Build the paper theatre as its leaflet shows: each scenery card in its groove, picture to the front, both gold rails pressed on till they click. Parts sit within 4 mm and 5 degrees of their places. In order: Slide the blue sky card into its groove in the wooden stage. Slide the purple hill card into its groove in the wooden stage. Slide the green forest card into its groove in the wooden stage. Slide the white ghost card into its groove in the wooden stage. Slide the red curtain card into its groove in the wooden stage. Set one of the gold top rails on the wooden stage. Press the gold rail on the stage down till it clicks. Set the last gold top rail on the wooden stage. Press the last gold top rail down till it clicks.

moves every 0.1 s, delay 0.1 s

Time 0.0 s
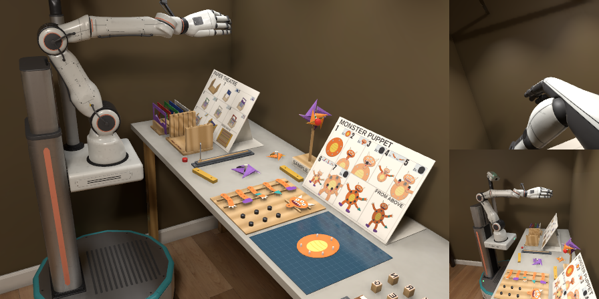C525 R488587754520543588593463497136t521485675i530648677m506649678r482650673l460647646e349583658

hold
R500500499 B496500500
B485498500
B470496500
B457495500
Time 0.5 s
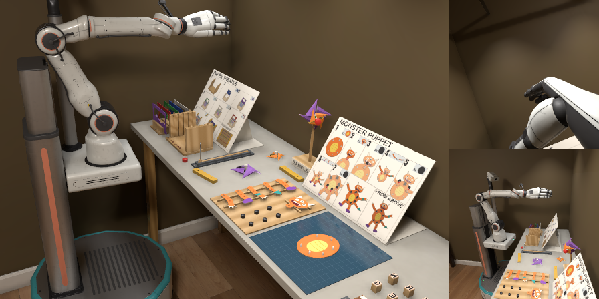C525 R485587753520543588593463497136t521485675i530648677m506649678r482650673l460647646e347583657

B448494500
B443494500
B444494500
B448494501
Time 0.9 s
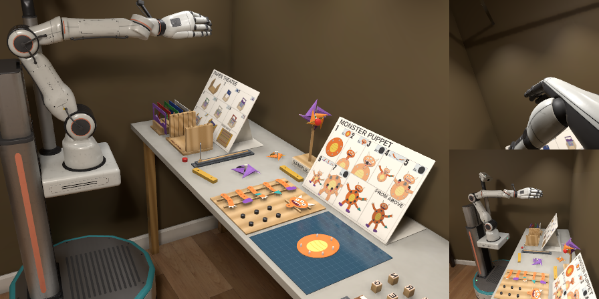C525 R464587741520543588593463497136t521485675i530648677m506649678r482650673l460647646e328583647

R501500500 B456495501
B467496500
B483498500
hold
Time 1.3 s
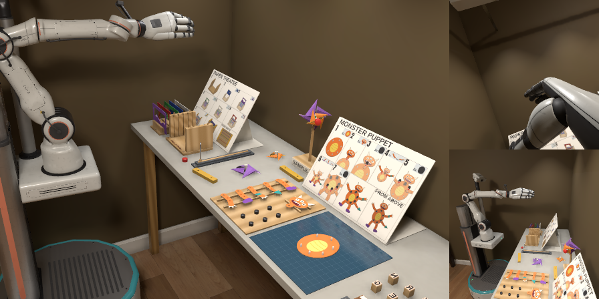C525 R448586732520543588593463497136t521484675i530648677m506649678r482650673l460647646e311583637

hold
hold
hold
hold
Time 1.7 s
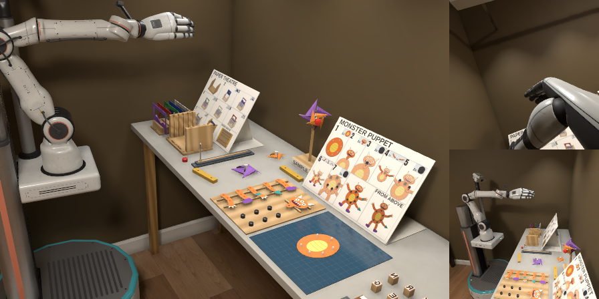C525 R448587733520543588593463497136t521484675i530648677m506649678r482650673l460647646e310583637

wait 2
Rm500498500
Ri497500500m500479499r500489502l500498501
Ri494500500m500442482r500447494l502472509
Ri493500499m502423449r502412457l508428497
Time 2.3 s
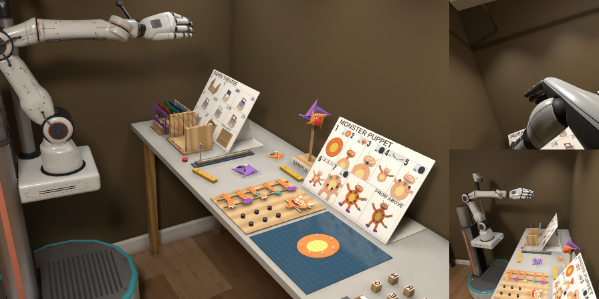C525 R448587733520543588593463497136t521485675i528648677m506636678r482643674l460645647e310583636

Ri494500499m503438433r503424428l510412459
Rm503471448r502463436l506441434
Ri499500500r501493467l502479446
Rm500499493l500500475
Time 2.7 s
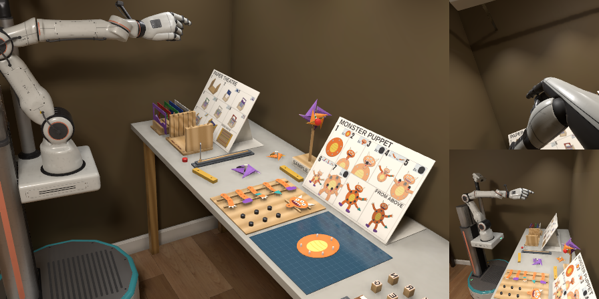C525 R448587732520543588593463497100t521484675i521648676m509562609r485557604l469553600e310583636

Rm500500498r501500497l502500496
Rr501500497l501500497
R500502501499500500500t500504501i500489502r500501494l501501497
R500510505497499501500t500509502i500484502r500501495
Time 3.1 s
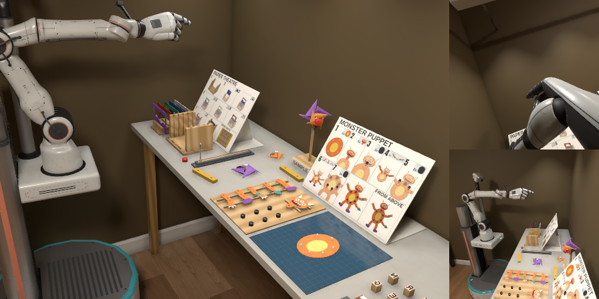C525 R448587733520543588593463497100t521484675i522648676m509562606r486556599l470554588e310583636

R501520512494498503500t500511501i500483501
R502531519490497504500t500513500i500488500
R501539524488496505500t500511500i500488500
R501543526487496505500t500511500i500487500
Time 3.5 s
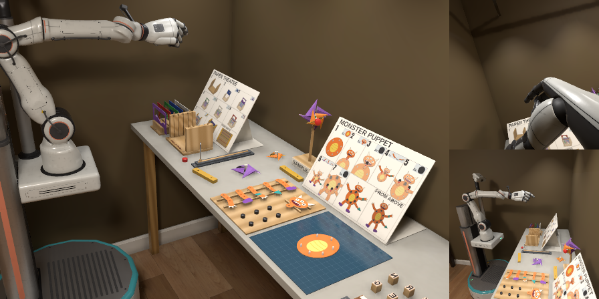C525 R448598739515554583594467505075t522499677i522628678m509562606r486557594l470555585e315581636

R501544526486496505500t500512500i500488500
R501544526486496505500t500511500i500488500
R501544526486496506500t500510500i500488500
R501544527486496506500t500510500i500488500
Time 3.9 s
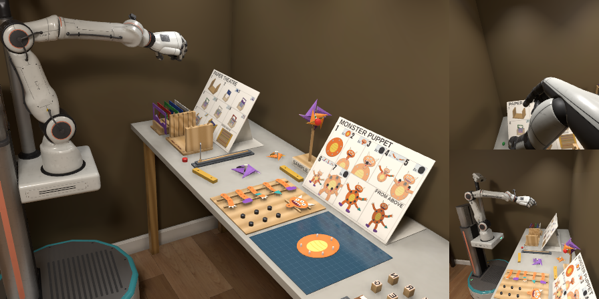C525 R448616749506568573596476515056t522511677i522614678m509562606r486557594l470555585e326577638

R501544526487496505500t500510500i500488500
R501544526487496505500t500510500i500488500
R501543525487496504500t500510500i500488500
R501545522489496504500t500511500i500488500
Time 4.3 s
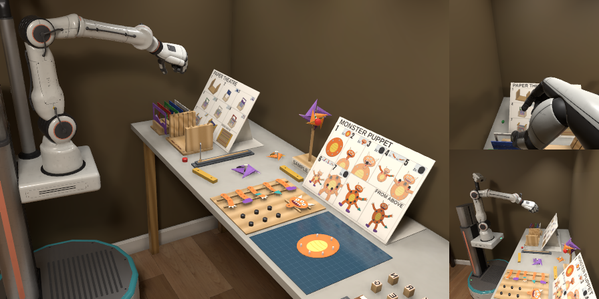C525 R448639761493583555596491526034t522524677i522597678m509562606r486557594l470555585e341575647

R500547518491497503500t500511500i501488500
R500547510495499502500t500512500i501489500
R500542504498500501500t499512500i500494500
R500533500500500500500t500512500i500497500
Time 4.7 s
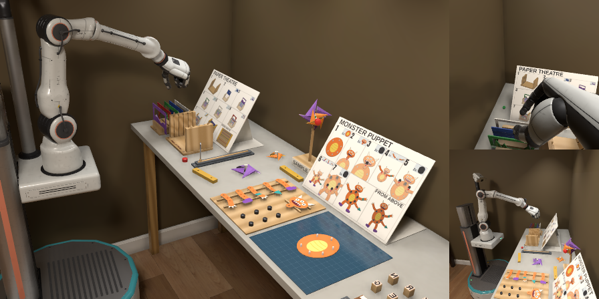C525 R448660768487589544595499530013t522538677i523583679m509562606r486557594l470555585e353575657

R499522499t500512500
R499509498t501504498i501494498m500500499r500500499l500500499
R500501498t500500499i500499500m500500499l500501500
Rt499500500m500501500
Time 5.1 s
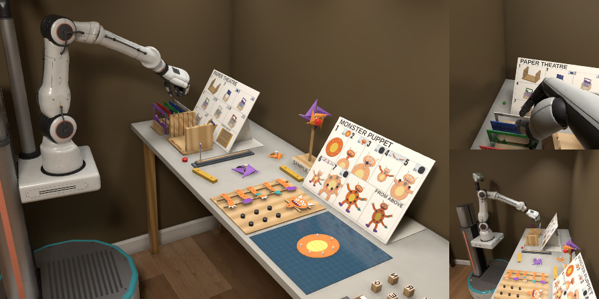C525 R448669768487589544595498530000t522549676i523579678m509562605r486557594l470555584e355575659

R500499498t500509498i501494498m500500498r500500498l500500499
Rt501518495i502484494m500500495r500500496l501500496
Rt500501500i500502500m500500501r500500501l500499500
R499498498t500497501i499504501m500500502r500500501l500500501
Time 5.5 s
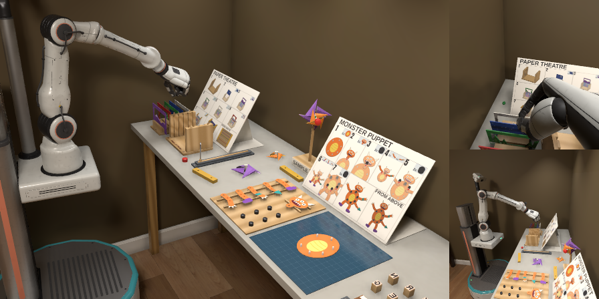C525 R448669768488589544595498530000t522556674i524574676m509562603r486557592l470556583e355575659

Rm500500499r500501499l500500499
Rt500502499i500496499m500500496r500501496l501501497
Rt501509497i502491497m500500495r500500496l501501496
Rt501509497i502491497m500500495r500500496l501501496
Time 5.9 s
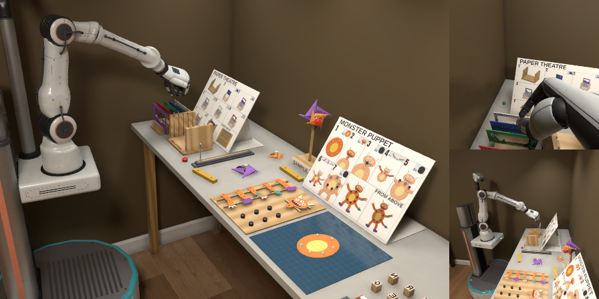C525 R448668768488589544595498530000t522553675i523577677m509562602r486558590l470556582e355575659

Rt501506498i501495498m500500496r500500496
R500505501t500497501i499503501m500500496r500501496l501501497
R499514505t500496501i499504501m500500496r500501496l500501497
R499522508r499501498
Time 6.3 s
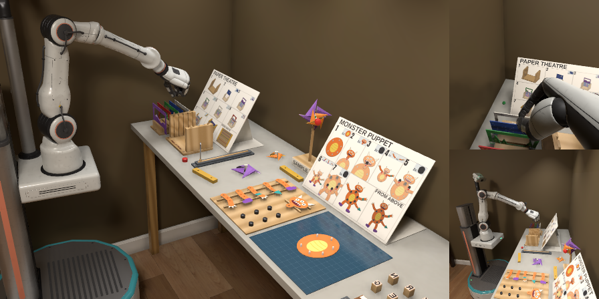C525 R448670768488589544595498530000t522555675i524575676m509562596r486558585l470557577e355575659

R499525509t500501500i500499500m500500499r499501500l500500501
R499522507t501506498i501494498r499501500l501500500
R499517504t500509498i501492497m500501498r500502498l500501499
R499513501t499495502i499506502m500500501r500500501l501500500
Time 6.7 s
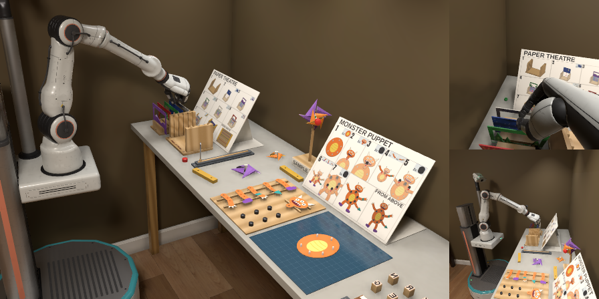C525 R448680772487589544595499530000t522556674i524574676m509562594r486559584l470558576e360577664

R499511500t499495502i499506502m500499511r500498510l501497509
R500508499t500499501i500502501m500499509r500498508l501497507
Rt501505499i501495499m500500505r500500504l500499503
Rt501507498i501493498m500500498r500501498l500501498
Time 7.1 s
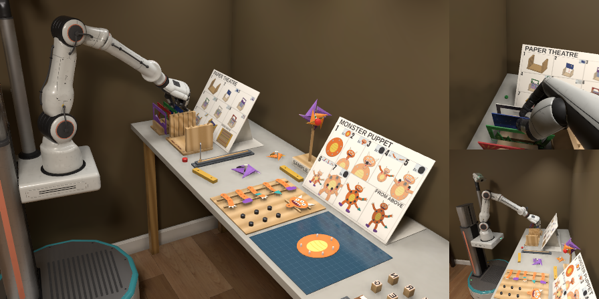C525 R448685772488589544595498530000t521553676i523578677m509562603r486557591l470555583e362578667

Rt500501501i500501501m500500503r500500503l500500502
R499499499t500507498i500495498m500500502r500499502l501500502
Rt502518494i503484493m500500498r500500498l501500499
Rt503526489i505474488l501501496
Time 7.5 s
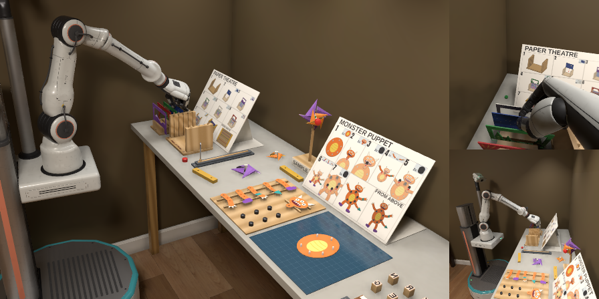C525 R448685772488589544595498530000t521556676i523576677m509562604r486557593l470556583e362578667

R500492499m500500495r500500496
R501483499t503525490m500500496r500500496l501501497
R501470499i505475489m500500496r500501496l501501497
R500461499m500500496r500501496l500501497
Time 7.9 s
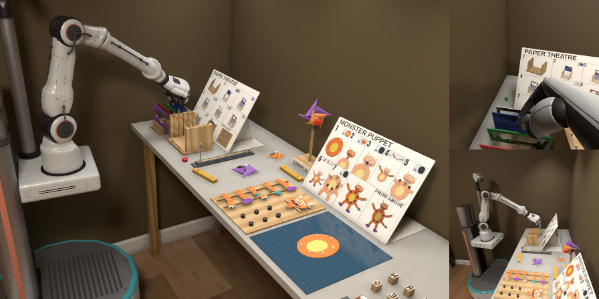C525 R448680773488589544595498530000t521558675i524574677m509562598r486558587l470557579e361577666

R500452499m500500496r500501496l500501497
R500449498m500500496r499501496l500501497
R504450492m500500496r499501496l500501497
R511455483
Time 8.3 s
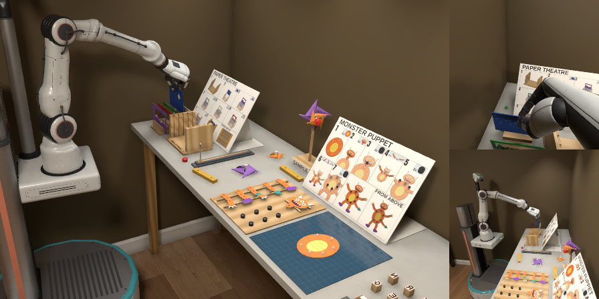C525 R448663772488589544595498530000t521558675i524574677m509562593r486559583l470558575e356576660

R519470471m500501497r500502498l500501498
R526486461
R530496457
R531499456
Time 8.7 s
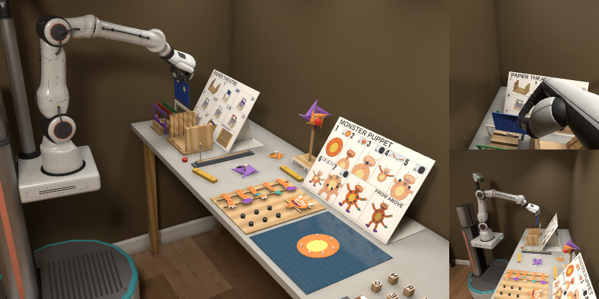C525 R457649759488589544595498530000t521558675i524574677m509563590r486560580l469560572e353575656

R531500455
R530501456
R528503459
R525505465
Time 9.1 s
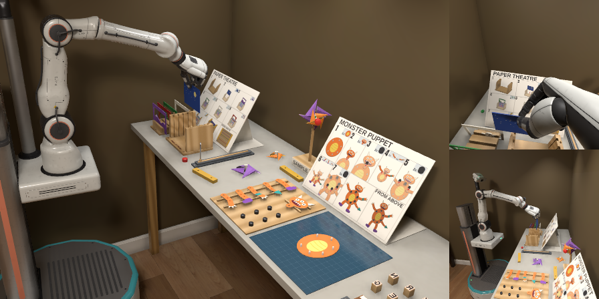C525 R471649740487589545595498530000t521558675i524574677m509563589r486561580l469560572e355575655

R520506472
R514506479
R508504487
R502502494
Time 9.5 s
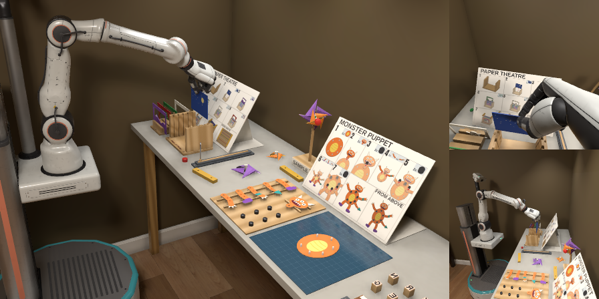C525 R479652729487589545595498530000t521558675i524574677m509563589r486561580l469560572e359576655

hold
R499499500
hold
R500503501
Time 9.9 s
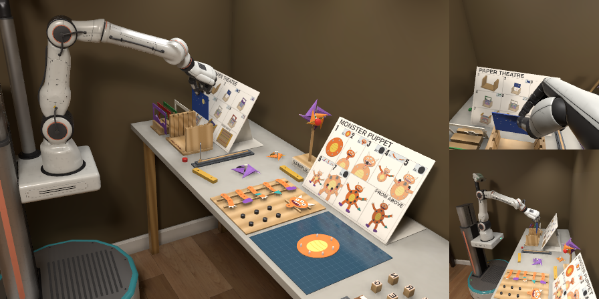C525 R479653728488589544595498530000t521558675i524574677m509563589r486561580l469560572e360576655

R500508502499500500500
R499512501
R499512500
R500518499
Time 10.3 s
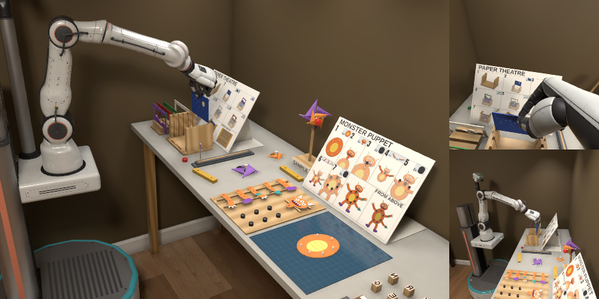C525 R479657729487589543595499530000t521558675i524574677m509563589r486561580l469560572e361576655

R500526499
R500535499
R500540499
R499540499
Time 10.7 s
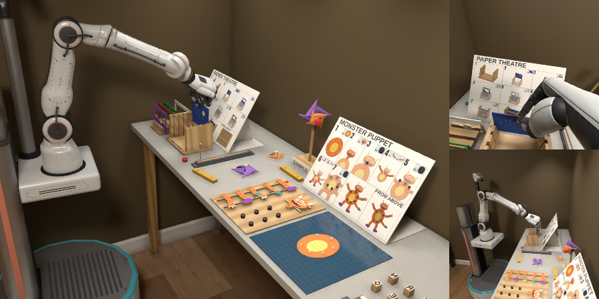C525 R479669729487589543595499530000t521558675i524574677m509563589r486561580l469560572e364577656

R499534499
R500524499
R500514499500500500500t503522491i504478490m500501499
R499506499t502511496i502490496m500501500
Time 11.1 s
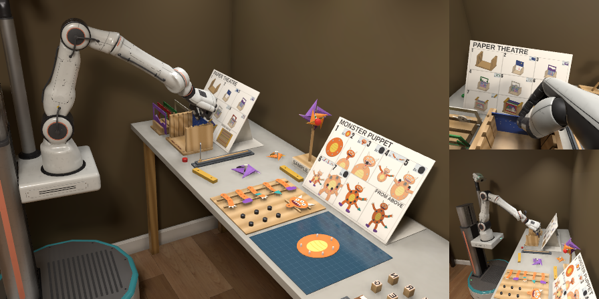C525 R479683729487589543595499531000t521557675i524574677m509563589r486561580l469560572e370578658

Rt500500499i500501500m500499500
Rt500499500m500499500
Rm500499500
Rt500501500
hold
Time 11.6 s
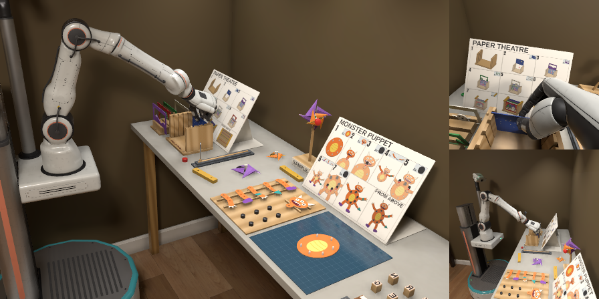C525 R479684729487589543595499531000t521555676i524576677m509563589r486561580l469560572e371579659

hold
Rt500502500
hold
R498500500t501503499
Ri500498499
hold
Rr501500500l499500500
Rt501503499
R499497500
R499490500r499500500l501500500
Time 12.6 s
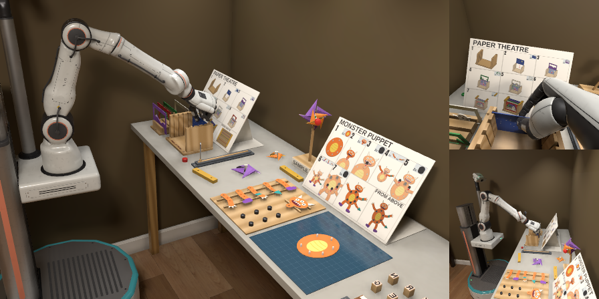C525 R479684729487589543595499531000t521556675i523576677m509563589r487561580l468560572e371579659

R497482501i500497499l501500500
R489476506
R478476513t501502499i500498499
R466483521t500499500
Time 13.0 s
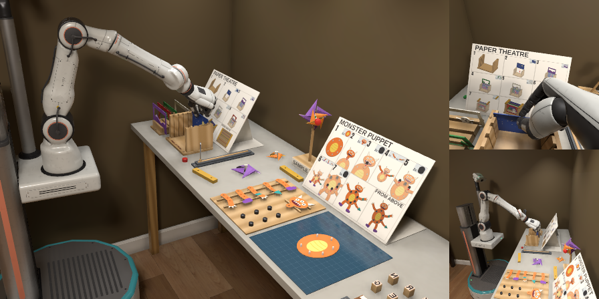C525 R477678730487589543595499530000t522557675i523578678m509563589r486560580l468560572e367577658

R459492525t500497501i500501500m500500503r500499502l501499502
R458498526t499497501i499503501m500500506r500496505l502496504
R457499527500500499500t499497501i499504501m500496508r500498509l501497509
R457499527t500497501m499499509r500499506l500499506
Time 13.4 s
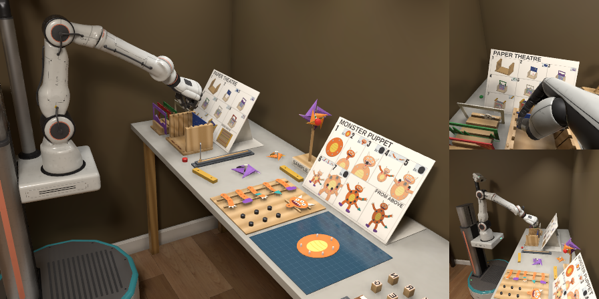C525 R461673741488589543595499530000t521555675i523577677m509563592r486559582l469558574e355575655

R458499526i500502501m499501506r500500503l500499503
R458500526m499502505r500500503l501500502
R460501525499500501500i500501500m500500503l501500502
R463503523m500500503r500500503l501500502
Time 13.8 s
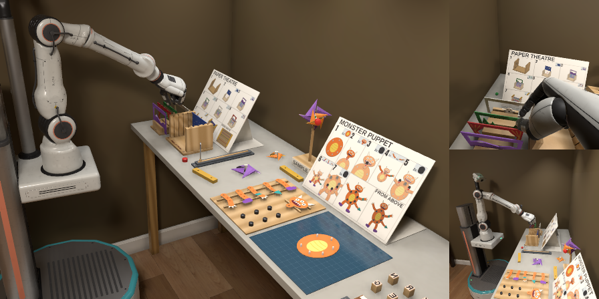C525 R443674752489590543595497530000t521552676i523580678m509562601r486557588l469556580e347575651

R470505519500500500500m500500503r500500503l500500503
R478509514r500500503
R486510509
R493506504l501500501
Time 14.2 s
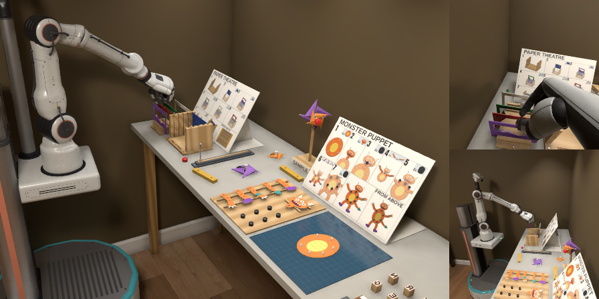C525 R430676761490590542595497530000t521552676i523581678m509562605r486557593l469556584e345575650

hold
hold
hold
hold
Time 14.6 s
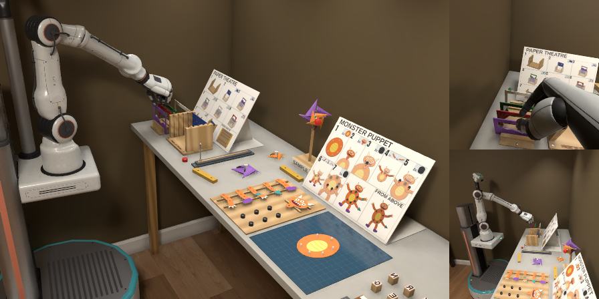C525 R428678762489590542595498530000t521552676i523581678m509562605r486558594l470556585e346575651

hold
R501500499
hold
hold
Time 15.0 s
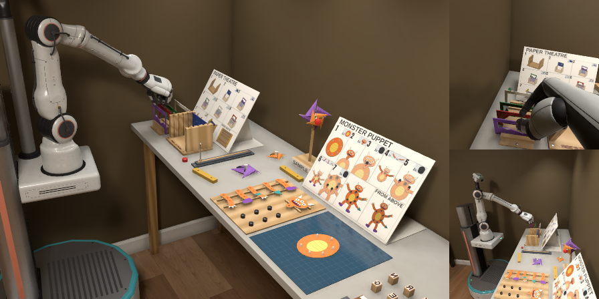C525 R428678762489590542595498530000t521552676i523581678m509562605r486558594l470556585e346575651

R500500498
R499503497
R498508497
R498510498
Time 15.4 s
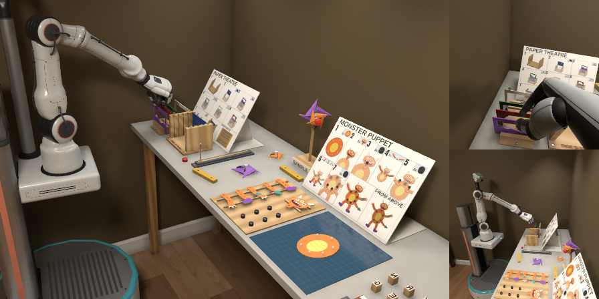C525 R428679762489590542595498530000t521552676i523581678m509562605r486558594l470556585e346575651

R499509498
R500507499
R500507499t500502500i500499500
R500505499t500504500i500496500
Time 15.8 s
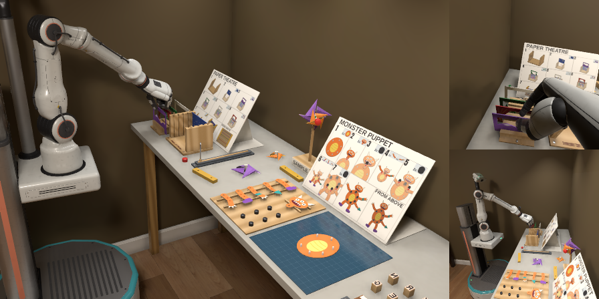C525 R428683762489590542595498530000t521552676i523581678m509562605r486558594l470556585e347575652

Rt500504500
R500500498t500504500i500496500
Rt500504500i501496500
Rt500504499i501496499
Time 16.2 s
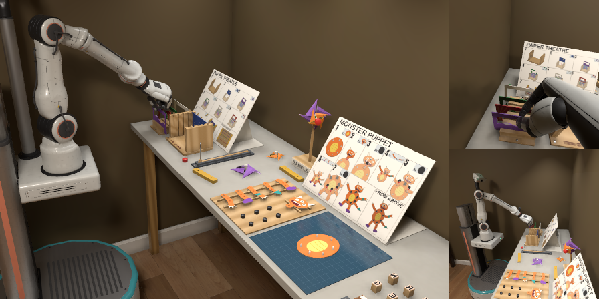C525 R428684762489590542595498530000t522556677i523577678m509562605r486558594l470556585e348575653

Rt501514494i502486494m500500497r500500497l500500497
R500498499t502524490i504476489m500499495r500500496l500500496
R501490500t503528488i505473487r500500496l501500496
R501478500i505474488m500500495r500500496l501501496
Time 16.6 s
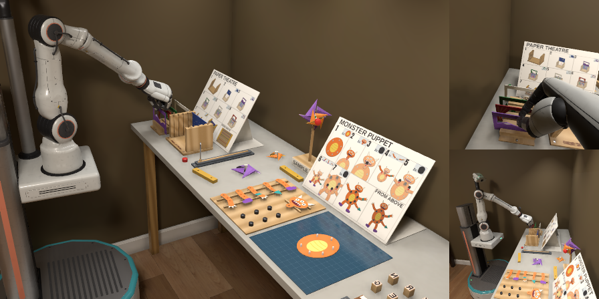C525 R428684761489590542595498530000t521558676i523575677m509562602r486558590l470556582e348575653

R500465500m500500495r500500496l501501496
R500456499r500500496
R500449499m500500496r499501496l500501497
R502446498m500500496r499501496l500501497
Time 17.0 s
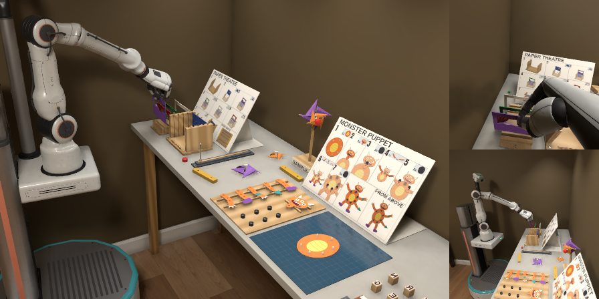C525 R428668762489590542595497530000t521558676i524575677m509562596r486557586l470557577e343575648

R511451490
R523461481m500500496r500501496l500501497
R534478473
R541492468m500501497r500502498l500501498
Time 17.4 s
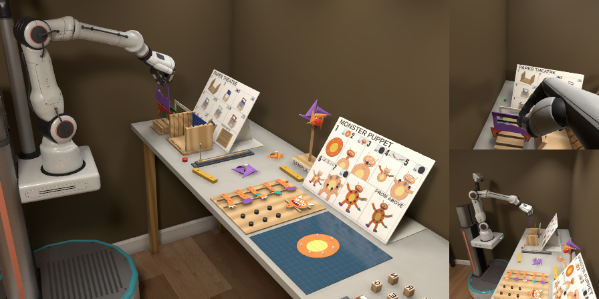C525 R435649756489590542595497530000t521558676i524575677m509562592r486558581l469558574e339575643

R545499465
R544500464m500502498r499502499
R544500464
R543501465
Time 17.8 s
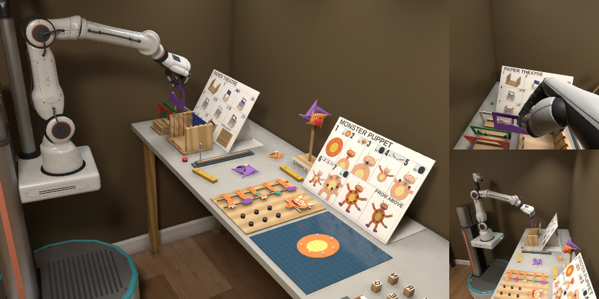C525 R454649741488590543595498530000t521558676i524575677m509564590r486560580l469559573e342575648

R539503469
R533506473
R526507478
R518506484
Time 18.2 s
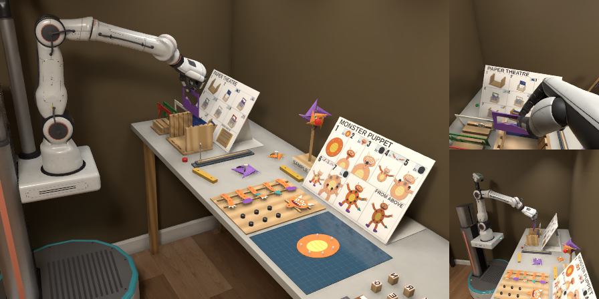C525 R470651728488590543595498530000t521558676i524575677m509564589r485561580l469559572e351575652

R509503492500500499500
R502501497
hold
hold
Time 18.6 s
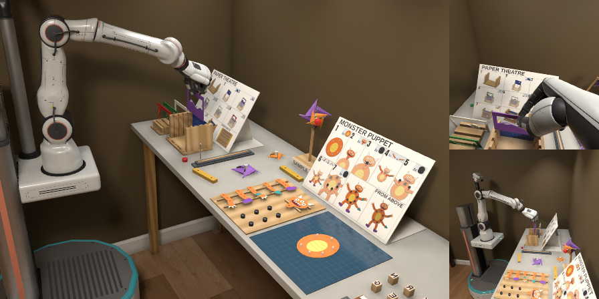C525 R474652725488590543595498531000t521558676i524575677m509564589r485561580l469559572e354575653

hold
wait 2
R499499500
hold
hold
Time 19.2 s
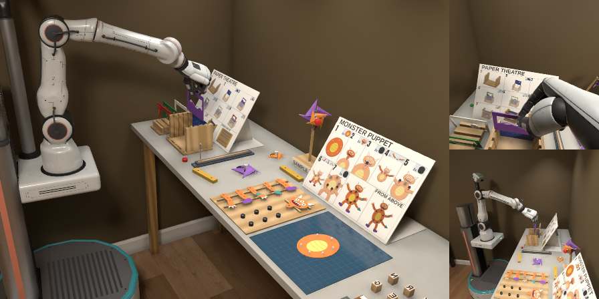C525 R473652725489590542595498530000t521558676i524575677m509564589r485561580l469559572e354575653

Rt505527489
hold
R500502499
R500508499499500500500
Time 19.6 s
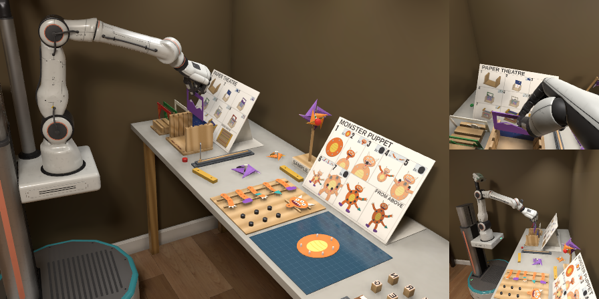C525 R473652726489590542595498530000t522558676i524575677m509564589r485561580l469559572e354575653

R501512500
R500513500
R500516499
R500523499
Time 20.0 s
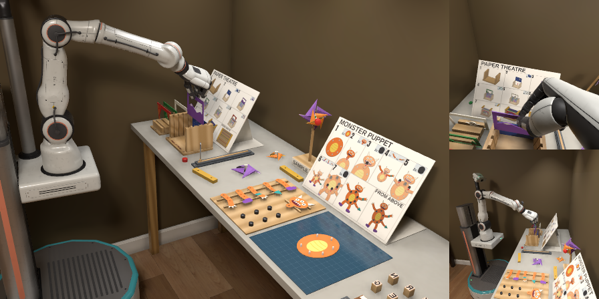C525 R474658726489590542595498530000t522558676i524575677m509564589r485561580l469559572e355575654

R499533499
R499540500
R500541499
R500536499
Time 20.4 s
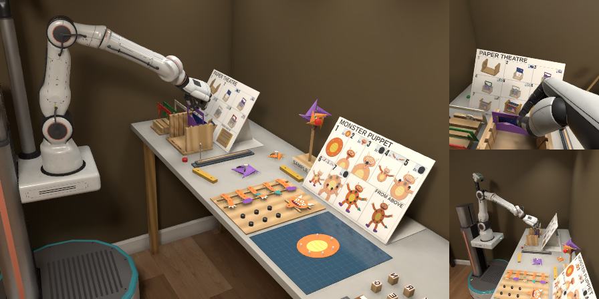C525 R474673726488590541595498531000t522558676i524575677m509564589r485561580l469559572e360576655

R499527499
R499517499
R499508499t502514495i502487495
R499502499t500499500i500499500
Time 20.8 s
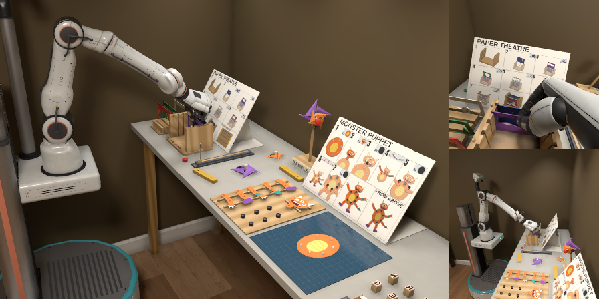C525 R474684725488590541595498531000t522558676i524575677m509564589r485561580l469559572e365577657

Ri500501500
Rt500499500i500501500
hold
hold
hold
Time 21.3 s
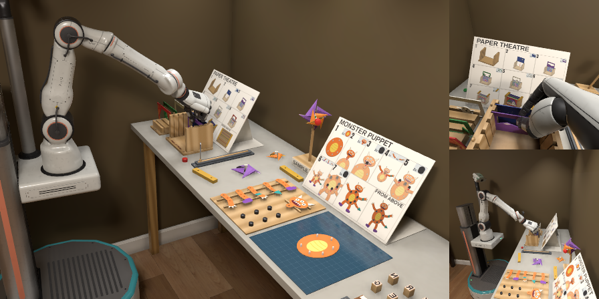C525 R474684725489590542595498530000t521556676i523577678m509564589r485561580l469559572e365577657

R499491500
R498483501i500500499
R491476509r501500500l499500500
R483475520t501500499i500501499
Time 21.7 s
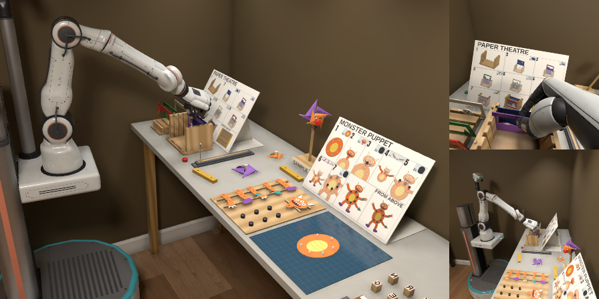C525 R473680726489590542595498530000t521556676i523577677m509564589r485561580l469559572e363576656

R474482532
R469492538501500501500t500497500i499502501m500497504r500499502l500500502
R467498541i499503501m500499505r500497509l502496505
R467499541t499497501m500498511l502497509
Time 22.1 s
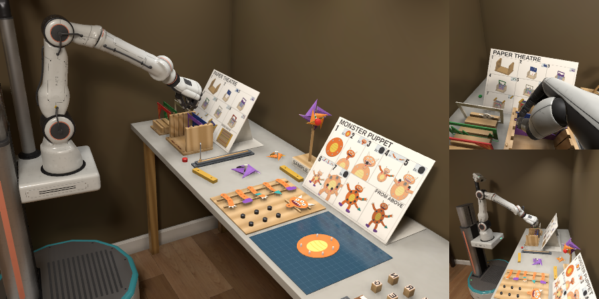C525 R462673741489590542595498530000t522555675i523579677m509563591r486560581l468559573e356575655

R467500542501499500500i500501501r499499505l501499505
R468499541i500501501m500500505r499500503l501500502
R470501537m500500503r500500503l501500502
R474504533502500501500m500500503r500500503l501500502
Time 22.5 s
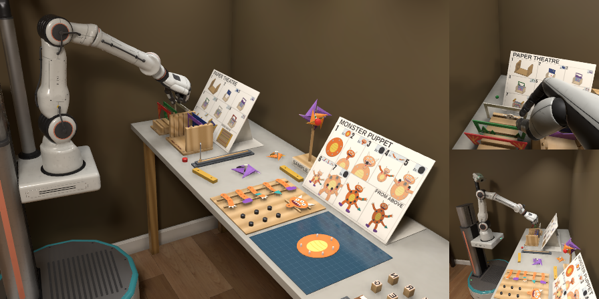C525 R448674759489590542595498531000t521552676i523581678m509562600r486558589l469556580e353575656

R481509523m500499504r500500503l500500502
R488511514m500500503r500500503l500500503
R494507506m500500502
hold
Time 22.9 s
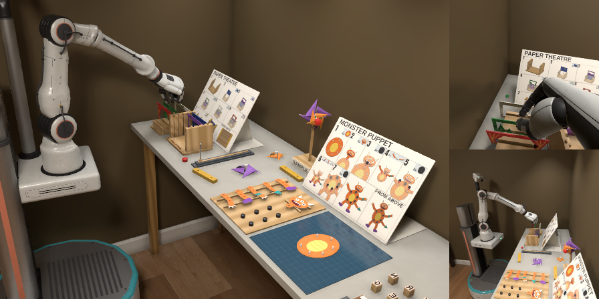C525 R441677768488589543595498531000t521552676i523581678m509561604r486557592l469556583e355575659

Rl501499501
hold
hold
hold
hold
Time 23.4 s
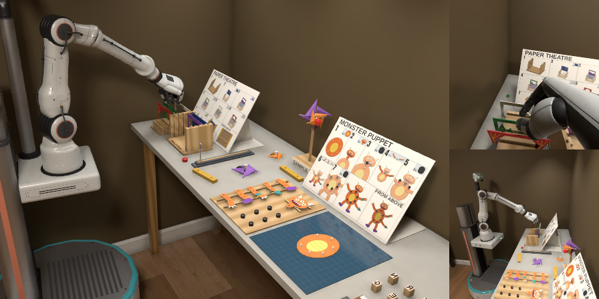C525 R441678769488589544595498531000t521552676i523581678m509561605r486557594l470555585e355575660

R500499498
hold
R500499499
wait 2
R499504499
R499509499
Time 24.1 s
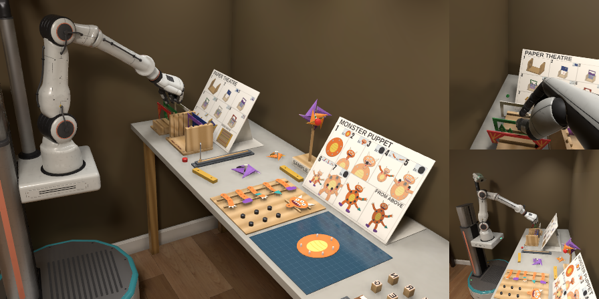C525 R441678769488589544595498531000t521552676i523581678m509561605r486557594l470555585e355575660

R499511499
R499510499
R499508499
R500507499t500502500i500496500
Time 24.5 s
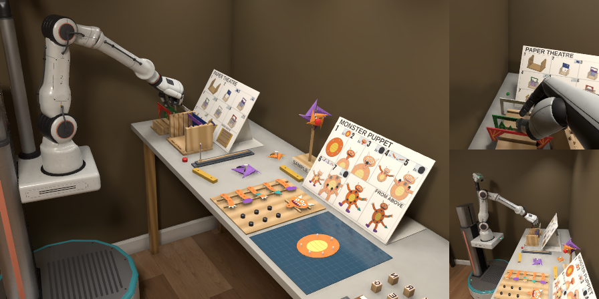C525 R441682769488589544595498531000t521552676i523581678m509561605r486557594l470555585e356576661

R500504499t500504500i500494500
R500502499
Rt500504500i501495499
Rt500503499i501494498
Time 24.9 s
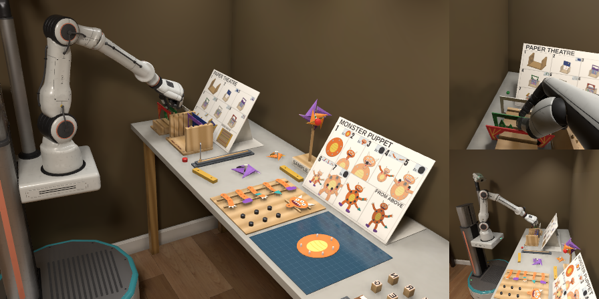C525 R441685769488589544595498531000t521555676i523577679m509561605r486557594l470555585e357576662

Rt502514495i503483494m500500497r500500497l500501497
Rt503525490i505474489m500500495r500500496l501500496
R500497499t503528488i505471487r500500496l501501496
R501489499t503528488m500500495r500500496l501501496
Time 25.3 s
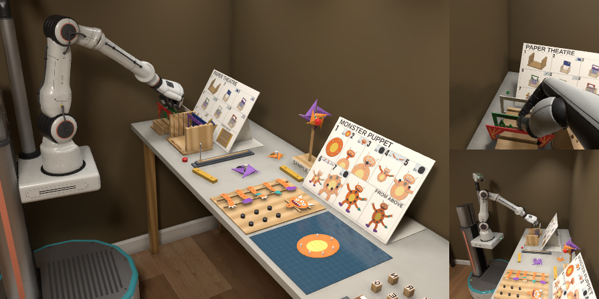C525 R441685769488589544595498531000t521556676i523574678m509562602r486557591l470556582e357576662

R502479500m500500496r500500496l501501496
R502468500m500500496r500500496
R501459500t503527489i504471487m500500496r500501496l500501497
R500452499m500500496r499501496l500501497
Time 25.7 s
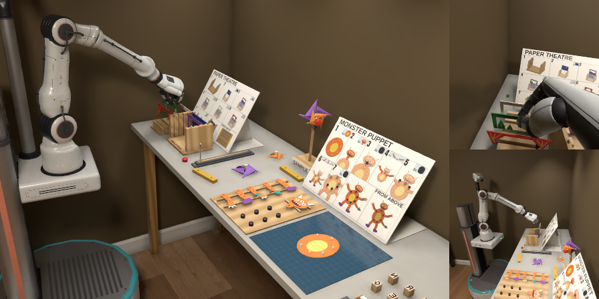C525 R441677769488589544595498530000t522558676i525574678m509562597r486557586l471557578e355575660

R500448498m500500496r499501496l500501497
R505451490m500501496r499501496l500501497
R511457479
R519474467m500502498r500502498l500501498
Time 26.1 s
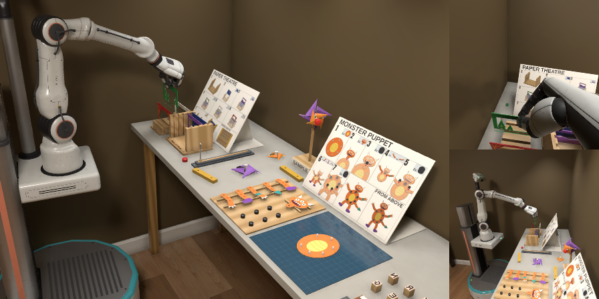C525 R442656767488589544595498530000t521557676i524573678m509562592r486558582l470558574e349575654

R524489458500500500500
R527499454
R527500452m500501499r499502499
R527501452
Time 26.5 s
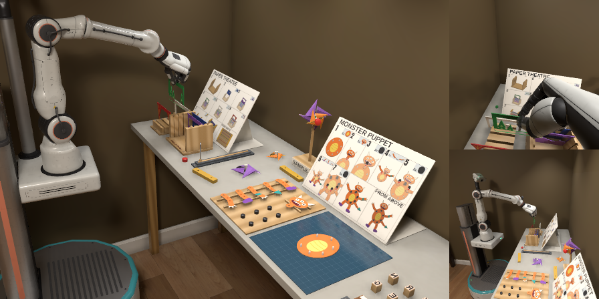C525 R452649751488589544595498530000t521557676i524573678m509564590r486560580l469559572e345575650

R526501454
R523503460
R520506466
R516507474
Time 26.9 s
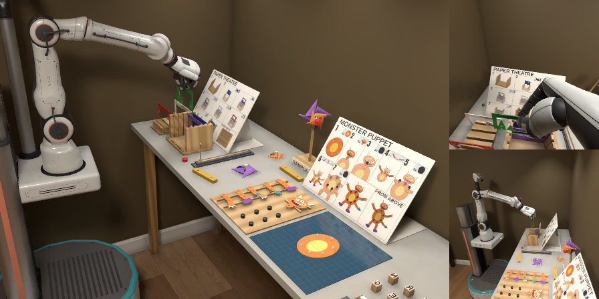C525 R463650731488589544595498530000t521557676i524573678m509565589r485561579l469559572e346575651

R512506480
R506503489
hold
hold
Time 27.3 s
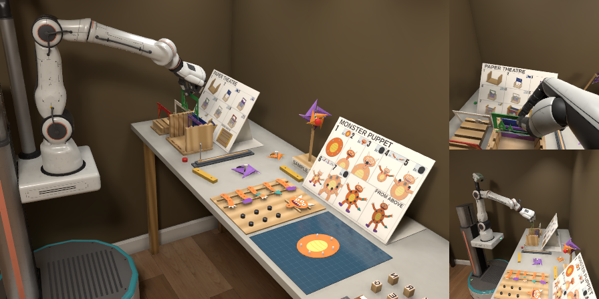C525 R468652723488589544595498530000t521557676i524573678m509565589r485561579l469559572e349575651

hold
hold
hold
R499500500
Rt504528488i505472487
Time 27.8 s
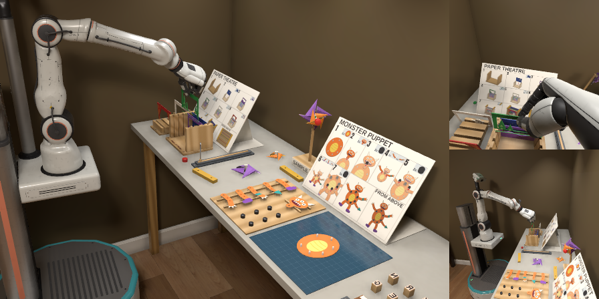C525 R468652723488589544595498530000t521557676i524573678m509565589r485561579l469559572e349575651

hold
hold
R501505499501500499500
R501510499501501499500
R501513498
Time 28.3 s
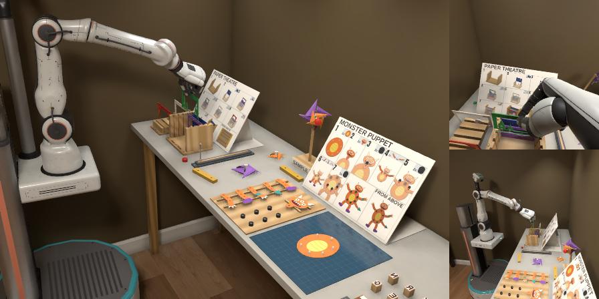C525 R468653723489589544595497530000t521557676i524573678m509565589r485561579l469559572e349575651

R500513499
R500520499
R499529500
R500538499
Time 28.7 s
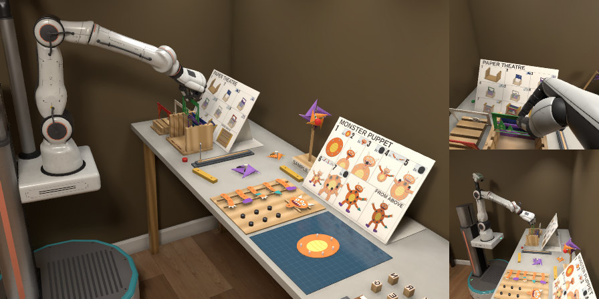C525 R469660723489589544596497529000t521557676i524573678m509565589r485561579l469559572e351575652

R500541499
R500538499
R499532499
R499520499
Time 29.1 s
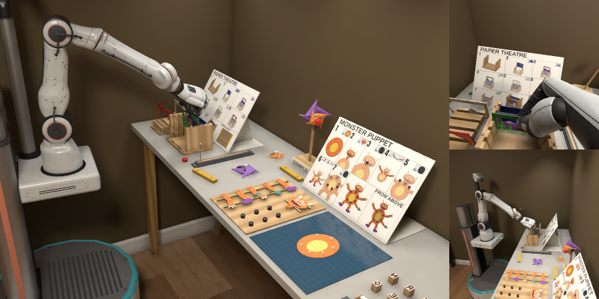C525 R469677723489589544595497530000t521557676i524573678m509565589r485561579l469559572e358575654

R499512499t504521492i504479491
R499505499500500499500t501507498i501493498
Rt500499500i499500500
Ri497501500
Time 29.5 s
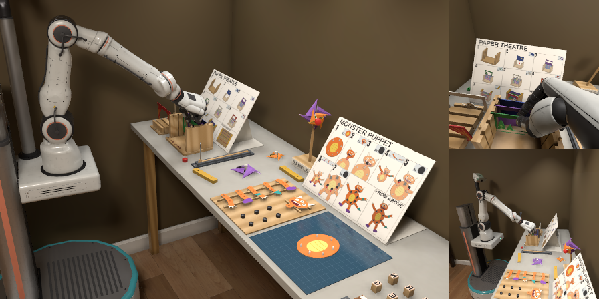C525 R469684722489589544596497529000t523557676i526574678m509565589r485561579l469559572e361576655

Rt499498499i499501499
Rt500499499i500502499
Rt500499500
Rt500499500i500502500
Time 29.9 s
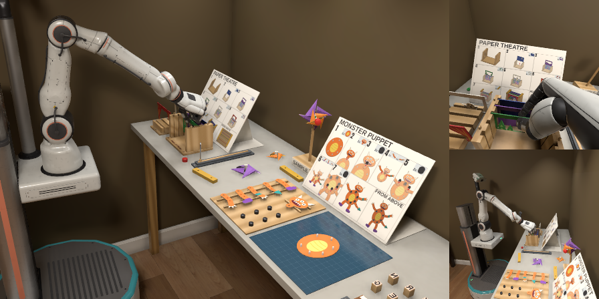C525 R469684722489589544596497529000t521554676i523576678m509565589r485561579l469559572e360576655

hold
R499493499r501500500l499500500
R499484500t500502500
R498472504i499503500m500500503r501499502l500499502
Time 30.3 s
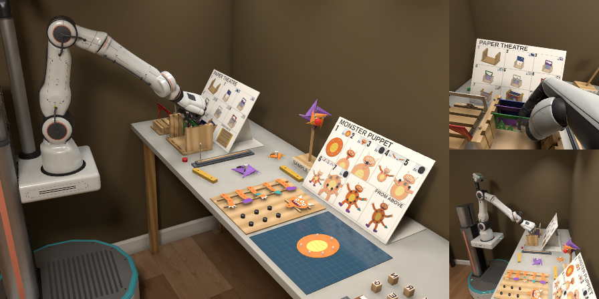C525 R469683722489589544596497529000t521553676i524577678m509565589r486561579l469559572e360576655

R496464509t500499501i499504501m500498509r501495505l502496504
R493468523m500499506r499497508l501499506
R488481539500500501500i500502500m500498509r499499505l502497506
R486493549m500501505r499500504l501499508
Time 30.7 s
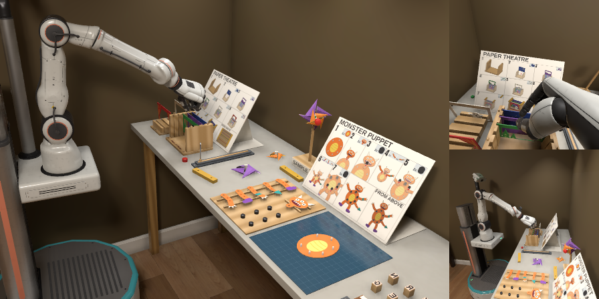C525 R467670728490589545596496529000t521553676i523581679m509563596r487557584l469556576e354575653

R485497551501499501500m500500503r500500503l501499506
R485498551m500500503r500500503
R485499550m499500503r500500503
R486501549501500500500r500500503
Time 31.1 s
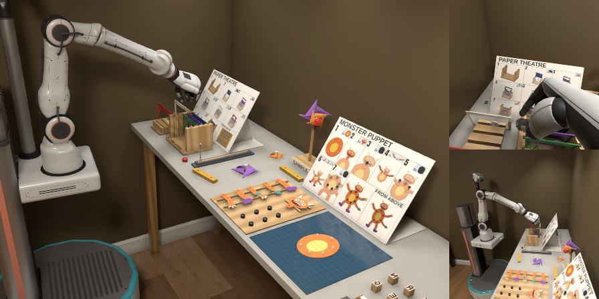C525 R461668750488589544595498530000t521553677i523581678m509563601r486557590l470555584e356575657

R486503548m500500503r500500503l501500501
R488509541501500501500r500500503
R490515531m500499502
R494518519
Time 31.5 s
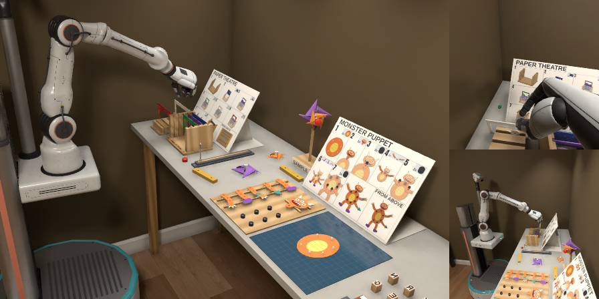C525 R456670768488589544595498530000t521553677i523581678m509563604r486557593l470555584e361577664

R497518509
R499512502
R499505499
hold
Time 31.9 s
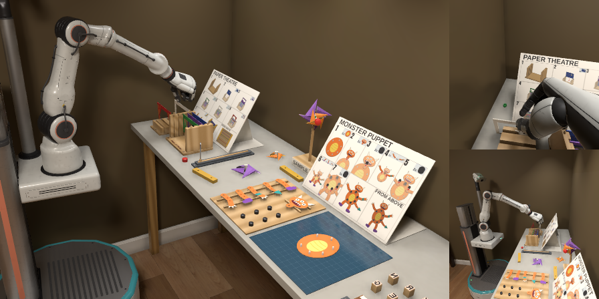C525 R454678776487589545595499530000t521553677i523581678m509562606r486557594l470555585e365578668

hold
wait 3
R500498498
hold
hold
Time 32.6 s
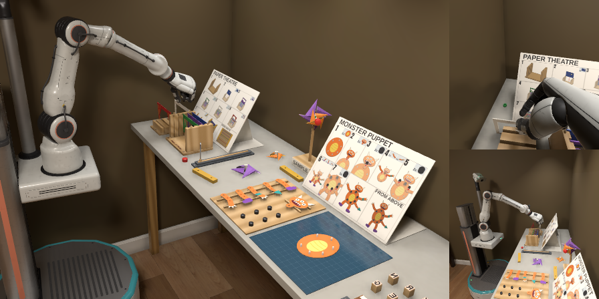C525 R454678776487588545595499530000t521553677i523581678m509562606r486557594l470555585e365578668

hold
R499505499
R498510499
R498511499
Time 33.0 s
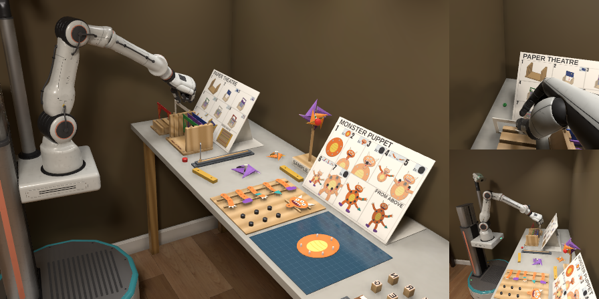C525 R454680776487588545595499530000t521553677i523581678m509562606r486557594l470555585e365578668

R499508499
R499508499
R499508499t500503500i500498500
R499505499t500505500i500496500
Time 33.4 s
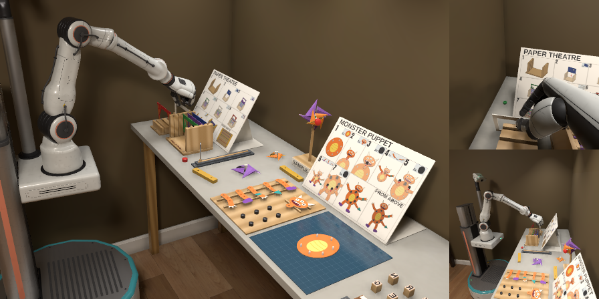C525 R454684776487588545595499530000t521553677i523581678m509562606r486557594l470555585e366579670

hold
Rt500505500i500496500
Rt500501500
R500499499t501510496i502490496m500500498r500500498l500500498
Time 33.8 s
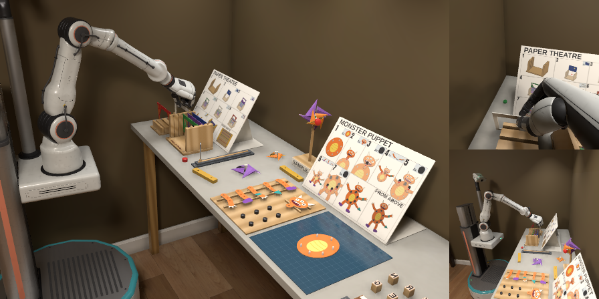C525 R454685776487588545595499530000t521557677i523578679m509562606r486557594l470555585e367579670

Rt502520492i504480492m500499495r500500496l500500496
R500498499t503529487i505473487r500500496l501500496
R500489499t503528488m500500495r500500496l501501496
R501478499m500500495r500500496l501501496
R501466499r500500496
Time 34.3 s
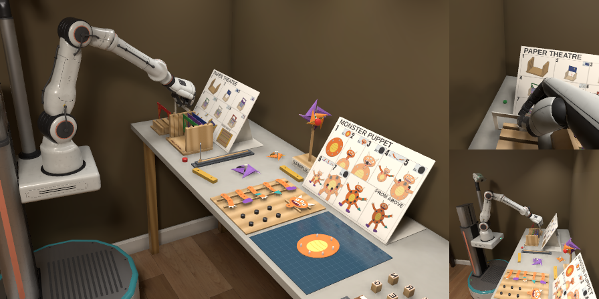C525 R454683776487588545595499530000t522559676i525576678m509561600r486557590l470556581e366579670

R501457499m501500496r500501496l501501497
R500449499m501500496r500501496l500501497
R500447496
R501451484m500500496r499501496l500501497
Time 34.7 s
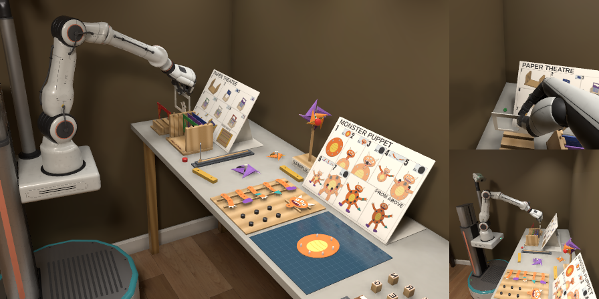C525 R455666776487588545595498530000t522559676i525576678m509562595r486558585l470557576e361577665

R504461471
R506477458t503526489m500501497r499501497l500501498
R507492449
R508499444m500502498r500502499l500501499
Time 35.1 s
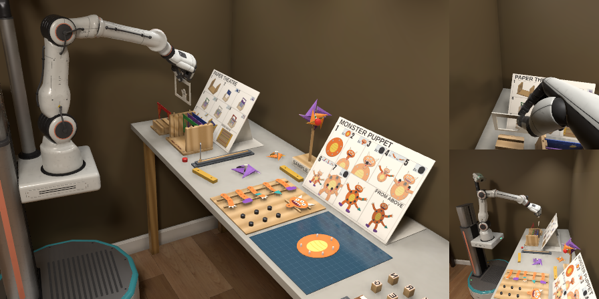C525 R456649765488588545595498530000t522559676i526576678m509562591r486558581l469558573e355575658

R508500444
R509501444
R508502446t504527489r500502499
R507504451
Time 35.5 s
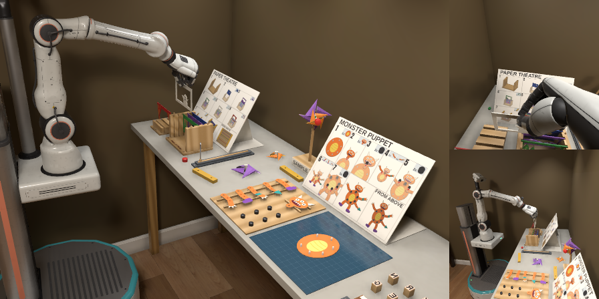C525 R459649744488588546595498530000t522559676i526576678m509564589r486560580l469559573e347575651

R507506457
R506508467
R504508475
R502505487
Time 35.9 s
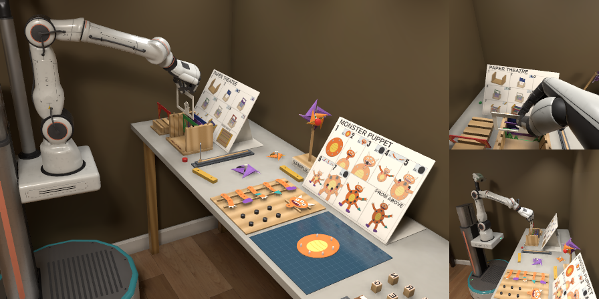C525 R463651723487588546595498530000t522559676i526576678m509564589r486561579l469559572e343575650

hold
R500500499
hold
hold
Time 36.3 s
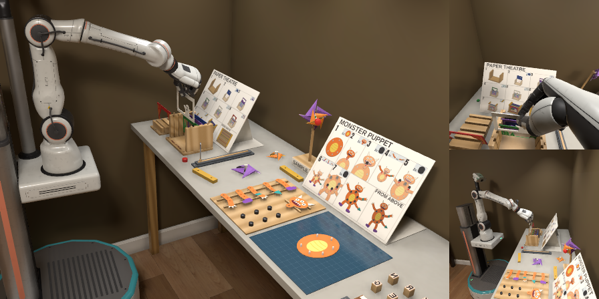C525 R463652720487588545595499530000t522559676i526576678m509564589r486561579l469559572e344575650

hold
R499500500
hold
hold
R500500500
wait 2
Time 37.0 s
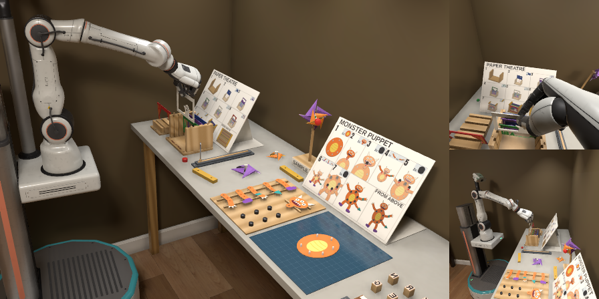C525 R463653720487588545595499530000t522559676i526576678m509564589r486561579l469559572e344575650

R500503499499501499500t505527489
R500507499498502499500
R499509499499502499500
R499511499
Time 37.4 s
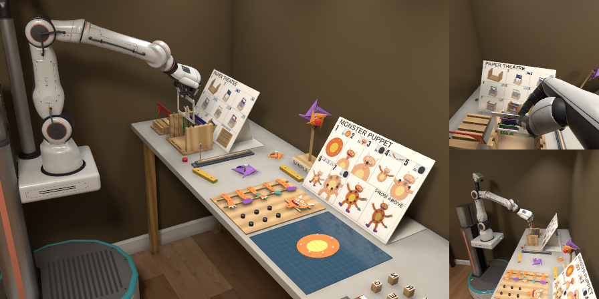C525 R463654720488589544596498529000t523559676i526576678m509564589r486561579l469559572e344575650

R499513499500501500500
R500515499
R499524499
R499535500
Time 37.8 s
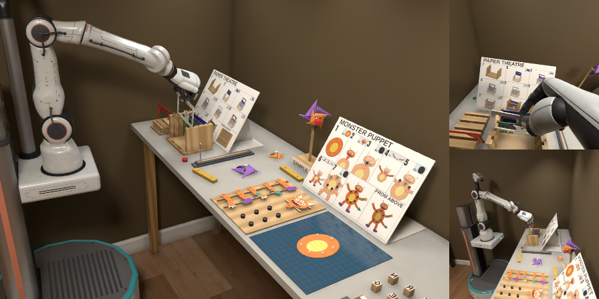C525 R463660719489589544596498527000t523560676i526576678m509564589r486561579l469559572e344574650

R498543502
R498544503t511525489
R497538502t507525489
R499526500t510521491
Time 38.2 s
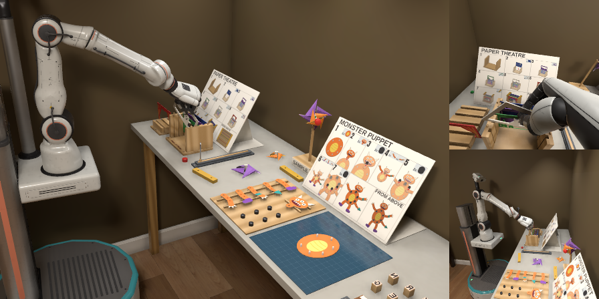C525 R463675719489589544596499527000t514565673i526571676m509564589r486561579l469559572e351575652

R499519499i502479490
R499521500t510517494i501484493
R498521500t510511497i500490496m500500503r499499502l501499502
R498522499t510499501i499503501m500498510r500498506l501498505
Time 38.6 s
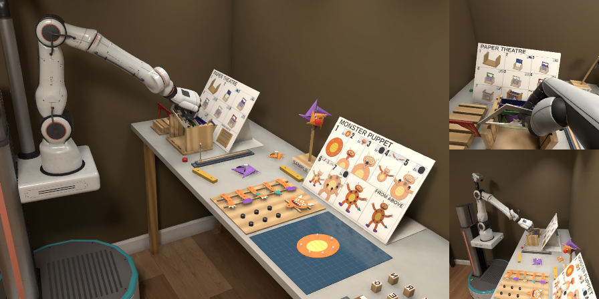C525 R463679720490589545596497527000t512565673i525568675m509564589r486561579l469559572e353575652

Rt509491503i498511503m499499510r500495510l502496509
Rt508490503i497513504m499499509r500497511l501497509
Rt509492503i497516505m499500508
Rt508495502i496516505m500500508r500500503
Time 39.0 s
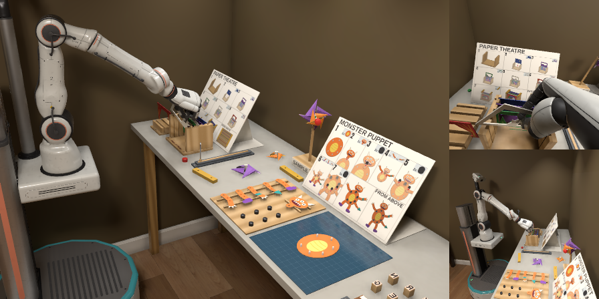C525 R464679719491589545596496526000t514558675i525570675m509562594r486557589l470555581e353575652

Ri498506501m500500511r500500502l500500502
Rt501499500i499501500m500500511
Rm500501512
Ri500499500m500501513
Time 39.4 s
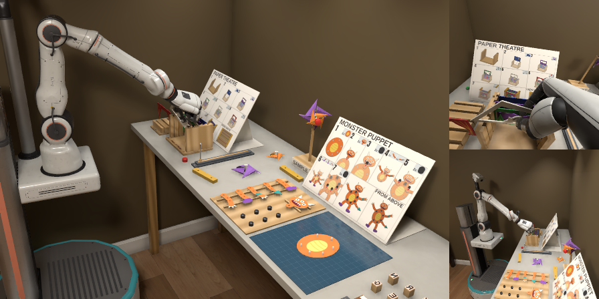C525 R464681717492589544596496526000t522553676i522582679m509562597r486557593l470555584e353575652

Ri500498499m499502515
Rm499502516
Rm499503517
Ri500499500m499503518
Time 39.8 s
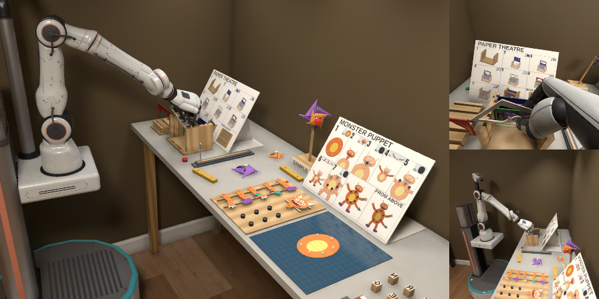C525 R464681717492590544597496526000t521553676i523580678m509561601r486557594l469555585e353575652

R496512508m499504518
R499507506m499505517
R501504506t500494500i499506500m499507516
R502502506m499507513
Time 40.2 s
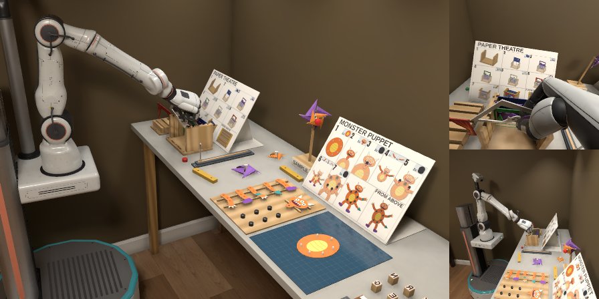C525 R464680717492589544597496525000t521553676i523580678m509559607r486557594l469555585e352575652

R501501505500497502500m500507510
R500500504500495500500
R500499503501494499500m500503504
R500497500502495498500m500499497
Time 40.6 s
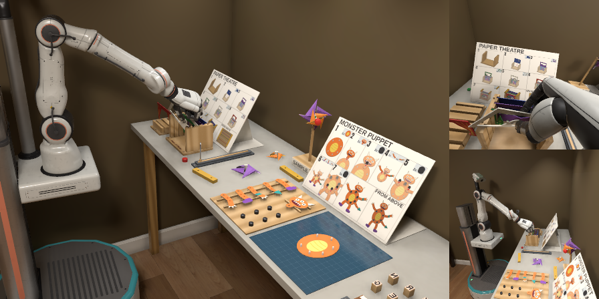C525 R465679717491589544596496528007t521547676i522586678m509565617r486557594l469555585e352575652

R500494497502495498500m500497492
R500493497502495498500m500497490
R501493497503495497500m500498492
R501494497503495497500m500499497
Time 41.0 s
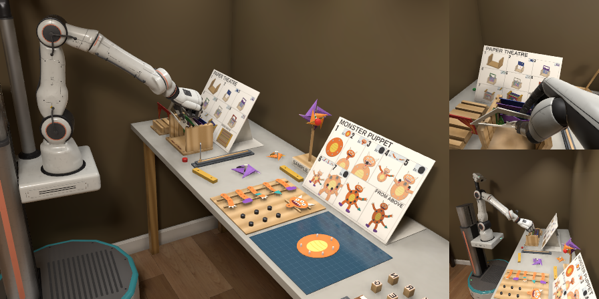C525 R465677717490589545593492535006t521547676i522586678m509563611r486557594l469555585e353575652

R500494497502496497500i500501500m500499498
R500494497502496497500m500499498
R500494497502495497500m500499498
R501494496502495497500
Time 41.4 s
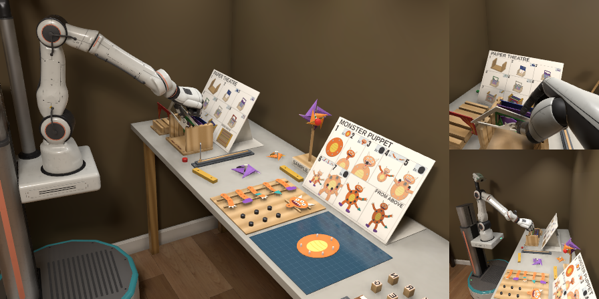C525 R465674716491588548590486541006t521547676i522585678m509562607r486557594l469555585e354575652

R500494497502496497500
R500494497503496498500
R500495497502495498500
R500495497502496498500
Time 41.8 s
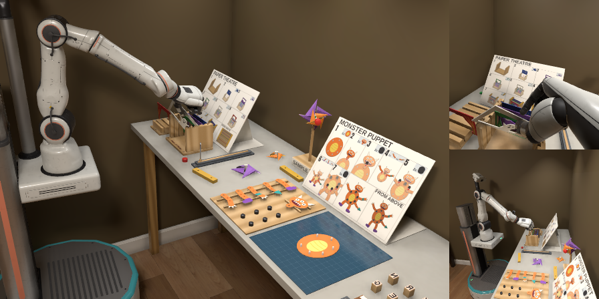C525 R466671715492586550586481547005t521547676i522585678m509562606r486557594l469555585e354575652

R499496498502497498500
hold
hold
hold
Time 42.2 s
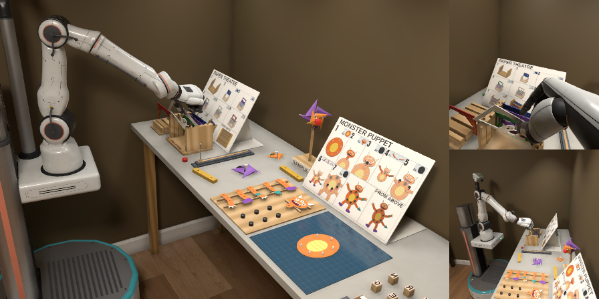C525 R466670714492586551583478550005t521547676i522585678m509562606r486557594l469555585e355575651

hold
R499500499500499499500
R498501499500498498500
R497501499500498498500
R497501499501498498500
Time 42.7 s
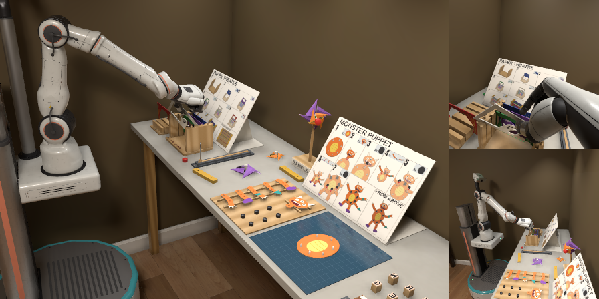C525 R465670714493586551582476552005t521547676i522585678m509562606r486557594l469555585e356575651

R497501499
R497501499501498499500
hold
hold
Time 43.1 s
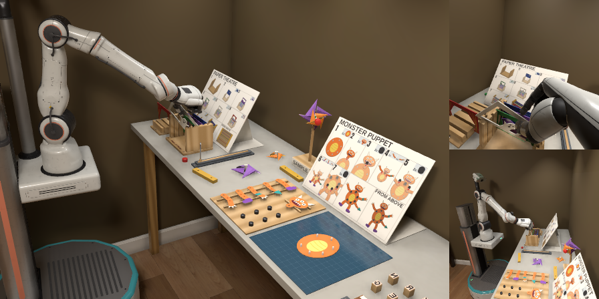C525 R464671714493585552580474554005t521547676i522585678m509562606r486557594l469555585e356575651

hold
Rt500504500i500496500
hold
Ri500496500
Rt500503500i501495500
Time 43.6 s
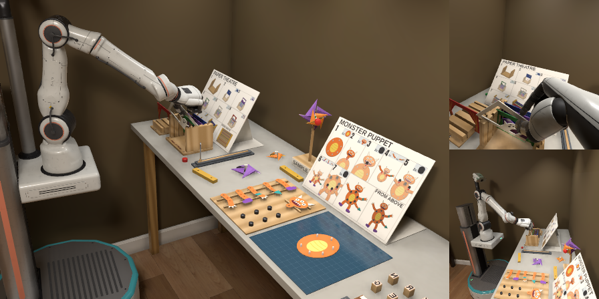C525 R464671714493585552580474554001t521550676i522583678m509562605r486557594l469555585e356575651

Rt500503500
Rt500503500i501495500
Rt500503500i500495500
Rt500503500
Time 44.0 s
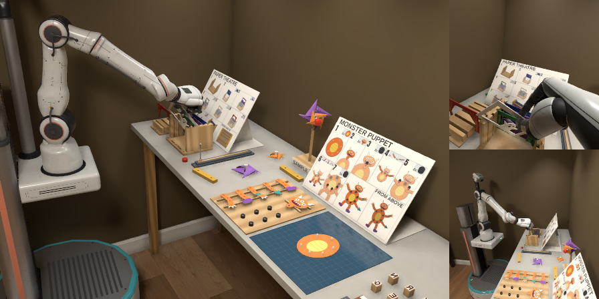C525 R464671714493585552580474554000t522553676i523578678m509562605r486557594l469555585e356575651

Rt500503500i500497500
Rt499500500
Rt501510497i502488496m500500498r500500498l501501498
Rt502521492i504477490m500499495r500500496l501501496
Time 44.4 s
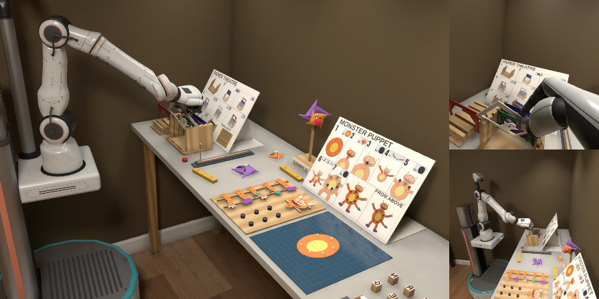C525 R464671714493585552580474554000t521555677i523576679m509562605r486557594l469555585e356575651

Rt504529488i506471486r500500496
Rt503528488m500500495r500500496l501501496
Ri505472487m500500495r500500496l501501496
Rr500501496
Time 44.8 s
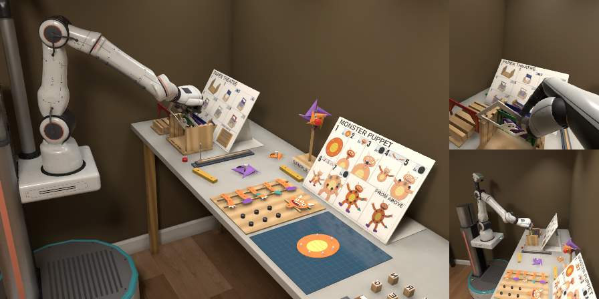C525 R464671714493585552580474554000t521557676i524573678m509561600r486557589l470556581e356575651

R499497499m500500496r500501496l500501497
R499492499t503527489m501500496r500501496l500501497
R498484499
R498476499i504471487m500500496r500501496l500501497
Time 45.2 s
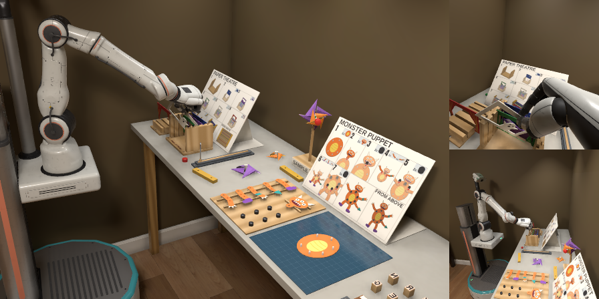C525 R464670714493585552580474554000t522557676i525573678m509561595r486558584l470558576e355575651

R497468500497501499500
R497463502494503498500m500501497r499502498l500501498
R497462506490505497500
R497468508486507496500t504527489m500502498r499502499
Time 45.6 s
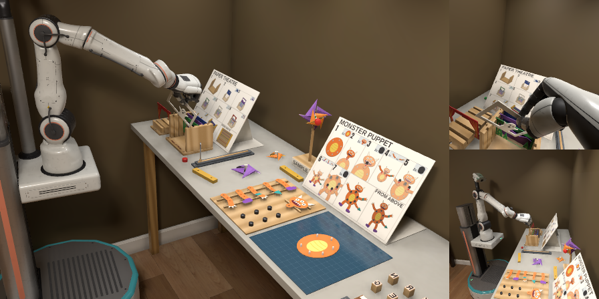C525 R464659714495587550581474553000t522557676i524573678m509561591r486559581l469559573e346575651

R498476509485508495500
R499484508485507494500
R498491507486507494500
R498496507487507495500
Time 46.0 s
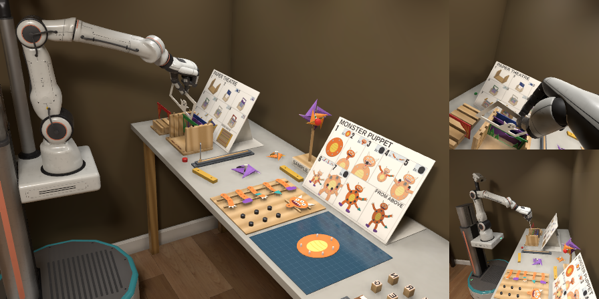C525 R463647717505596529585481549000t522557676i524573678m509564589r485560580l469559573e337575648

R498500507488506496500
R498503506488506496500
R498505505488506496500
R499506505488506496500
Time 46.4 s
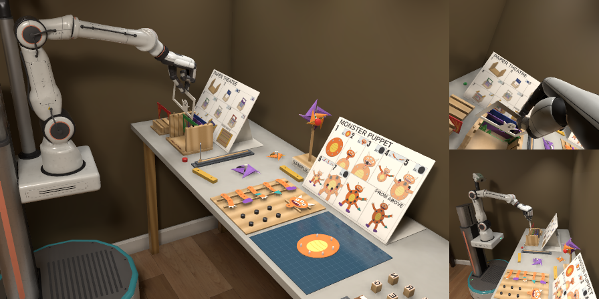C525 R463647719514599510588483544000t522557676i524573678m509564589r485560580l469559573e336575645

R499508505487507496500
R499509504487507495500
R499508503489505496500
R499506501492504497500
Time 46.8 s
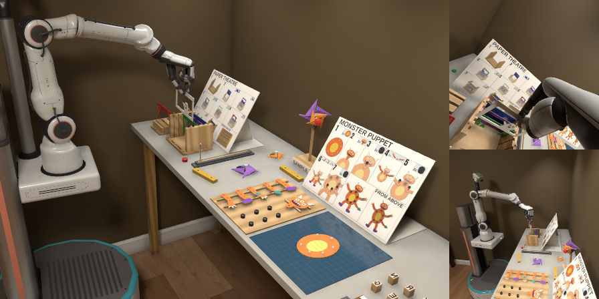C525 R463650720520597490591485538000t522557676i524573678m509564589r485560580l469559573e341575646

R500504500
hold
hold
hold
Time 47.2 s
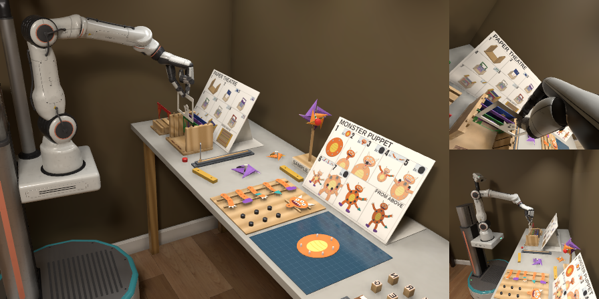C525 R463651721522596482592485536000t522557676i524573678m509564589r485560580l469559573e343575648

R500502498502499500500
R501505497503499500500
R501507496
R500508498501500500500
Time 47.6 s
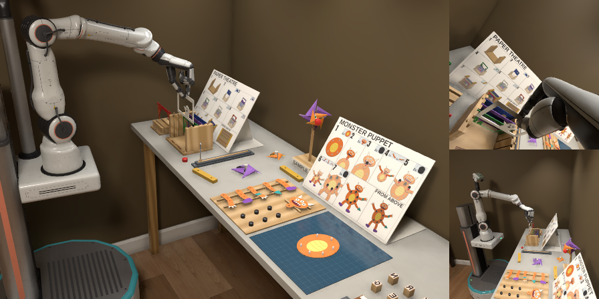C525 R463653720522596485592485536000t522557676i524573678m509564589r485560580l469559573e342575648

R501507498
R501507497
R500509498
R499511501499500499500
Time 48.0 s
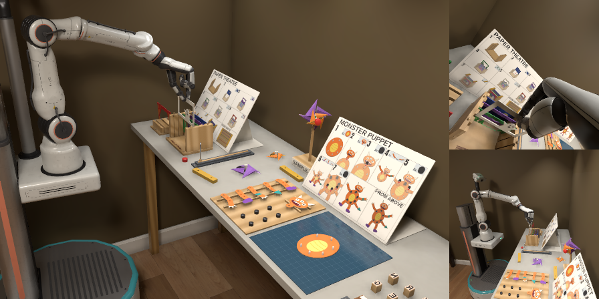C525 R464657719522596485592484536000t522557676i524573678m509564589r485560580l469559573e343575648

R498516503498500498500
R498523503497500499500
R498535501
R500543500
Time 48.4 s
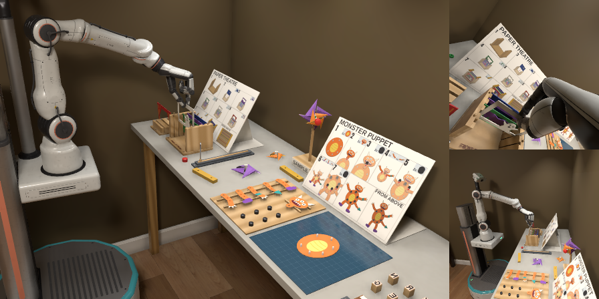C525 R463665721523596482592484537000t522557676i524573678m509564589r485560580l469559573e345575650

R500540499t505527489i505472487r500501499
R500531499501500499500
R499520499
R499512499t504521492i504479491
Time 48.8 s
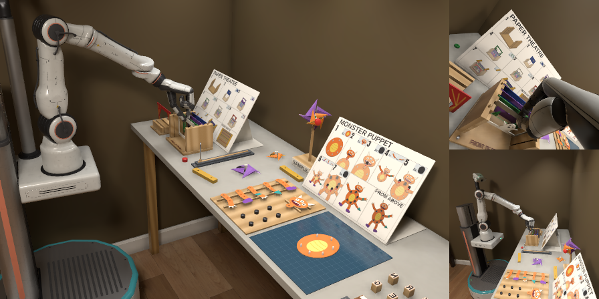C525 R463681721524596482592484537000t522557676i524573678m509564589r486561580l469559573e350575654

R499505499t501507498i501493498
Rt500499500i500501500
Ri499501500
R500500498t500498500i499501500
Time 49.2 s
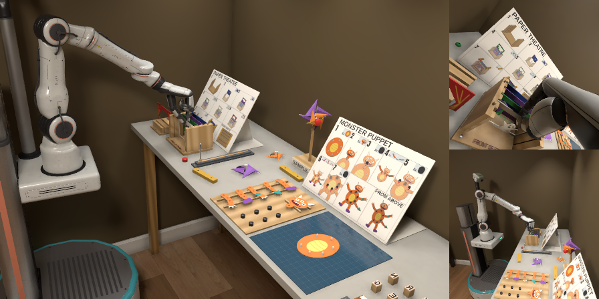C525 R463684721524595482592484537000t521555676i524575679m509564589r486561580l469559573e351575655

Rt500498500i499502500
hold
Ri500501499
R500495499t500501500
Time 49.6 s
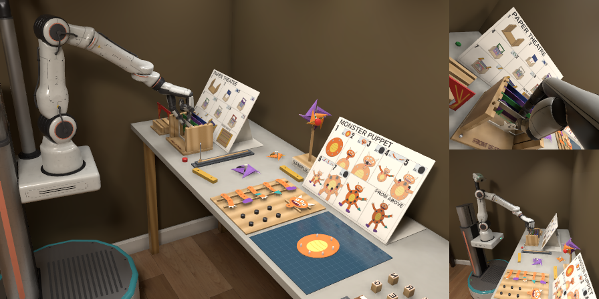C525 R463684720524596482592484537000t521553676i523576678m509564589r486561580l469559573e351575655

R499487499t500502500
R498476502501500501500
R494465507503500502500i500502501m500499502r500499502l500499502
R489465516507500504500t500498500i499504500m500500503r500500505l499500504
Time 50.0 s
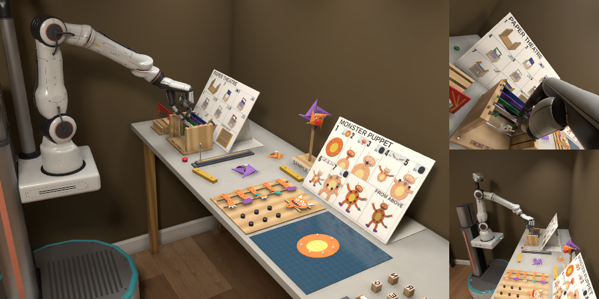C525 R462677721523596483592484536000t521555676i523576678m509564589r486561580l469559573e349575653

R481476527512500508500i499504500m500498510r501498505l499499505
R476489534515500510500m500499507r501495506l501496506
R475496536516500510500m500499510r500496506l502496505
R475499536517500510500m500500507l502499505
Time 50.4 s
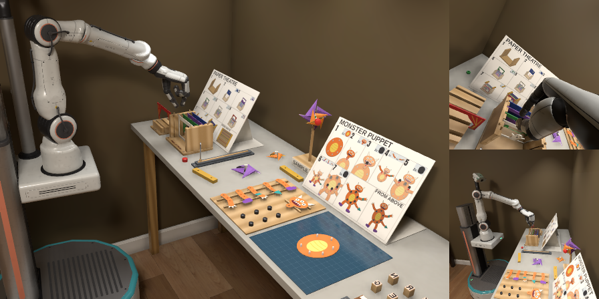C525 R454668734513599501593487533000t521553676i523581678m509562598r487557587l469556579e345575650

R474500537517500511500m500500507r499500503l501501504
R474501537517500511500r500500503l501500503
R475504537518499510500
R476509534517499509500r500501502
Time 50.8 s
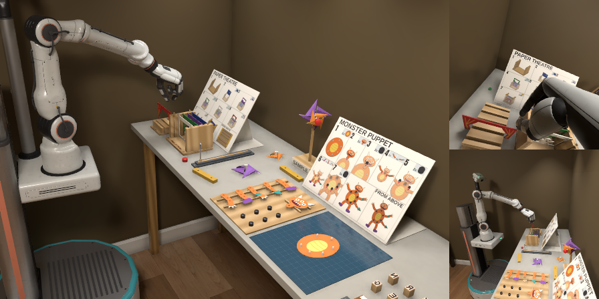C525 R442668752499597525595493531000t521553676i523581678m509562605r486556592l470556584e345575650

R481515527513500508500r500501502
R486519520510500506500
R491521511507500504500
R495518505
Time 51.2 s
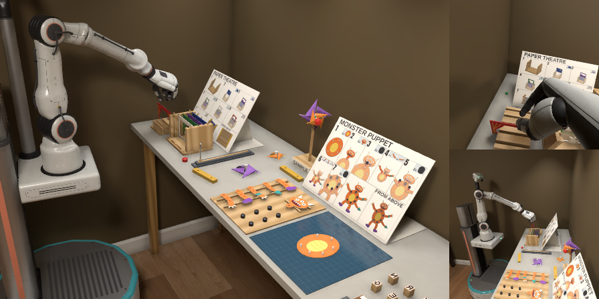C525 R434674764490591541595497531000t521553676i523581678m509562605r486557594l470555584e348575653

R498510501
hold
hold
R499504498
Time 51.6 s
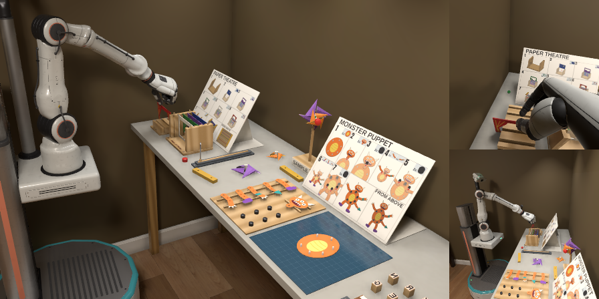C525 R434678765489590543595498530000t521553676i523581678m509562605r486557594l470555584e350575655

R499509498
R499511498
R500510498
R500508499
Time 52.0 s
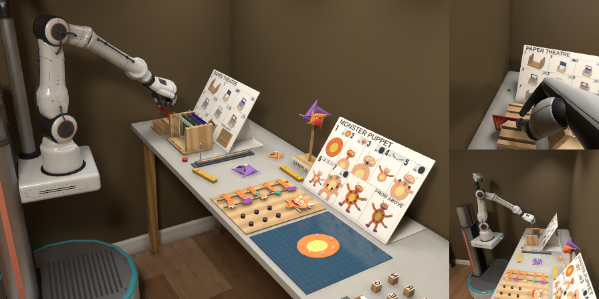C525 R433682765489590543595498530000t521553676i523581678m509562605r486557594l470555584e351575656

R500507499t500501500i500498500
R500504499t500503500i500496500
R500502498
Rt500503500i501496500
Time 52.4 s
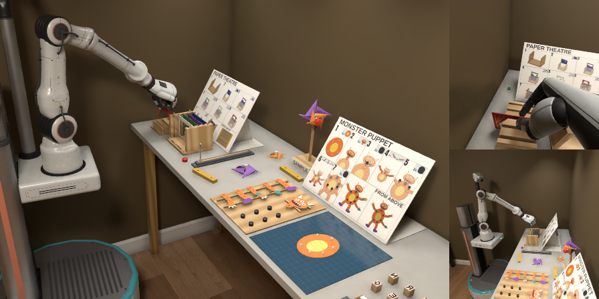C525 R433684765489590543595498530000t521554676i523579678m509562605r486557594l470555584e352575657

Rt500503500i501496500
Rt500499500i500501500
Rt501509497i502490496m500500498r500501498l500501499
R500498500t502520492i503480491m500499495r500500496l500500496
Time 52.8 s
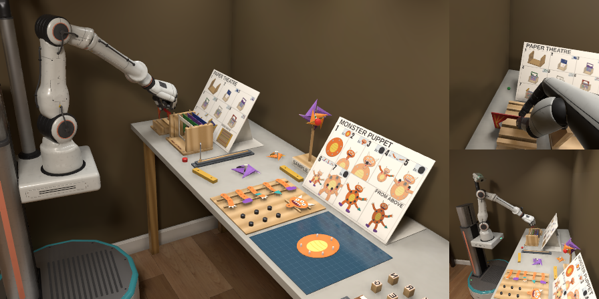C525 R433685765489590543595498530000t522555676i523577678m509562605r486557594l470555584e352575657

R501490501t503528488i505473487r500500496l501500496
R503480501t503527489i505474488m500500495r500500496l501501496
R503468500m500500495r500500496l501501496
R502459500r499500496
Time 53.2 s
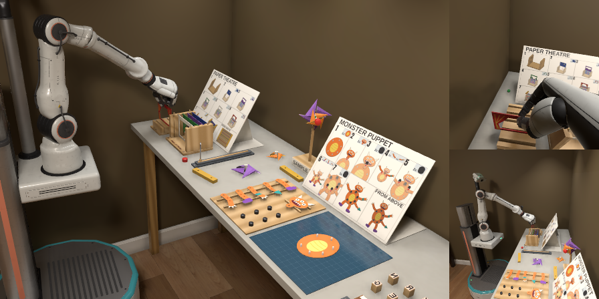C525 R434679765489590543595498530000t521558675i524574677m509561599r486557589l470556580e351575656

R501451500m500500496r499501496l500501497
R500448497m500500496r500501496l500501497
R504450489
R509458479m500500496r500501496l500501497
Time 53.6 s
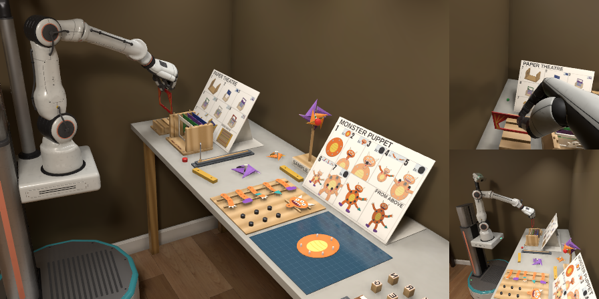C525 R435658764489590543595497530000t521558675i524574677m509561594r486558584l470558576e345575650

R516474466
R521489455m500501497r499502498l500501498
R523499451
R523500451m500502498r499502499l500501499
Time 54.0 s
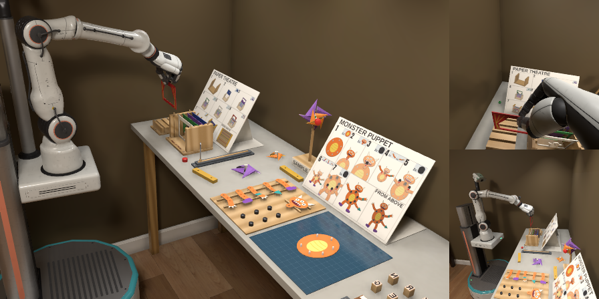C525 R442649749489590543595497530000t521558675i524574677m509562591r486559581l469559573e339575645

R523501451
R522502452
R520504457
R518506464
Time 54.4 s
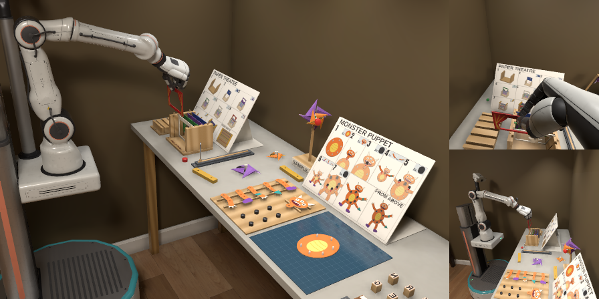C525 R452649728489589544595497530000t521558675i524574677m509564589r485560580l469560572e335575646

R515508471
R511507479
R505504489
R502501496
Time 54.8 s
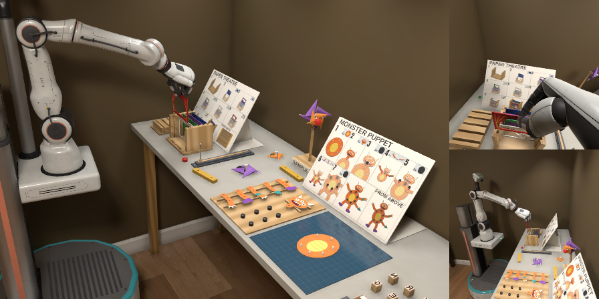C525 R457652717489589543595498530000t521558675i524574677m509564589r485560580l469560572e337575648

R500500499
hold
hold
R502502499501500502500
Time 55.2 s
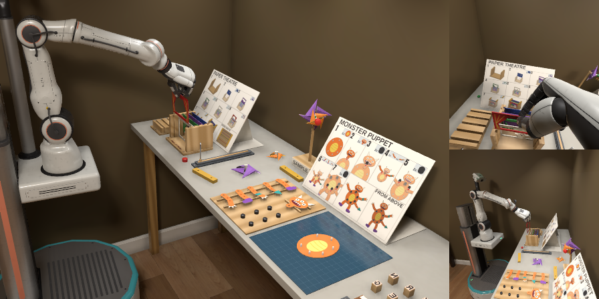C525 R458652717489590543595498530000t521558675i524574677m509564589r485560580l469560572e337575648

R504505498501499504500
R503507498
R501508499500500501500
R500508498
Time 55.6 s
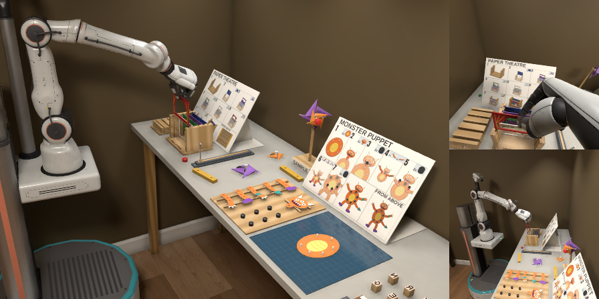C525 R459655716485589543595501531000t521558675i524574677m509564589r485560580l469560572e340575649

R501507497
R500508498
R498510501499500499500t505526489i505475489r500501499
R497516503498500498500
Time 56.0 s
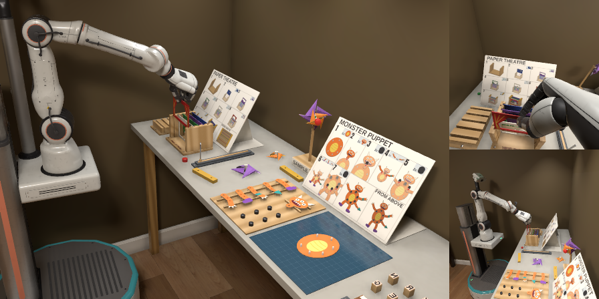C525 R459658716485589543595501531000t521558675i524574677m509564589r485560580l469560572e342575649

R498523503498500498500
R499534502
R500542501
R500541500500501500500
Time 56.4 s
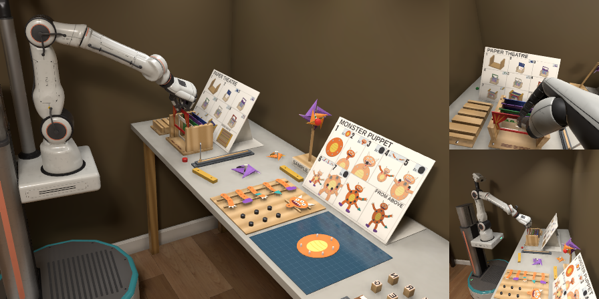C525 R458671717486590541595500531000t522558675i523574677m509564589r486561579l469560572e344575650

R500533499
R499521499
R500512499t503520492i503481492
R500505499t501507498i501493498
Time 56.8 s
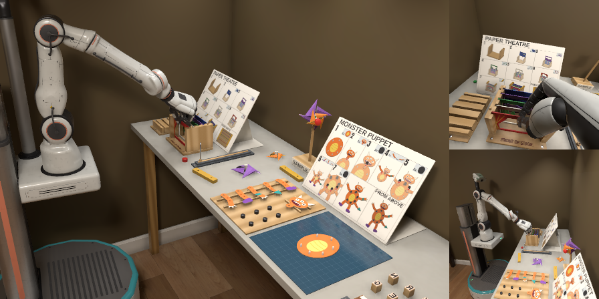C525 R458684717486590541595501531000t522558675i524574677m509564589r486561579l469560572e351575652

R499501499t500499500i500501500
Rt500499500i500501500
hold
hold
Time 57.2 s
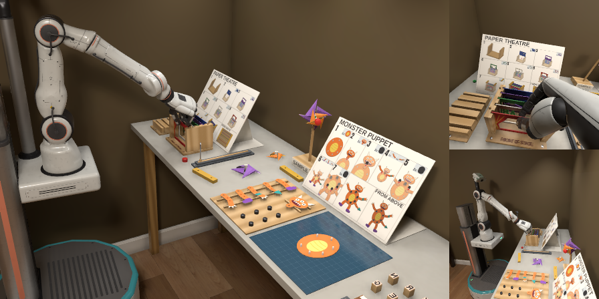C525 R458684717487590541595500530000t521555676i523576678m509564589r486561579l469560572e351575652

hold
R499492500
R500483498
R503476489499504500500
R507474479499509500500i500499499
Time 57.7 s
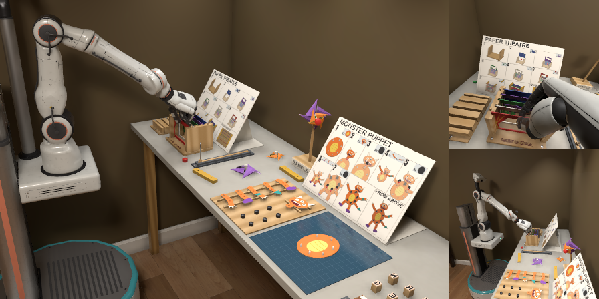C525 R458681717487590541595500530000t521555676i523576678m509564589r486561579l469560572e349575651

R511481469499514501500
R514491462498517501500t500498500i499504500m500498504r501499502l500498503
R514498460497518501500t500491501i498511501m500499506r501499505l500498505
R514500460497518500500t500485501i498516501m499499511r501495507l501497508
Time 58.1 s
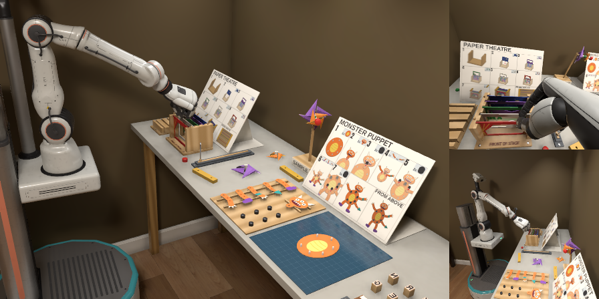C525 R463673704494591542599501511000t521555676i523576677m509563590r486561580l469559573e341575650

R515500459497518500500t500481501i498519501m499499509r499498509l501499505
R515500459497518500500t500481500i499520500m499501506r499499506l500500504
R515500460497518500500t500481500i500519500m500500503r499501505l501500502
R515500460497519501500t500481500i500519500m500500503r500500503l501500502
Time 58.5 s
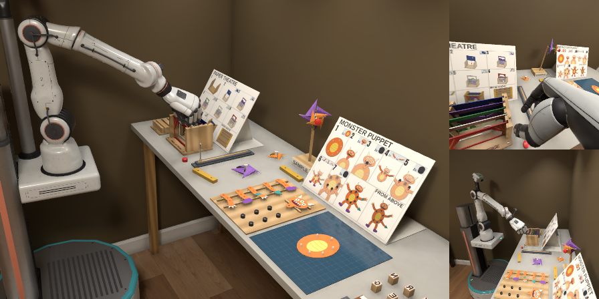C525 R469673689503591540599502488018t521539677i522594678m509562601r486557588l469557580e338575650

R515500459496519501500t500481500i500518500r500500503l501500502
R515500459496518500500t500482500i500518500m500500503l500500502
R515500460496518500500t500482500i500517500r500500502
R515502460496519500500t500482500i500517500m500500501l500499501
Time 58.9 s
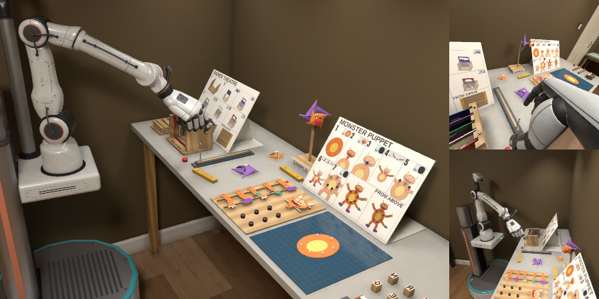C525 R476673670514593535591502458057t521513677i522621678m509562605r486557593l469557583e340575650

R516506459497519500500t500483500i500513501l501499501
R515512461497518500500t500487500i500511500
R513526466497516501500t500491498i500509498
R510538473497513500500t500495499i500506498
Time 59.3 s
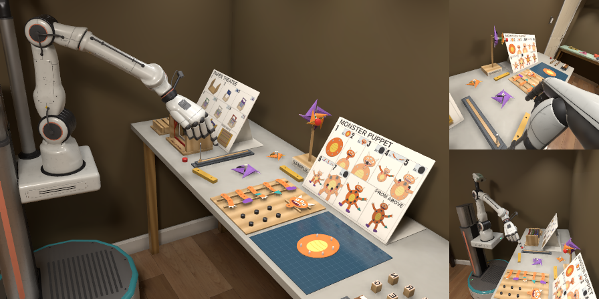C525 R483676652521594527576502435090t521490677i521641679m509562606r486557594l470556584e346575650

R506547485498508500500
R502548494
R500539498498501499500
R499526500
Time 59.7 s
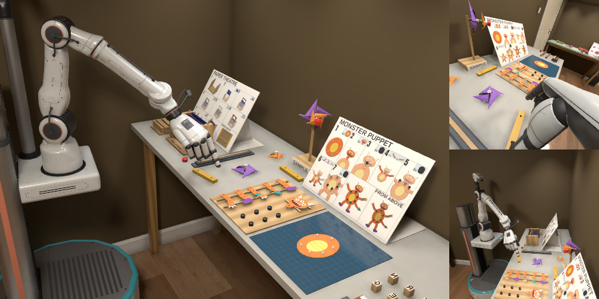C525 R486694645523594523568501427096t521486676i521643678m509562606r486557594l470556584e360576650

R498514501
hold
hold
hold
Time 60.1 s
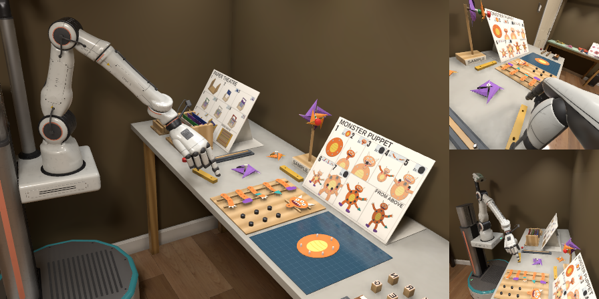C525 R486702645524595522568500426096t521485675i521643678m509562606r486557594l470556584e365577651

hold
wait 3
R500506500
R500512500
R500515501
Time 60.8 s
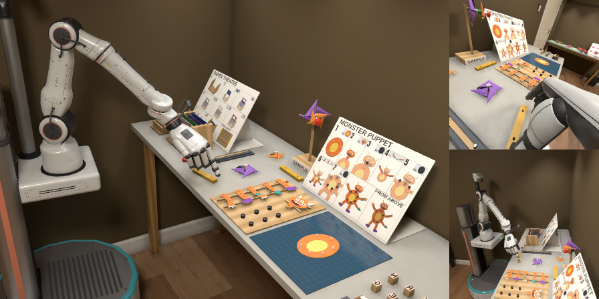C525 R486703645524595522568499426096t521485675i521643678m509562606r486557594l470556584e365577651

R500512500
R499511500
R499510500
R499506500
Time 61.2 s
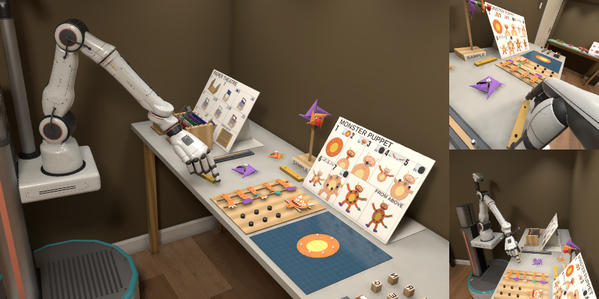C525 R486709645524595522568500426096t521485675i521643678m509562606r486557594l470556584e370578651

hold
hold
Rt500507501i500499500
Rt500509501i500497500
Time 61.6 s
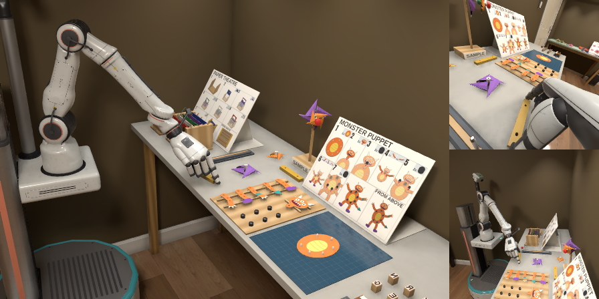C525 R486710645524595522568500426096t521485675i521643678m509562606r486557594l470556584e371578651

hold
Rt500503501i500504499
Rt500507502i500501500m500500499r500500498l500500499
Rt500512503i500496501m500499495r500500496l500500496
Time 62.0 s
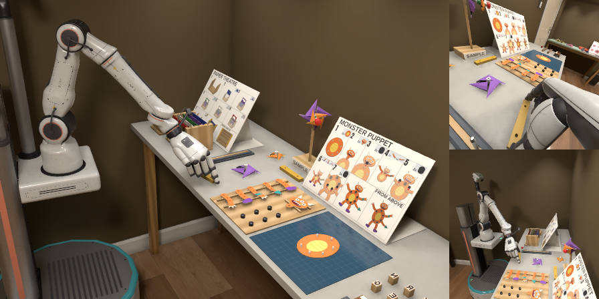C525 R486710645524595522568500426090t522490676i521639679m509562606r486557594l470556584e371578651

Rt500514503i500491502r500500496l501501496
Rm500500495r500500496l501501496
Ri500492502m500500495r500500496l501501496
Rt499512502r500500496
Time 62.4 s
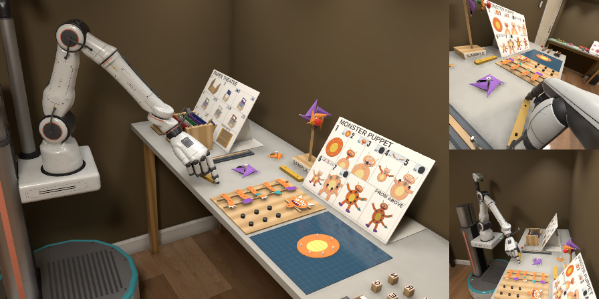C525 R486710645524595522568500426087t522492677i522639679m509562600r486557589l470557580e371578651

Rm500500496r500501496l500501497
Rm500500496r500501496l500501497
hold
R500499500m500500496r500501496l500501497
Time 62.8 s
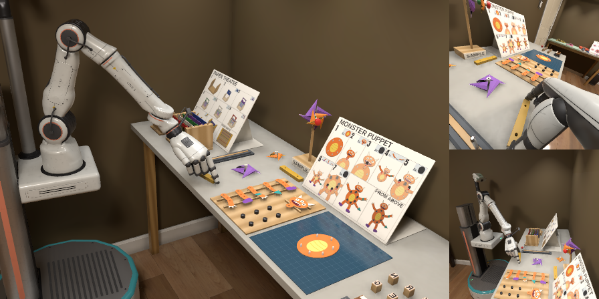C525 R486710645524595522568500426087t522492677i522639679m509562594r486558584l470558575e371578651

R500494500
R500486500m500501497r499501497l500501498
R500471500
R499459499i500491502m500502498r499502499
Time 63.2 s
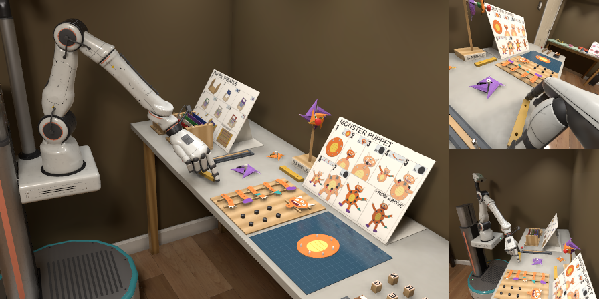C525 R486706645524595522568500426086t521493677i522639679m509562591r486559581l469559573e369578651

R499450499
R499445502
R497445510501497501500
R494450519501493501500
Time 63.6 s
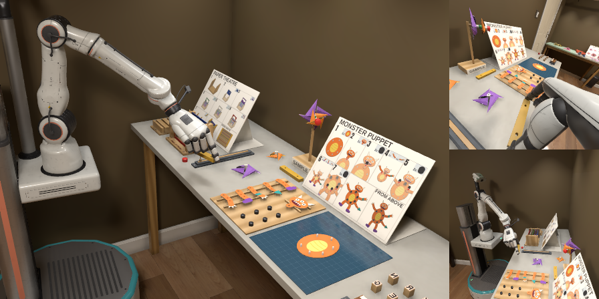C525 R486684645525594521568499426087t521493677i521639679m509564589r485560580l469559573e355575651

R491462531500487501500
R488475541500482501500
R487488548501480500500
R486496548501480500500
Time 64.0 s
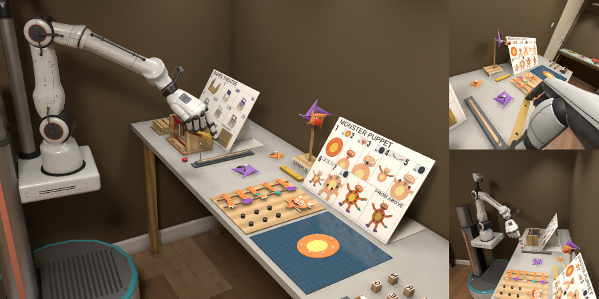C525 R482670660519595525581499441087t521493677i521639679m509564589r485560580l469559573e344575650

R486500549501480501500t501511502r500501499
R486499550501480500500
R486499549502480500500
R486499549502480501500
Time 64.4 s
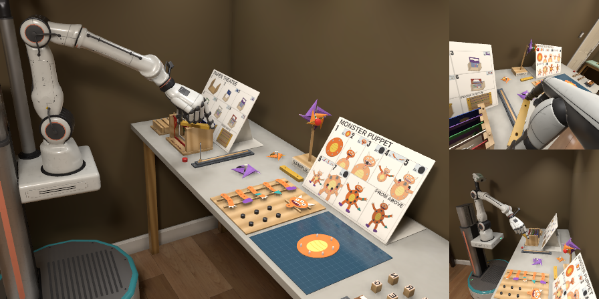C525 R476670682511595529594499467087t521493677i521639679m509564589r486561580l469559572e340575649

R486499550502480501500
R486499550502480500500
R486499550502480500500
R486499549502481500500
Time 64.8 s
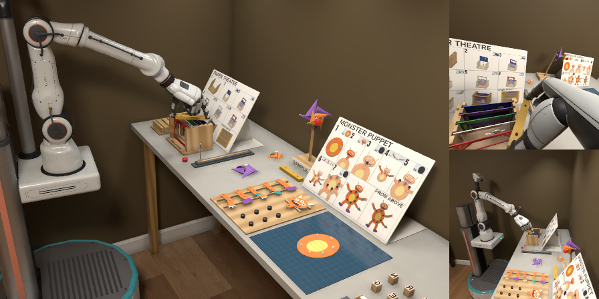C525 R469670703502595531600500496087t521493677i521639679m509564589r486561580l469559572e342575649

R486499550502480500500
R486499550502480500500
R486500549502481501500
R486502548502481501500
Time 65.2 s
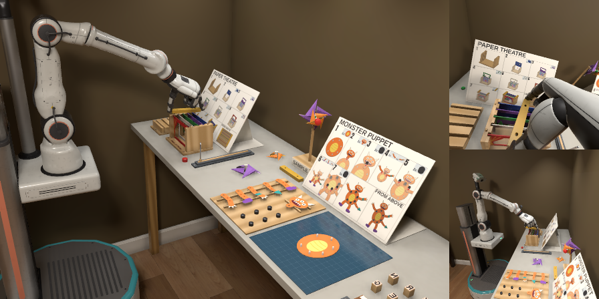C525 R463670725492595530597500525087t521493677i521639679m509564589r486561580l469559572e348575651

R489504540502484500500
R491507532502488500500
R494511521502492500500
R496513513502495500500
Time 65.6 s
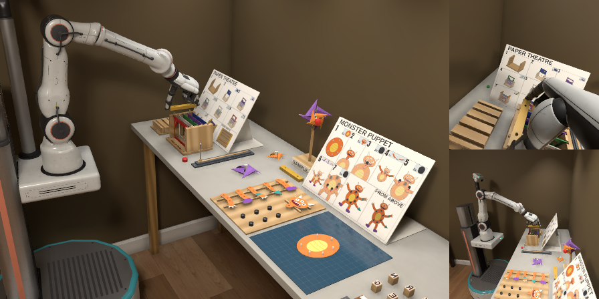C525 R458673741486595528589500545087t522493677i521639679m509564589r486561580l469559572e355575656

R498509505
hold
R499499499501500500500
hold
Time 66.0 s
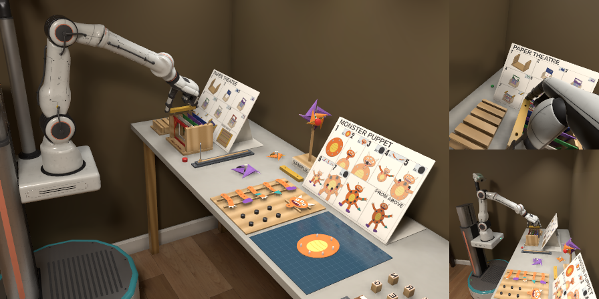C525 R458676743485595529588500548087t521493677i521639679m509564589r486561580l469559572e358576657

hold
R500503499
R499506499501500501500
R499507499
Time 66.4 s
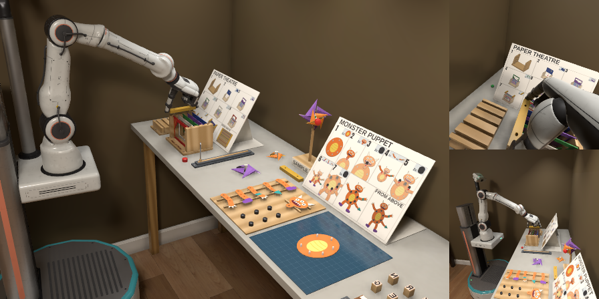C525 R458677743484594529588500548087t521493677i521639679m509564589r486561580l469559572e358576657

R500505499t501508501i500493501
R500502499t500503501i500498501
Rt500499500i500501500
Rt500499500
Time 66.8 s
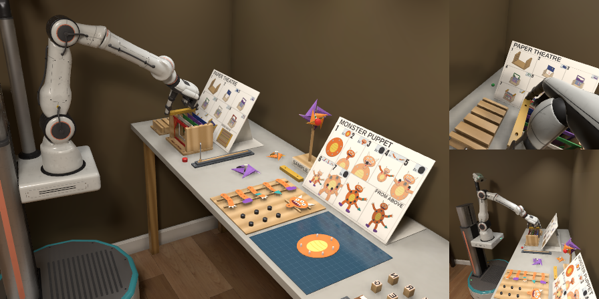C525 R458679743484594529588500548088t522492677i521639679m509564589r486561580l469559572e360576658

Rt500498500i500502500
Rt500498500i500502500
Rt500497499i500503499
Rm500500502r500499501l500499501
Rt500498499i500503499m500499508r500499502l501497504
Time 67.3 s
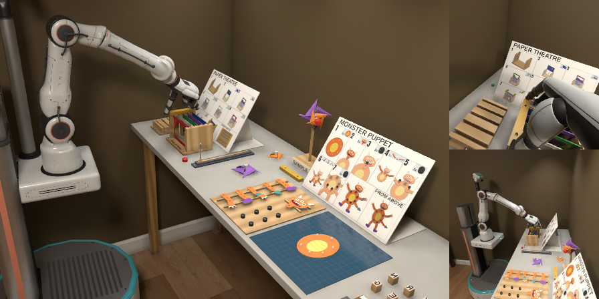C525 R458679743484594529588500548093t522489677i521642678m509564589r486561580l469559572e359576658

Ri500502499m500499508r500497509l501497508
Rt500498499i500502499m500500509r500498506l501498506
Rt500498500i500502500m500500508r500499504
R499496499m500499507r500500503l501500502
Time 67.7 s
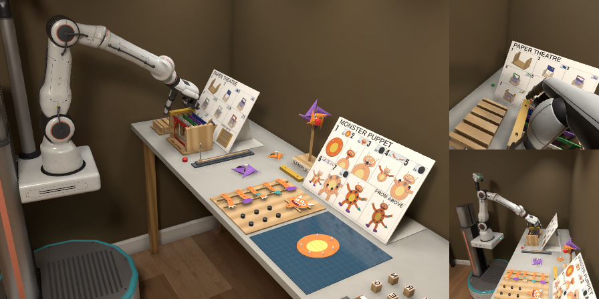C525 R458679743484594529588500548096t522487676i521645677m509563598r486558587l469556579e359576658

R499490499499500499500t500501501i500499501m500499505r500499507l501500505
R499487499t500511501i500488501
R499487499t500515501i500484501
R499490499t500512500i500490500
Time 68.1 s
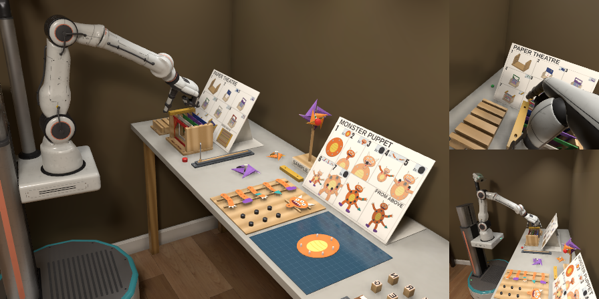C525 R458676743485595529588500548094t521488676i521643678m509562605r486557593l470556584e358576657

R499494499i500492500
Ri500494500
Rt500501498
Rt500507500i500495500
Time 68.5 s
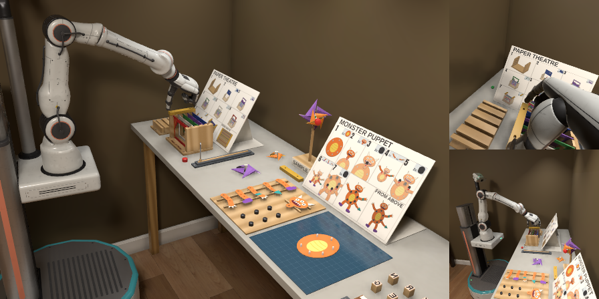C525 R457673743485595529588500548073t522501677i521628678m509562605r486557594l470556584e357575657

Rt500513500i500495500
Ri500495500
Rt500504500i500495500
Ri500498500
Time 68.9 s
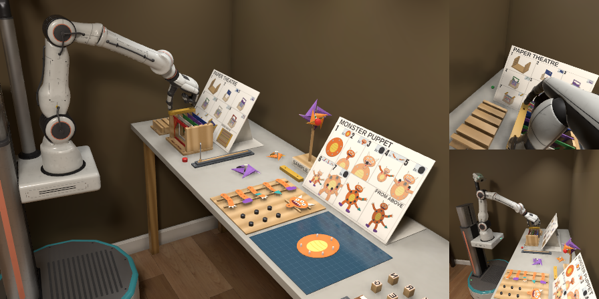C525 R457673743485595529588500548059t522511677i521622678m509562605r486557594l470556584e357575657

Rt500505500i500493500m500500498r500500498l500500499
Rt500502500i500499500m500500501r500501500l500499500
R500503499t500505500i500495500m500500499r500500499l500500499
R500508499t500499500i500503500m500500501r500500501l501500501
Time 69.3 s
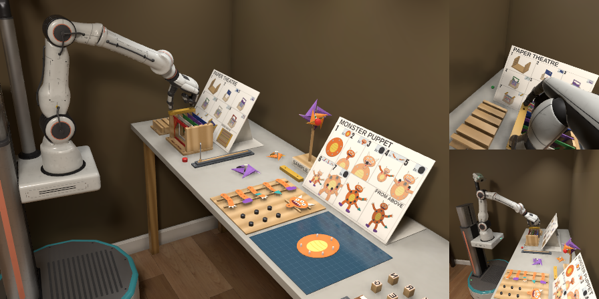C525 R457673743484595529588500548053t522515677i521616678m509562604r486557593l470556584e357575657

R499510499
R499508499
R499511499i500504500
R499513500t498498500i499504500
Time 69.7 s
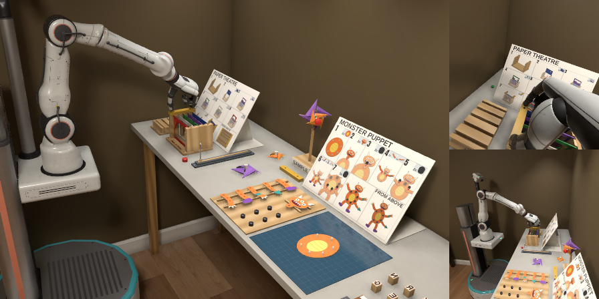C525 R458675743485595529588499548053t522515677i522616678m509562605r486557594l470555585e358575657

R499513500i499503500
R498514500
R498513500t496499500i499504500
R498511500
R498506500t495499500i498505500
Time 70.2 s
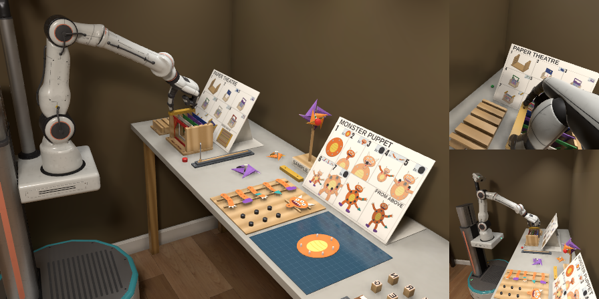C525 R458675743484594529588500548054t523514676i522617678m509562605r486557594l470555585e358576657

R498501500t495497500i498507500
R498497500t495490500i498513500
R499494499t496482500i500519499
R499493499t499478499i501515500
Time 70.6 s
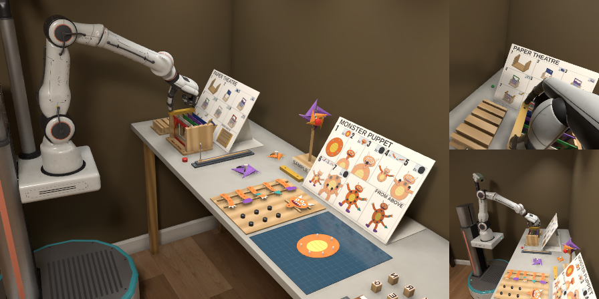C525 R457675743484595528588500548065t519509677i520628678m509562605r486557594l470555585e358576657

R500495499t502483500i501513500
R500499500t503487499i501509499
R500502500i501506499
R499507499
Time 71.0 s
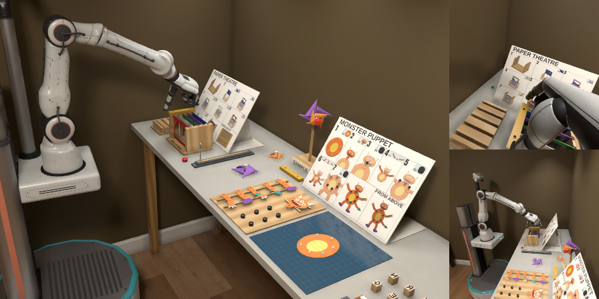C525 R458674743485595529588500548096t520487676i521645677m509562605r486557594l470555585e357575657

R499511499
R500512499
R500510499t501503501i500498501
R499506499t501504501i500497501
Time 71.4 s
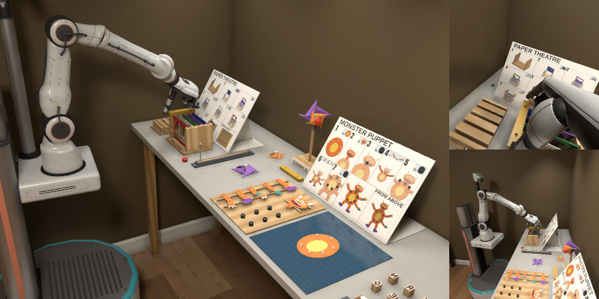C525 R458678743484595528588500548098t521485675i522647677m509562605r486557594l470556585e359576658

R499502499t500504501i499496501
Rt500506500i500496500
Rt500505500i500495500
Rt500505500i500495500
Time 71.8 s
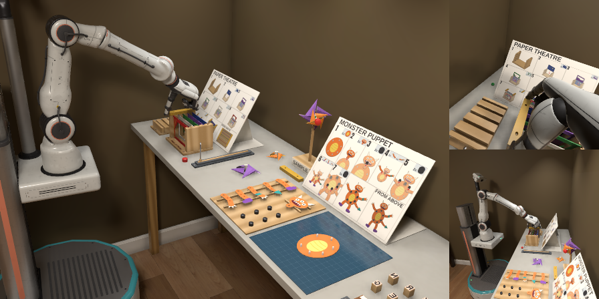C525 R457680743484595529588500548090t522490677i521642678m509562605r486557594l470556585e359576658

Rt500505501i500494501
Rt500517503i500482503m500500496r500501496l500500497
R500498499t500529503i501471504r500500496l501500496
R500496499t500532502i501468503m500500495r500500496
R500496499t501533502i502467502m500500495r500500496l501501496
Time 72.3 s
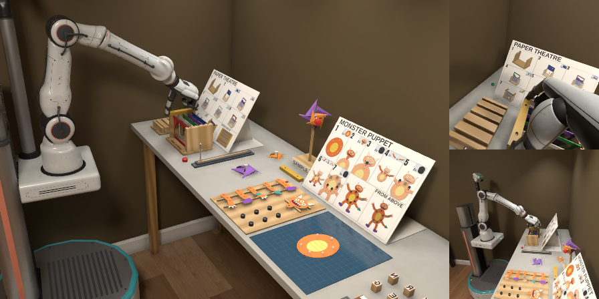C525 R457680743484595529588500548084t522494677i521638678m509562602r486557591l470556582e359576658

R499496499i501468502r500500496
Rm500500496r500500496l501501497
Rm500500496r500501496l500501497
R500496499
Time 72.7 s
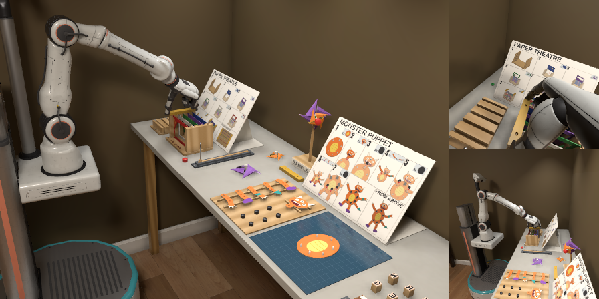C525 R457679743485595529588500548084t521495677i521638678m509562597r486557587l470557578e359576658

Rt501523502i501478502r500500498
R500498499t500507501i500494501m500500501r500499501l501499501
Rt500499500i500501500m500500502r500499502
R499492498t500499500i500502500
R500485498t500499500i500502500l500500501
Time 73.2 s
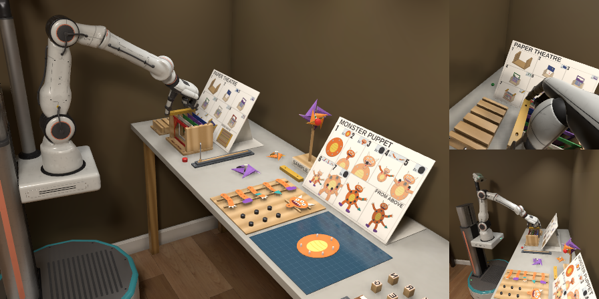C525 R458679743485595529588500548086t521493677i521638678m509562595r487557585l470557577e359576658

R500479498t500499500i500502500
R504478494500502500500t500494499i500506499m500500504r500500503l500500502
R519482482501508500500i501506499m500500506r499501505l501499503
R533488471501514500500t501495499m500500507r499501505l501498504
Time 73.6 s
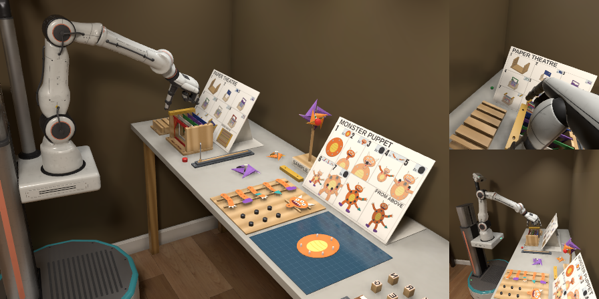C525 R458671742485595529588499547091t521490676i520643678m509562597r487557586l470556578e356575656

R540494467501517500500m500500505r500500503l500499503
R541498466501518500500m500500503r500500503l500500503
R542500465501518499500m500500502
R542500464501518498500l500500502
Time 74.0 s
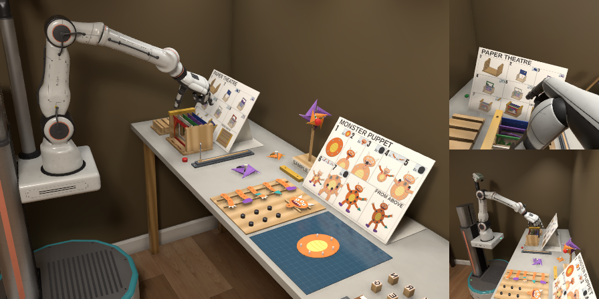C525 R475668729492594534597499525097t521486675i521645677m509562604r486557592l470555582e359576656

R541500465501518498500r500500501
R540501466501518499500
R541501466501518499500
R541500465500519499500
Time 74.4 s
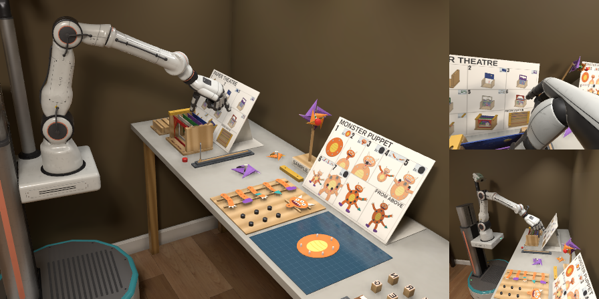C525 R494668714502593537600498498097t522486675i522645677m509562605r486557594l469555584e365577656

R541500465500519498500
R541500466500518498500
R541500466501518498500
R542500465501519498500
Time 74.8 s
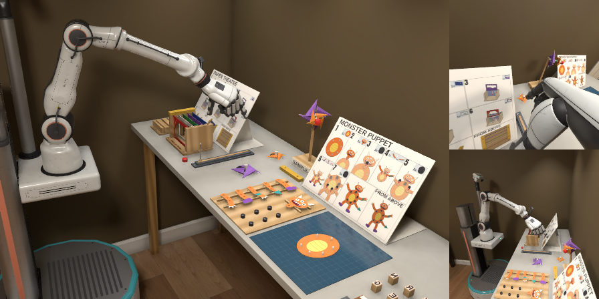C525 R512668700513592537596498472097t522486675i522645677m509562605r486557594l469555584e374580657

R541500466500519499500
R541500466500519499500
R541499466501519498500
R542500466501519498500
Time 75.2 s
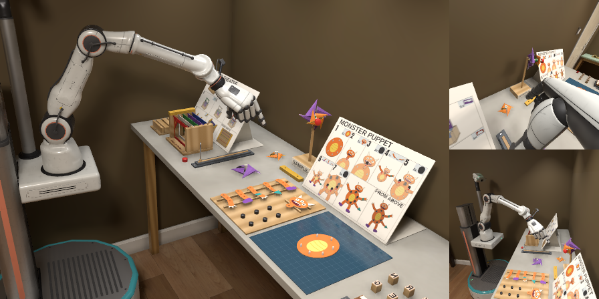C525 R531668685523591534585499447097t522486675i522645677m509562605r486557594l469555584e387585658

R541500468500518498500
R542500467500518498500
R541500467501518498500
R540503468501518499500
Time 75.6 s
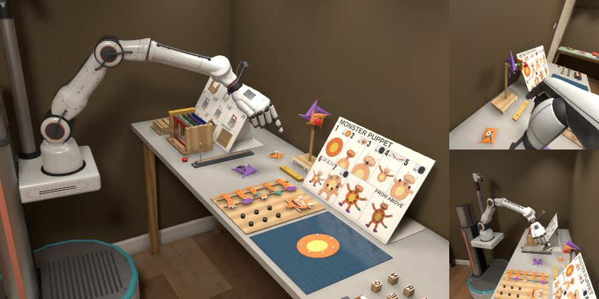C525 R550668669532590528567499426097t522486675i522645677m509562605r486557594l469555584e401594658

R538512471500517499500
R535522474500516498500
R526537481500512498500
R515547489500507498500
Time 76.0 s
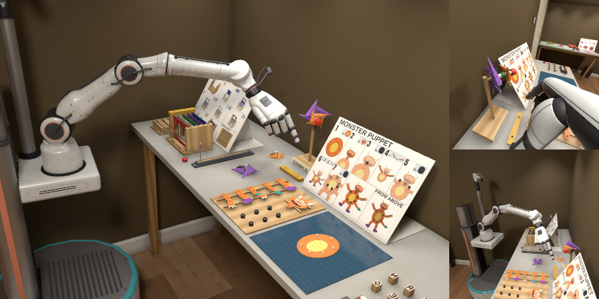C525 R566673656539590521547500412097t522486675i522645677m509562605r486557594l469555584e418613658

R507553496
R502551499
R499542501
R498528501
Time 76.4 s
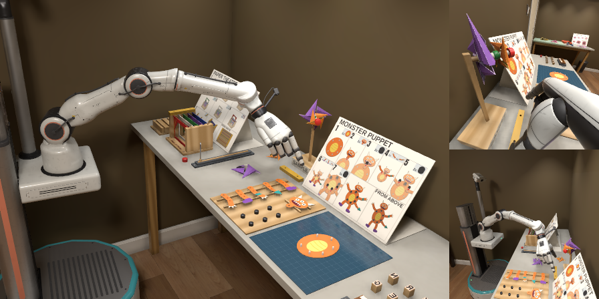C525 R571694652541589519541500409097t522486675i522645677m509562605r486557594l469555584e424623658

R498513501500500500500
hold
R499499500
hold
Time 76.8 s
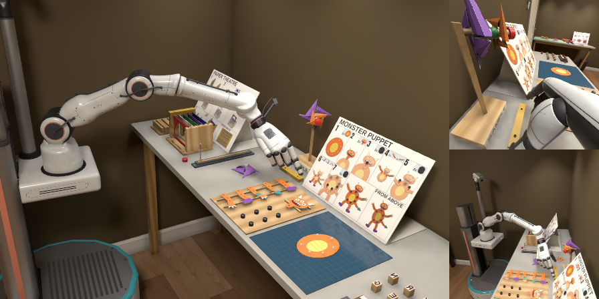C525 R571702653541589519541500409097t522486675i522645677m509562605r486557594l469555584e425624658

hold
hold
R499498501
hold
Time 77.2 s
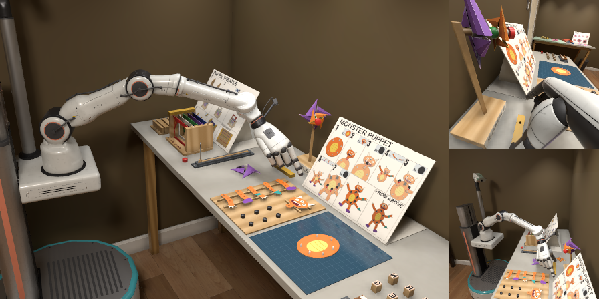C525 R571702653541589519541500409097t522486675i522645677m509562605r486557594l469555584e425624658

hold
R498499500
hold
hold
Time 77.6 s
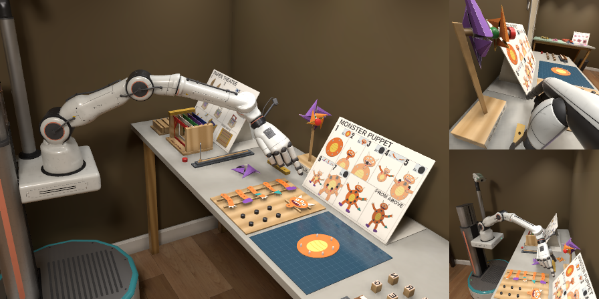C525 R571702653541589519541500409097t522486675i522645677m509562605r486557594l469555584e425624659

hold
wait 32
R495501507499499501500
R490503516499497502500
R486504523499495503500
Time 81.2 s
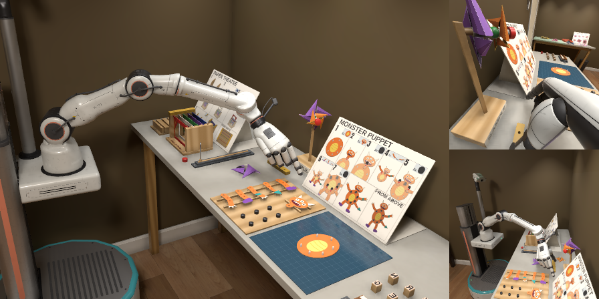C525 R570702654541589519542500409097t522486675i522645677m509562605r486557594l469555584e425624659

R484505524498495503500
R485506522498496503500
R488507517499496502500
R493508509
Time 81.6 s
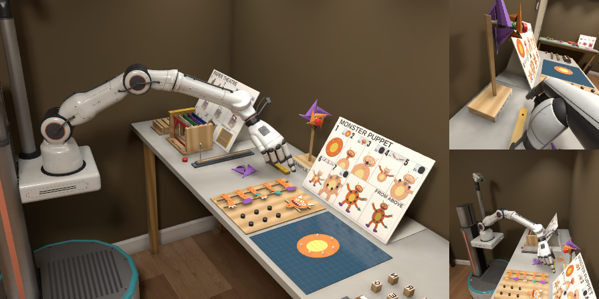C525 R564705664536591519548499412097t522486675i522645677m509562605r486557594l469555584e422620663

R497509503500499501500
R498510501
R499509500
R499504500
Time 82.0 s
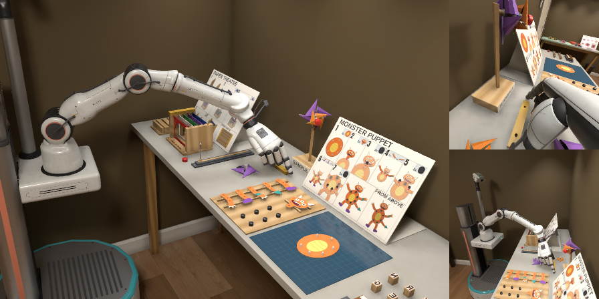C525 R562709666534592519550500413097t522486675i522645677m509562605r486557594l469555584e422620664

hold
R499499500
Rt500507501i500497501
Rt500509501i500495501
Rt500508501
Rt500506500i500496500
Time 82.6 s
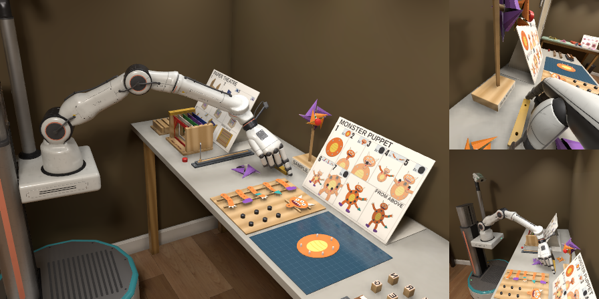C525 R562711667534592519550500413090t522491676i522642678m509562605r486557594l469555584e422620664

Rt500503501i500499501
Rt499507502i500494502m500500498r500500498l501501498
Rt499511502i500489503m500499495r500500496l501501496
Rt499512502i500488503r500500496
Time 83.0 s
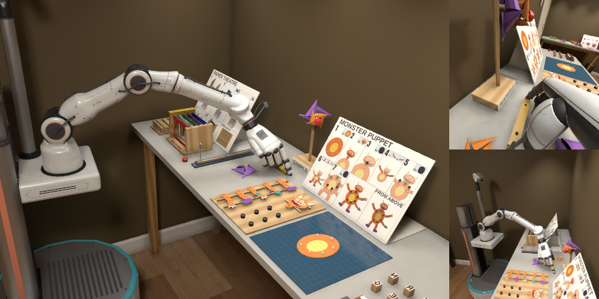C525 R562710667534592520550500413087t522494677i522641678m509562605r486557593l470555584e422620664

Ri500489502m500500495r500500496l501501496
Rm500500495r500500496l501501497
Ri500490502r500500496l501501497
Rt501513502m500500496r500501496l500501497
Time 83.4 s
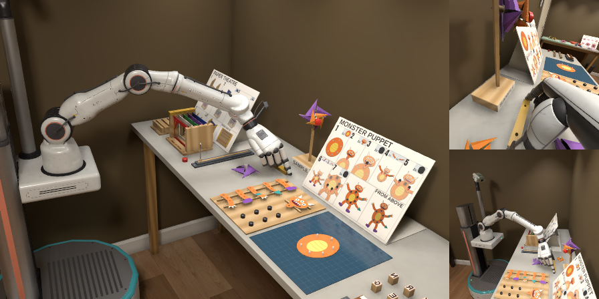C525 R562710666534592519550499413086t521493677i522638679m509562598r486557588l470557579e422620664

Ri500493501m500500496r499501496l500501497
hold
Rm500501496r499501496l500501497
R499499500
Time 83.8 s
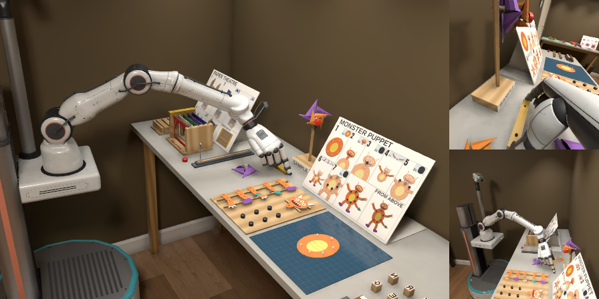C525 R562710666534592519550499413086t522492677i522638679m509561593r486558583l470558575e422620664

R499495500
R499487501m500502498r500502498l500501499
R499473500
R498460500
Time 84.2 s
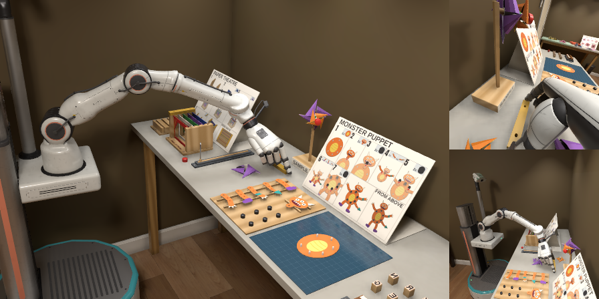C525 R562708667534592519550500413087t522492677i522637679m509563590r486559581l469559573e422620664

R496451501500498500500
R491449503500496500500
R481456506500491501500
R472466510500485501500
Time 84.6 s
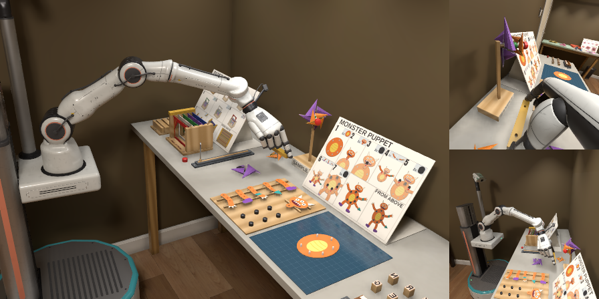C525 R561689667534592520552499415087t522492677i522637679m509564589r486560580l469560572e417612663

R467479512500482500500
R465488513501481500500
R465494514501481501500
R466496513501481501500
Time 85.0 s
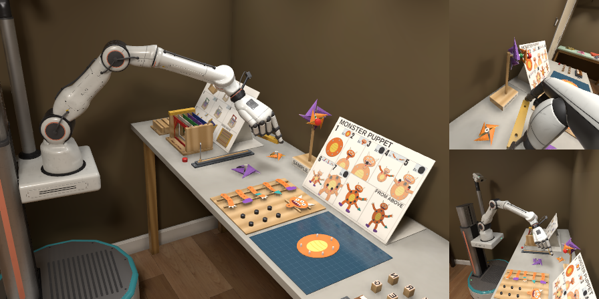C525 R547679673528592527572499430088t522492676i522637680m509564589r486560580l469560572e403596659

R466497513501481501500
R465496513501481501500
R466496514500481501500
R466497514501481501500
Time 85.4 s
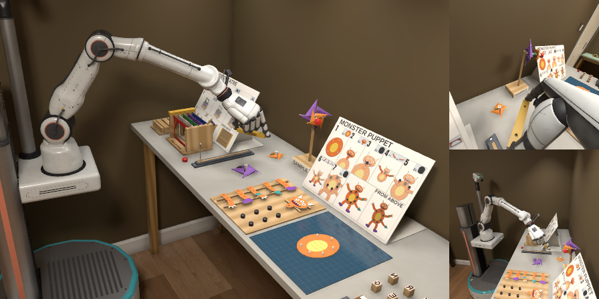C525 R532677680519592534588499453087t522492676i522637680m509564589r486560580l469560572e391587656

R466497514501481501500
R466496514501481500500
R466496515501481501500
R466496515501481501500
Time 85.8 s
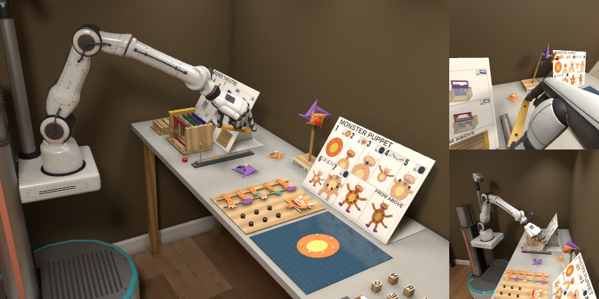C525 R519676685510592537597499476088t522492676i522637680m509564589r486560580l469560572e381582654

R466496514501481501500
R466497514501480501500
R467497514501481501500t501515502i499495501r500501499
R466497515501481502500
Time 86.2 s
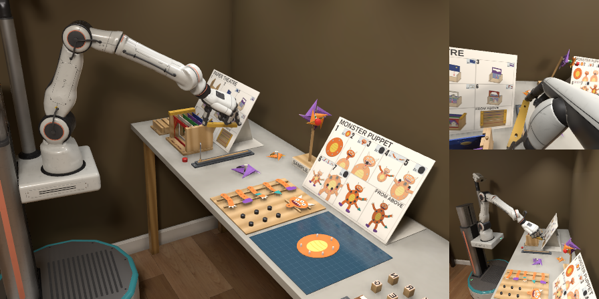C525 R502674693498593538600499507088t522492676i522637680m509564589r486560580l469560572e374579653

R466497515501481502500
R468498514501482501500
R473500512501485501500
R479502509501488502500
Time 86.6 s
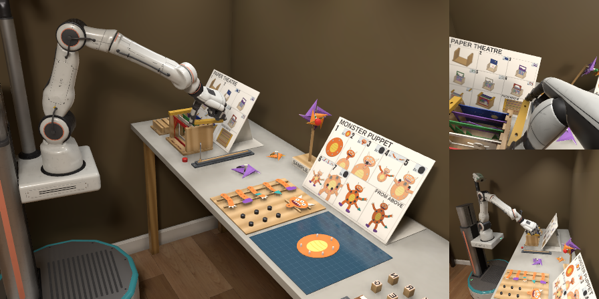C525 R488673700488593536594499534087t522493677i521638679m509564589r486561579l469560572e369578652

R484505506501491502500
R488507504501493501500
R493505502501496501500
hold
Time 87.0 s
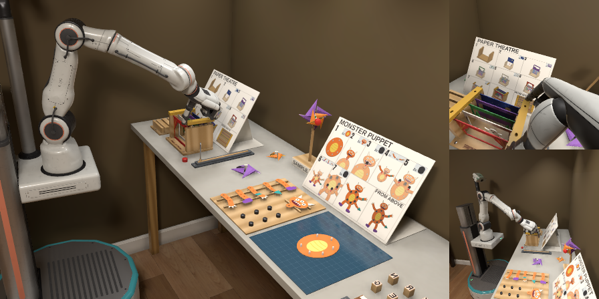C525 R480675703482592534588499547087t522493677i521638679m509564589r486561579l469560572e369578652

hold
hold
hold
R500502500500500499500t499514502
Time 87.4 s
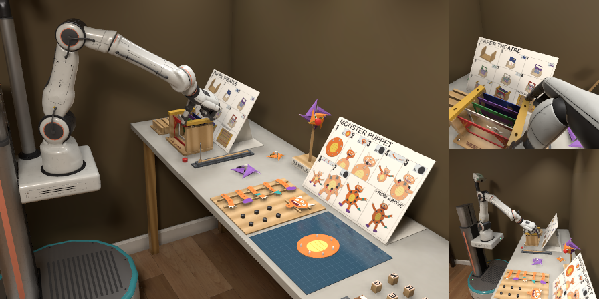C525 R480676703481592534588500548087t522493677i521638679m509564589r486561579l469560572e370578652

R501504500500500498500
R500505500501500498500
R499504500
R499505500
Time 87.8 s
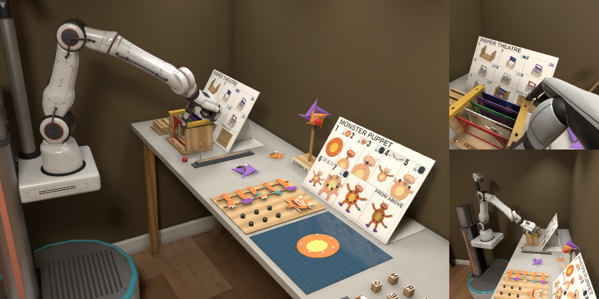C525 R480677703483592535588498548087t522493677i521638679m509564589r486561579l469560572e370578652

R500505500t500510502i501495501
Rt500504501i500499501
Rt500500501i500501500
Rt500499500i499502499
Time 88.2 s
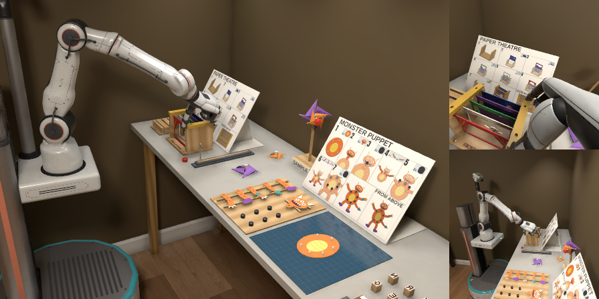C525 R480679703483592535588498548088t522491676i521638679m509564589r486561579l469560572e371578652

Rt500499500i500502499
R499499500t500499500i500502499
Rt500496499i500507498m500499502r500499502l500499502
Rt500496499i500511497m500499508l500500504
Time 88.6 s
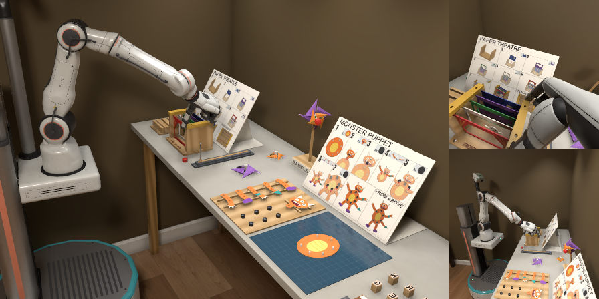C525 R480679703483592535588498548092t522488676i521638679m509564589r486561579l469560572e371578653

Ri501513496m500499508r500497509l500498505
Rt500499500i501508498m500500509r500498506l501497508
Ri500501499m500499508
Ri500499500m500499507r500498505l501500504
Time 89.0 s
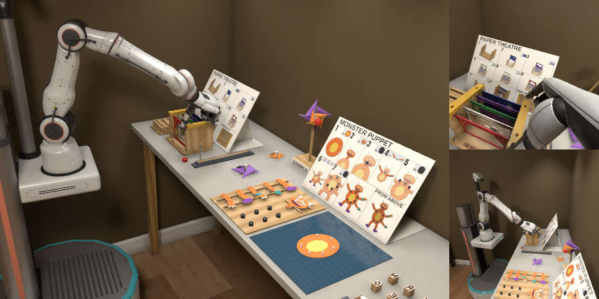C525 R480679703483592535588498548100t522485675i522649676m509563599r486558587l469557580e371578653

R499495499499500501500t500501500m500499505l501500502
R499490499499500502500i500492502r500500506l501499503
R499488499t500506501i500486502
R499488499t500511501i500483501
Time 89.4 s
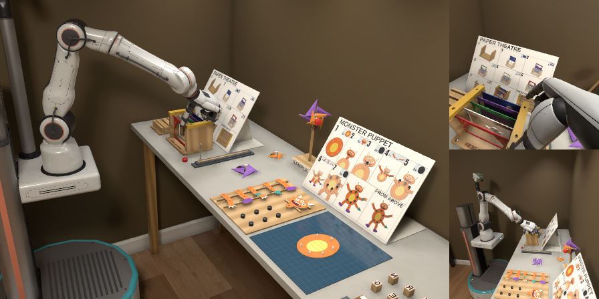C525 R480677703482592534588500548095t522486676i522643677m509562605r486556592l470556584e370578653

R499491499t500516501i500488500
R499495499t499513500i499491500
R499498500t499511500
Rt500504500i500492500m500500499r500500499l500500499
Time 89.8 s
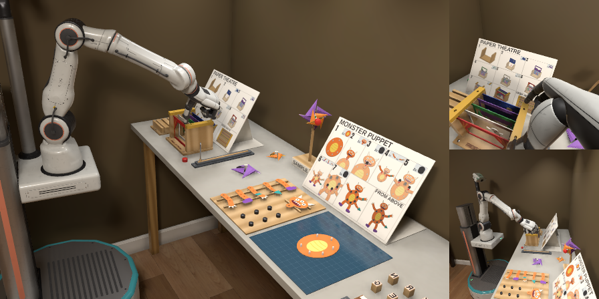C525 R480674703482592534588500548070t521503677i521626678m509562605r486557594l470555585e369578652

Rt500501500i501500500m500500501r499500500l501500500
Rt500504500i500496500m500500501
Rm500500501r500500501l500500501
Rt500504500
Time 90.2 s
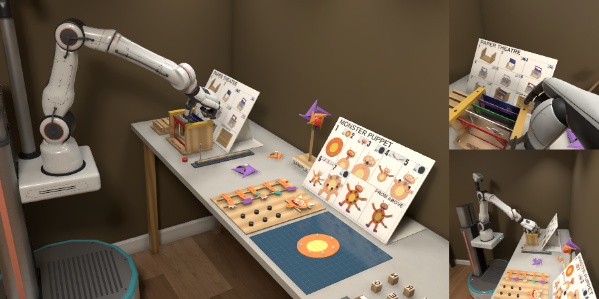C525 R480674703482592534588500548063t521507677i521622678m509562606r485557594l470555585e369578652

Rt500504500
Rt500501500i500499500l501500500
Rt500508500i501492500m500500497r500500498l501500498
Rt500503500i500499500m500500499r500500499l501500500
Rt500508500i500493500m500500498r500500498l500500499
R499501499t500499500i500504500m500500501r500500501l500500501
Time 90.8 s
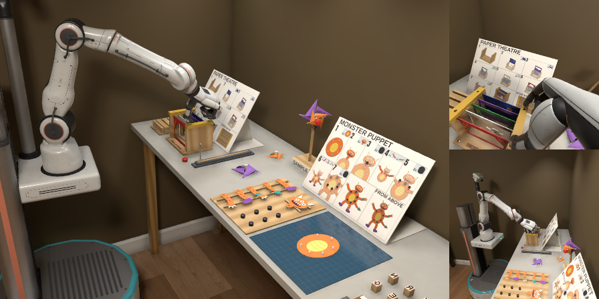C525 R480674703482592534588500548054t521514677i522616678m509562604r486557593l470555584e369578652

R499505499m500500501
R499508499
R500509500
R499511500
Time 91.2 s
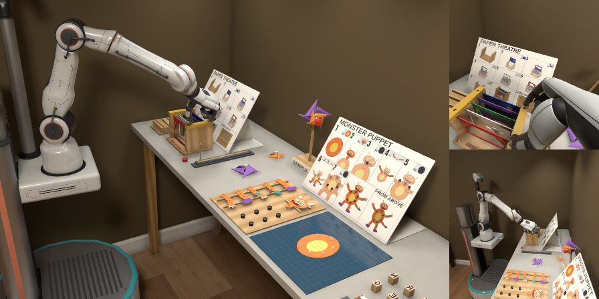C525 R480675703482592534588499548053t522515677i522617678m509562605r486557594l470555585e370578652

R499513500t499499500i499503500
R498514500t498499500
R498515501500500500500t497499500
Rt496499500i498503499
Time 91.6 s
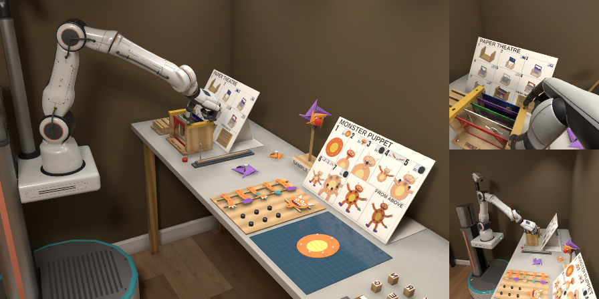C525 R480676703481592534588500548054t524514676i522617678m509562605r486557594l470555585e371578652

Ri498504499
R497512501t495499500
R497506500
R497501500t494495500i497508500
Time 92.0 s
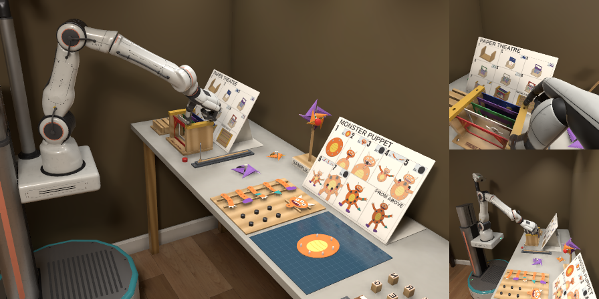C525 R480676703481592534587500548054t524514676i522618677m509562605r486557594l470555585e371578652

R498497500t495487500i498515500
R499495500t495479499i498521499
R499494500t498475498i501516500
Rt502483499i502511500
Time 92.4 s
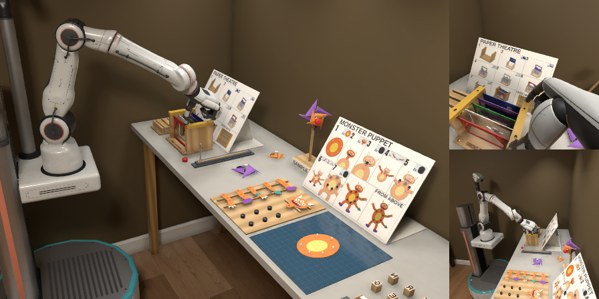C525 R480674703481592534588500548079t518499676i519637677m509562605r486557594l470555585e370578652

R499499500t504490500i502507500
R499504500
R500509499
R500512499
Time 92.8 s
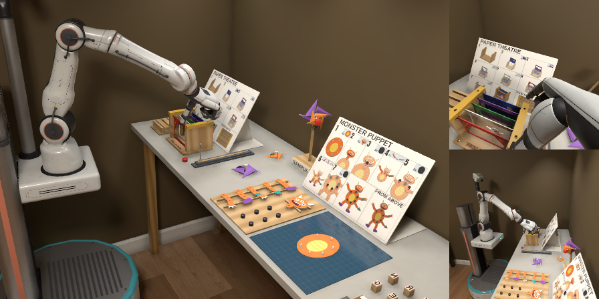C525 R480675703481592534588500548098t521485675i521647677m509562605r486557594l470555585e369578652

R499512499
R499510500t500508501i500497501
hold
R499501500t500507501i500497501
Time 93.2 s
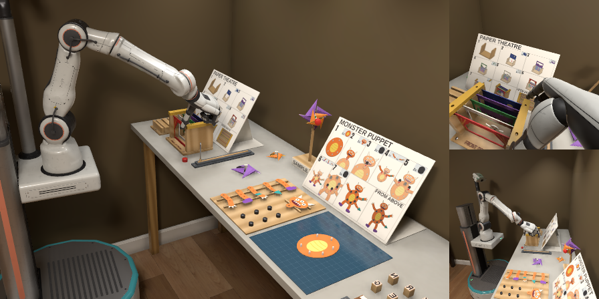C525 R480680703481592534588500548093t521490676i521646677m509562605r486557594l470555585e372578653

Rt499500500i500496501
Rt500499500i500495500
Ri500495500
Rt500505501i500497501
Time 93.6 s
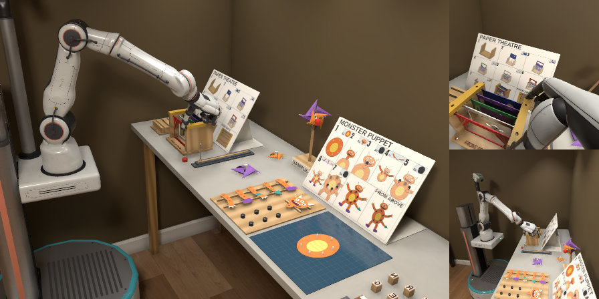C525 R480680703481592534588500548089t521491676i521640678m509562605r486557594l470555585e372578653

R499499499t500517503i500487504m500500497r500500497l500501497
R499498499t501529503i501474504m500499495r500500496l501500496
R499496499t501532503i501468504r500500496l501501496
R499497500m500500495r500500496l501501496
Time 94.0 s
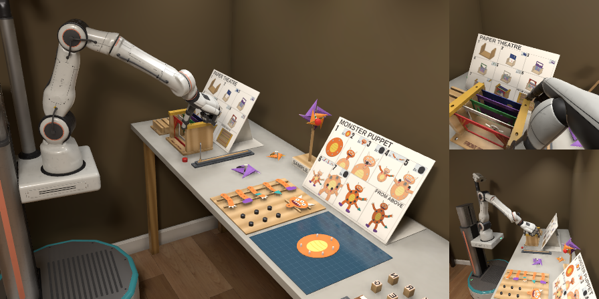C525 R480680703482592535588499548085t521493677i522639679m509561602r486557591l470556582e371578653

Rt501533502i501471503m500500495r500500496l501501496
R498499499r500500496
Rm500500496r500501496l500501497
Ri500473503m500500496r500501496l500501497
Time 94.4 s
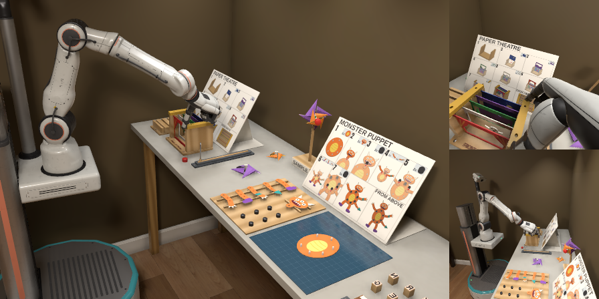C525 R480679703483592535588498548085t521492677i522636680m509561596r486557586l470557578e371578652

R498498499
R498497499t502534503m500501496r499501496l500501497
R498496499
hold
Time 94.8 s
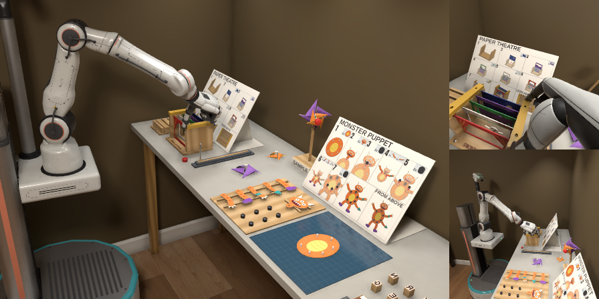C525 R480679703483592535588498548085t521492677i522636680m509562591r486558581l469558574e370578652

Rt502534503m500502498r500502499l500501499
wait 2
Rt501519502i500486502
Rt500502500i500499500m500499501r500499500
Rt500499500i500501500
Rt500499500i500502499
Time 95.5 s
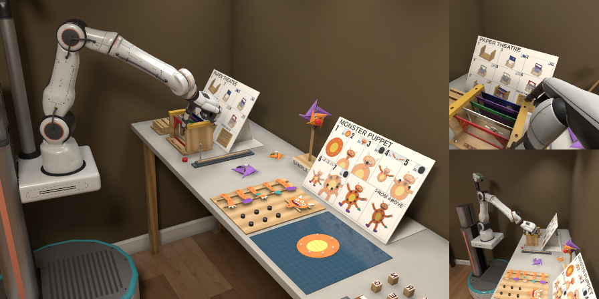C525 R480678703483592535588498548087t521491676i522636680m509564589r486559580l469560573e370578652

Rt500499500i500502499
Rt500499500
hold
Ri500502499
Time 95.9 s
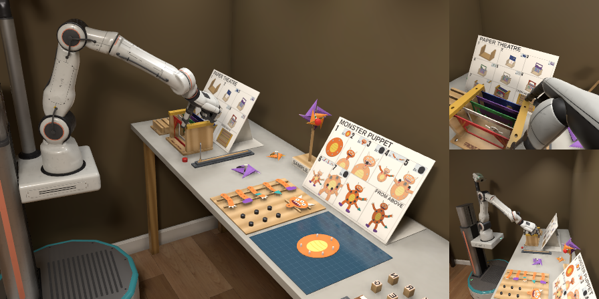C525 R480678703482592535588499548089t521490676i522637680m509563590r486559580l469560572e371578653

hold
hold
Ri500503499
hold
hold
hold
hold
Ri499503499
hold
hold
Ri500503499
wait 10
Ri500502498
Ri500502498
Ri500502498
Ri500503498
Ri500503498
Ri500503498
Ri500502498
Ri500502498
Ri500502498
Ri500502498
Ri500501498
hold
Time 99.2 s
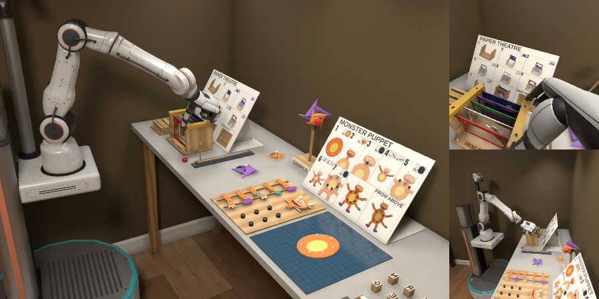C525 R480678703482592534588499548090t521489676i522638679m509563590r486559580l469560572e371578653

hold
Ri500494502
Ri500489503
Ri500484504
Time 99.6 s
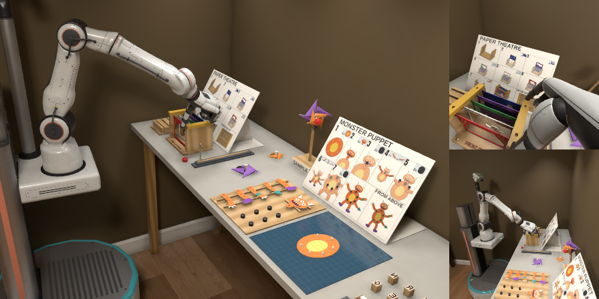C525 R480678703481592534588500548090t521489676i522639678m509563590r486559580l469560572e371578653

Ri500482503
Ri500481503
Ri500484502
Ri501485502
hold
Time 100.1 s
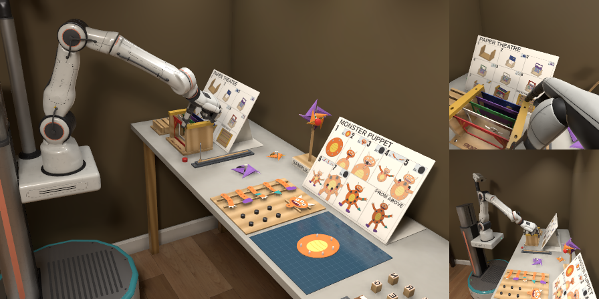C525 R481678703482592535588499548088t521489676i522634680m509563590r486559580l469560572e371578653

Ri501485502
R497503499
R497505499
R497506499
R496506498t500512503i499493502m500499514r500498512l501496511
Rt501524504i500484502m500499511r500499509l501497508
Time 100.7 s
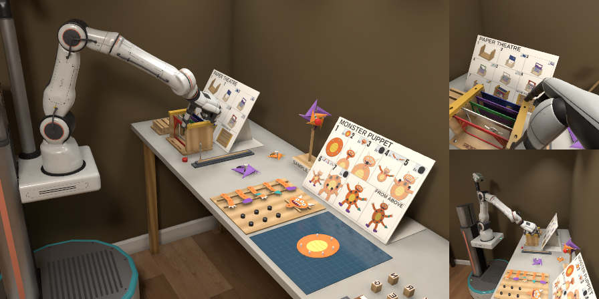C525 R481679703482592535588499548089t521488676i522634680m509563590r486559580l469560572e371578653

Rt501535504i500472502m500500504r499501503l501499503
Rt501531503i501469502m500500496r500500496
Rt500529503r500501496l501501497
R499503500m500500496r500501496l501501497
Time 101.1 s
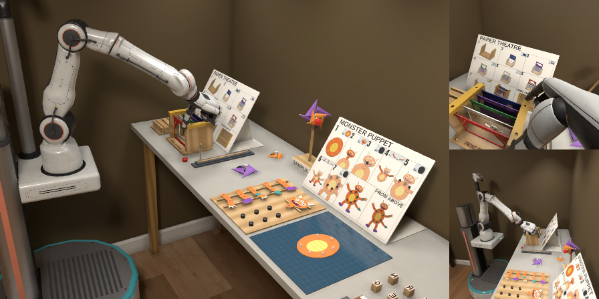C525 R480679703482592535588499548085t521494677i522637679m509562597r486558586l470557578e371578652

Rm500500496r500501496l500501497
hold
Rm500501496r499501497l500501497
R498501500
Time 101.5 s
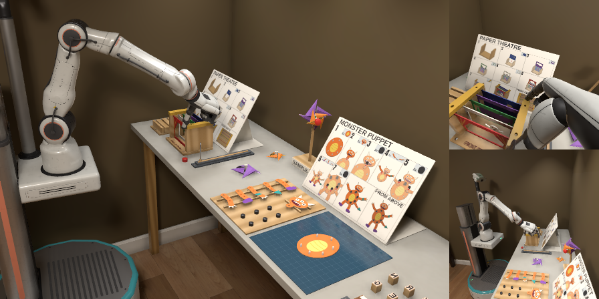C525 R480679703482592534588499548085t522493677i523637679m509562593r486559582l469558575e371578653

hold
R499499500m500501499r500502499
R499498500
hold
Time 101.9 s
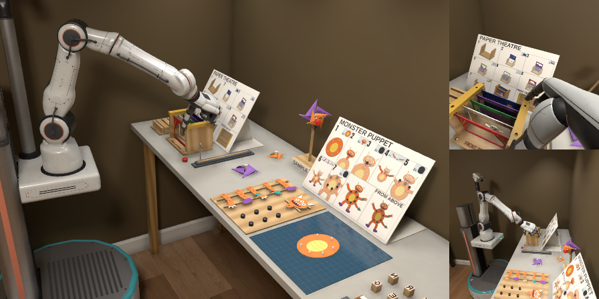C525 R480679703482592534588500548085t521493677i522637679m509564589r486561580l469559572e371578653

hold
R499500500t500516502i500483502
R499501500t500501500i500498500
R499496500t500499500i500501500
R499490499t500499500i500502500
R499483499t500499500i500501500
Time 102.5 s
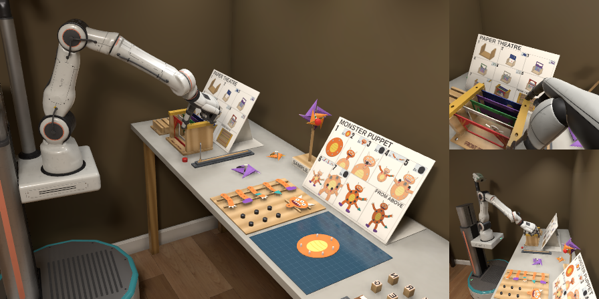C525 R480679703481592534588500548088t520492677i522638679m509564589r486561580l469559572e371578653

R498479499t500498500i500502500
R495470498t501496499i500506498m500498507r500497504l501498505
R491461496t501496499i500506498m500499508r500495506l500498504
R486457494i500505498m500500508r500499507l501497508
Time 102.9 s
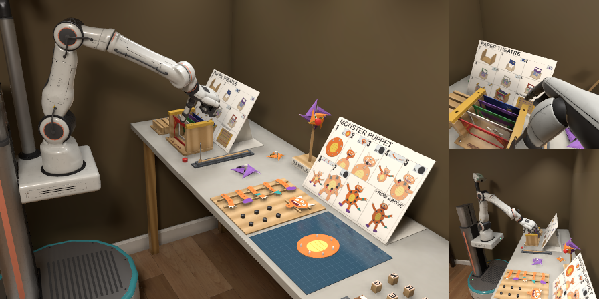C525 R479670703482592534588500548092t521489677i522641678m509563591r486560580l469559573e367577652

R482460493m500500509r500499504
R484469494t500499500i500502500r500500503l500500505
R490480495t500499500m500499506r500500503l500500503
R495491497r500500503
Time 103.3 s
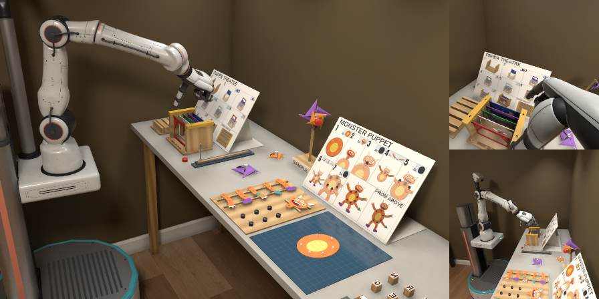C525 R474654701482592535588499548096t521487676i522646677m509562601r486558587l470556581e356575651

R498497499r500500503l501500502
Rr500500503l501500502
Rr500500503
hold
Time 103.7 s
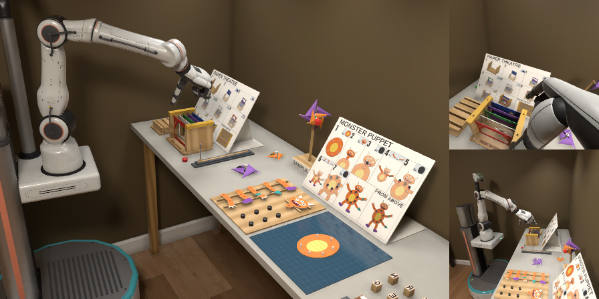C525 R472651700482592534588500548097t521486676i522647677m509562605r486557591l470556584e355575651

hold
hold
hold
hold
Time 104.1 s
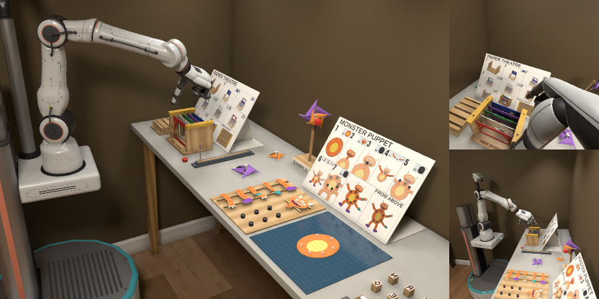C525 R472651700481592534588500548097t521486676i522647677m509562605r486557593l470556585e355575651

hold
hold
hold
hold
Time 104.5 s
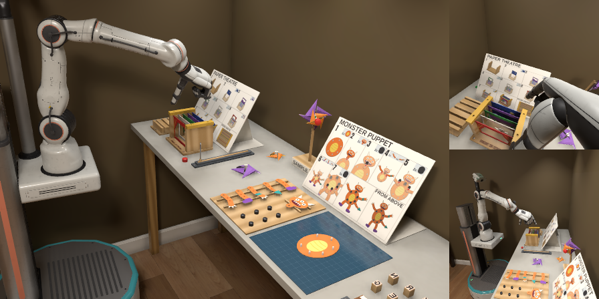C525 R472651700481592534588500548097t521486676i522647677m509562605r486557593l470556585e355575651

done
